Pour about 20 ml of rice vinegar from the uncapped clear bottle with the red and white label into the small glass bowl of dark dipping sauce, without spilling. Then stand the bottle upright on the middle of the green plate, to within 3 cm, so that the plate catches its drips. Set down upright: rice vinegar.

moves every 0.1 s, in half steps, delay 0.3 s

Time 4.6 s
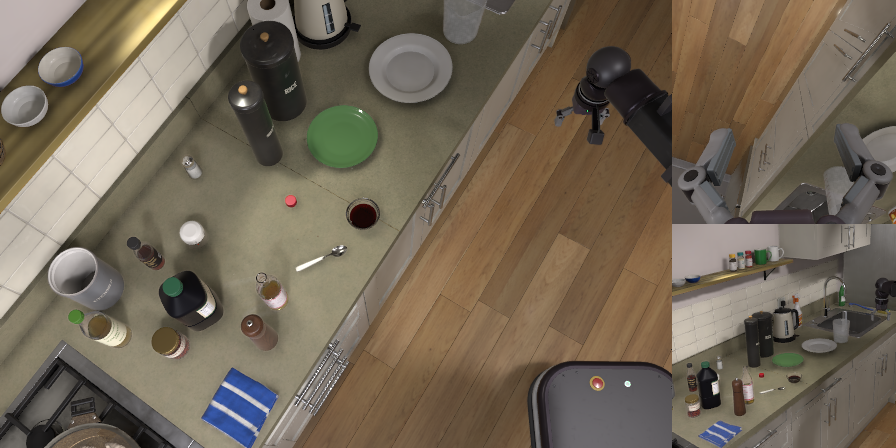C568 R595784410501600500400501505070e606735388

hold
R494500500501502502500
R482500501503504503500
R462500504506510507500
R439498505509516510500
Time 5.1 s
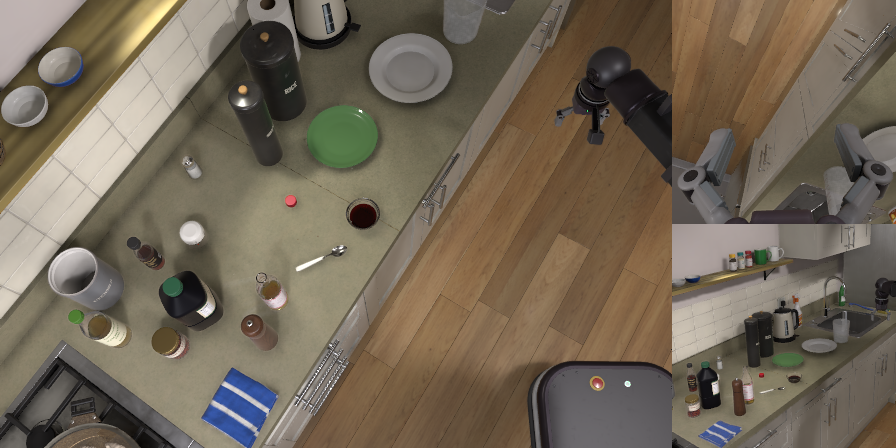C568 R595784410500600500400500505070e606735388

R412498504511522516500
R388496502512526520500
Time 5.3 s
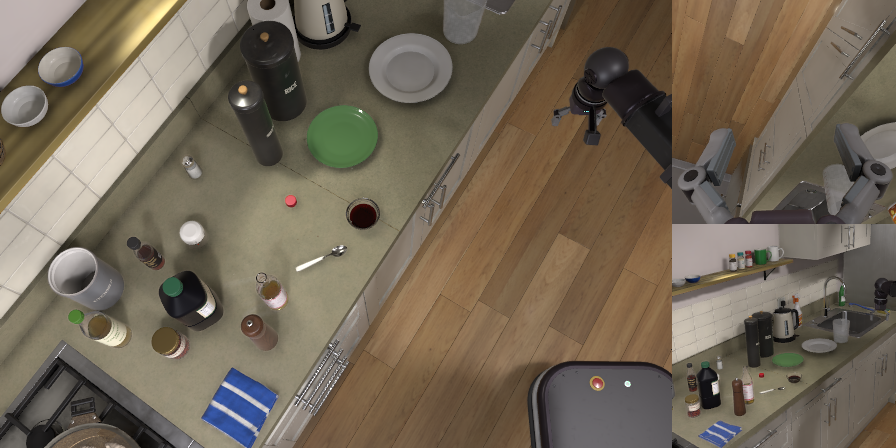C568 R592784411499600502400499507070e605735388

R377492497511530524500
R369490493510532528500
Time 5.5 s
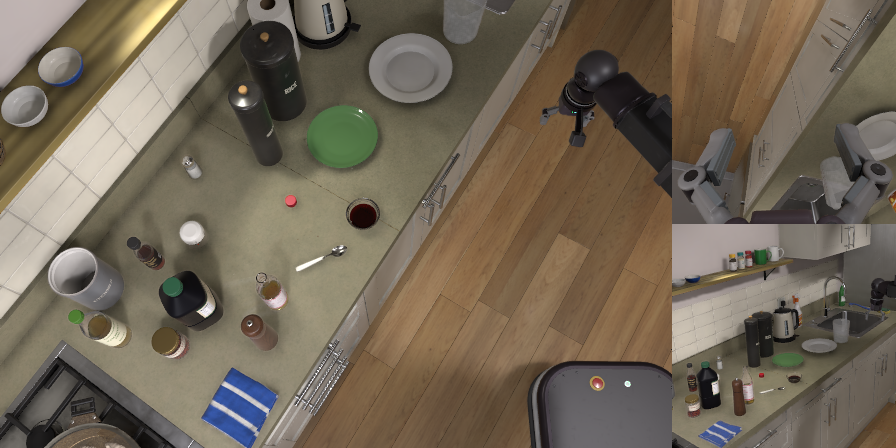C568 R585783411495600505401494514070e601735387

R370488487509532531500
R370486482507530531500
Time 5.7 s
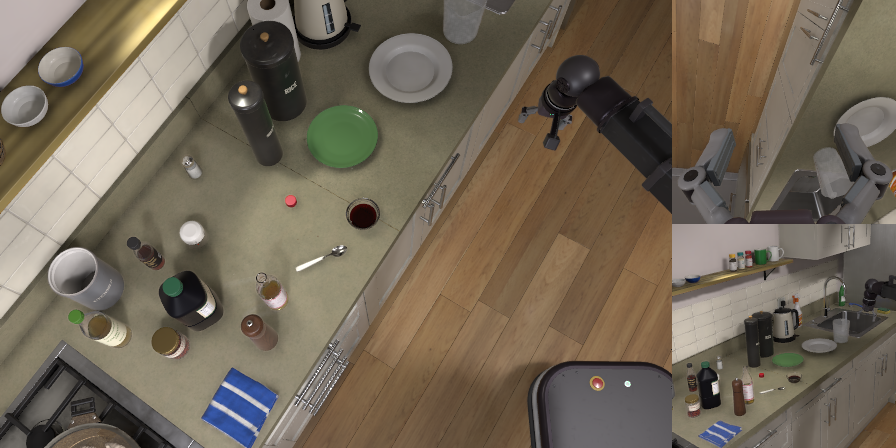C568 R572783411488599511404486523070e593735386

R371484476503530532500
R374480471499530534500
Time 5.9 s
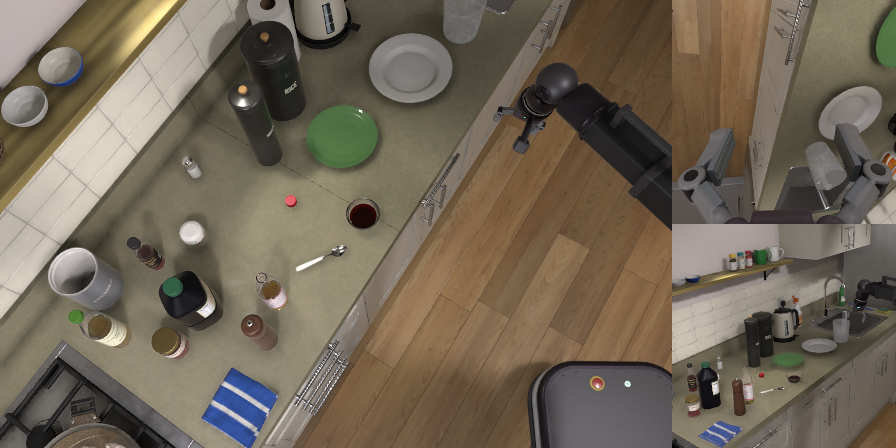C568 R558782410480597516409475534070e585735383

R374478467495528535500
R375476462494528537500
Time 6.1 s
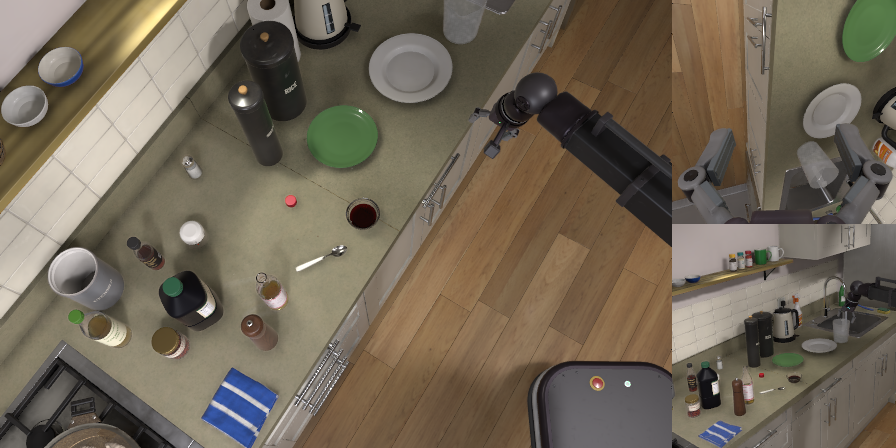C568 R544780408471593521417465543070e576735380

R378474457492528538500
R383474452489526536500
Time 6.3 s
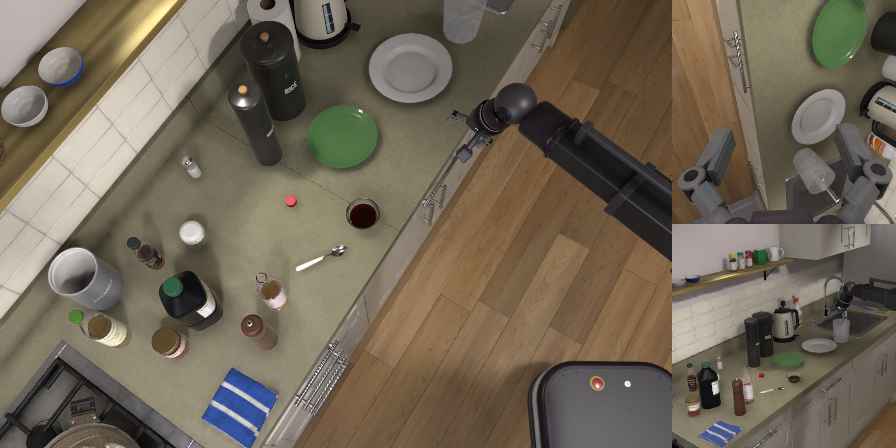C568 R531778405462589524427455552070e568735376

R384472447487524537500
R384470443484524538500
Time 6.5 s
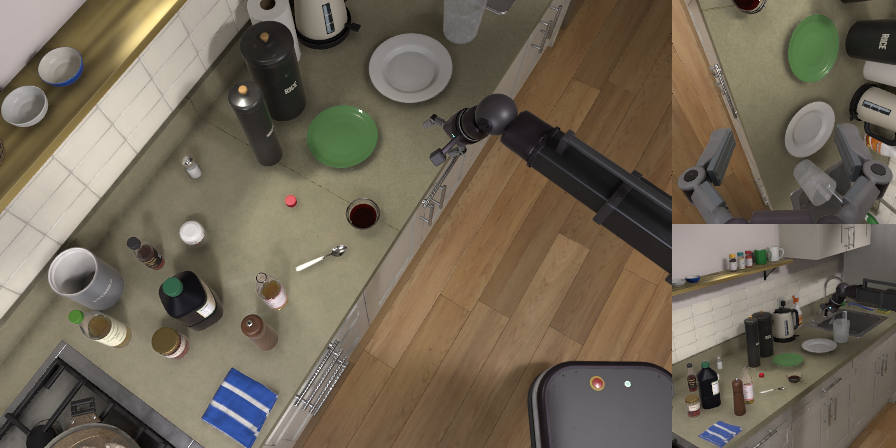C568 R517776401453584526439448560070e559735372

R387468438482524538500
R393468437479522537500
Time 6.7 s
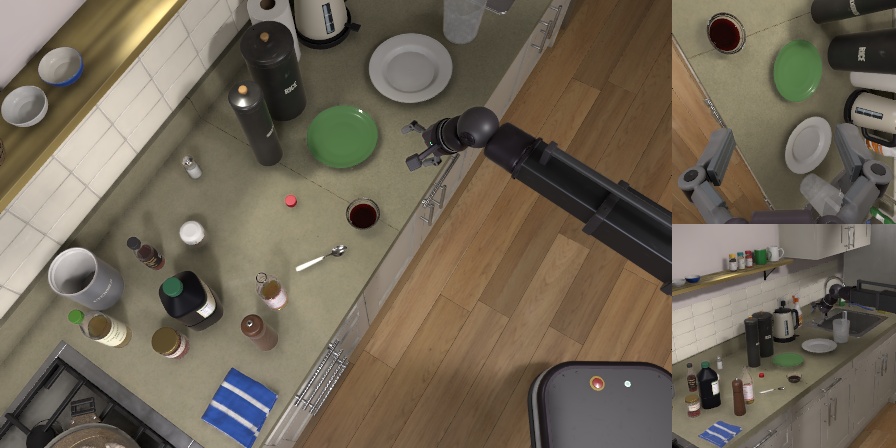C568 R505773396445579528452443567070e552735367

R396466432477520538500
R397464427475518538500
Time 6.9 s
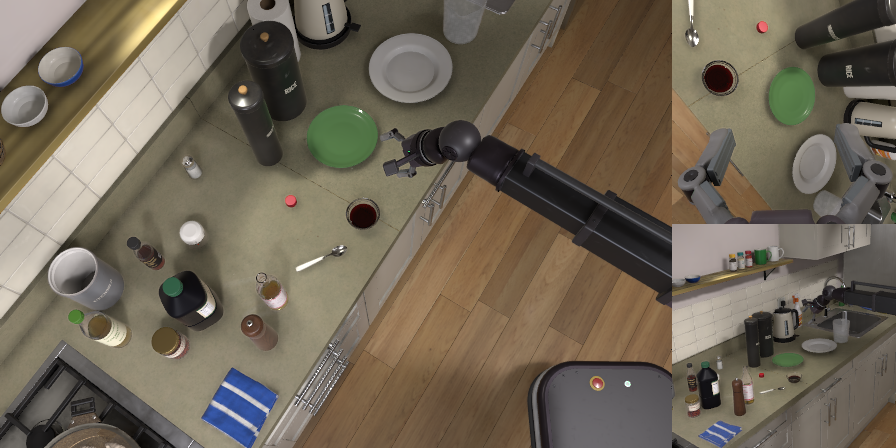C568 R492770390437573528467442575070e544735362

R400464424473516537500
R405462421471516537500
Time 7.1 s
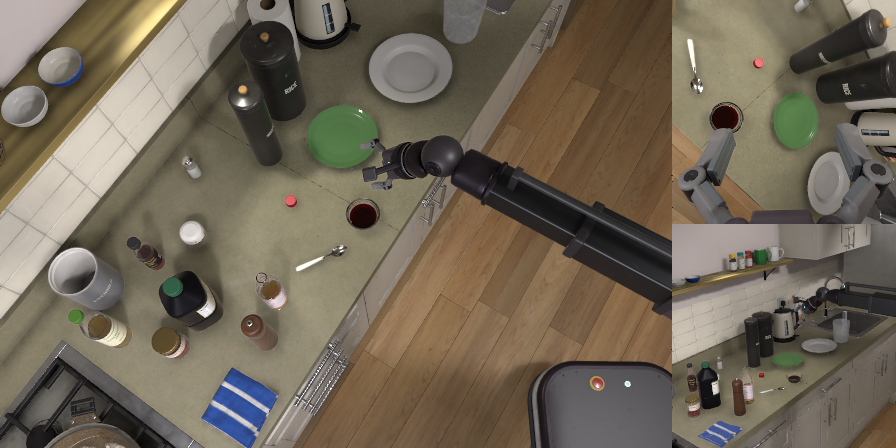C568 R481767383431566529481445581070e537735356

R411462419469516538500
R414462414467514536500
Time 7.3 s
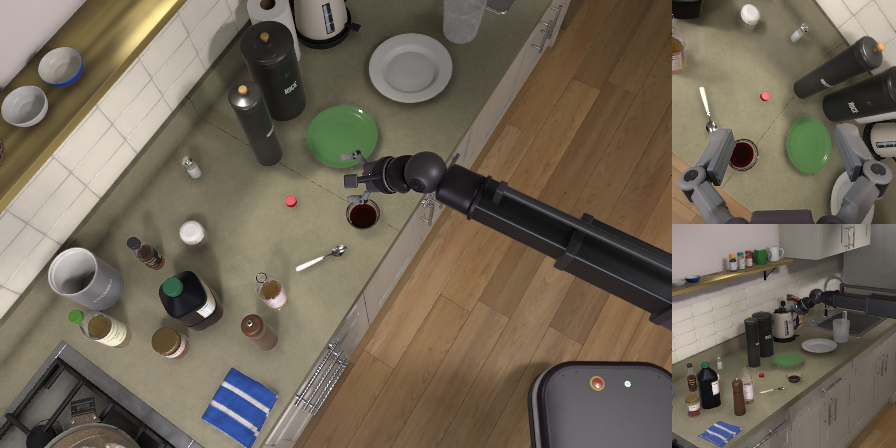C568 R470763375424558528494451587070e530735349

R418462415466510534500
R427464419467508532500
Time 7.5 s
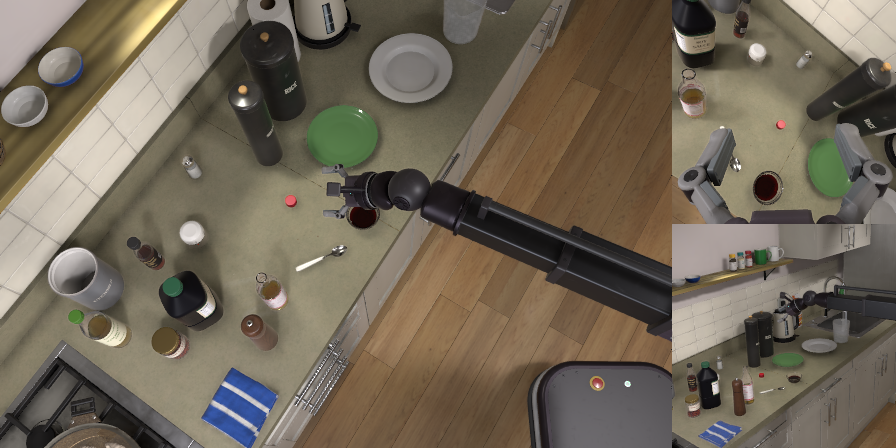C568 R460760366418551527505460592070e523735343

R441470431472508527500
R455474444477506521500
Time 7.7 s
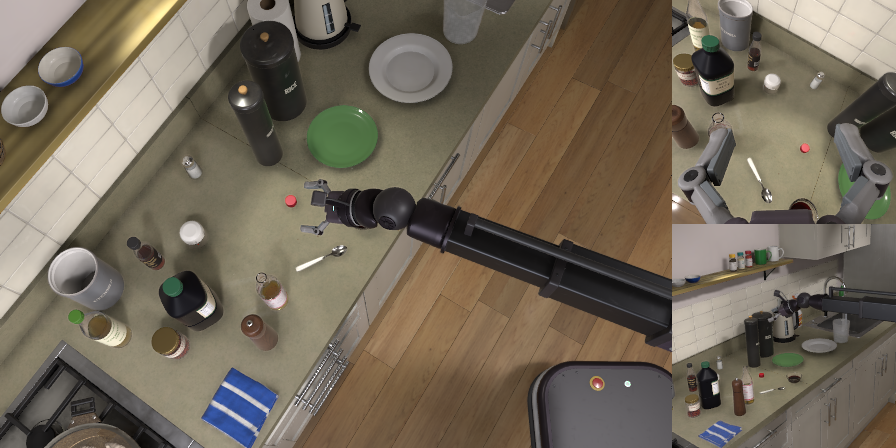C568 R450756357413543525514473595070e517735335

R470480459483502515500
R482488474490500509500
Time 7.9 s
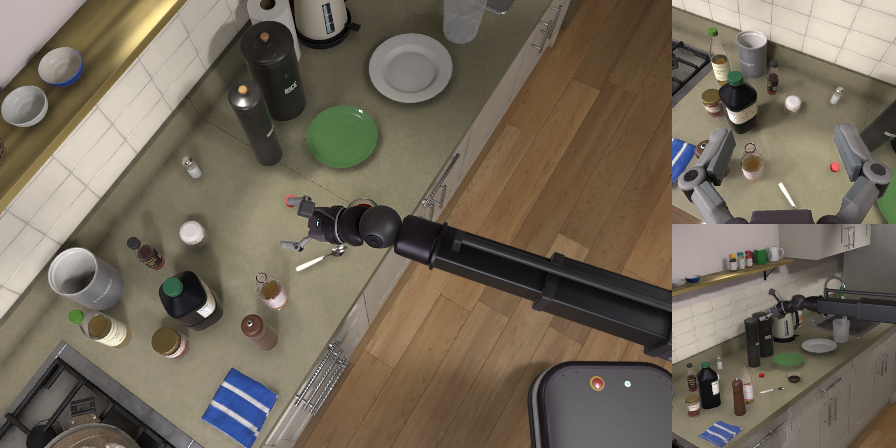C568 R444753350410537523518484597070e511735329

R490492488495500505500
R497496497
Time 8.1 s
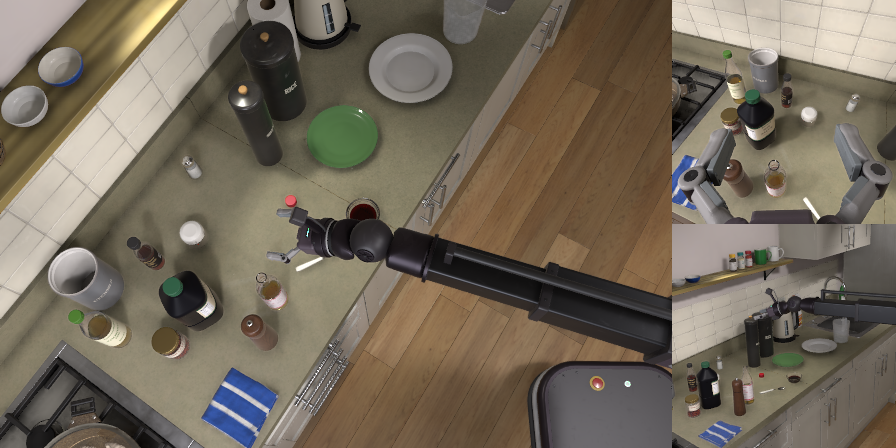C568 R438750343408531523522496597070e507735324

hold
hold
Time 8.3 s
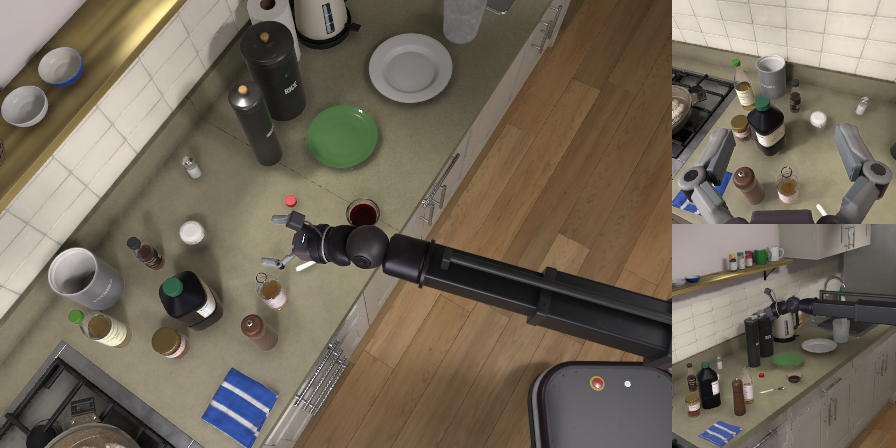C568 R437749340407529522522499597070e506735321

hold
R501502502
R500506500
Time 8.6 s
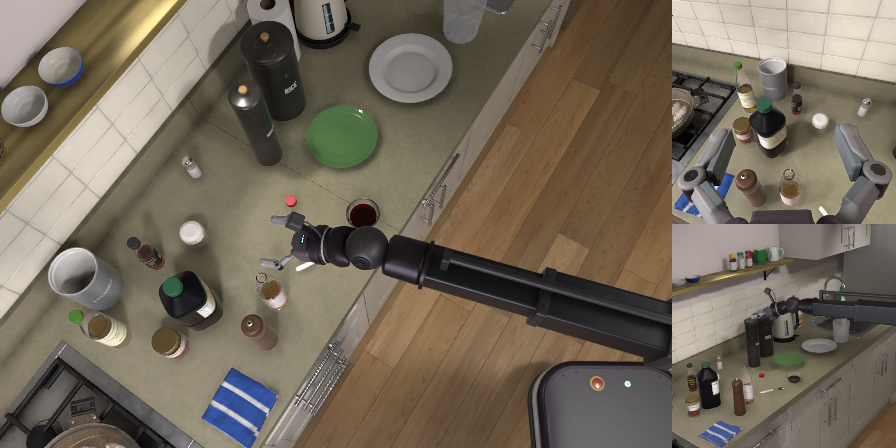C568 R437749340407528522522500597070e505735321

R500514500e500514500
R500520500e500522500
R501526502e500526500
R501534502e500532500
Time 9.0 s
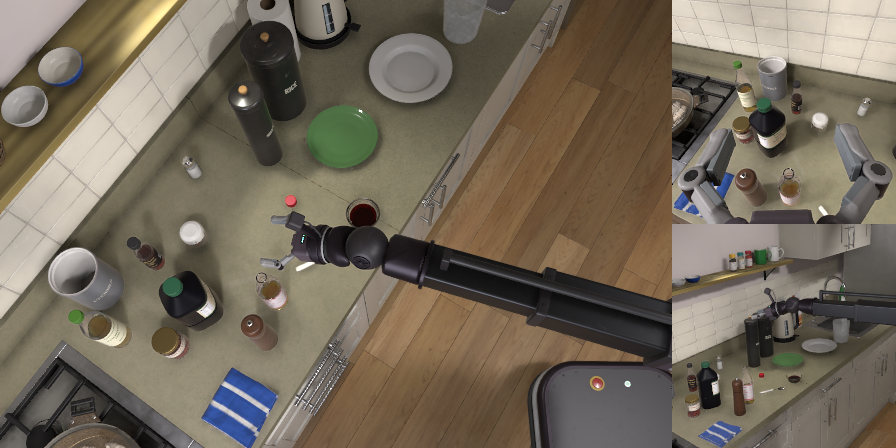C568 R437749340407529522522500597070e505735321

R500540500e500540500
R500546500e498542499
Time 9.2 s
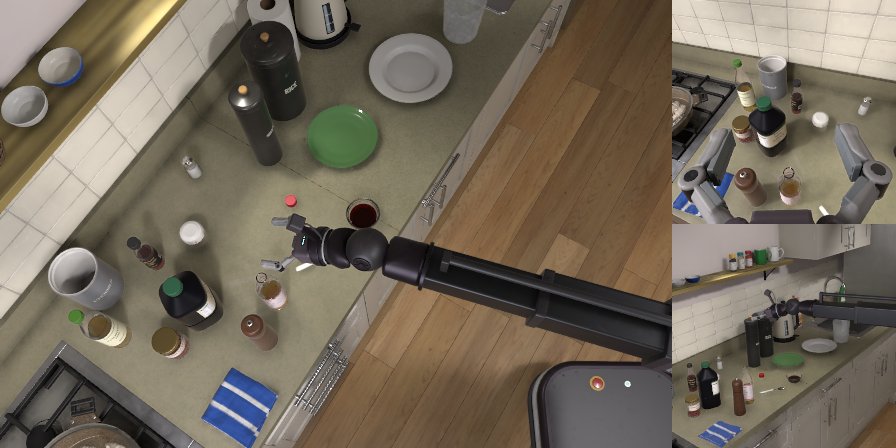C568 R437751340407528522522500597070e505737321

R500550500e498544499
R500556500e498544501
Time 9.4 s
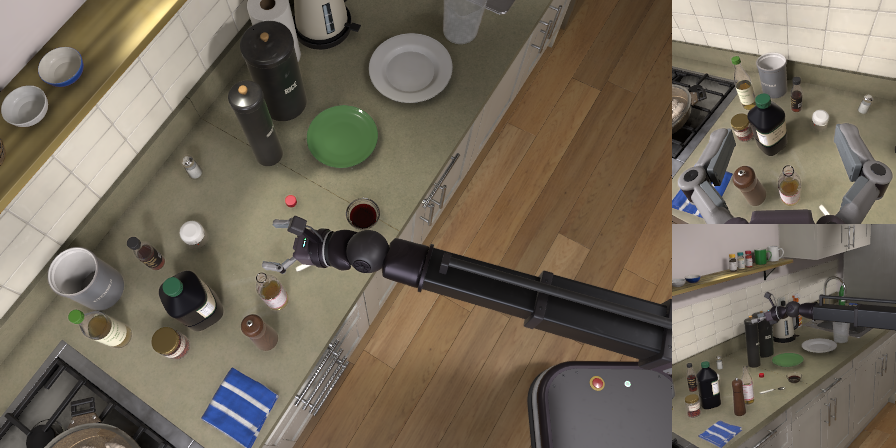C568 R437755340407528522522500597070e505741321

R500556500e498544501
R500554500e498544501
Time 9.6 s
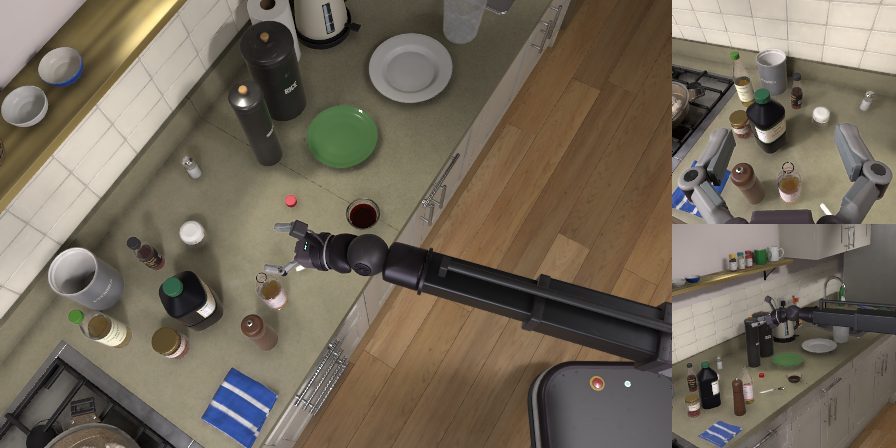C568 R437760340407529522522500597070e505746321

R500552500e498544501
R501550502e500544500
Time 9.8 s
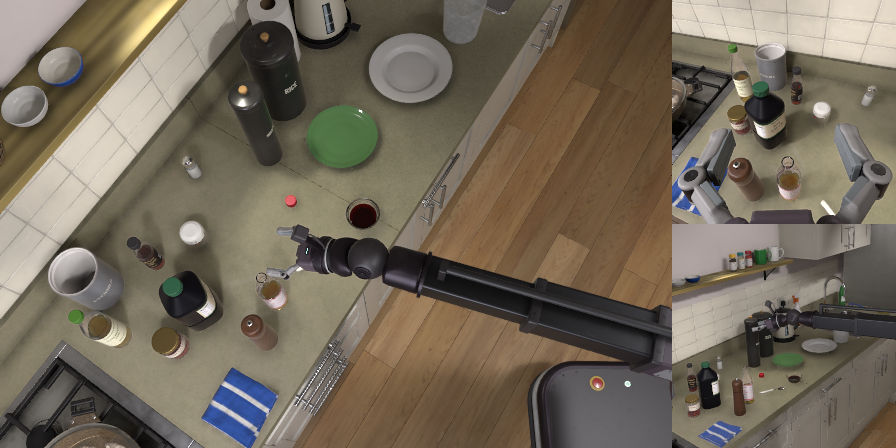C568 R437765340407530521522500597070e505751321

R501552502e500544500
R500552500e500544500
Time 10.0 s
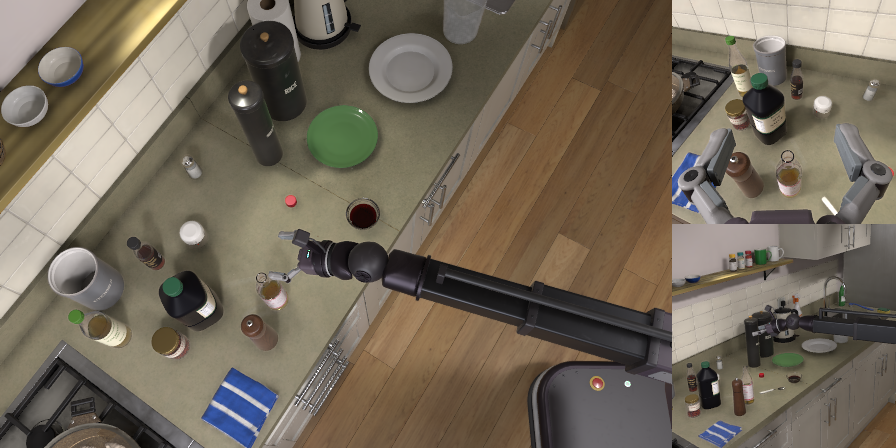C568 R437770340407530521522500597070e505756321

R500550500e499544498
R500552500e500544500
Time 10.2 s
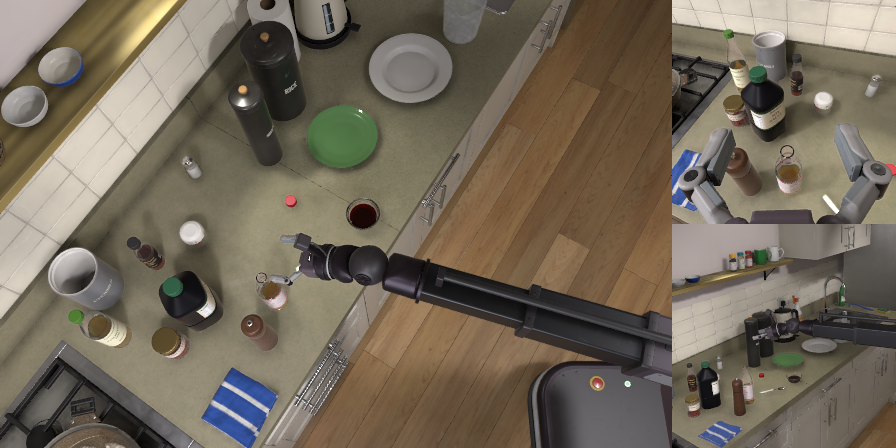C568 R437775340407530521522500597070e505761321

R501552502e500544500
R500552500e500544500
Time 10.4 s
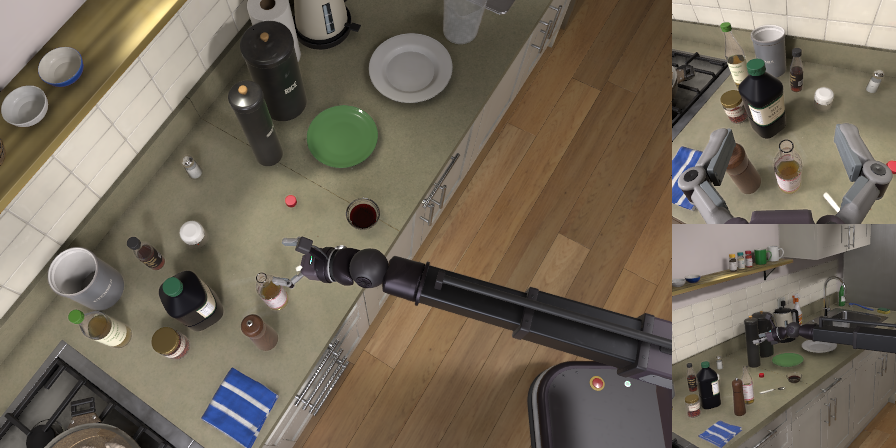C568 R437780340407530521522500597070e505766321

R500552500e500544500
R500550500e500544500
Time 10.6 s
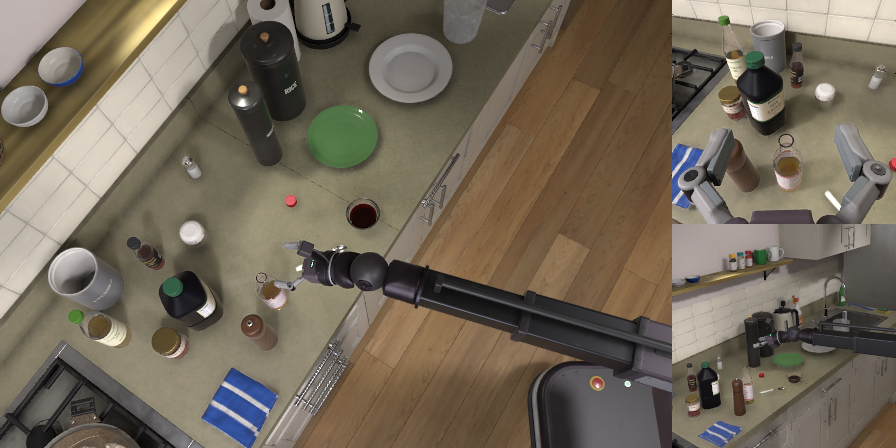C568 R437785340407530521522500597070e505771321

R501550502e500544500
R501552502e500544500
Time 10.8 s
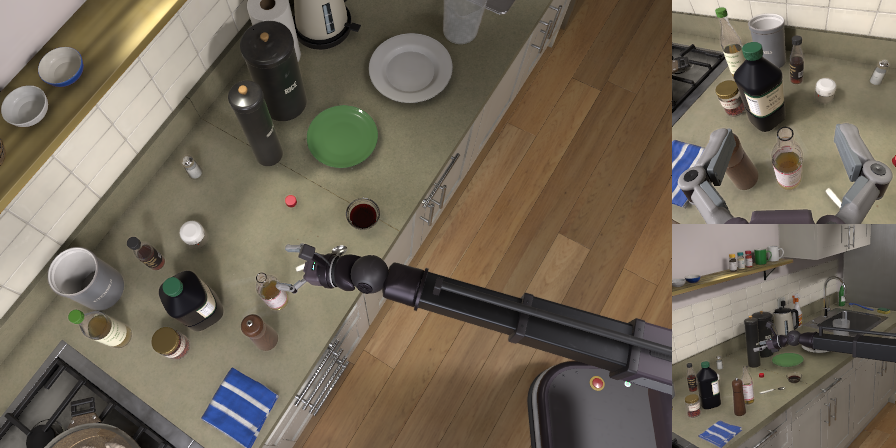C568 R437791340407530521522500597070e505776321

R500552500e500544500
R500552500e499544498
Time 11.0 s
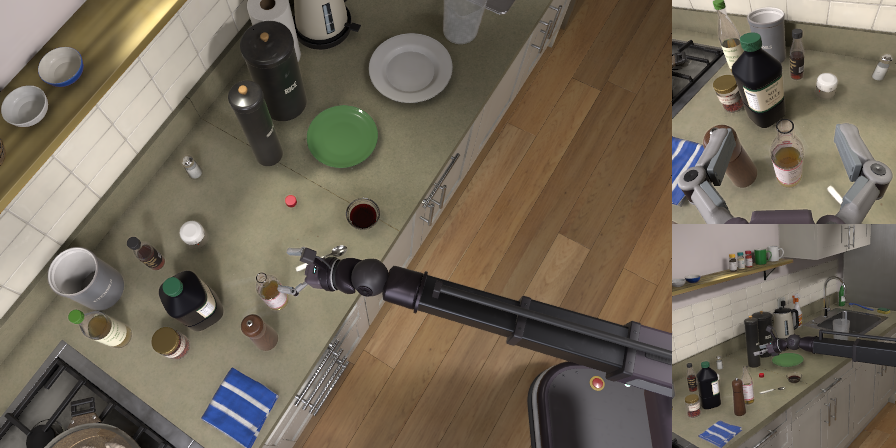C568 R437795340407530521522500597070e505781321

R500550500e499544498
R500550500e500544500
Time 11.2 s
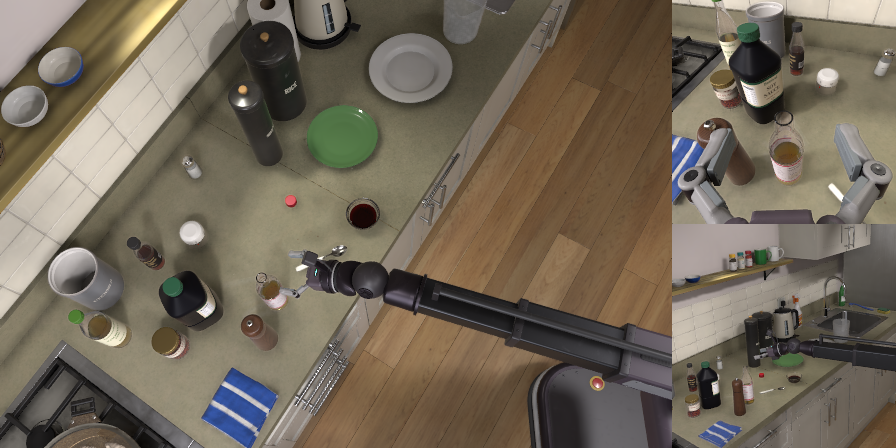C568 R437800340407530521522500597070e505786321

R500550500e500544500
R500552500e500544500
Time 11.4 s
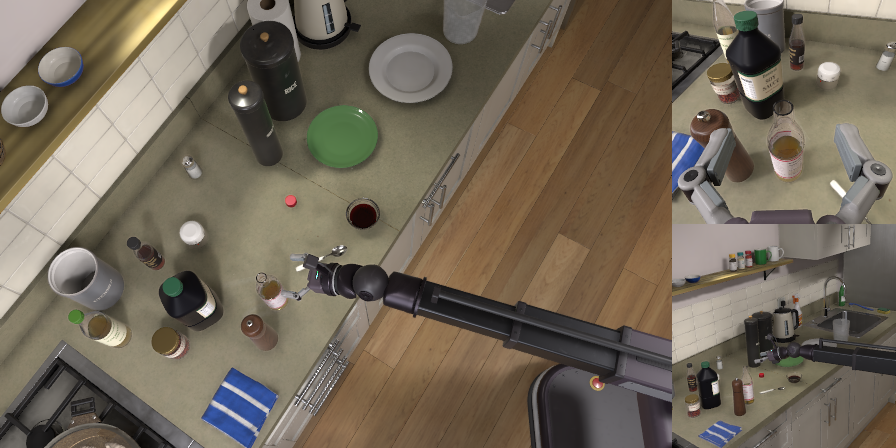C568 R436805340407530521522500597070e505791321

R500552500e500544500
R500550500e500544500
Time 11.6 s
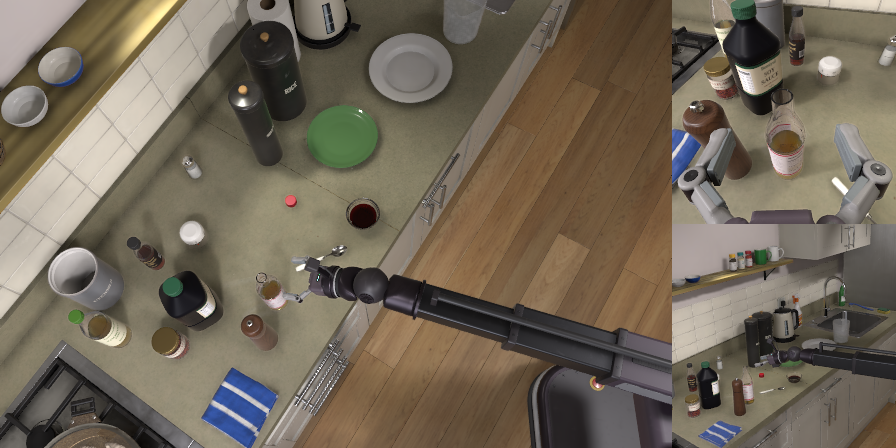C568 R436810340407530521522500597070e505796321

R500552500e500544500
R501552502e500544500
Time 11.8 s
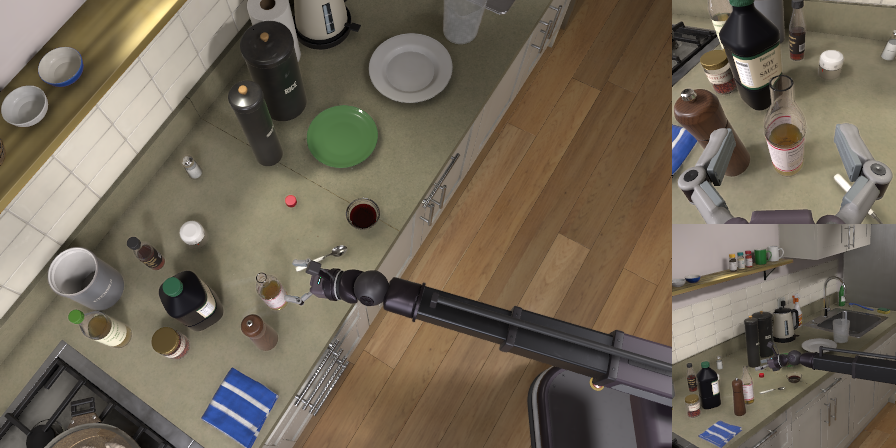C568 R436815340407530521522500597070e505801321

R501550502e500544500
R500550500e500544500
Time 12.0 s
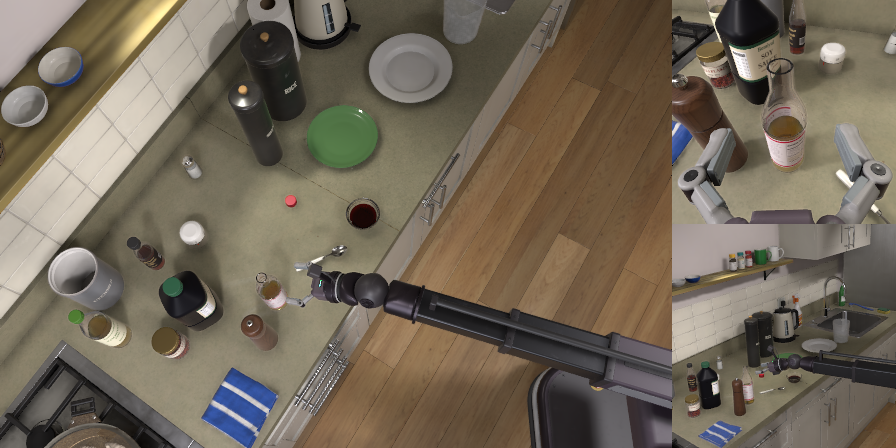C568 R436820340407530521522500597070e505806321

R500550500e499544498
R500552500e500544500
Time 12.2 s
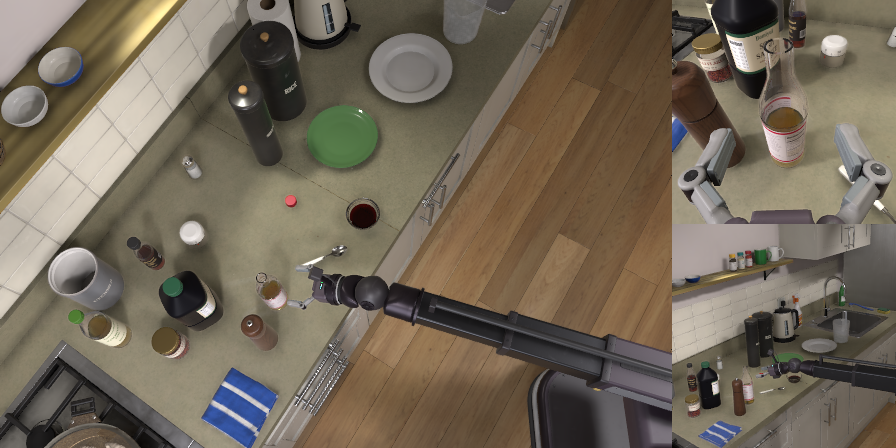C568 R436825340407530521522500597070e505811321

R502550499e500544500
R500548500e500544500
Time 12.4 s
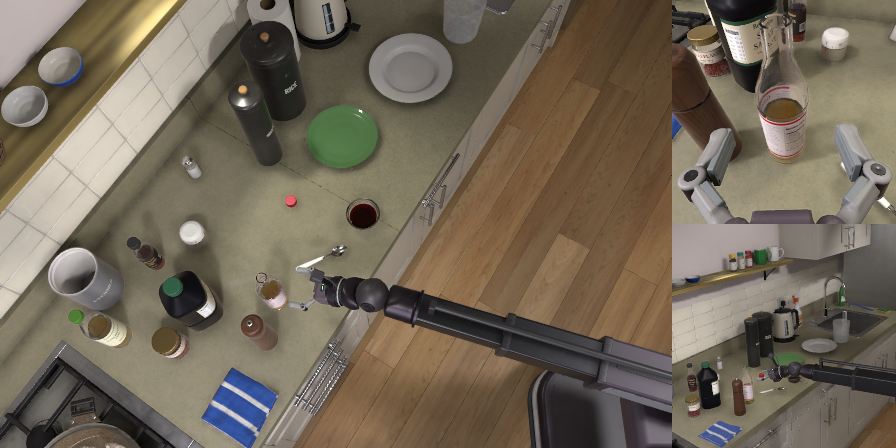C568 R436830340407530521522500597070e505816321

R500546500e500544500
R501540502e502544499
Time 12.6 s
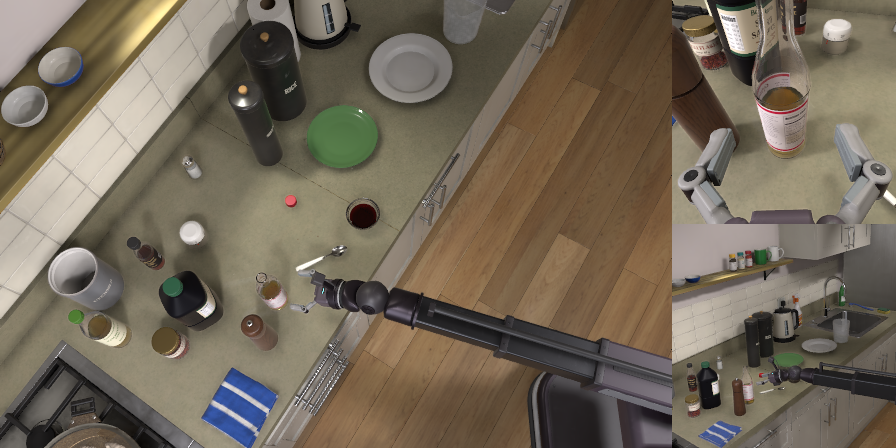C568 R436835340407530521522500597070e505821321

R501532502e502536499
R500524500e500526500
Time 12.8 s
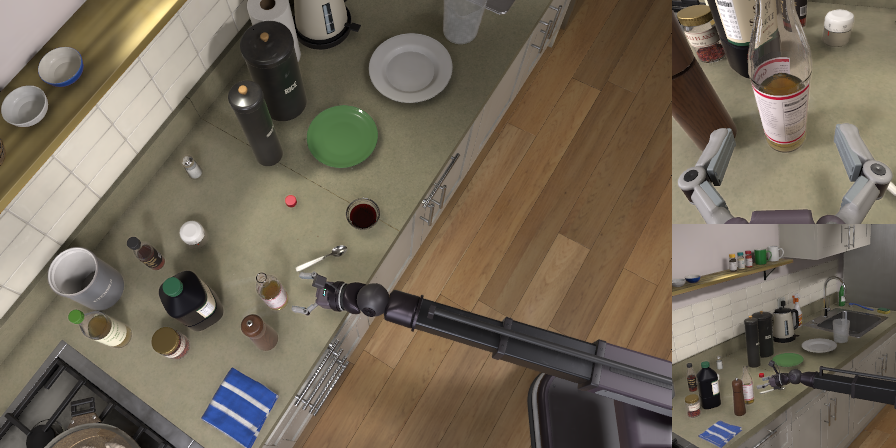C568 R437840340407530521522500597070e505826321

R500516500e499516498
R500508500
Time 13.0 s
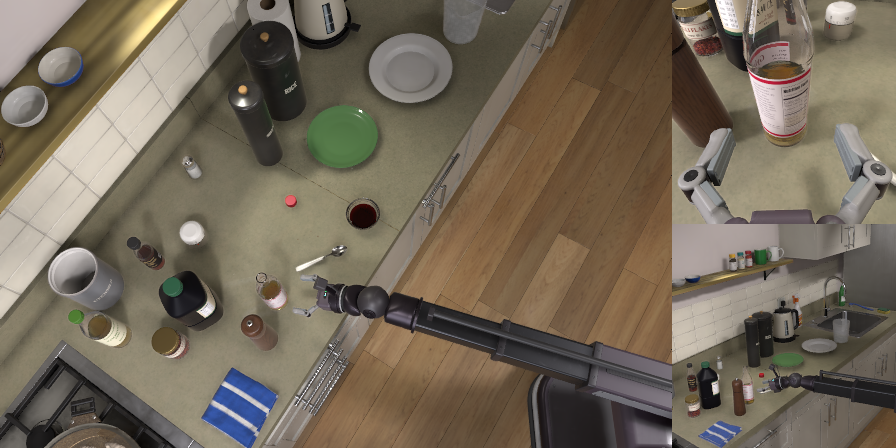C568 R437845340407529522522499597070e505831321

hold
hold
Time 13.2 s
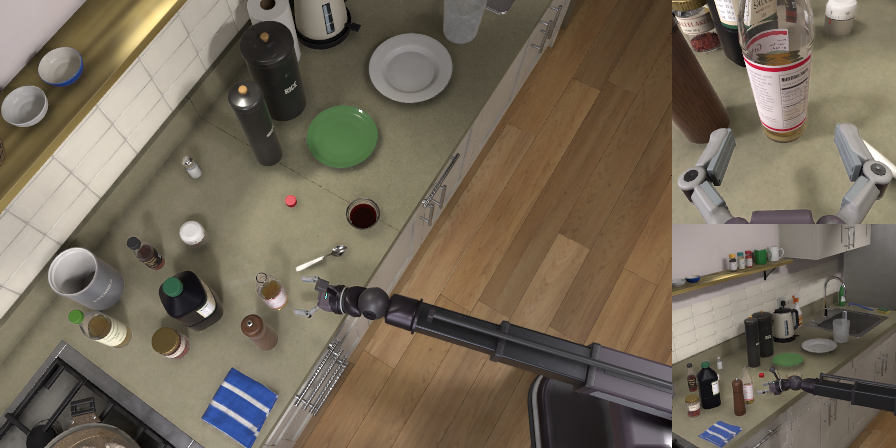C568 R436847340407528522522500597070e505834321

hold
R494502502
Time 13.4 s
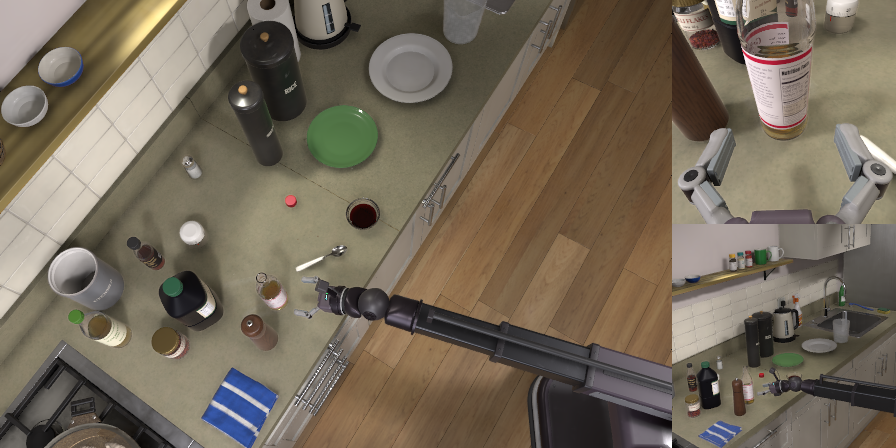C568 R436849340407528522522500597070e505835321

R486502502
R470500504
R458498506
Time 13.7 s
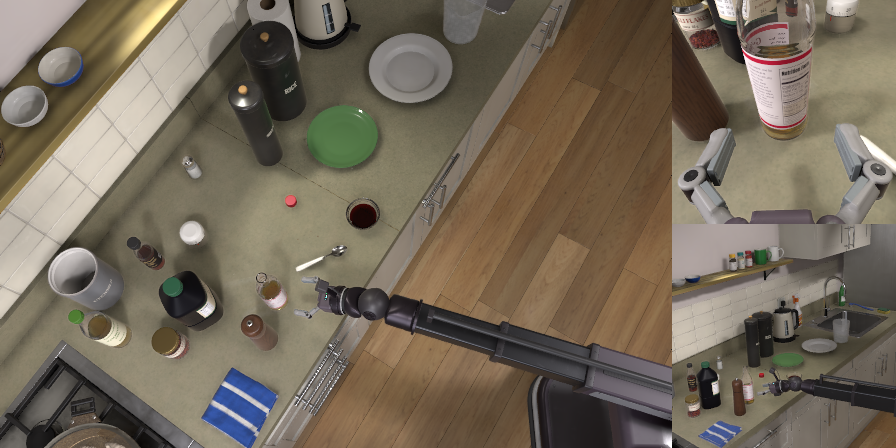C568 R436848340407529522522500597070e505834321

R452500507
R452500507
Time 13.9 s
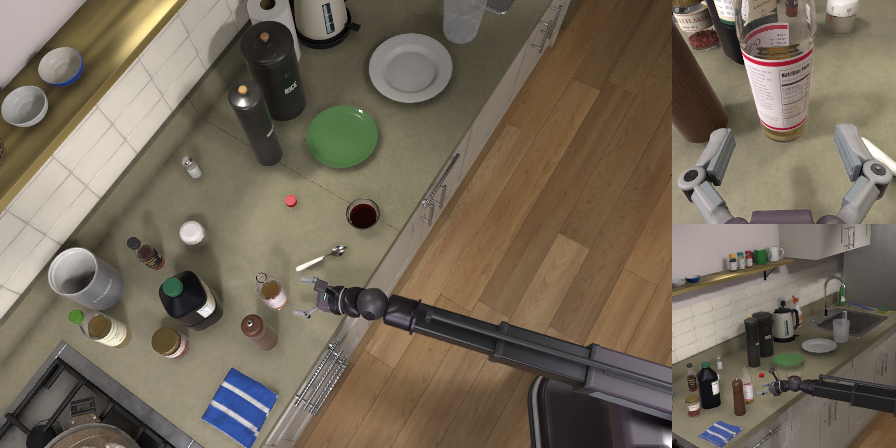C568 R435849341407528522522500597070e504835321

R455500509
R459500509
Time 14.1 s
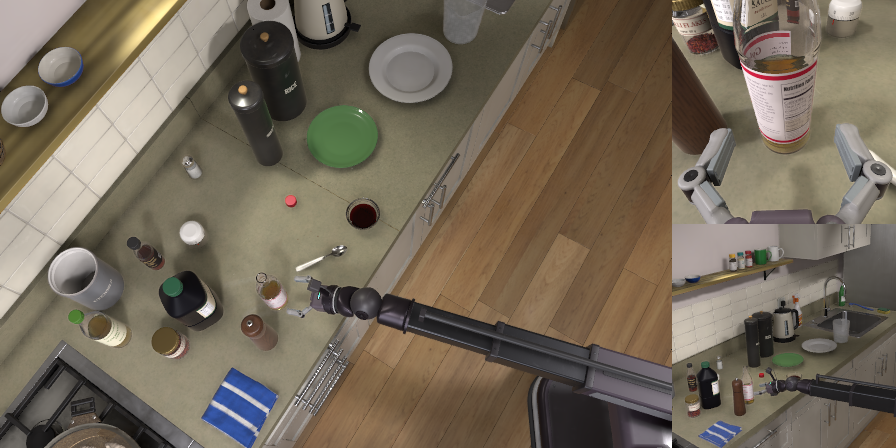C568 R431849341407528522522500597070e499835322

R465498508
R472498506
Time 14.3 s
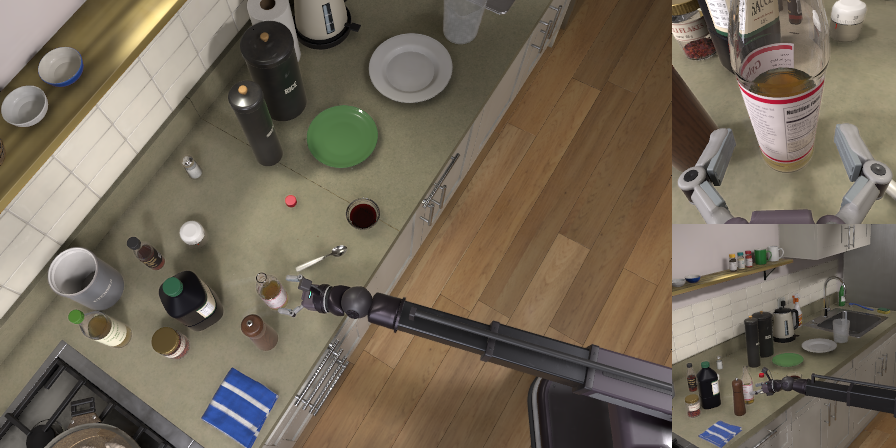C568 R426849342407528522522500597070e494835323

R482500503
R490500503
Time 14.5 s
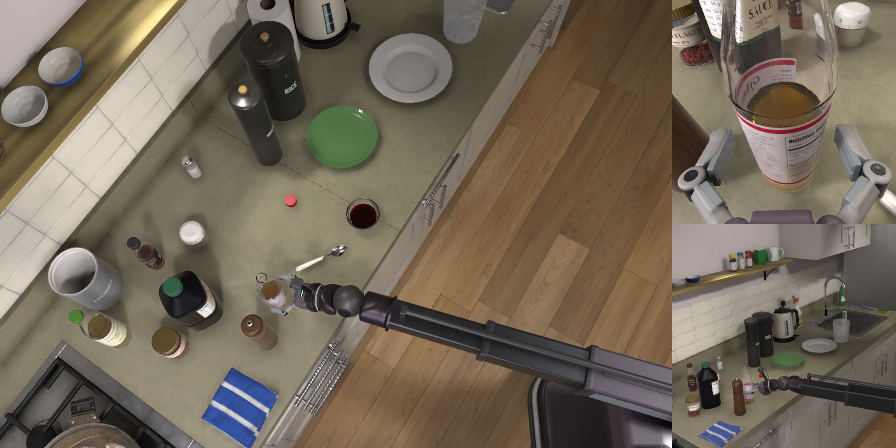C568 R421849343407528522522500597070e490835324

hold
R500498500500500500460
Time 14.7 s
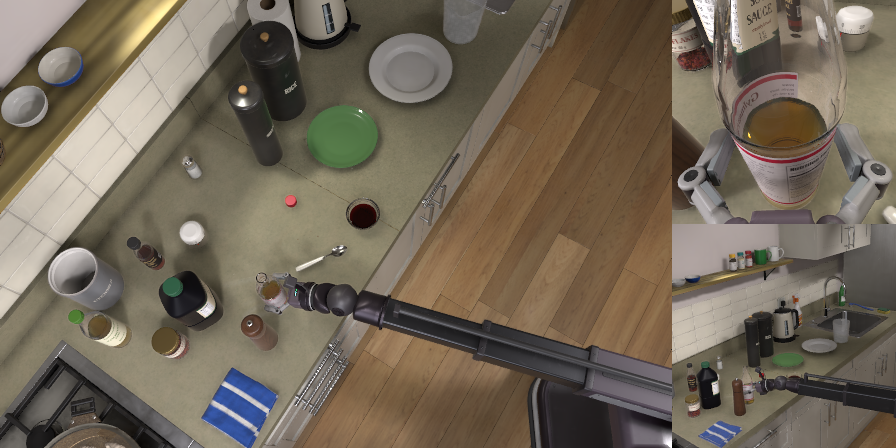C568 R418849344407528522522500597070e487835324

R500498500500500500460
R500500500500500500460
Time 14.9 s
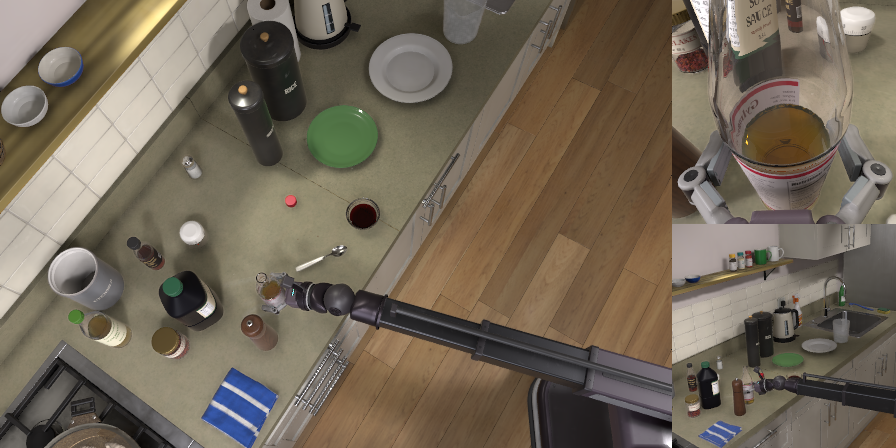C568 R417849344407528522522500597070e485835325

R501500502500500500460
R500500500499500498460
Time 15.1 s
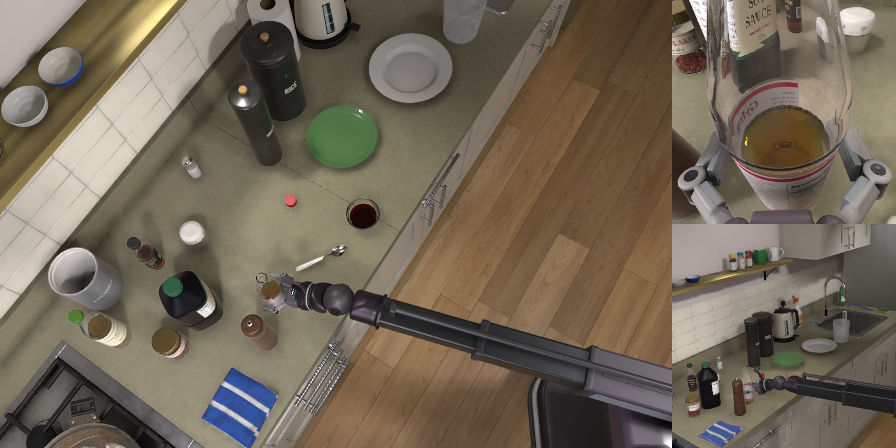C568 R417849344407528522522500597070e485835325

R500500500500500500490
R500500500500500500490
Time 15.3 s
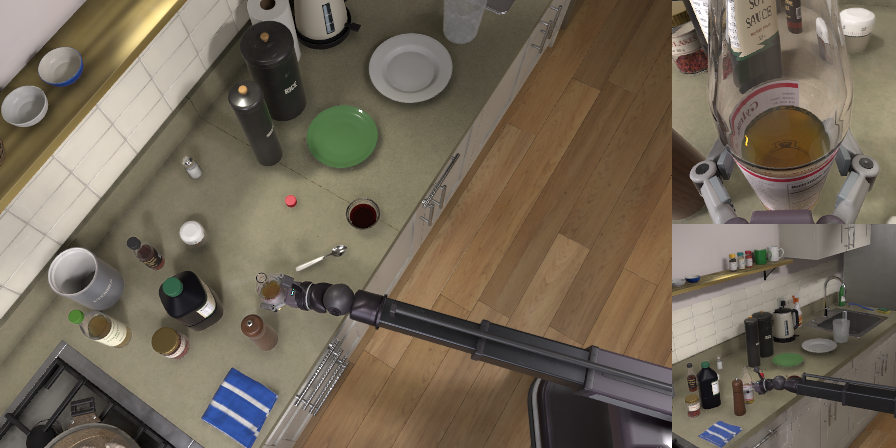C568 R417849344407528522522500597058e485835325

R500500500500500500490
hold
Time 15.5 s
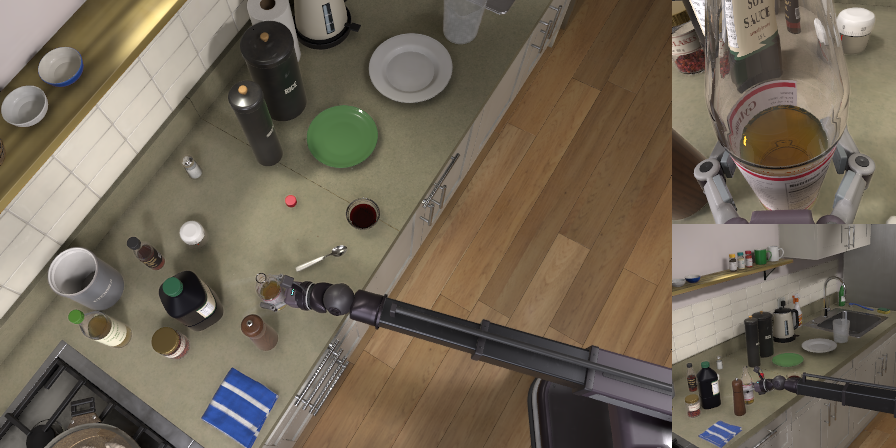C568 R416849344407529522522500597058e485835325

hold
hold
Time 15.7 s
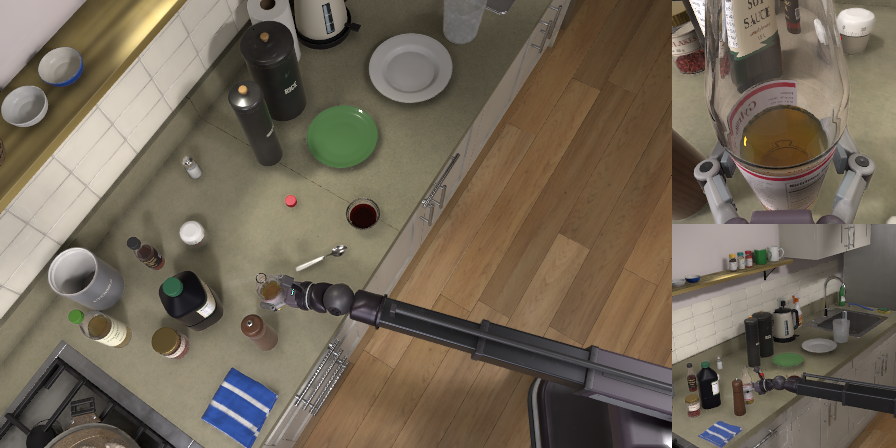C568 R416849344407528522522499597058e485835325

hold
R500496500e500494500
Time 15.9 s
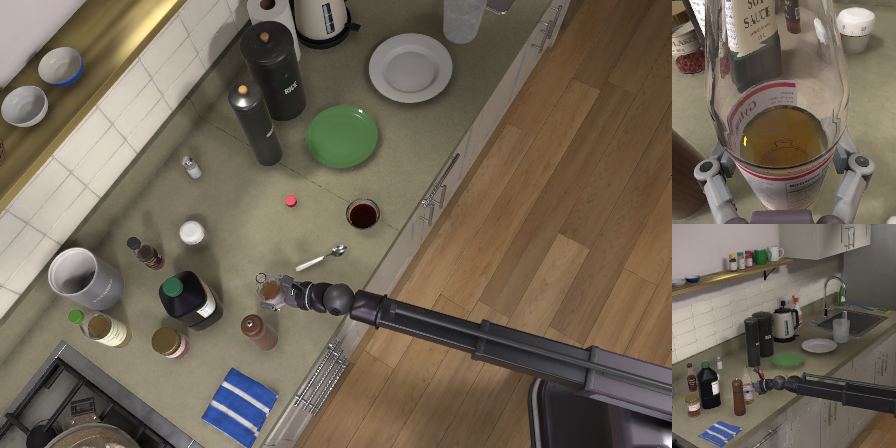C568 R416849344407528522522500597058e485835325

R500482500e500480500
R500464500e500466500
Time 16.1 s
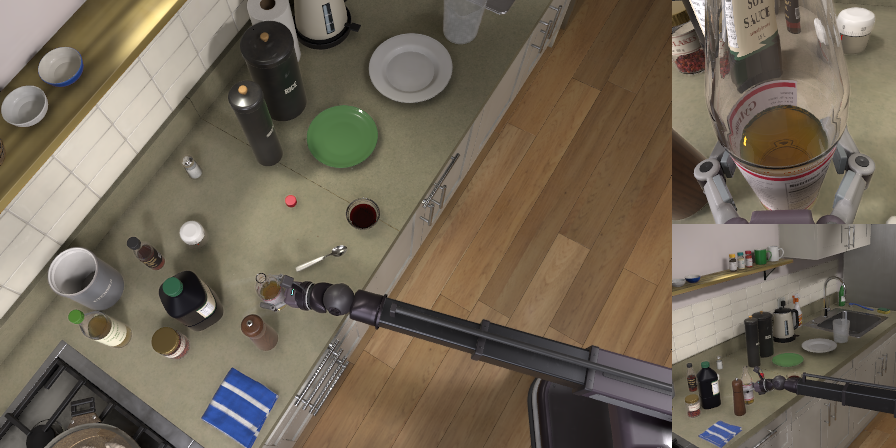C568 R416849344407528522522500597058e485835325

R502452499e501458502
R502450499e502454501
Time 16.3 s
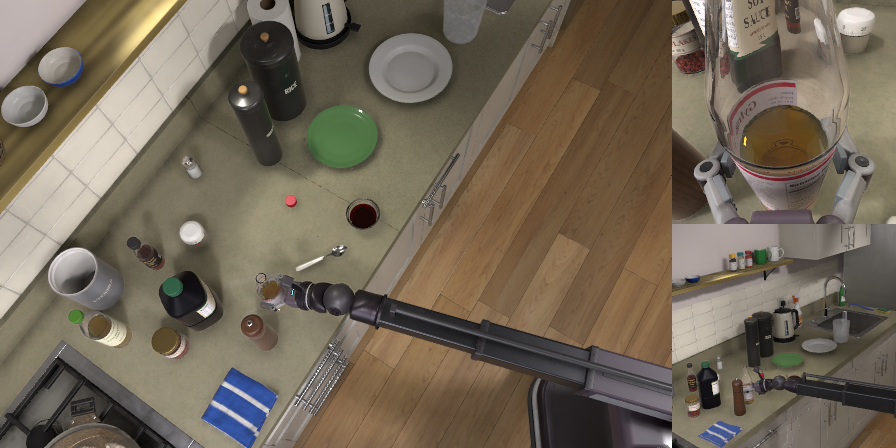C568 R416848344407529522522500597058e485834325

R502460501e502462501
R502476501e501480502
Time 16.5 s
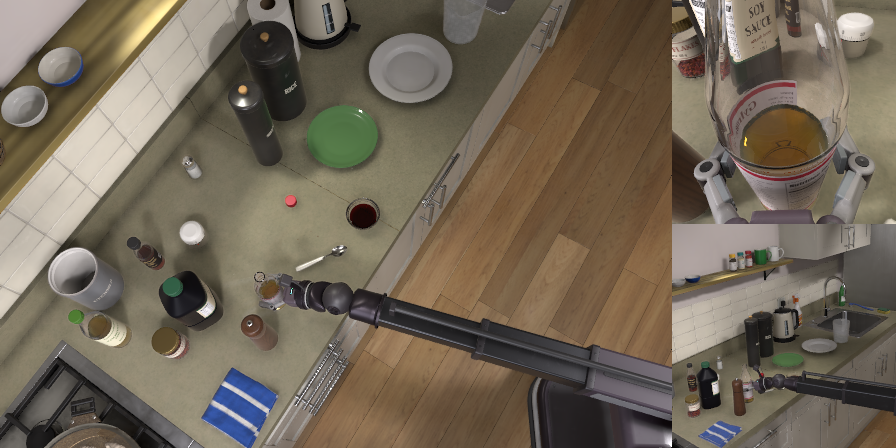C568 R416845344407529522522500597058e485831325

hold
hold
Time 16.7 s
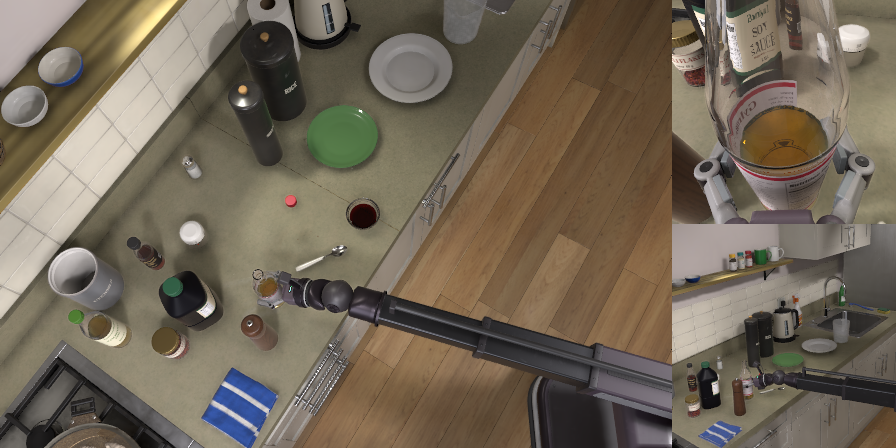C568 R416840344407528522522500597058e485826325

hold
hold
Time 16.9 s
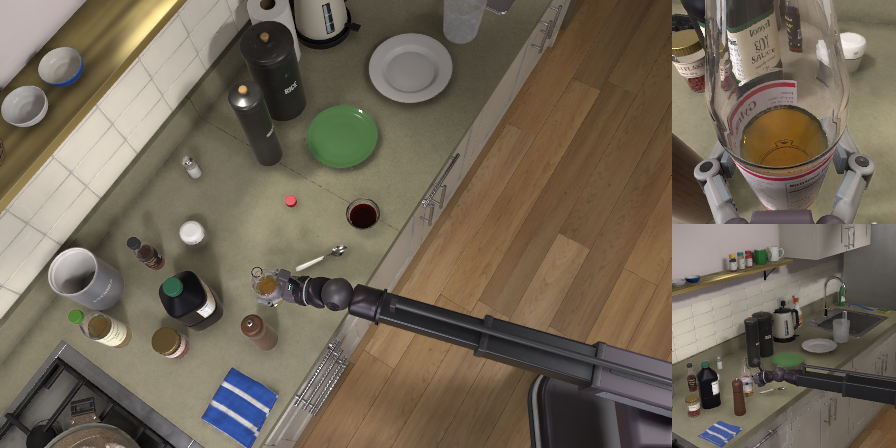C568 R417837344407529522522500597058e485823325

R505500509502500499500
R510502520505502496500
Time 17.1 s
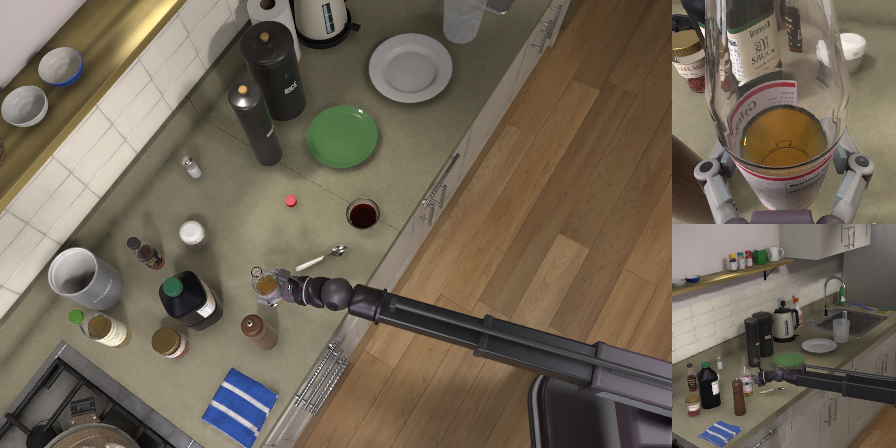C568 R416837344407528522522500597058e485823325

R518504543513504494500
R524504562519504493500
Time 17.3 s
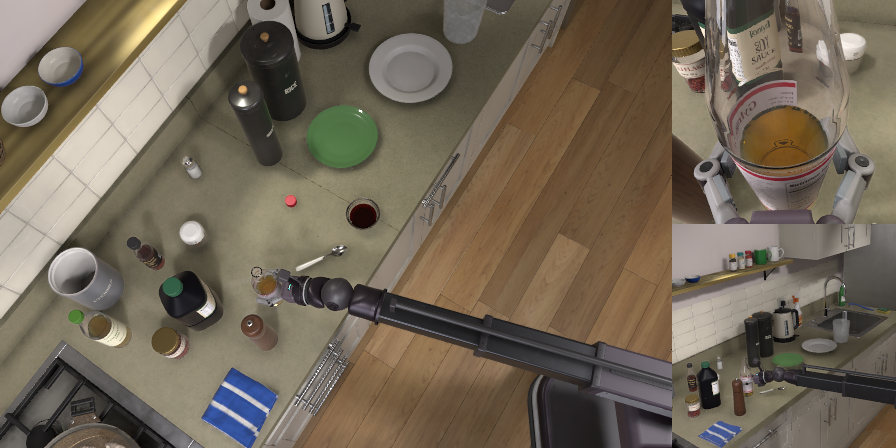C568 R416837344407528522522500597058e485823325

R530504579524506489500
R535506588527508486500
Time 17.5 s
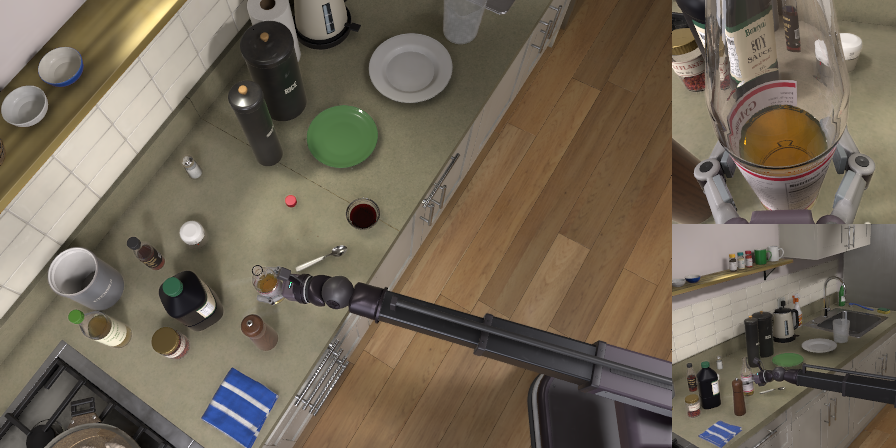C568 R417837346407529523523498597058e486823326

R537506589527508486500
R540504591527508486500
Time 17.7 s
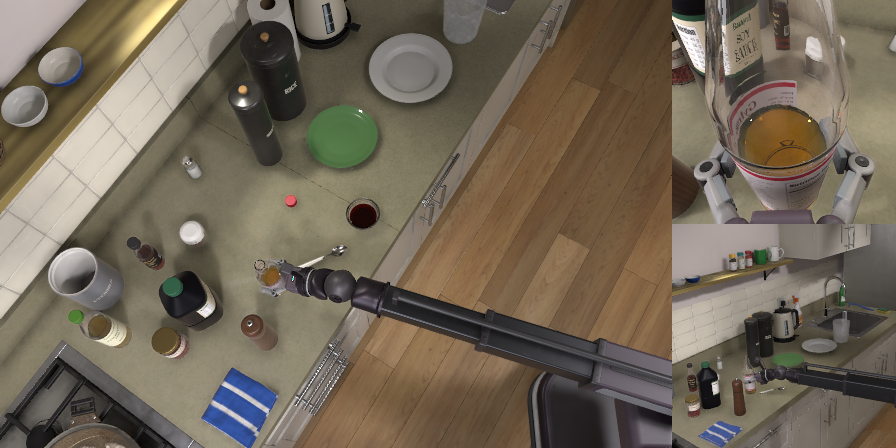C568 R420838352408530526524490597058e488823330

R543502588527506486500
R547502587527506484500
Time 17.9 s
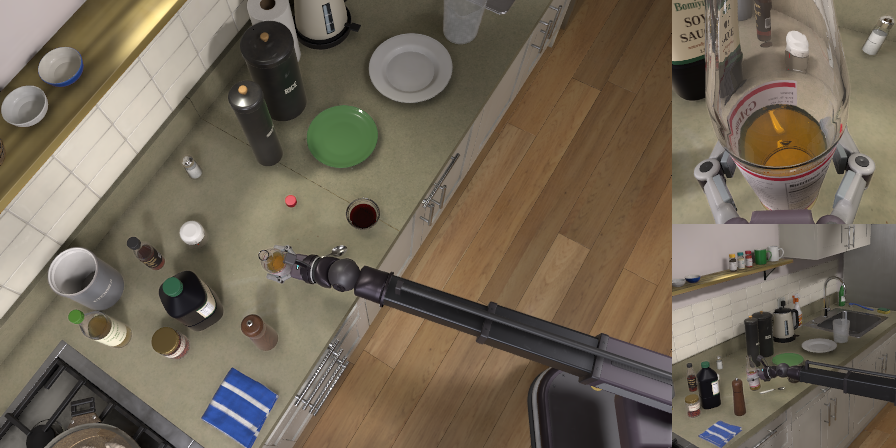C568 R423839362411532532526479594058e490823336

R551504585527508484500
R554504582526508482500
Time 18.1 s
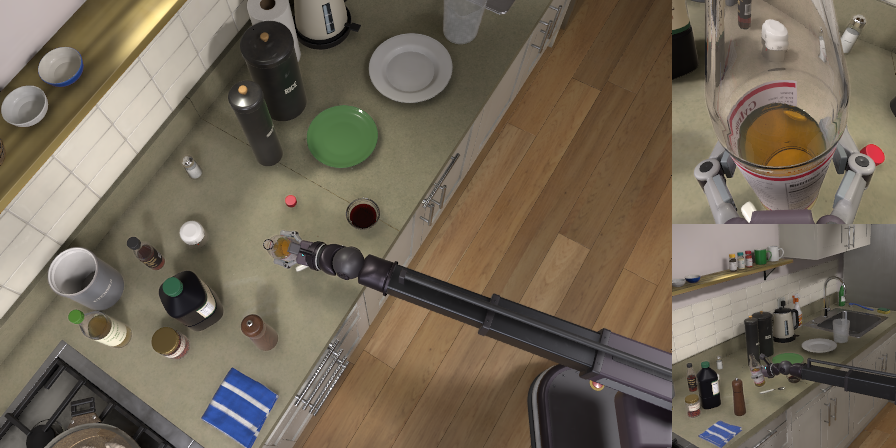C568 R427839371413533537527469591058e492823342

R559504579526506482500
R563504576524506481500
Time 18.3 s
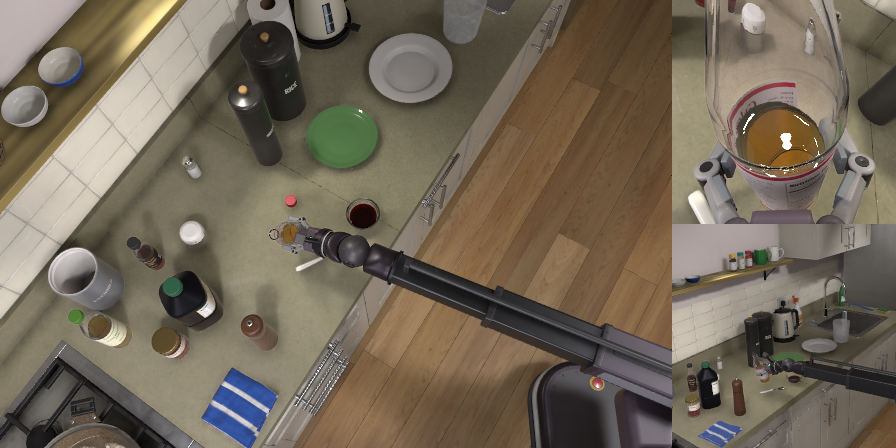C568 R432840381416533542527458587058e495823348

R568506572521506480500
R571508569521506478500
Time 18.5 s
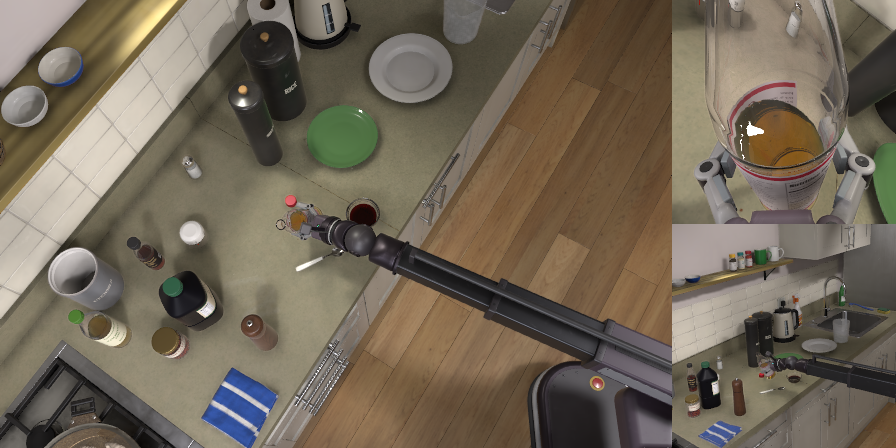C568 R438840390419535548526448581058e499823354

R576512564518506476500
R578514557515506473500
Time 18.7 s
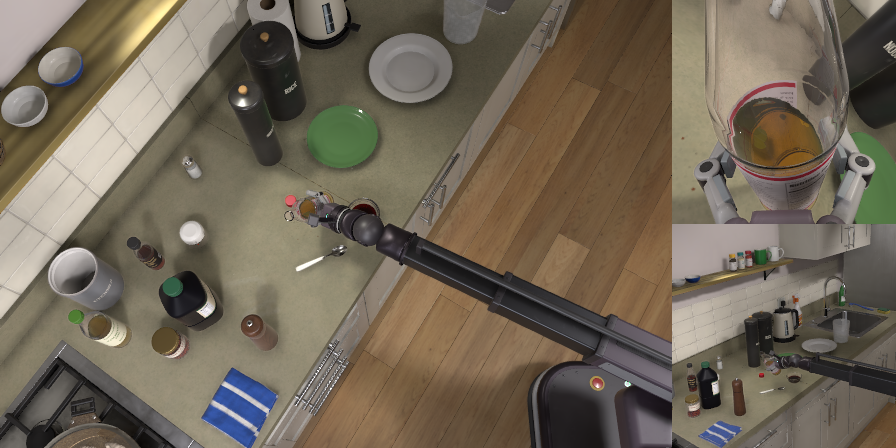C568 R445841398423536553524439576058e504823359

R582518550513506471500
R585520543512504470500
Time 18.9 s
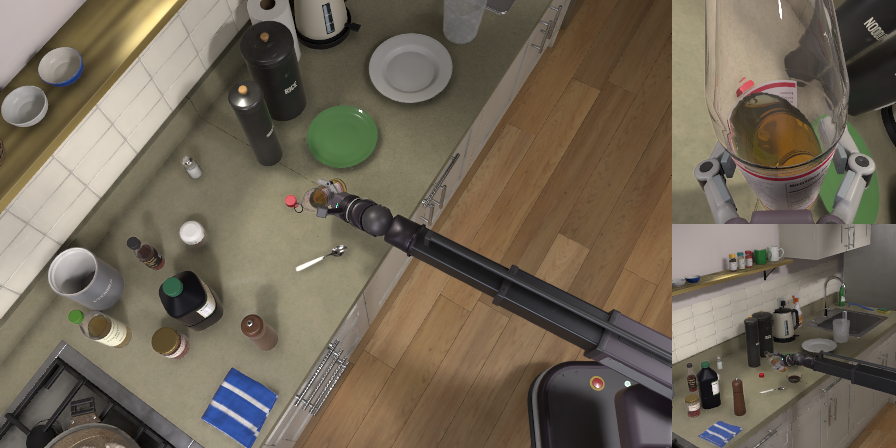C568 R452842406427538557520432570058e509823364

R586522532510504468500
R585524522507504467500
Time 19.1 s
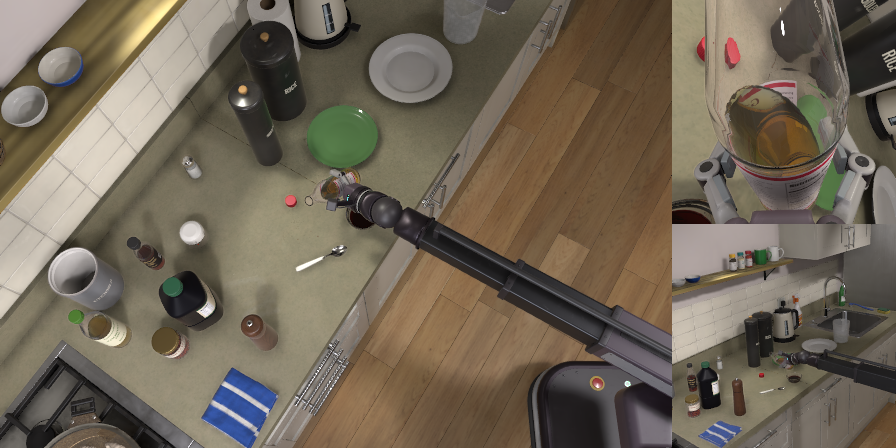C568 R461843412432541561515426566058e514823368

R583526514505502465500
R580526505502502464500
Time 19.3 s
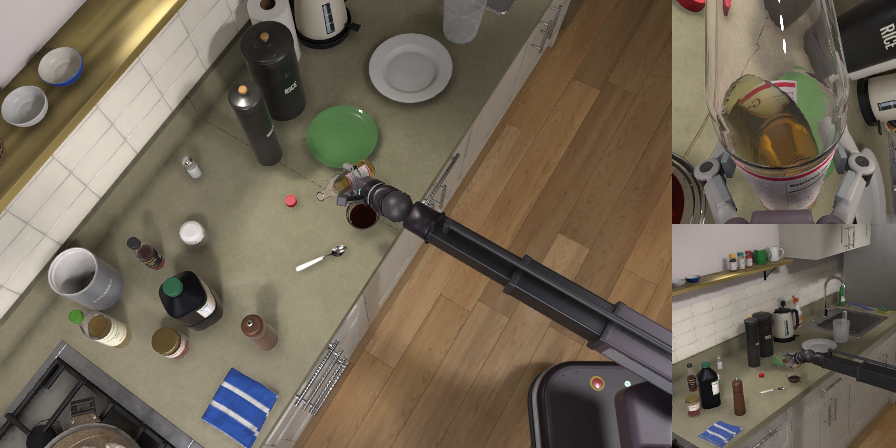C568 R470845417438545564507422562058e520823371

R572526498501502466500
R565522494500502469500
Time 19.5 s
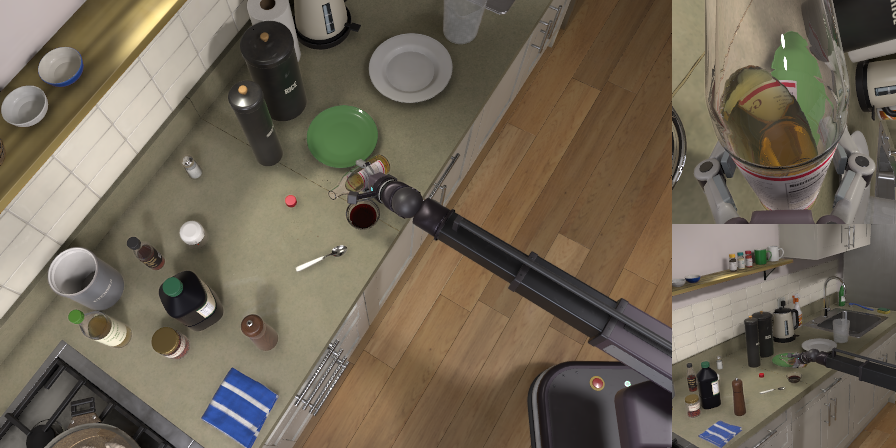C568 R479848419444551566498420560058e525823372

R552518492499500473500
R539514491498500480500
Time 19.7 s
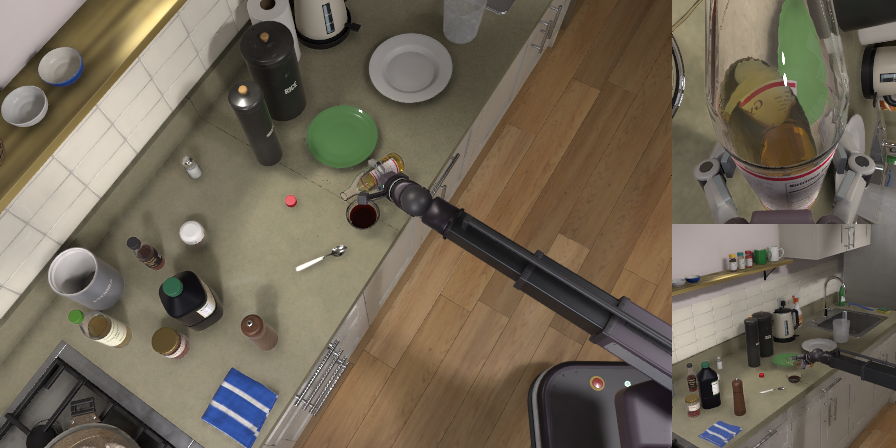C568 R488851420452557567488420559058e530823372

R524508495500502485500
R514504498499502490500
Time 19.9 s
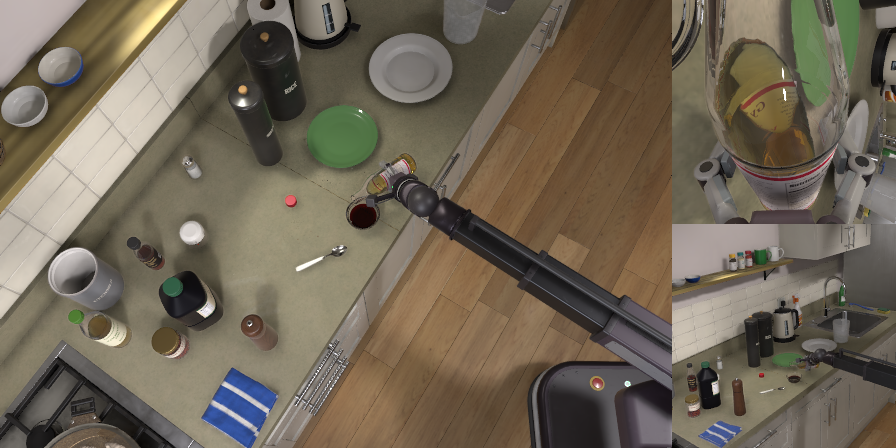C568 R495853420459562567479422559058e534823371

R508502498
hold
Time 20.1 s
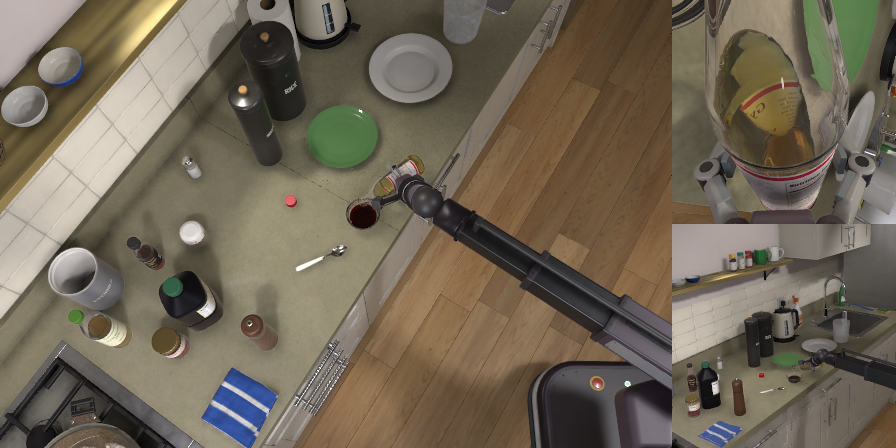C568 R499855419464565567473424559058e536823370

hold
hold
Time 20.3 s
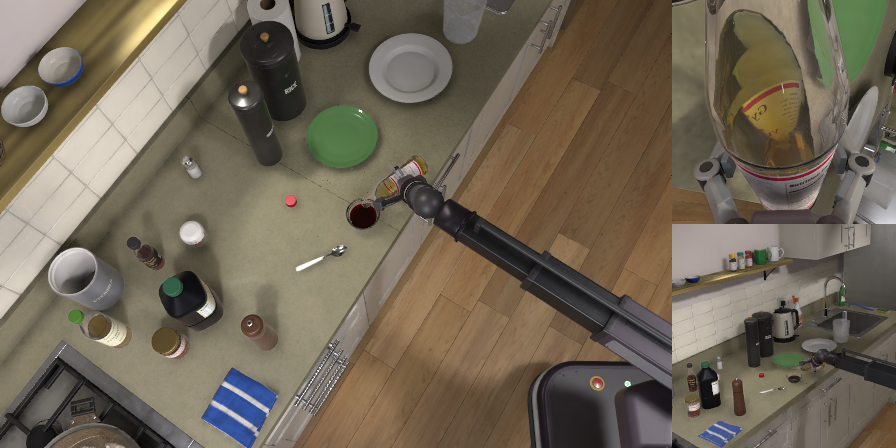C568 R501856419467567567471425560058e536823370

hold
hold
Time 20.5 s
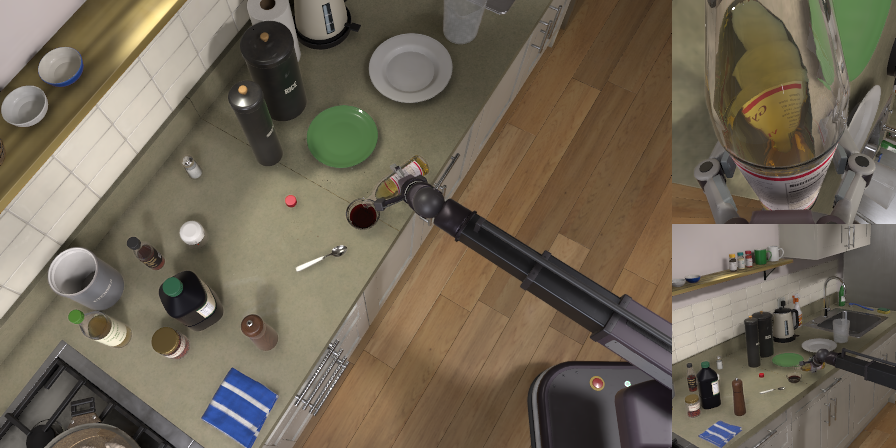C568 R501856419467567567470426560058e536823370

hold
hold
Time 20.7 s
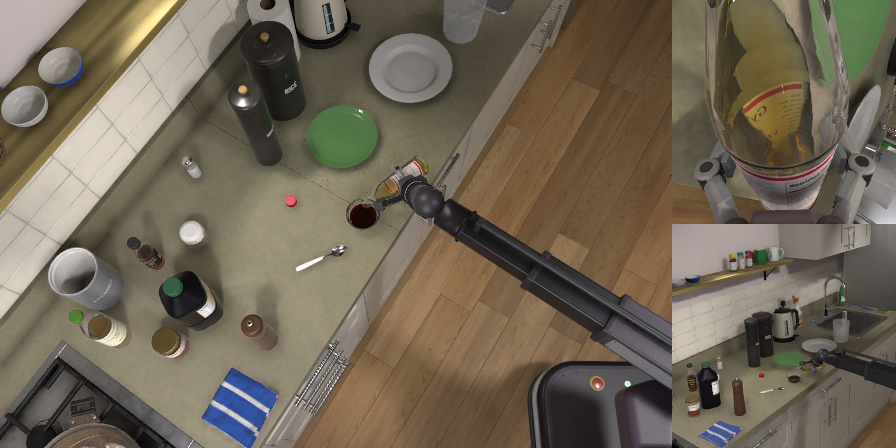C568 R501856419467567567470426560058e536823370

hold
hold
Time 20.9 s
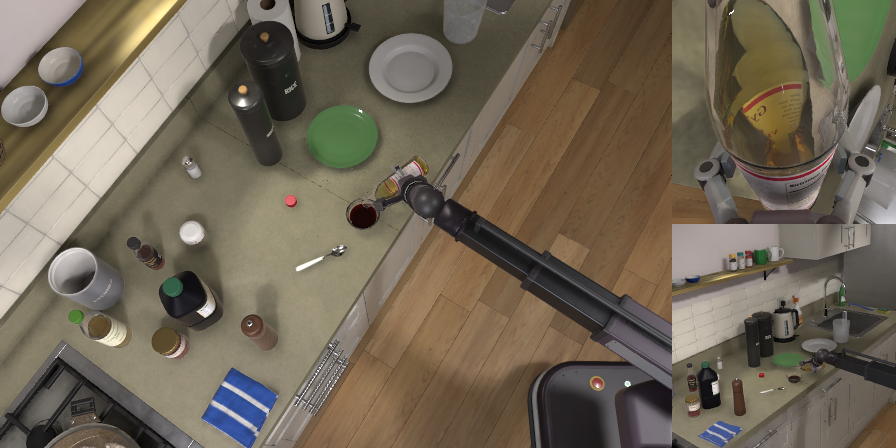C568 R501856419467567567470426560058e536823370

hold
hold
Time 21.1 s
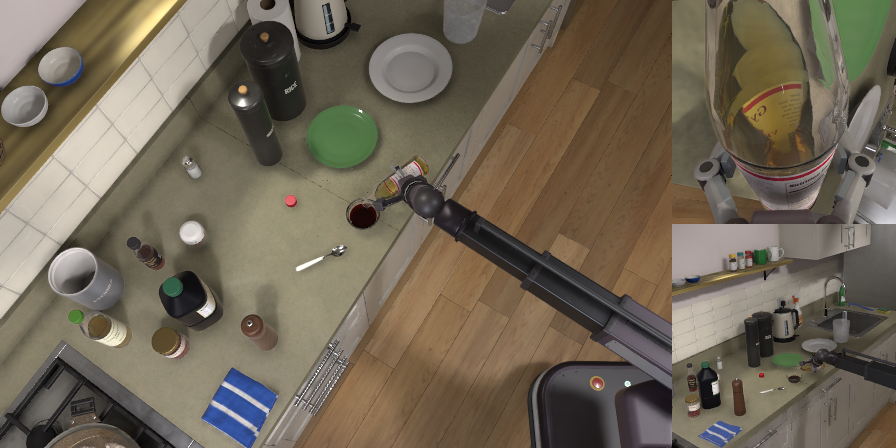C568 R501856419467567567470426560058e536823370

hold
hold
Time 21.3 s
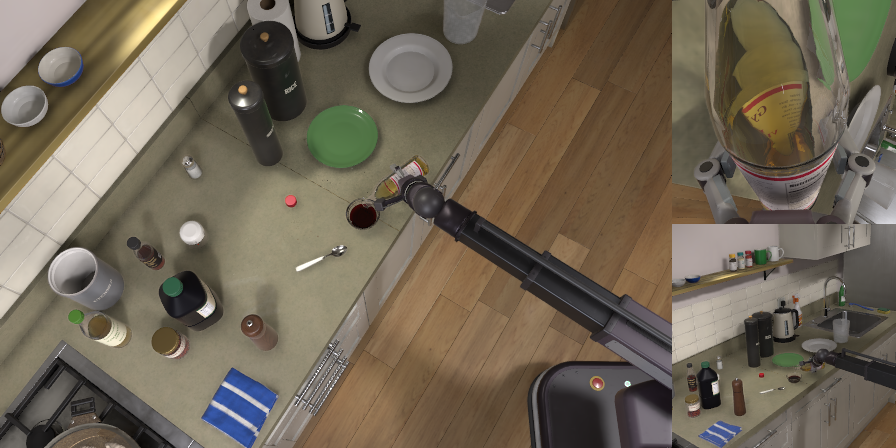C568 R501856419467567567470426560058e536823370

hold
hold
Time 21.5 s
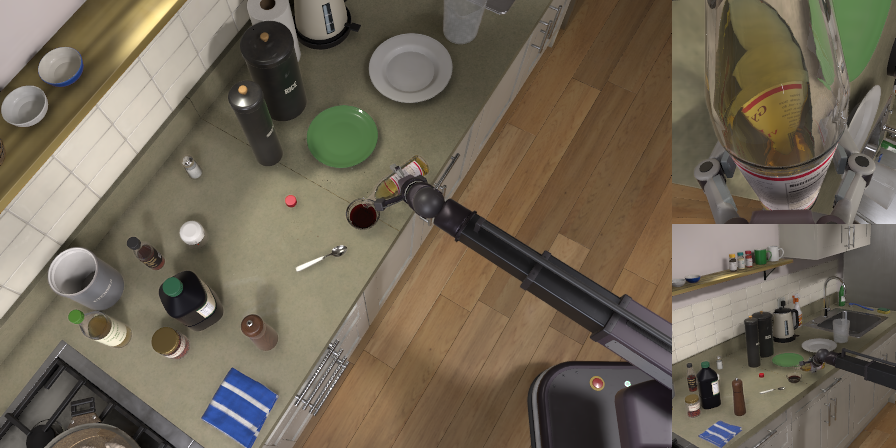C568 R501856419467567567470426560058e536823370

hold
R497500503505494495500
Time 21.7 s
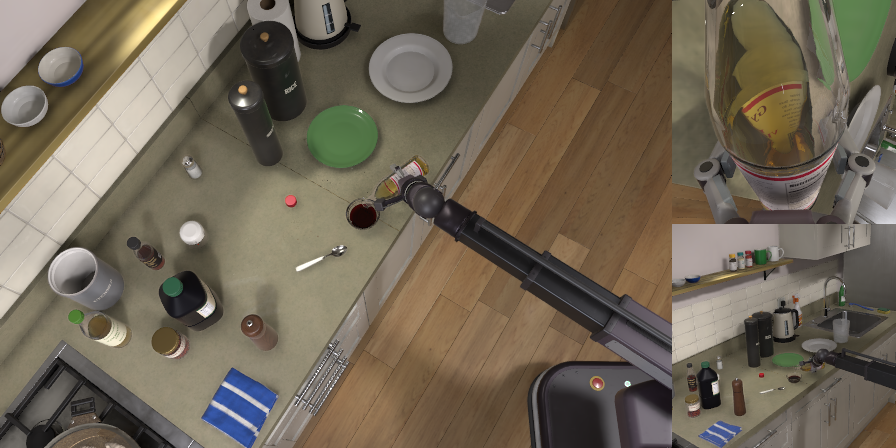C568 R501856419467567567470426560058e536823370

R494500508507488488500
R491500511506486486500
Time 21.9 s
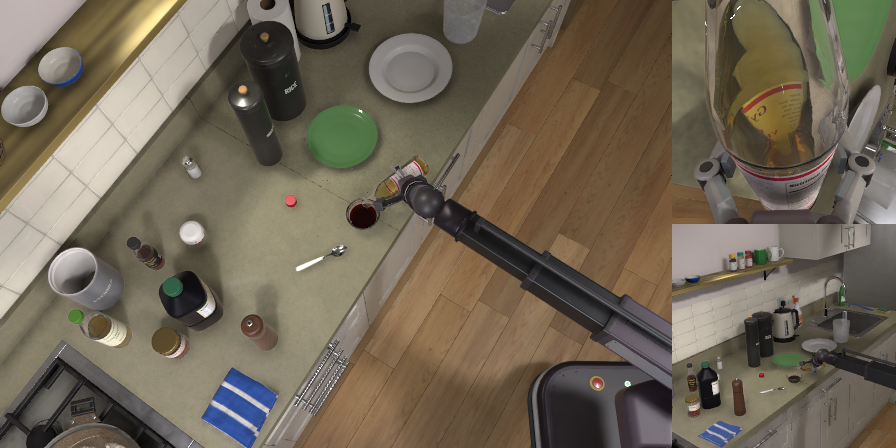C568 R501856419467567567470426560058e536823370

R493498510506486486500
R493496506506490490500
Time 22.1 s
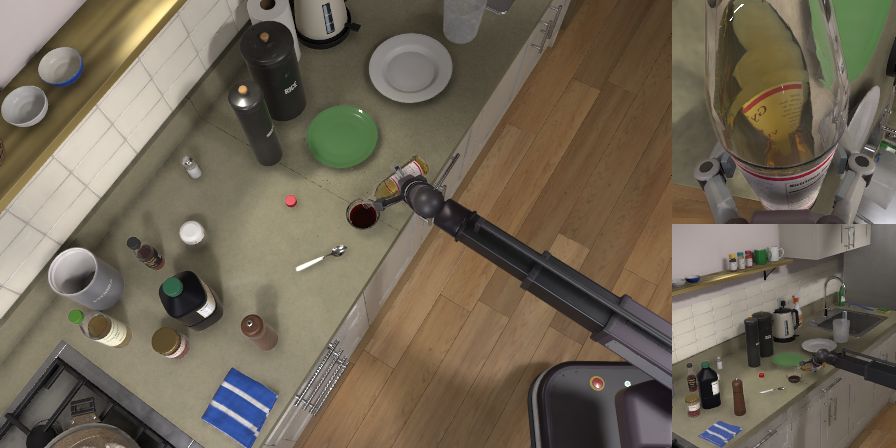C568 R501856419467567567470426560058e536823370

R495496504505492495500
R497496503503496497500
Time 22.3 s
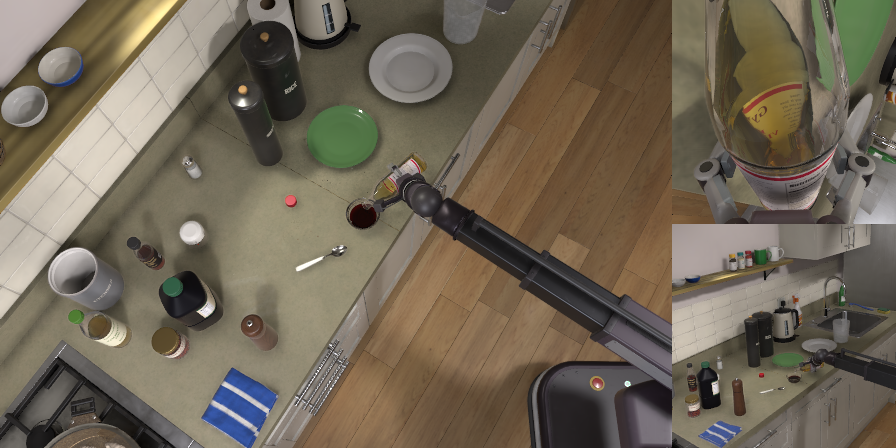C568 R500856420467567567461426555058e535823371

R499498502503498497500
R500498500
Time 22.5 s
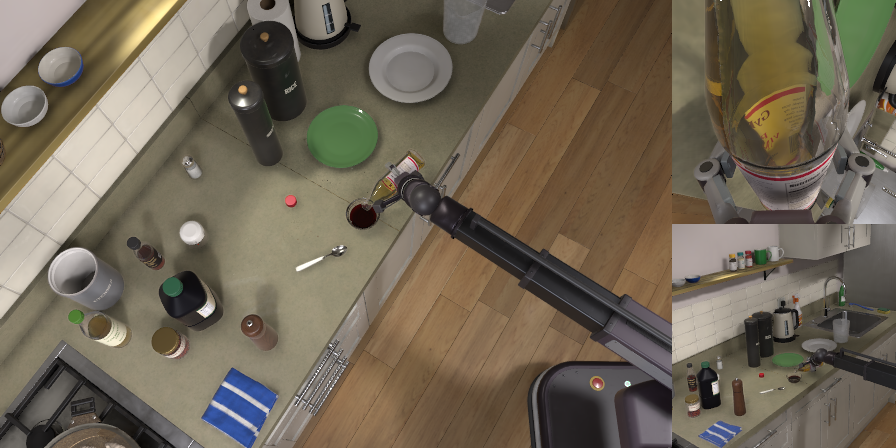C568 R499856421467566567456426552058e534823372

hold
hold
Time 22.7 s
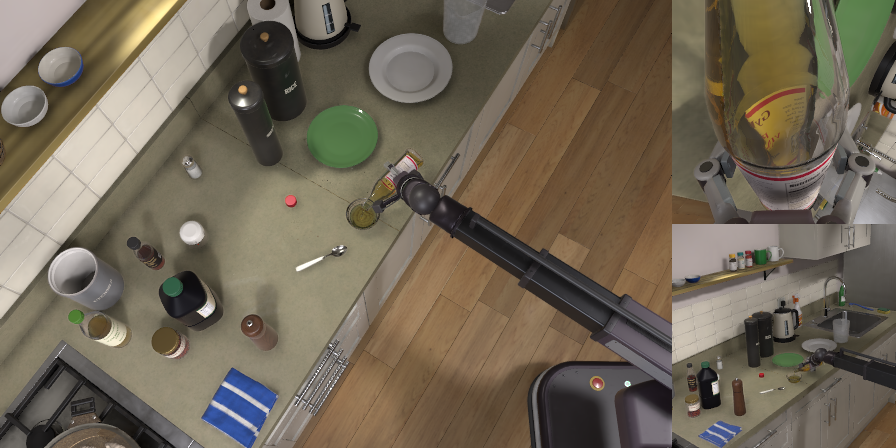C568 R499855421467566567454426550058e534823372

hold
hold
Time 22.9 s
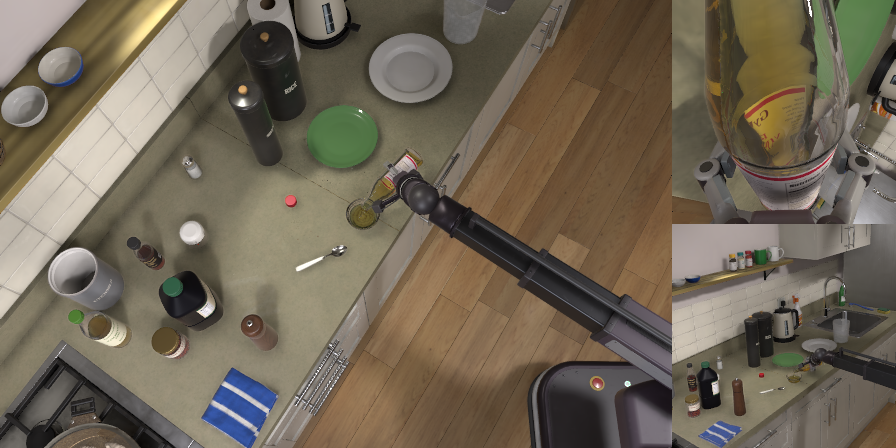C568 R498855422467566568453426549058e533823372

hold
hold
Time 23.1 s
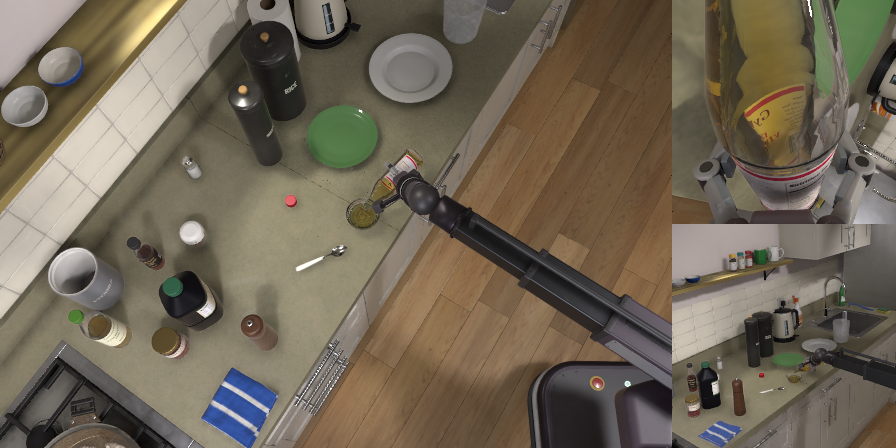C568 R498855422467566568453426549058e533823372

hold
hold
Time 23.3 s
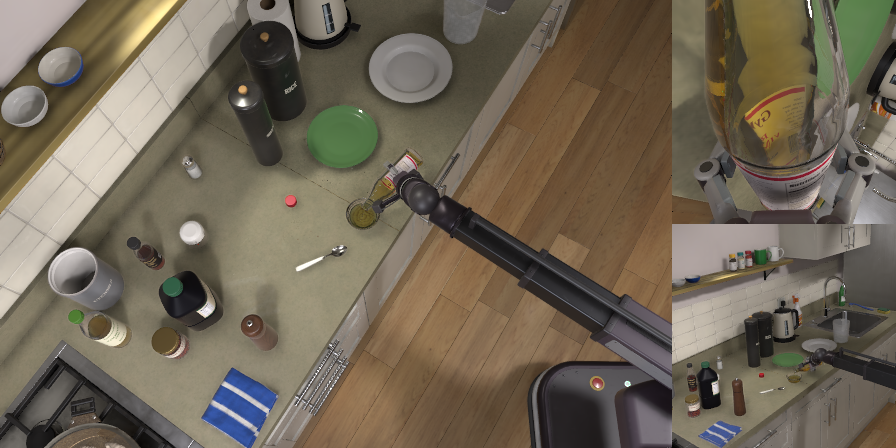C568 R498855422467566568453426549058e533823372

hold
hold
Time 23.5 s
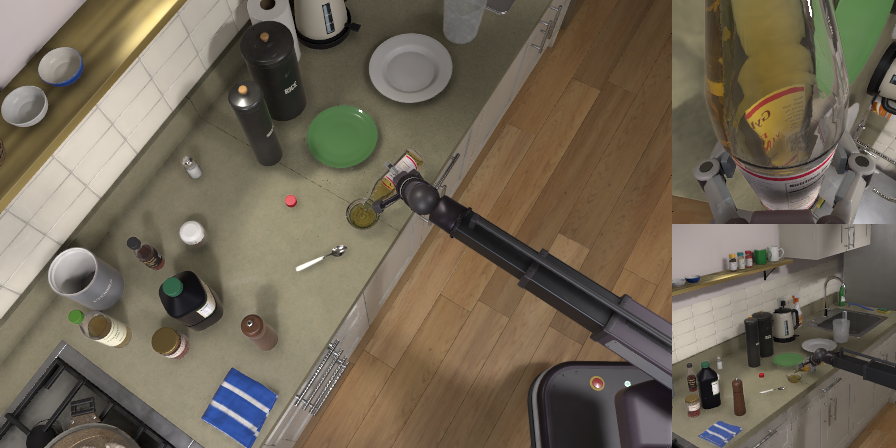C568 R498855422467566568453426549058e533823372

R505500495495504505500
R508502492493510510500
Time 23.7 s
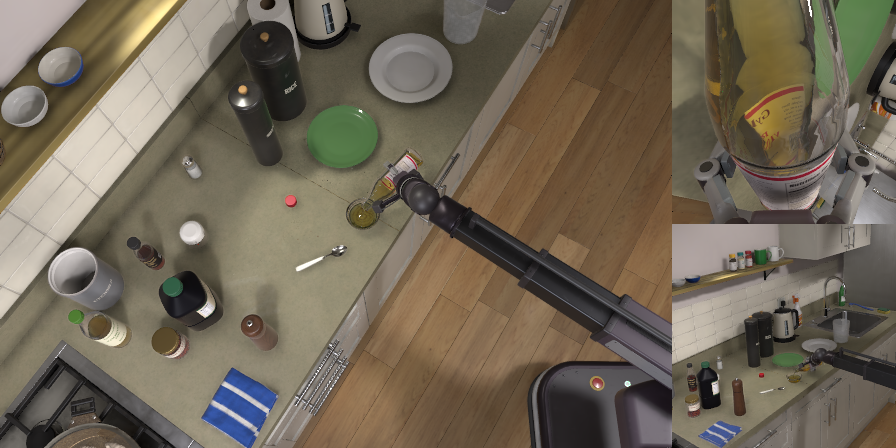C568 R498855422467566568453426549058e533823372

R509502489491512513500
R509500489493512512500
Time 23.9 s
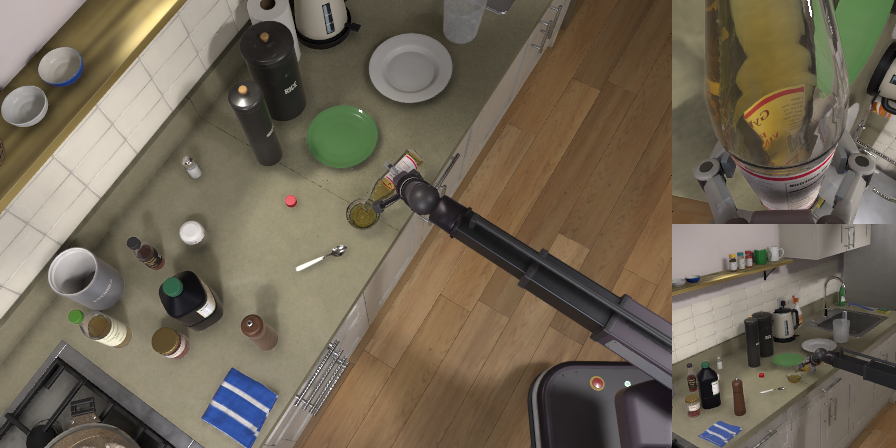C568 R498855422467566568453426549058e533823372

R509498489494514514500
R507496490494514516500
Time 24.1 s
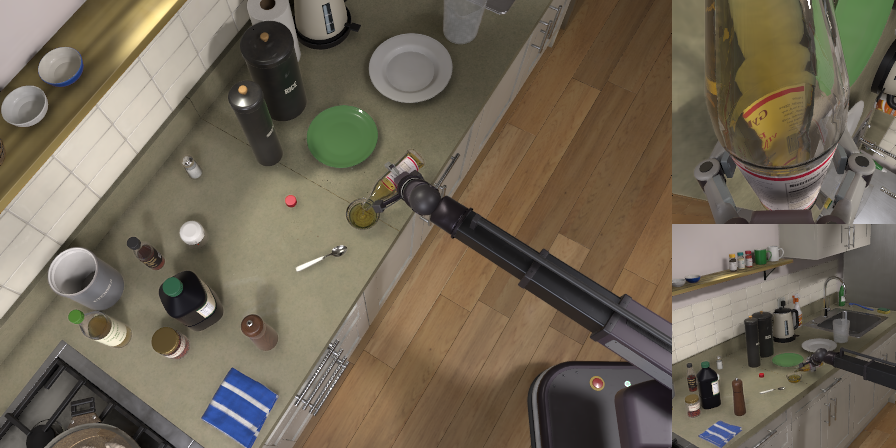C568 R499856421467566567458426552058e534823372

R498490494497510519500
R488484501501508525500
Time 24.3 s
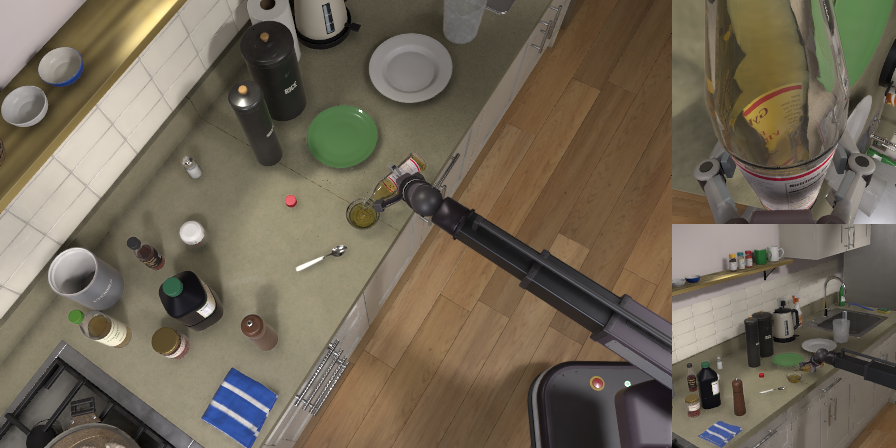C568 R500856420467567567464426556058e535823371

R480478510502506529500
R475474515503504532500
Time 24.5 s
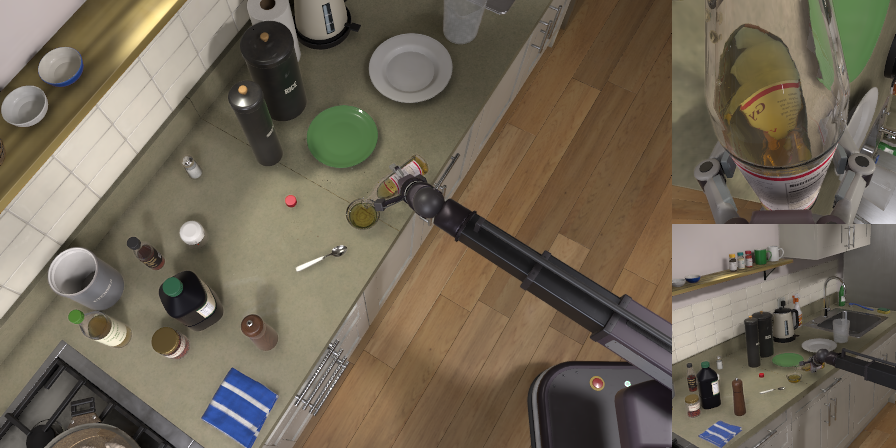C568 R501855419467566567471425560058e536823370

R474472518501504535500
R473470522500504535500
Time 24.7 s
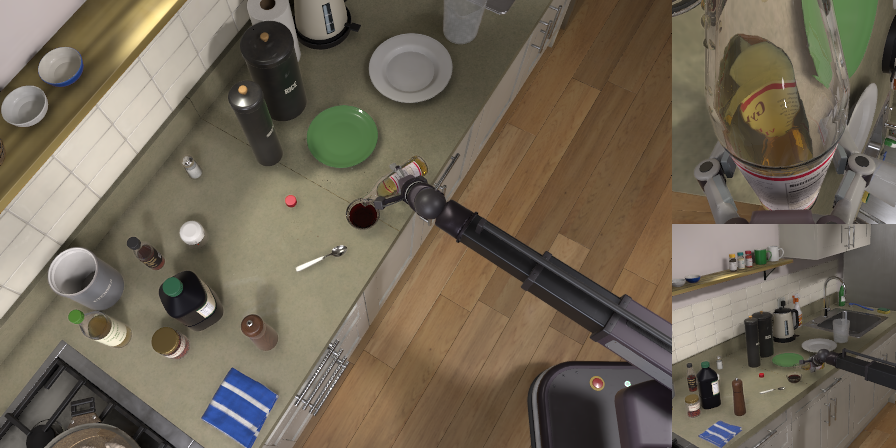C568 R500854419463563568480423560058e537823369

R472470525500504535500
R472470527498504536500
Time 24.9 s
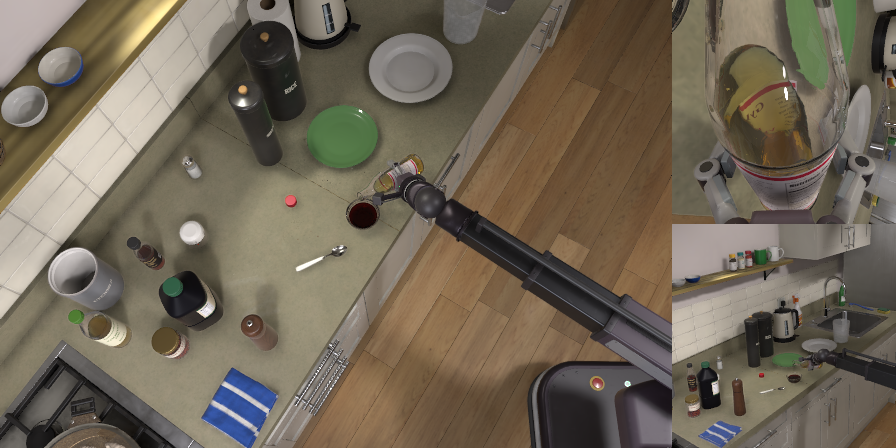C568 R497851420457558569490421560058e537823370

R471472529496502537500
R472474533493502535500
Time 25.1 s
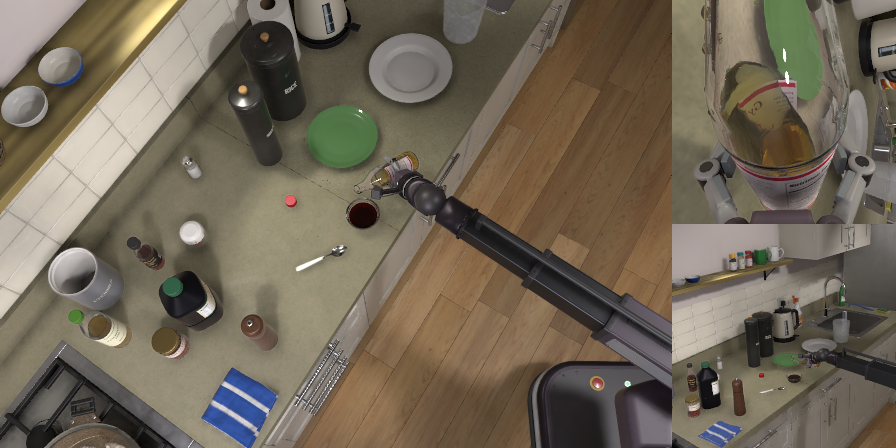C568 R494848422451552570502420560058e537823372

R468474534489502534500
R466476534487504535500
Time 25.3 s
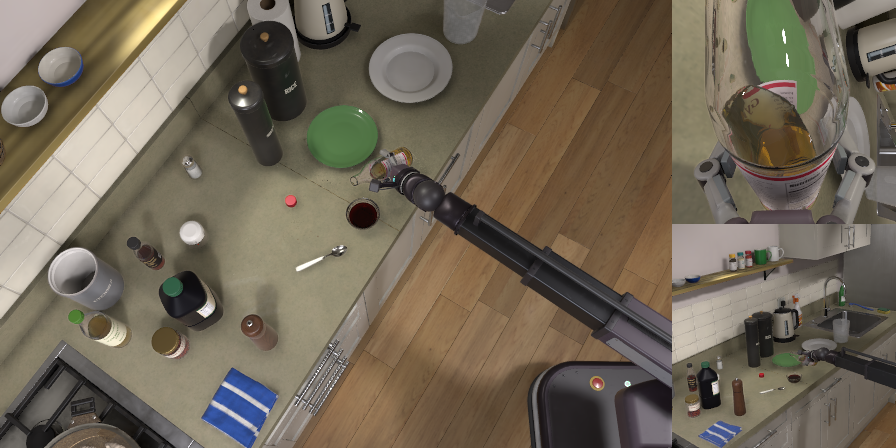C568 R491845425445546570513422561058e536823375

R467478536486504533500
R467482538484504532500
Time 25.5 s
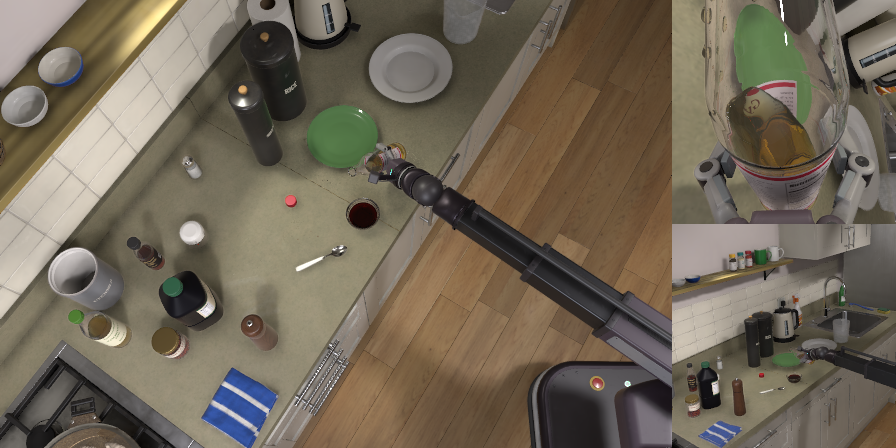C568 R487843429440540569524426563058e535823378

R465484539481504530500
R465488539479504529500
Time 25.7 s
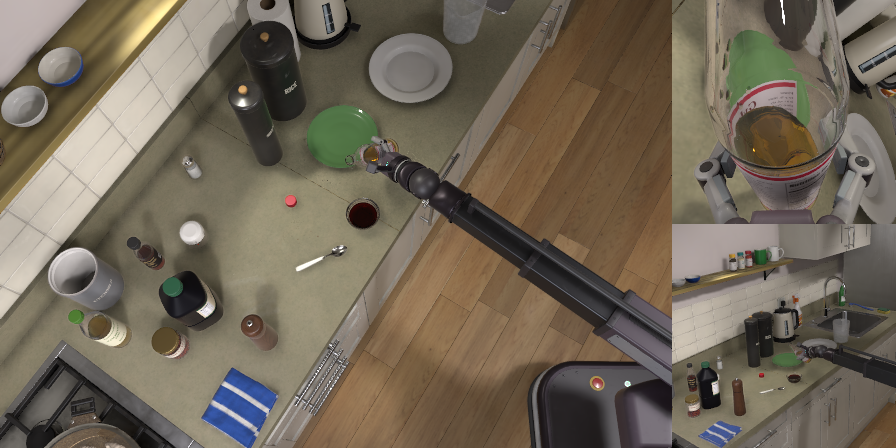C568 R484840433436535568534433566058e533823382

R463492539478504527500
R463494539476504525500
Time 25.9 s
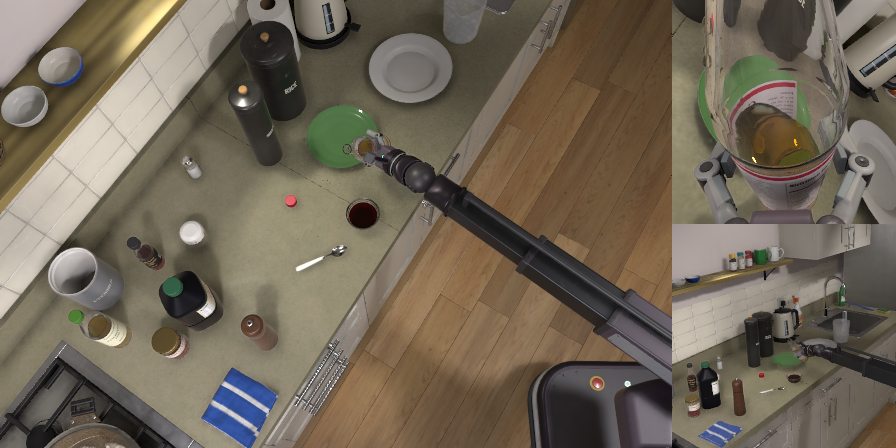C568 R480839437433531567543442569058e531823387

R461496538474504524500
R463498537473502522500
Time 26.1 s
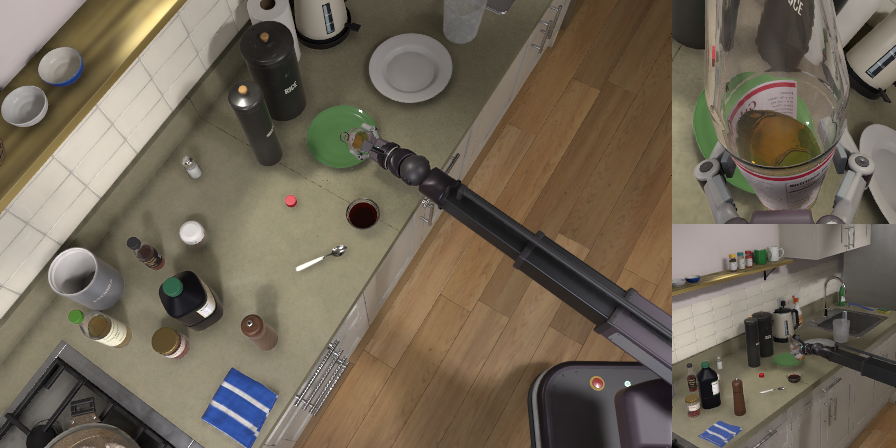C568 R476837441431529566549452573058e528823392

R467500536474502520500
R470500533476502517500
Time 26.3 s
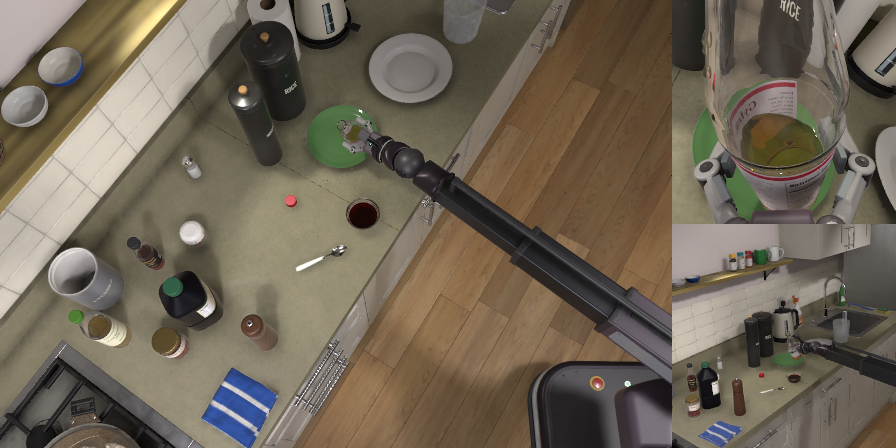C568 R473837444429528565553461575058e524823397

R475498528481502514500
R481498520484502511500
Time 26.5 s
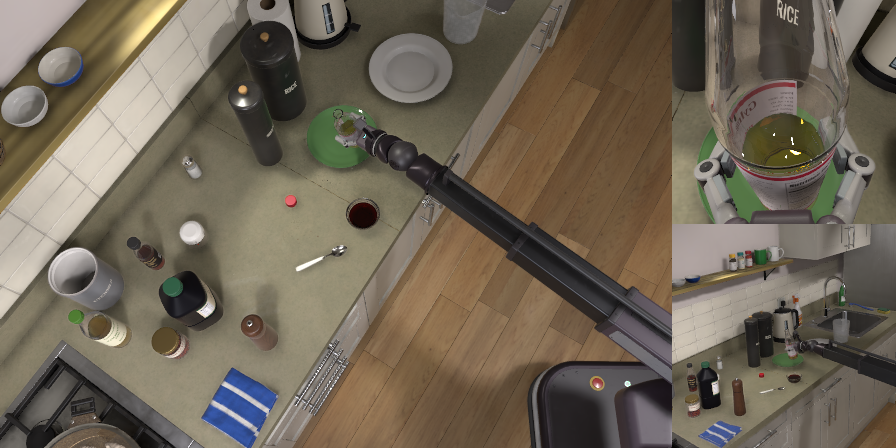C568 R468837450427528563558477578058e521823401

R489498513490502509500
R494500508493502506500
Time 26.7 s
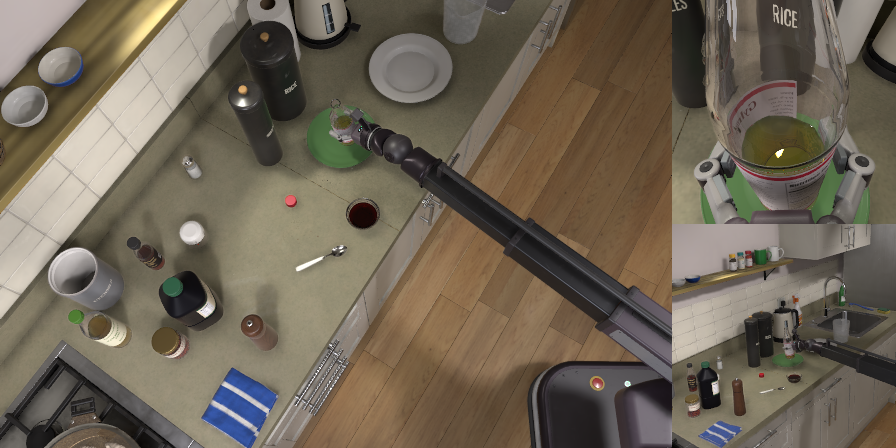C568 R464837453426528561560488579058e518823406

hold
hold
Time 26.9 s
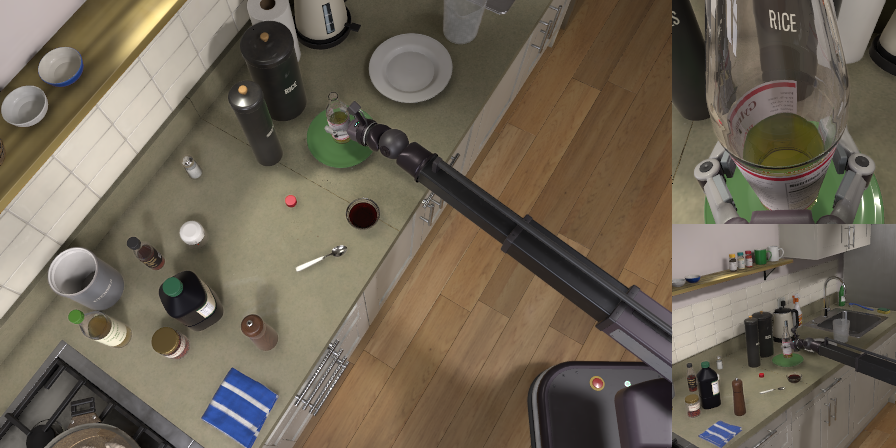C568 R462837456425529559561495579058e516823409

hold
hold
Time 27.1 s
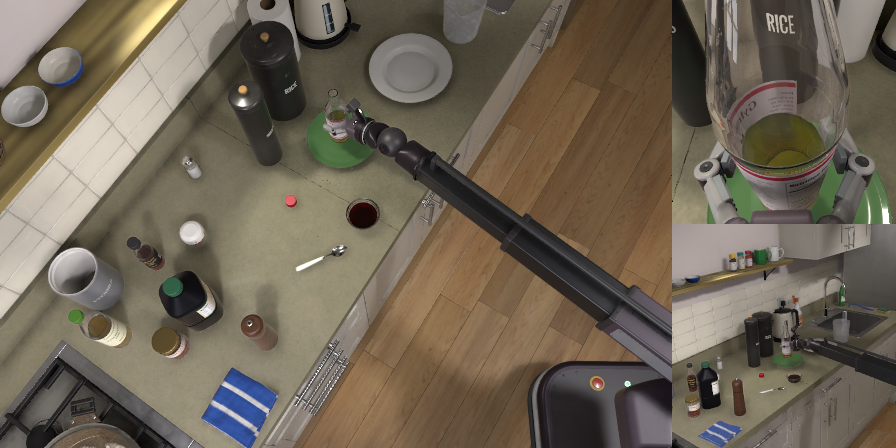C568 R461837457424528559562499579058e515823410

hold
hold
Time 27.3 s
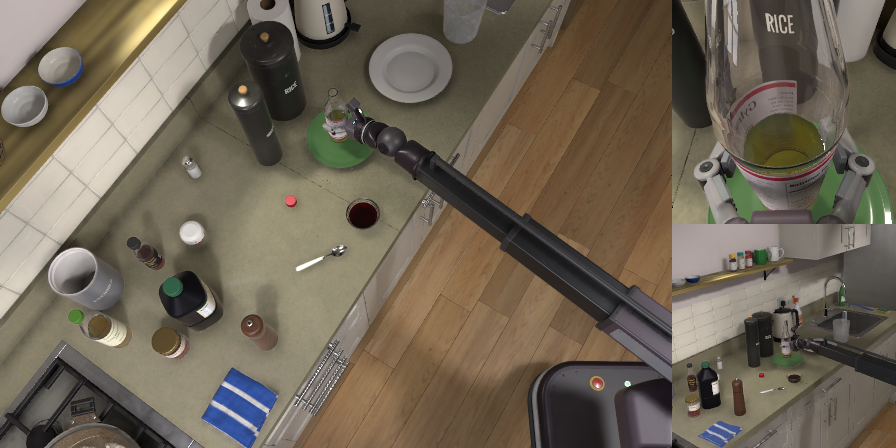C568 R461837457425528559562500579058e515823410

hold
R500508500e500510500
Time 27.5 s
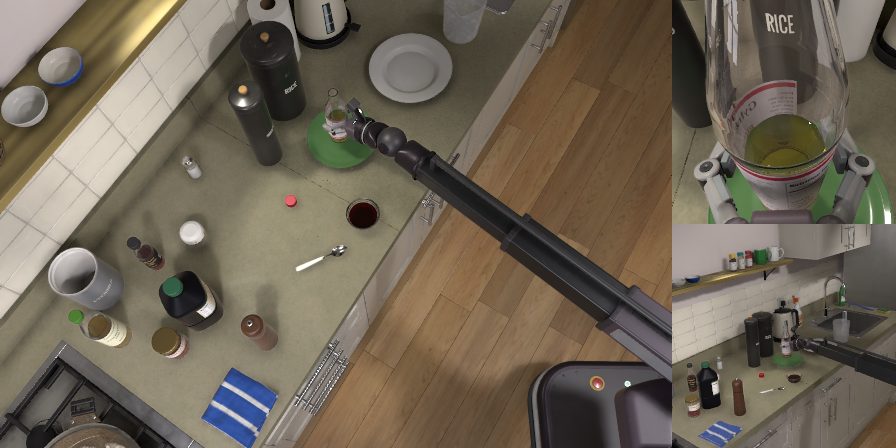C568 R461837457425528559562499579058e515823410

R500526500e501528502
R500540500e500540500
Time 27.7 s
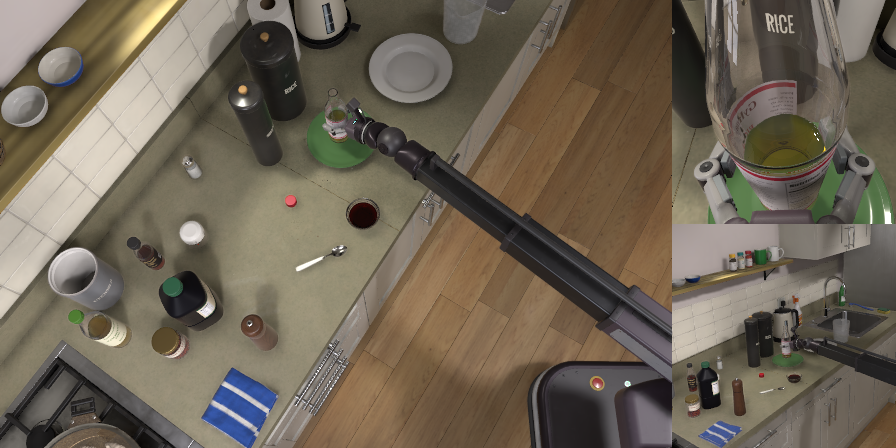C568 R461837457425528559562499579058e515823410

R500544500e502544499
R502536499e502538499
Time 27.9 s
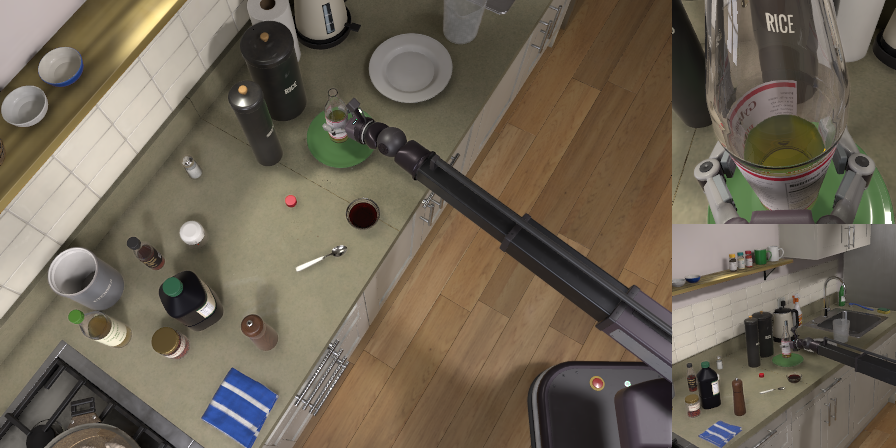C568 R461838457425528559562499579058e515824410

R501520498e502524499
hold
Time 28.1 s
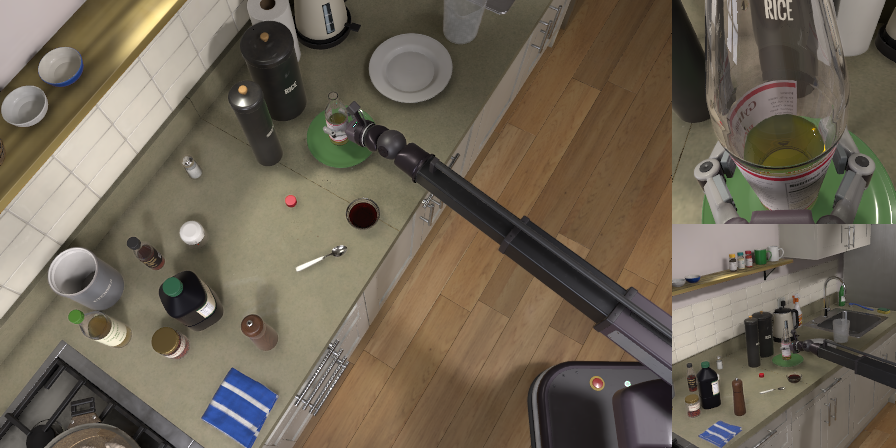C568 R461842457425528559562499579058e515828410

hold
hold
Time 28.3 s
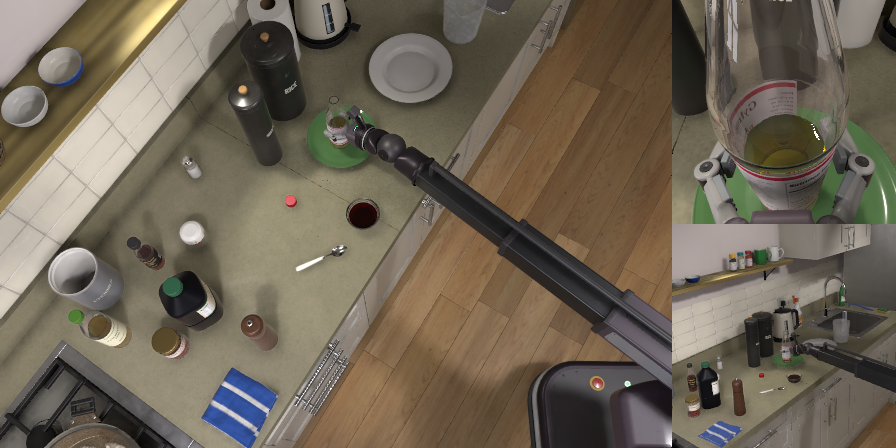C568 R461846457425528559562499579058e515833410

hold
hold
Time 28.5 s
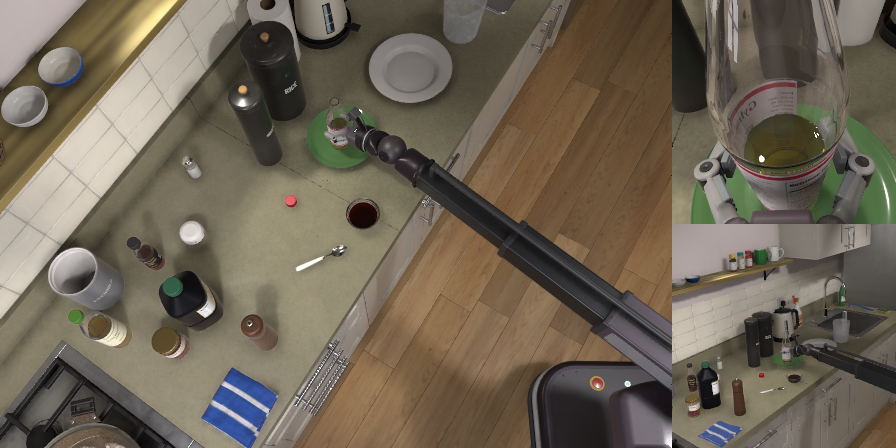C568 R461847457424528559562499579058e515833410

hold
R500500500
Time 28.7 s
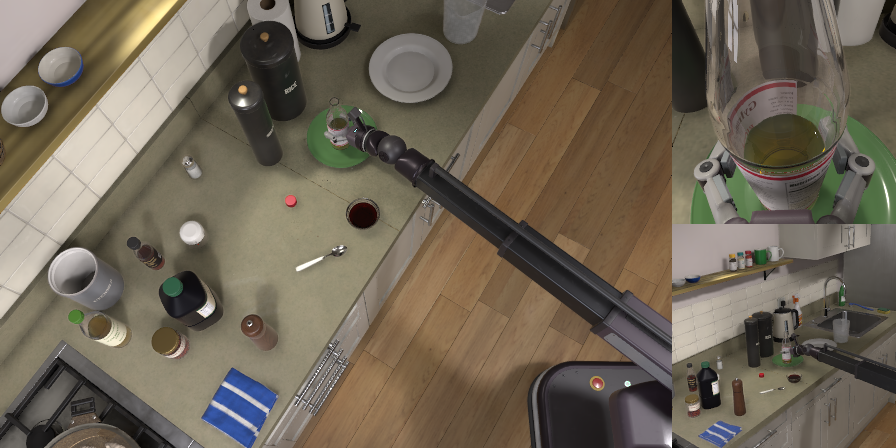C568 R461847457424528559562499579058e515833410

R500498500
hold
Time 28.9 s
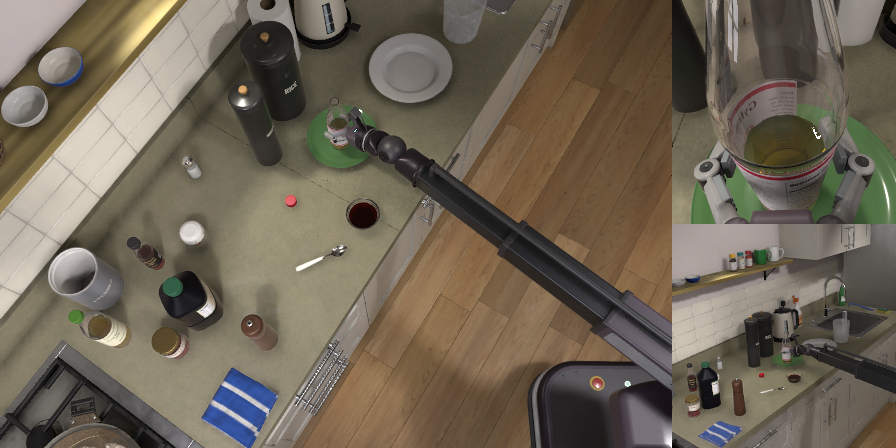C568 R461847457424528559562499579058e515833410

hold
hold
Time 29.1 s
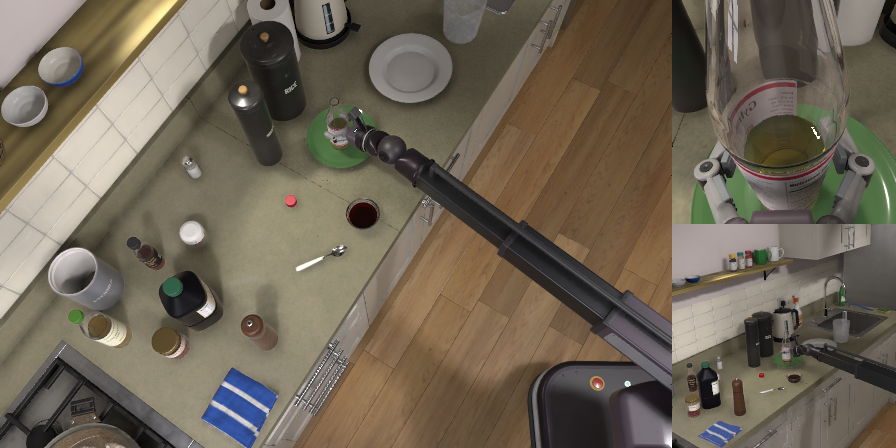C568 R461847457424528559562499579058e515833410

R502500499500500500512
hold
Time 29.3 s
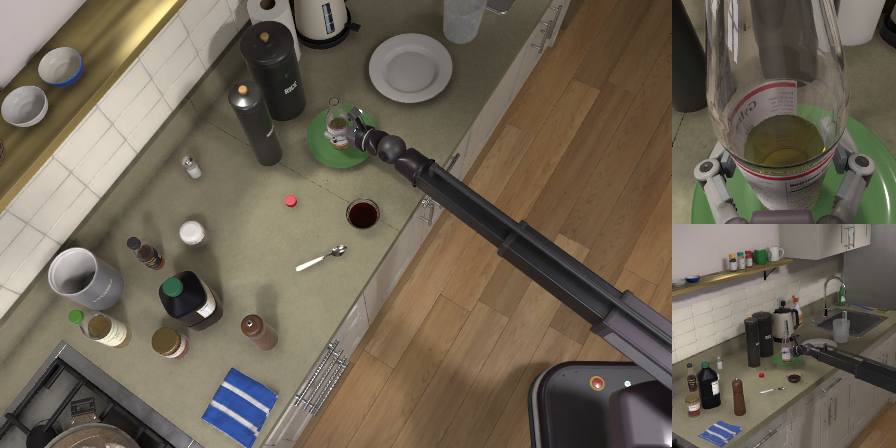C568 R461847457425528559562499579058e515833410

hold
hold
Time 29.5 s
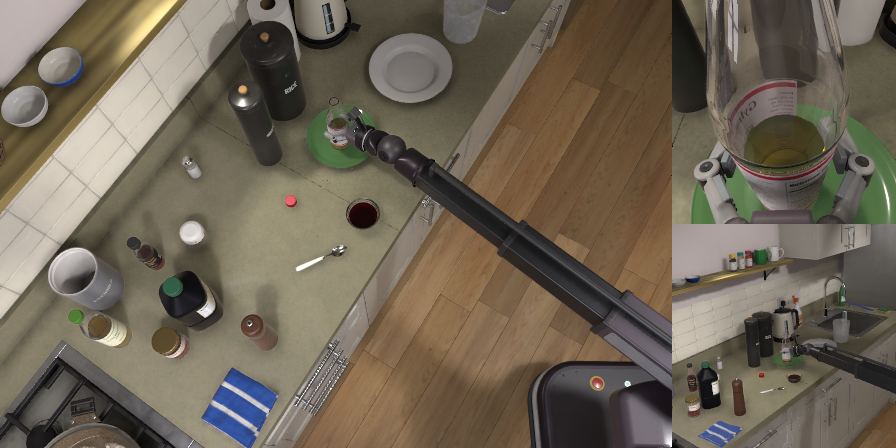C568 R461847457425528559562499579058e515833410

hold
R501500498
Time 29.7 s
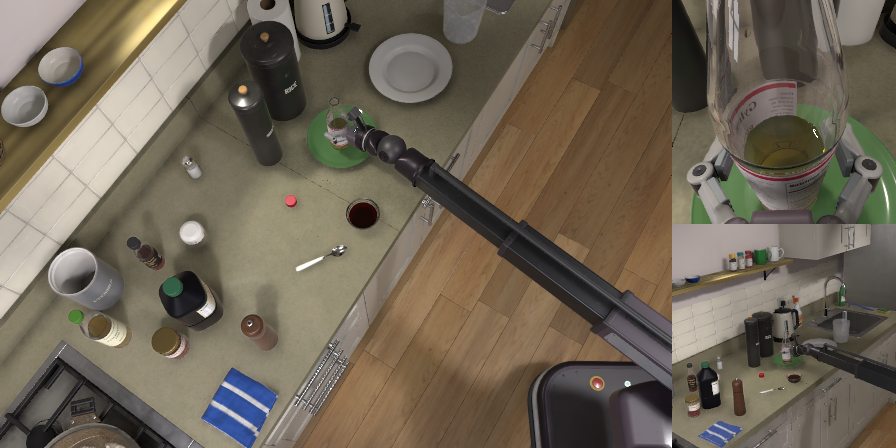C568 R461847457425528559562499579068e515833410

R507502496
R517502487
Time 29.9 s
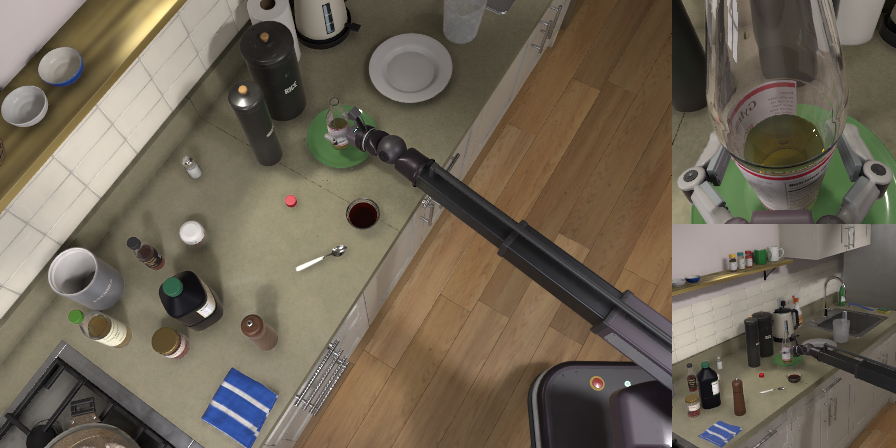C568 R461847457425529559562499579070e515833410

R530500479
R541498468
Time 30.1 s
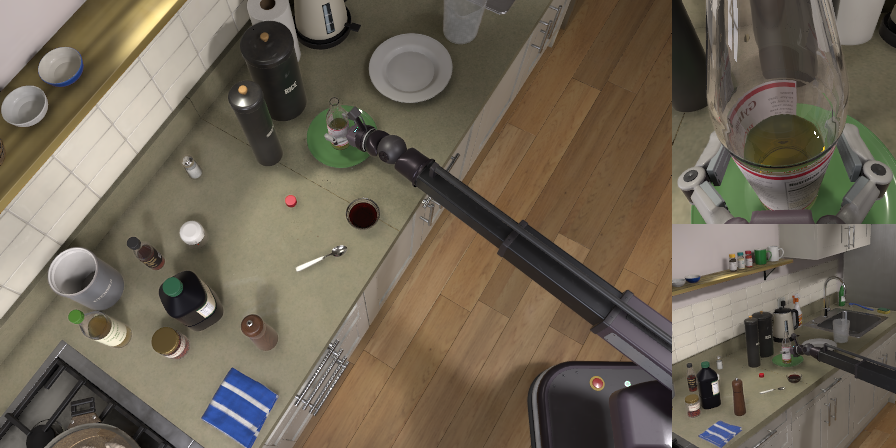C568 R461847457425529559562499579070e515833410

R551500461
R553500460
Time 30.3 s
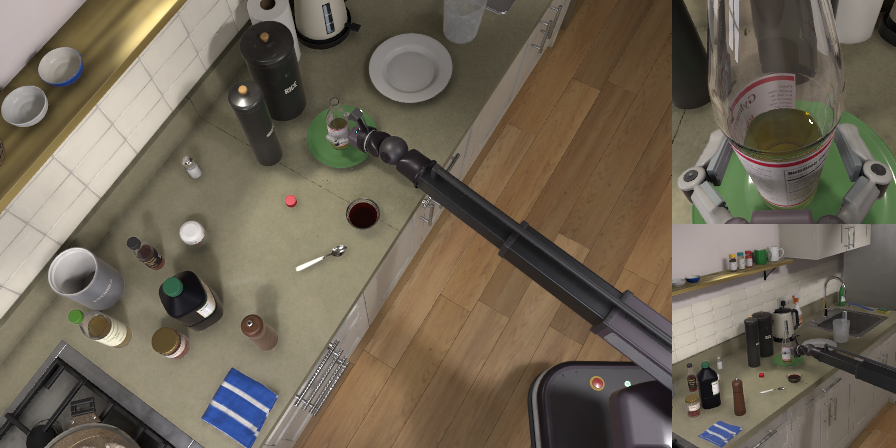C568 R463847456425528559562499579070e517833409

R550500463
R538500471
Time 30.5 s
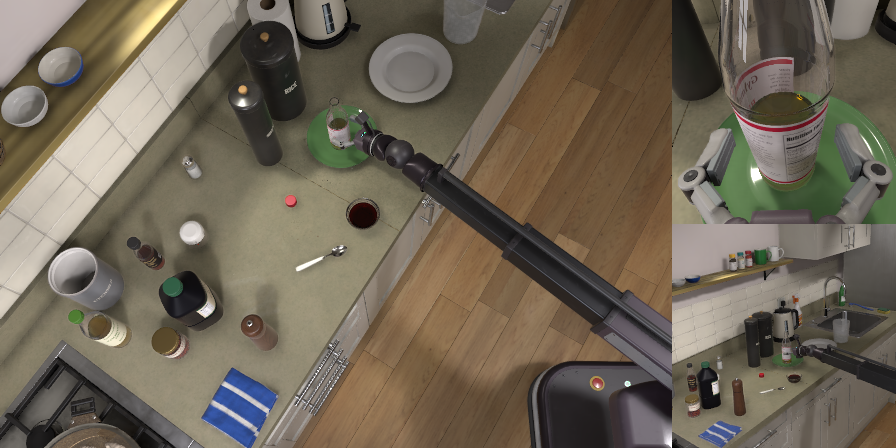C568 R467847452425528559562499579070e521833406

R523500479
R512500490
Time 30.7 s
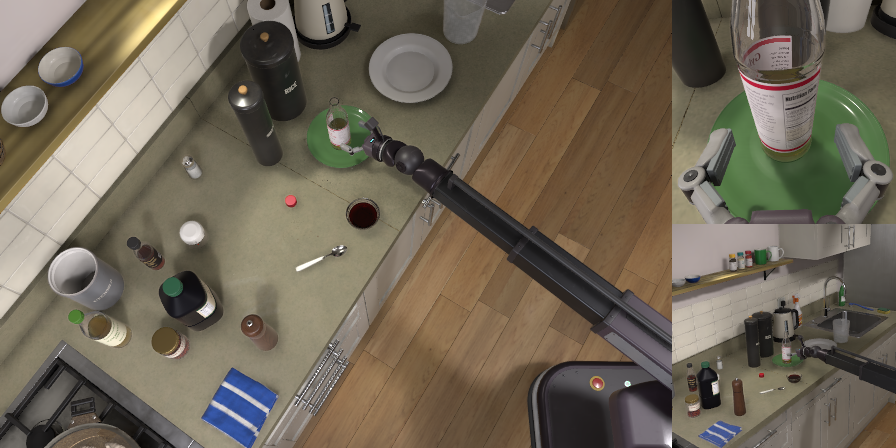C568 R473847448425528559562499579070e527833401

hold
R500500500
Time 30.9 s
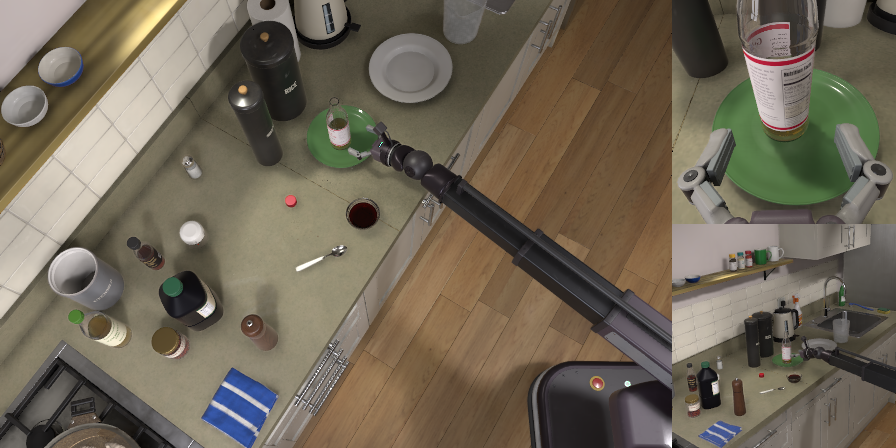C568 R477847444425528559562499579070e531833398

hold
hold
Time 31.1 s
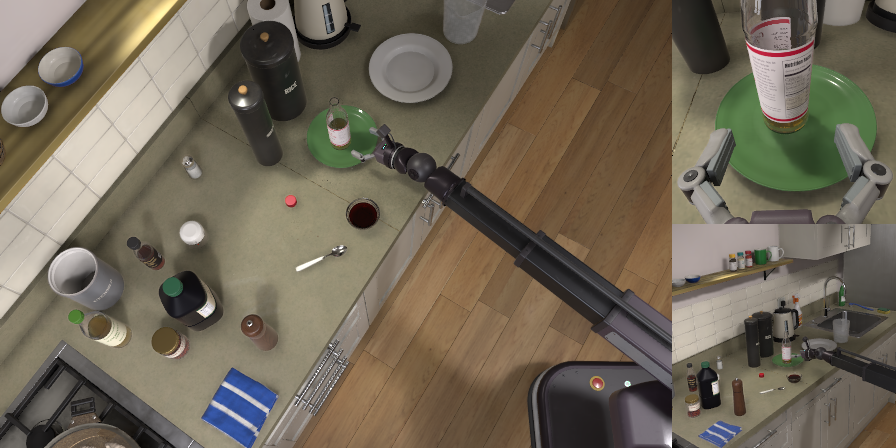C568 R479847443425528559562499579070e533833396

hold
hold
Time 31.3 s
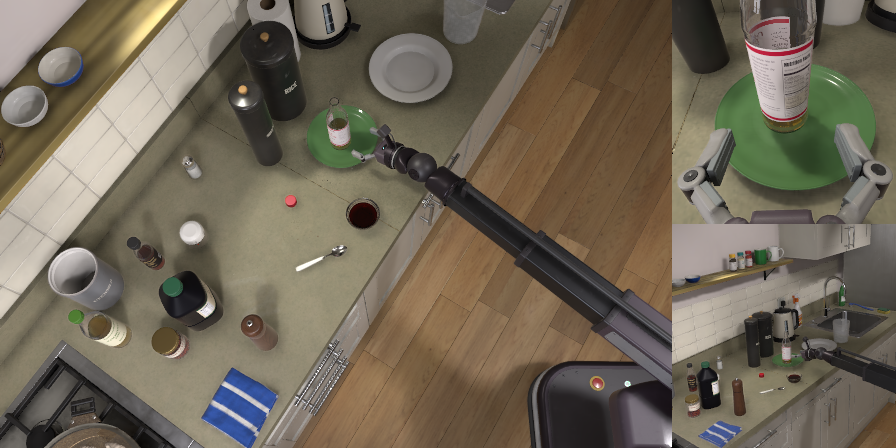C568 R479847443425528559562499579070e533833396

hold
hold
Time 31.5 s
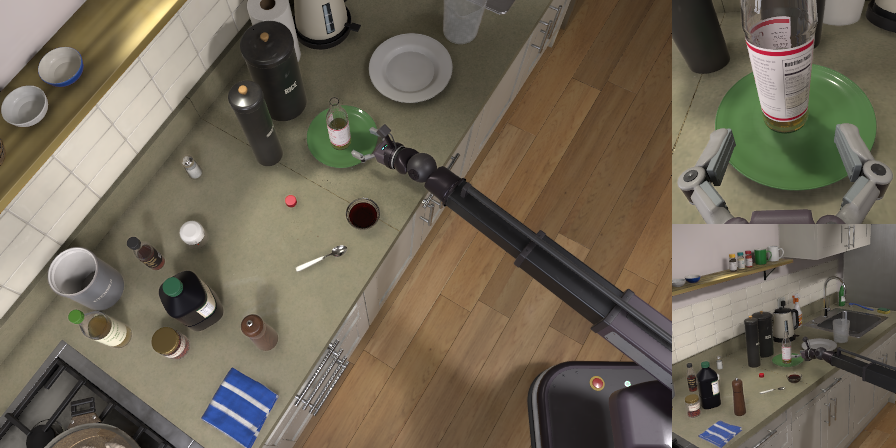C568 R479847443425528559562499579070e533833396

hold
hold
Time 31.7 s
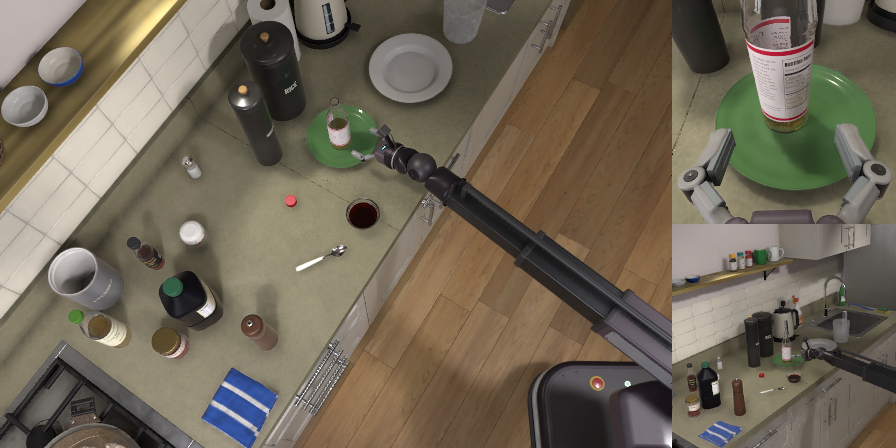C568 R479847443425528559562499579070e533833396

hold
hold
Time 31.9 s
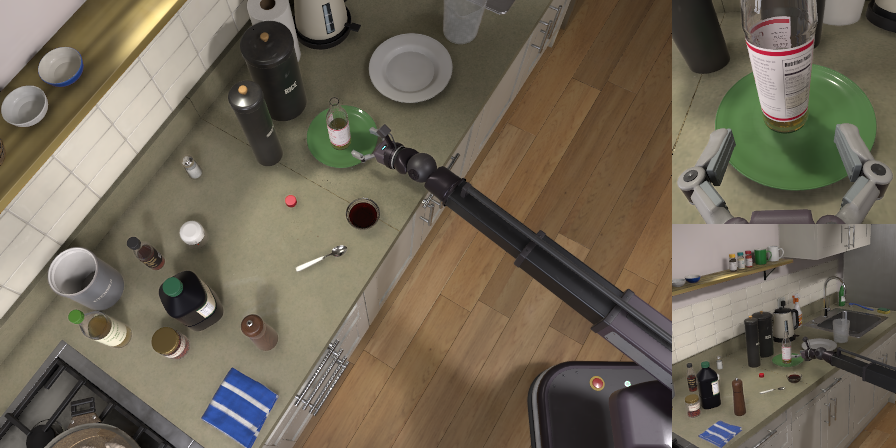C568 R479847443425528559562499579070e533833396

hold
hold
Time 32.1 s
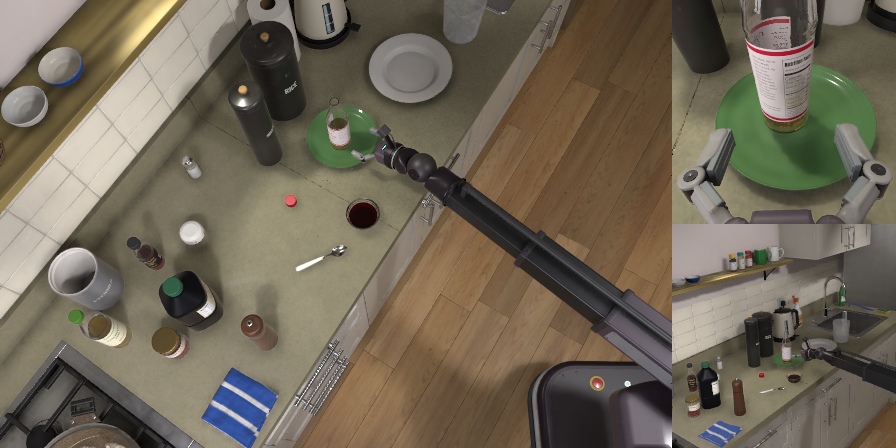C568 R479847443425528559562499579070e533833396

hold
hold
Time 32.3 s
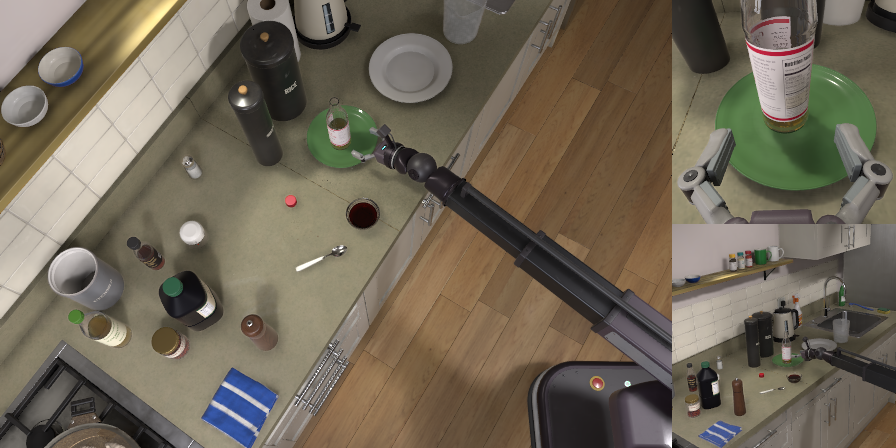C568 R479847443425528559562499579070e533833396

hold
hold
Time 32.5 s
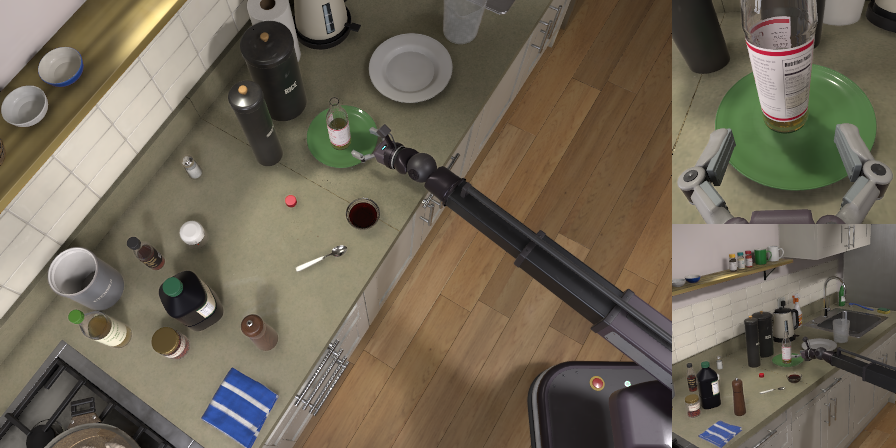C568 R479847443425528559562499579070e533833396

done
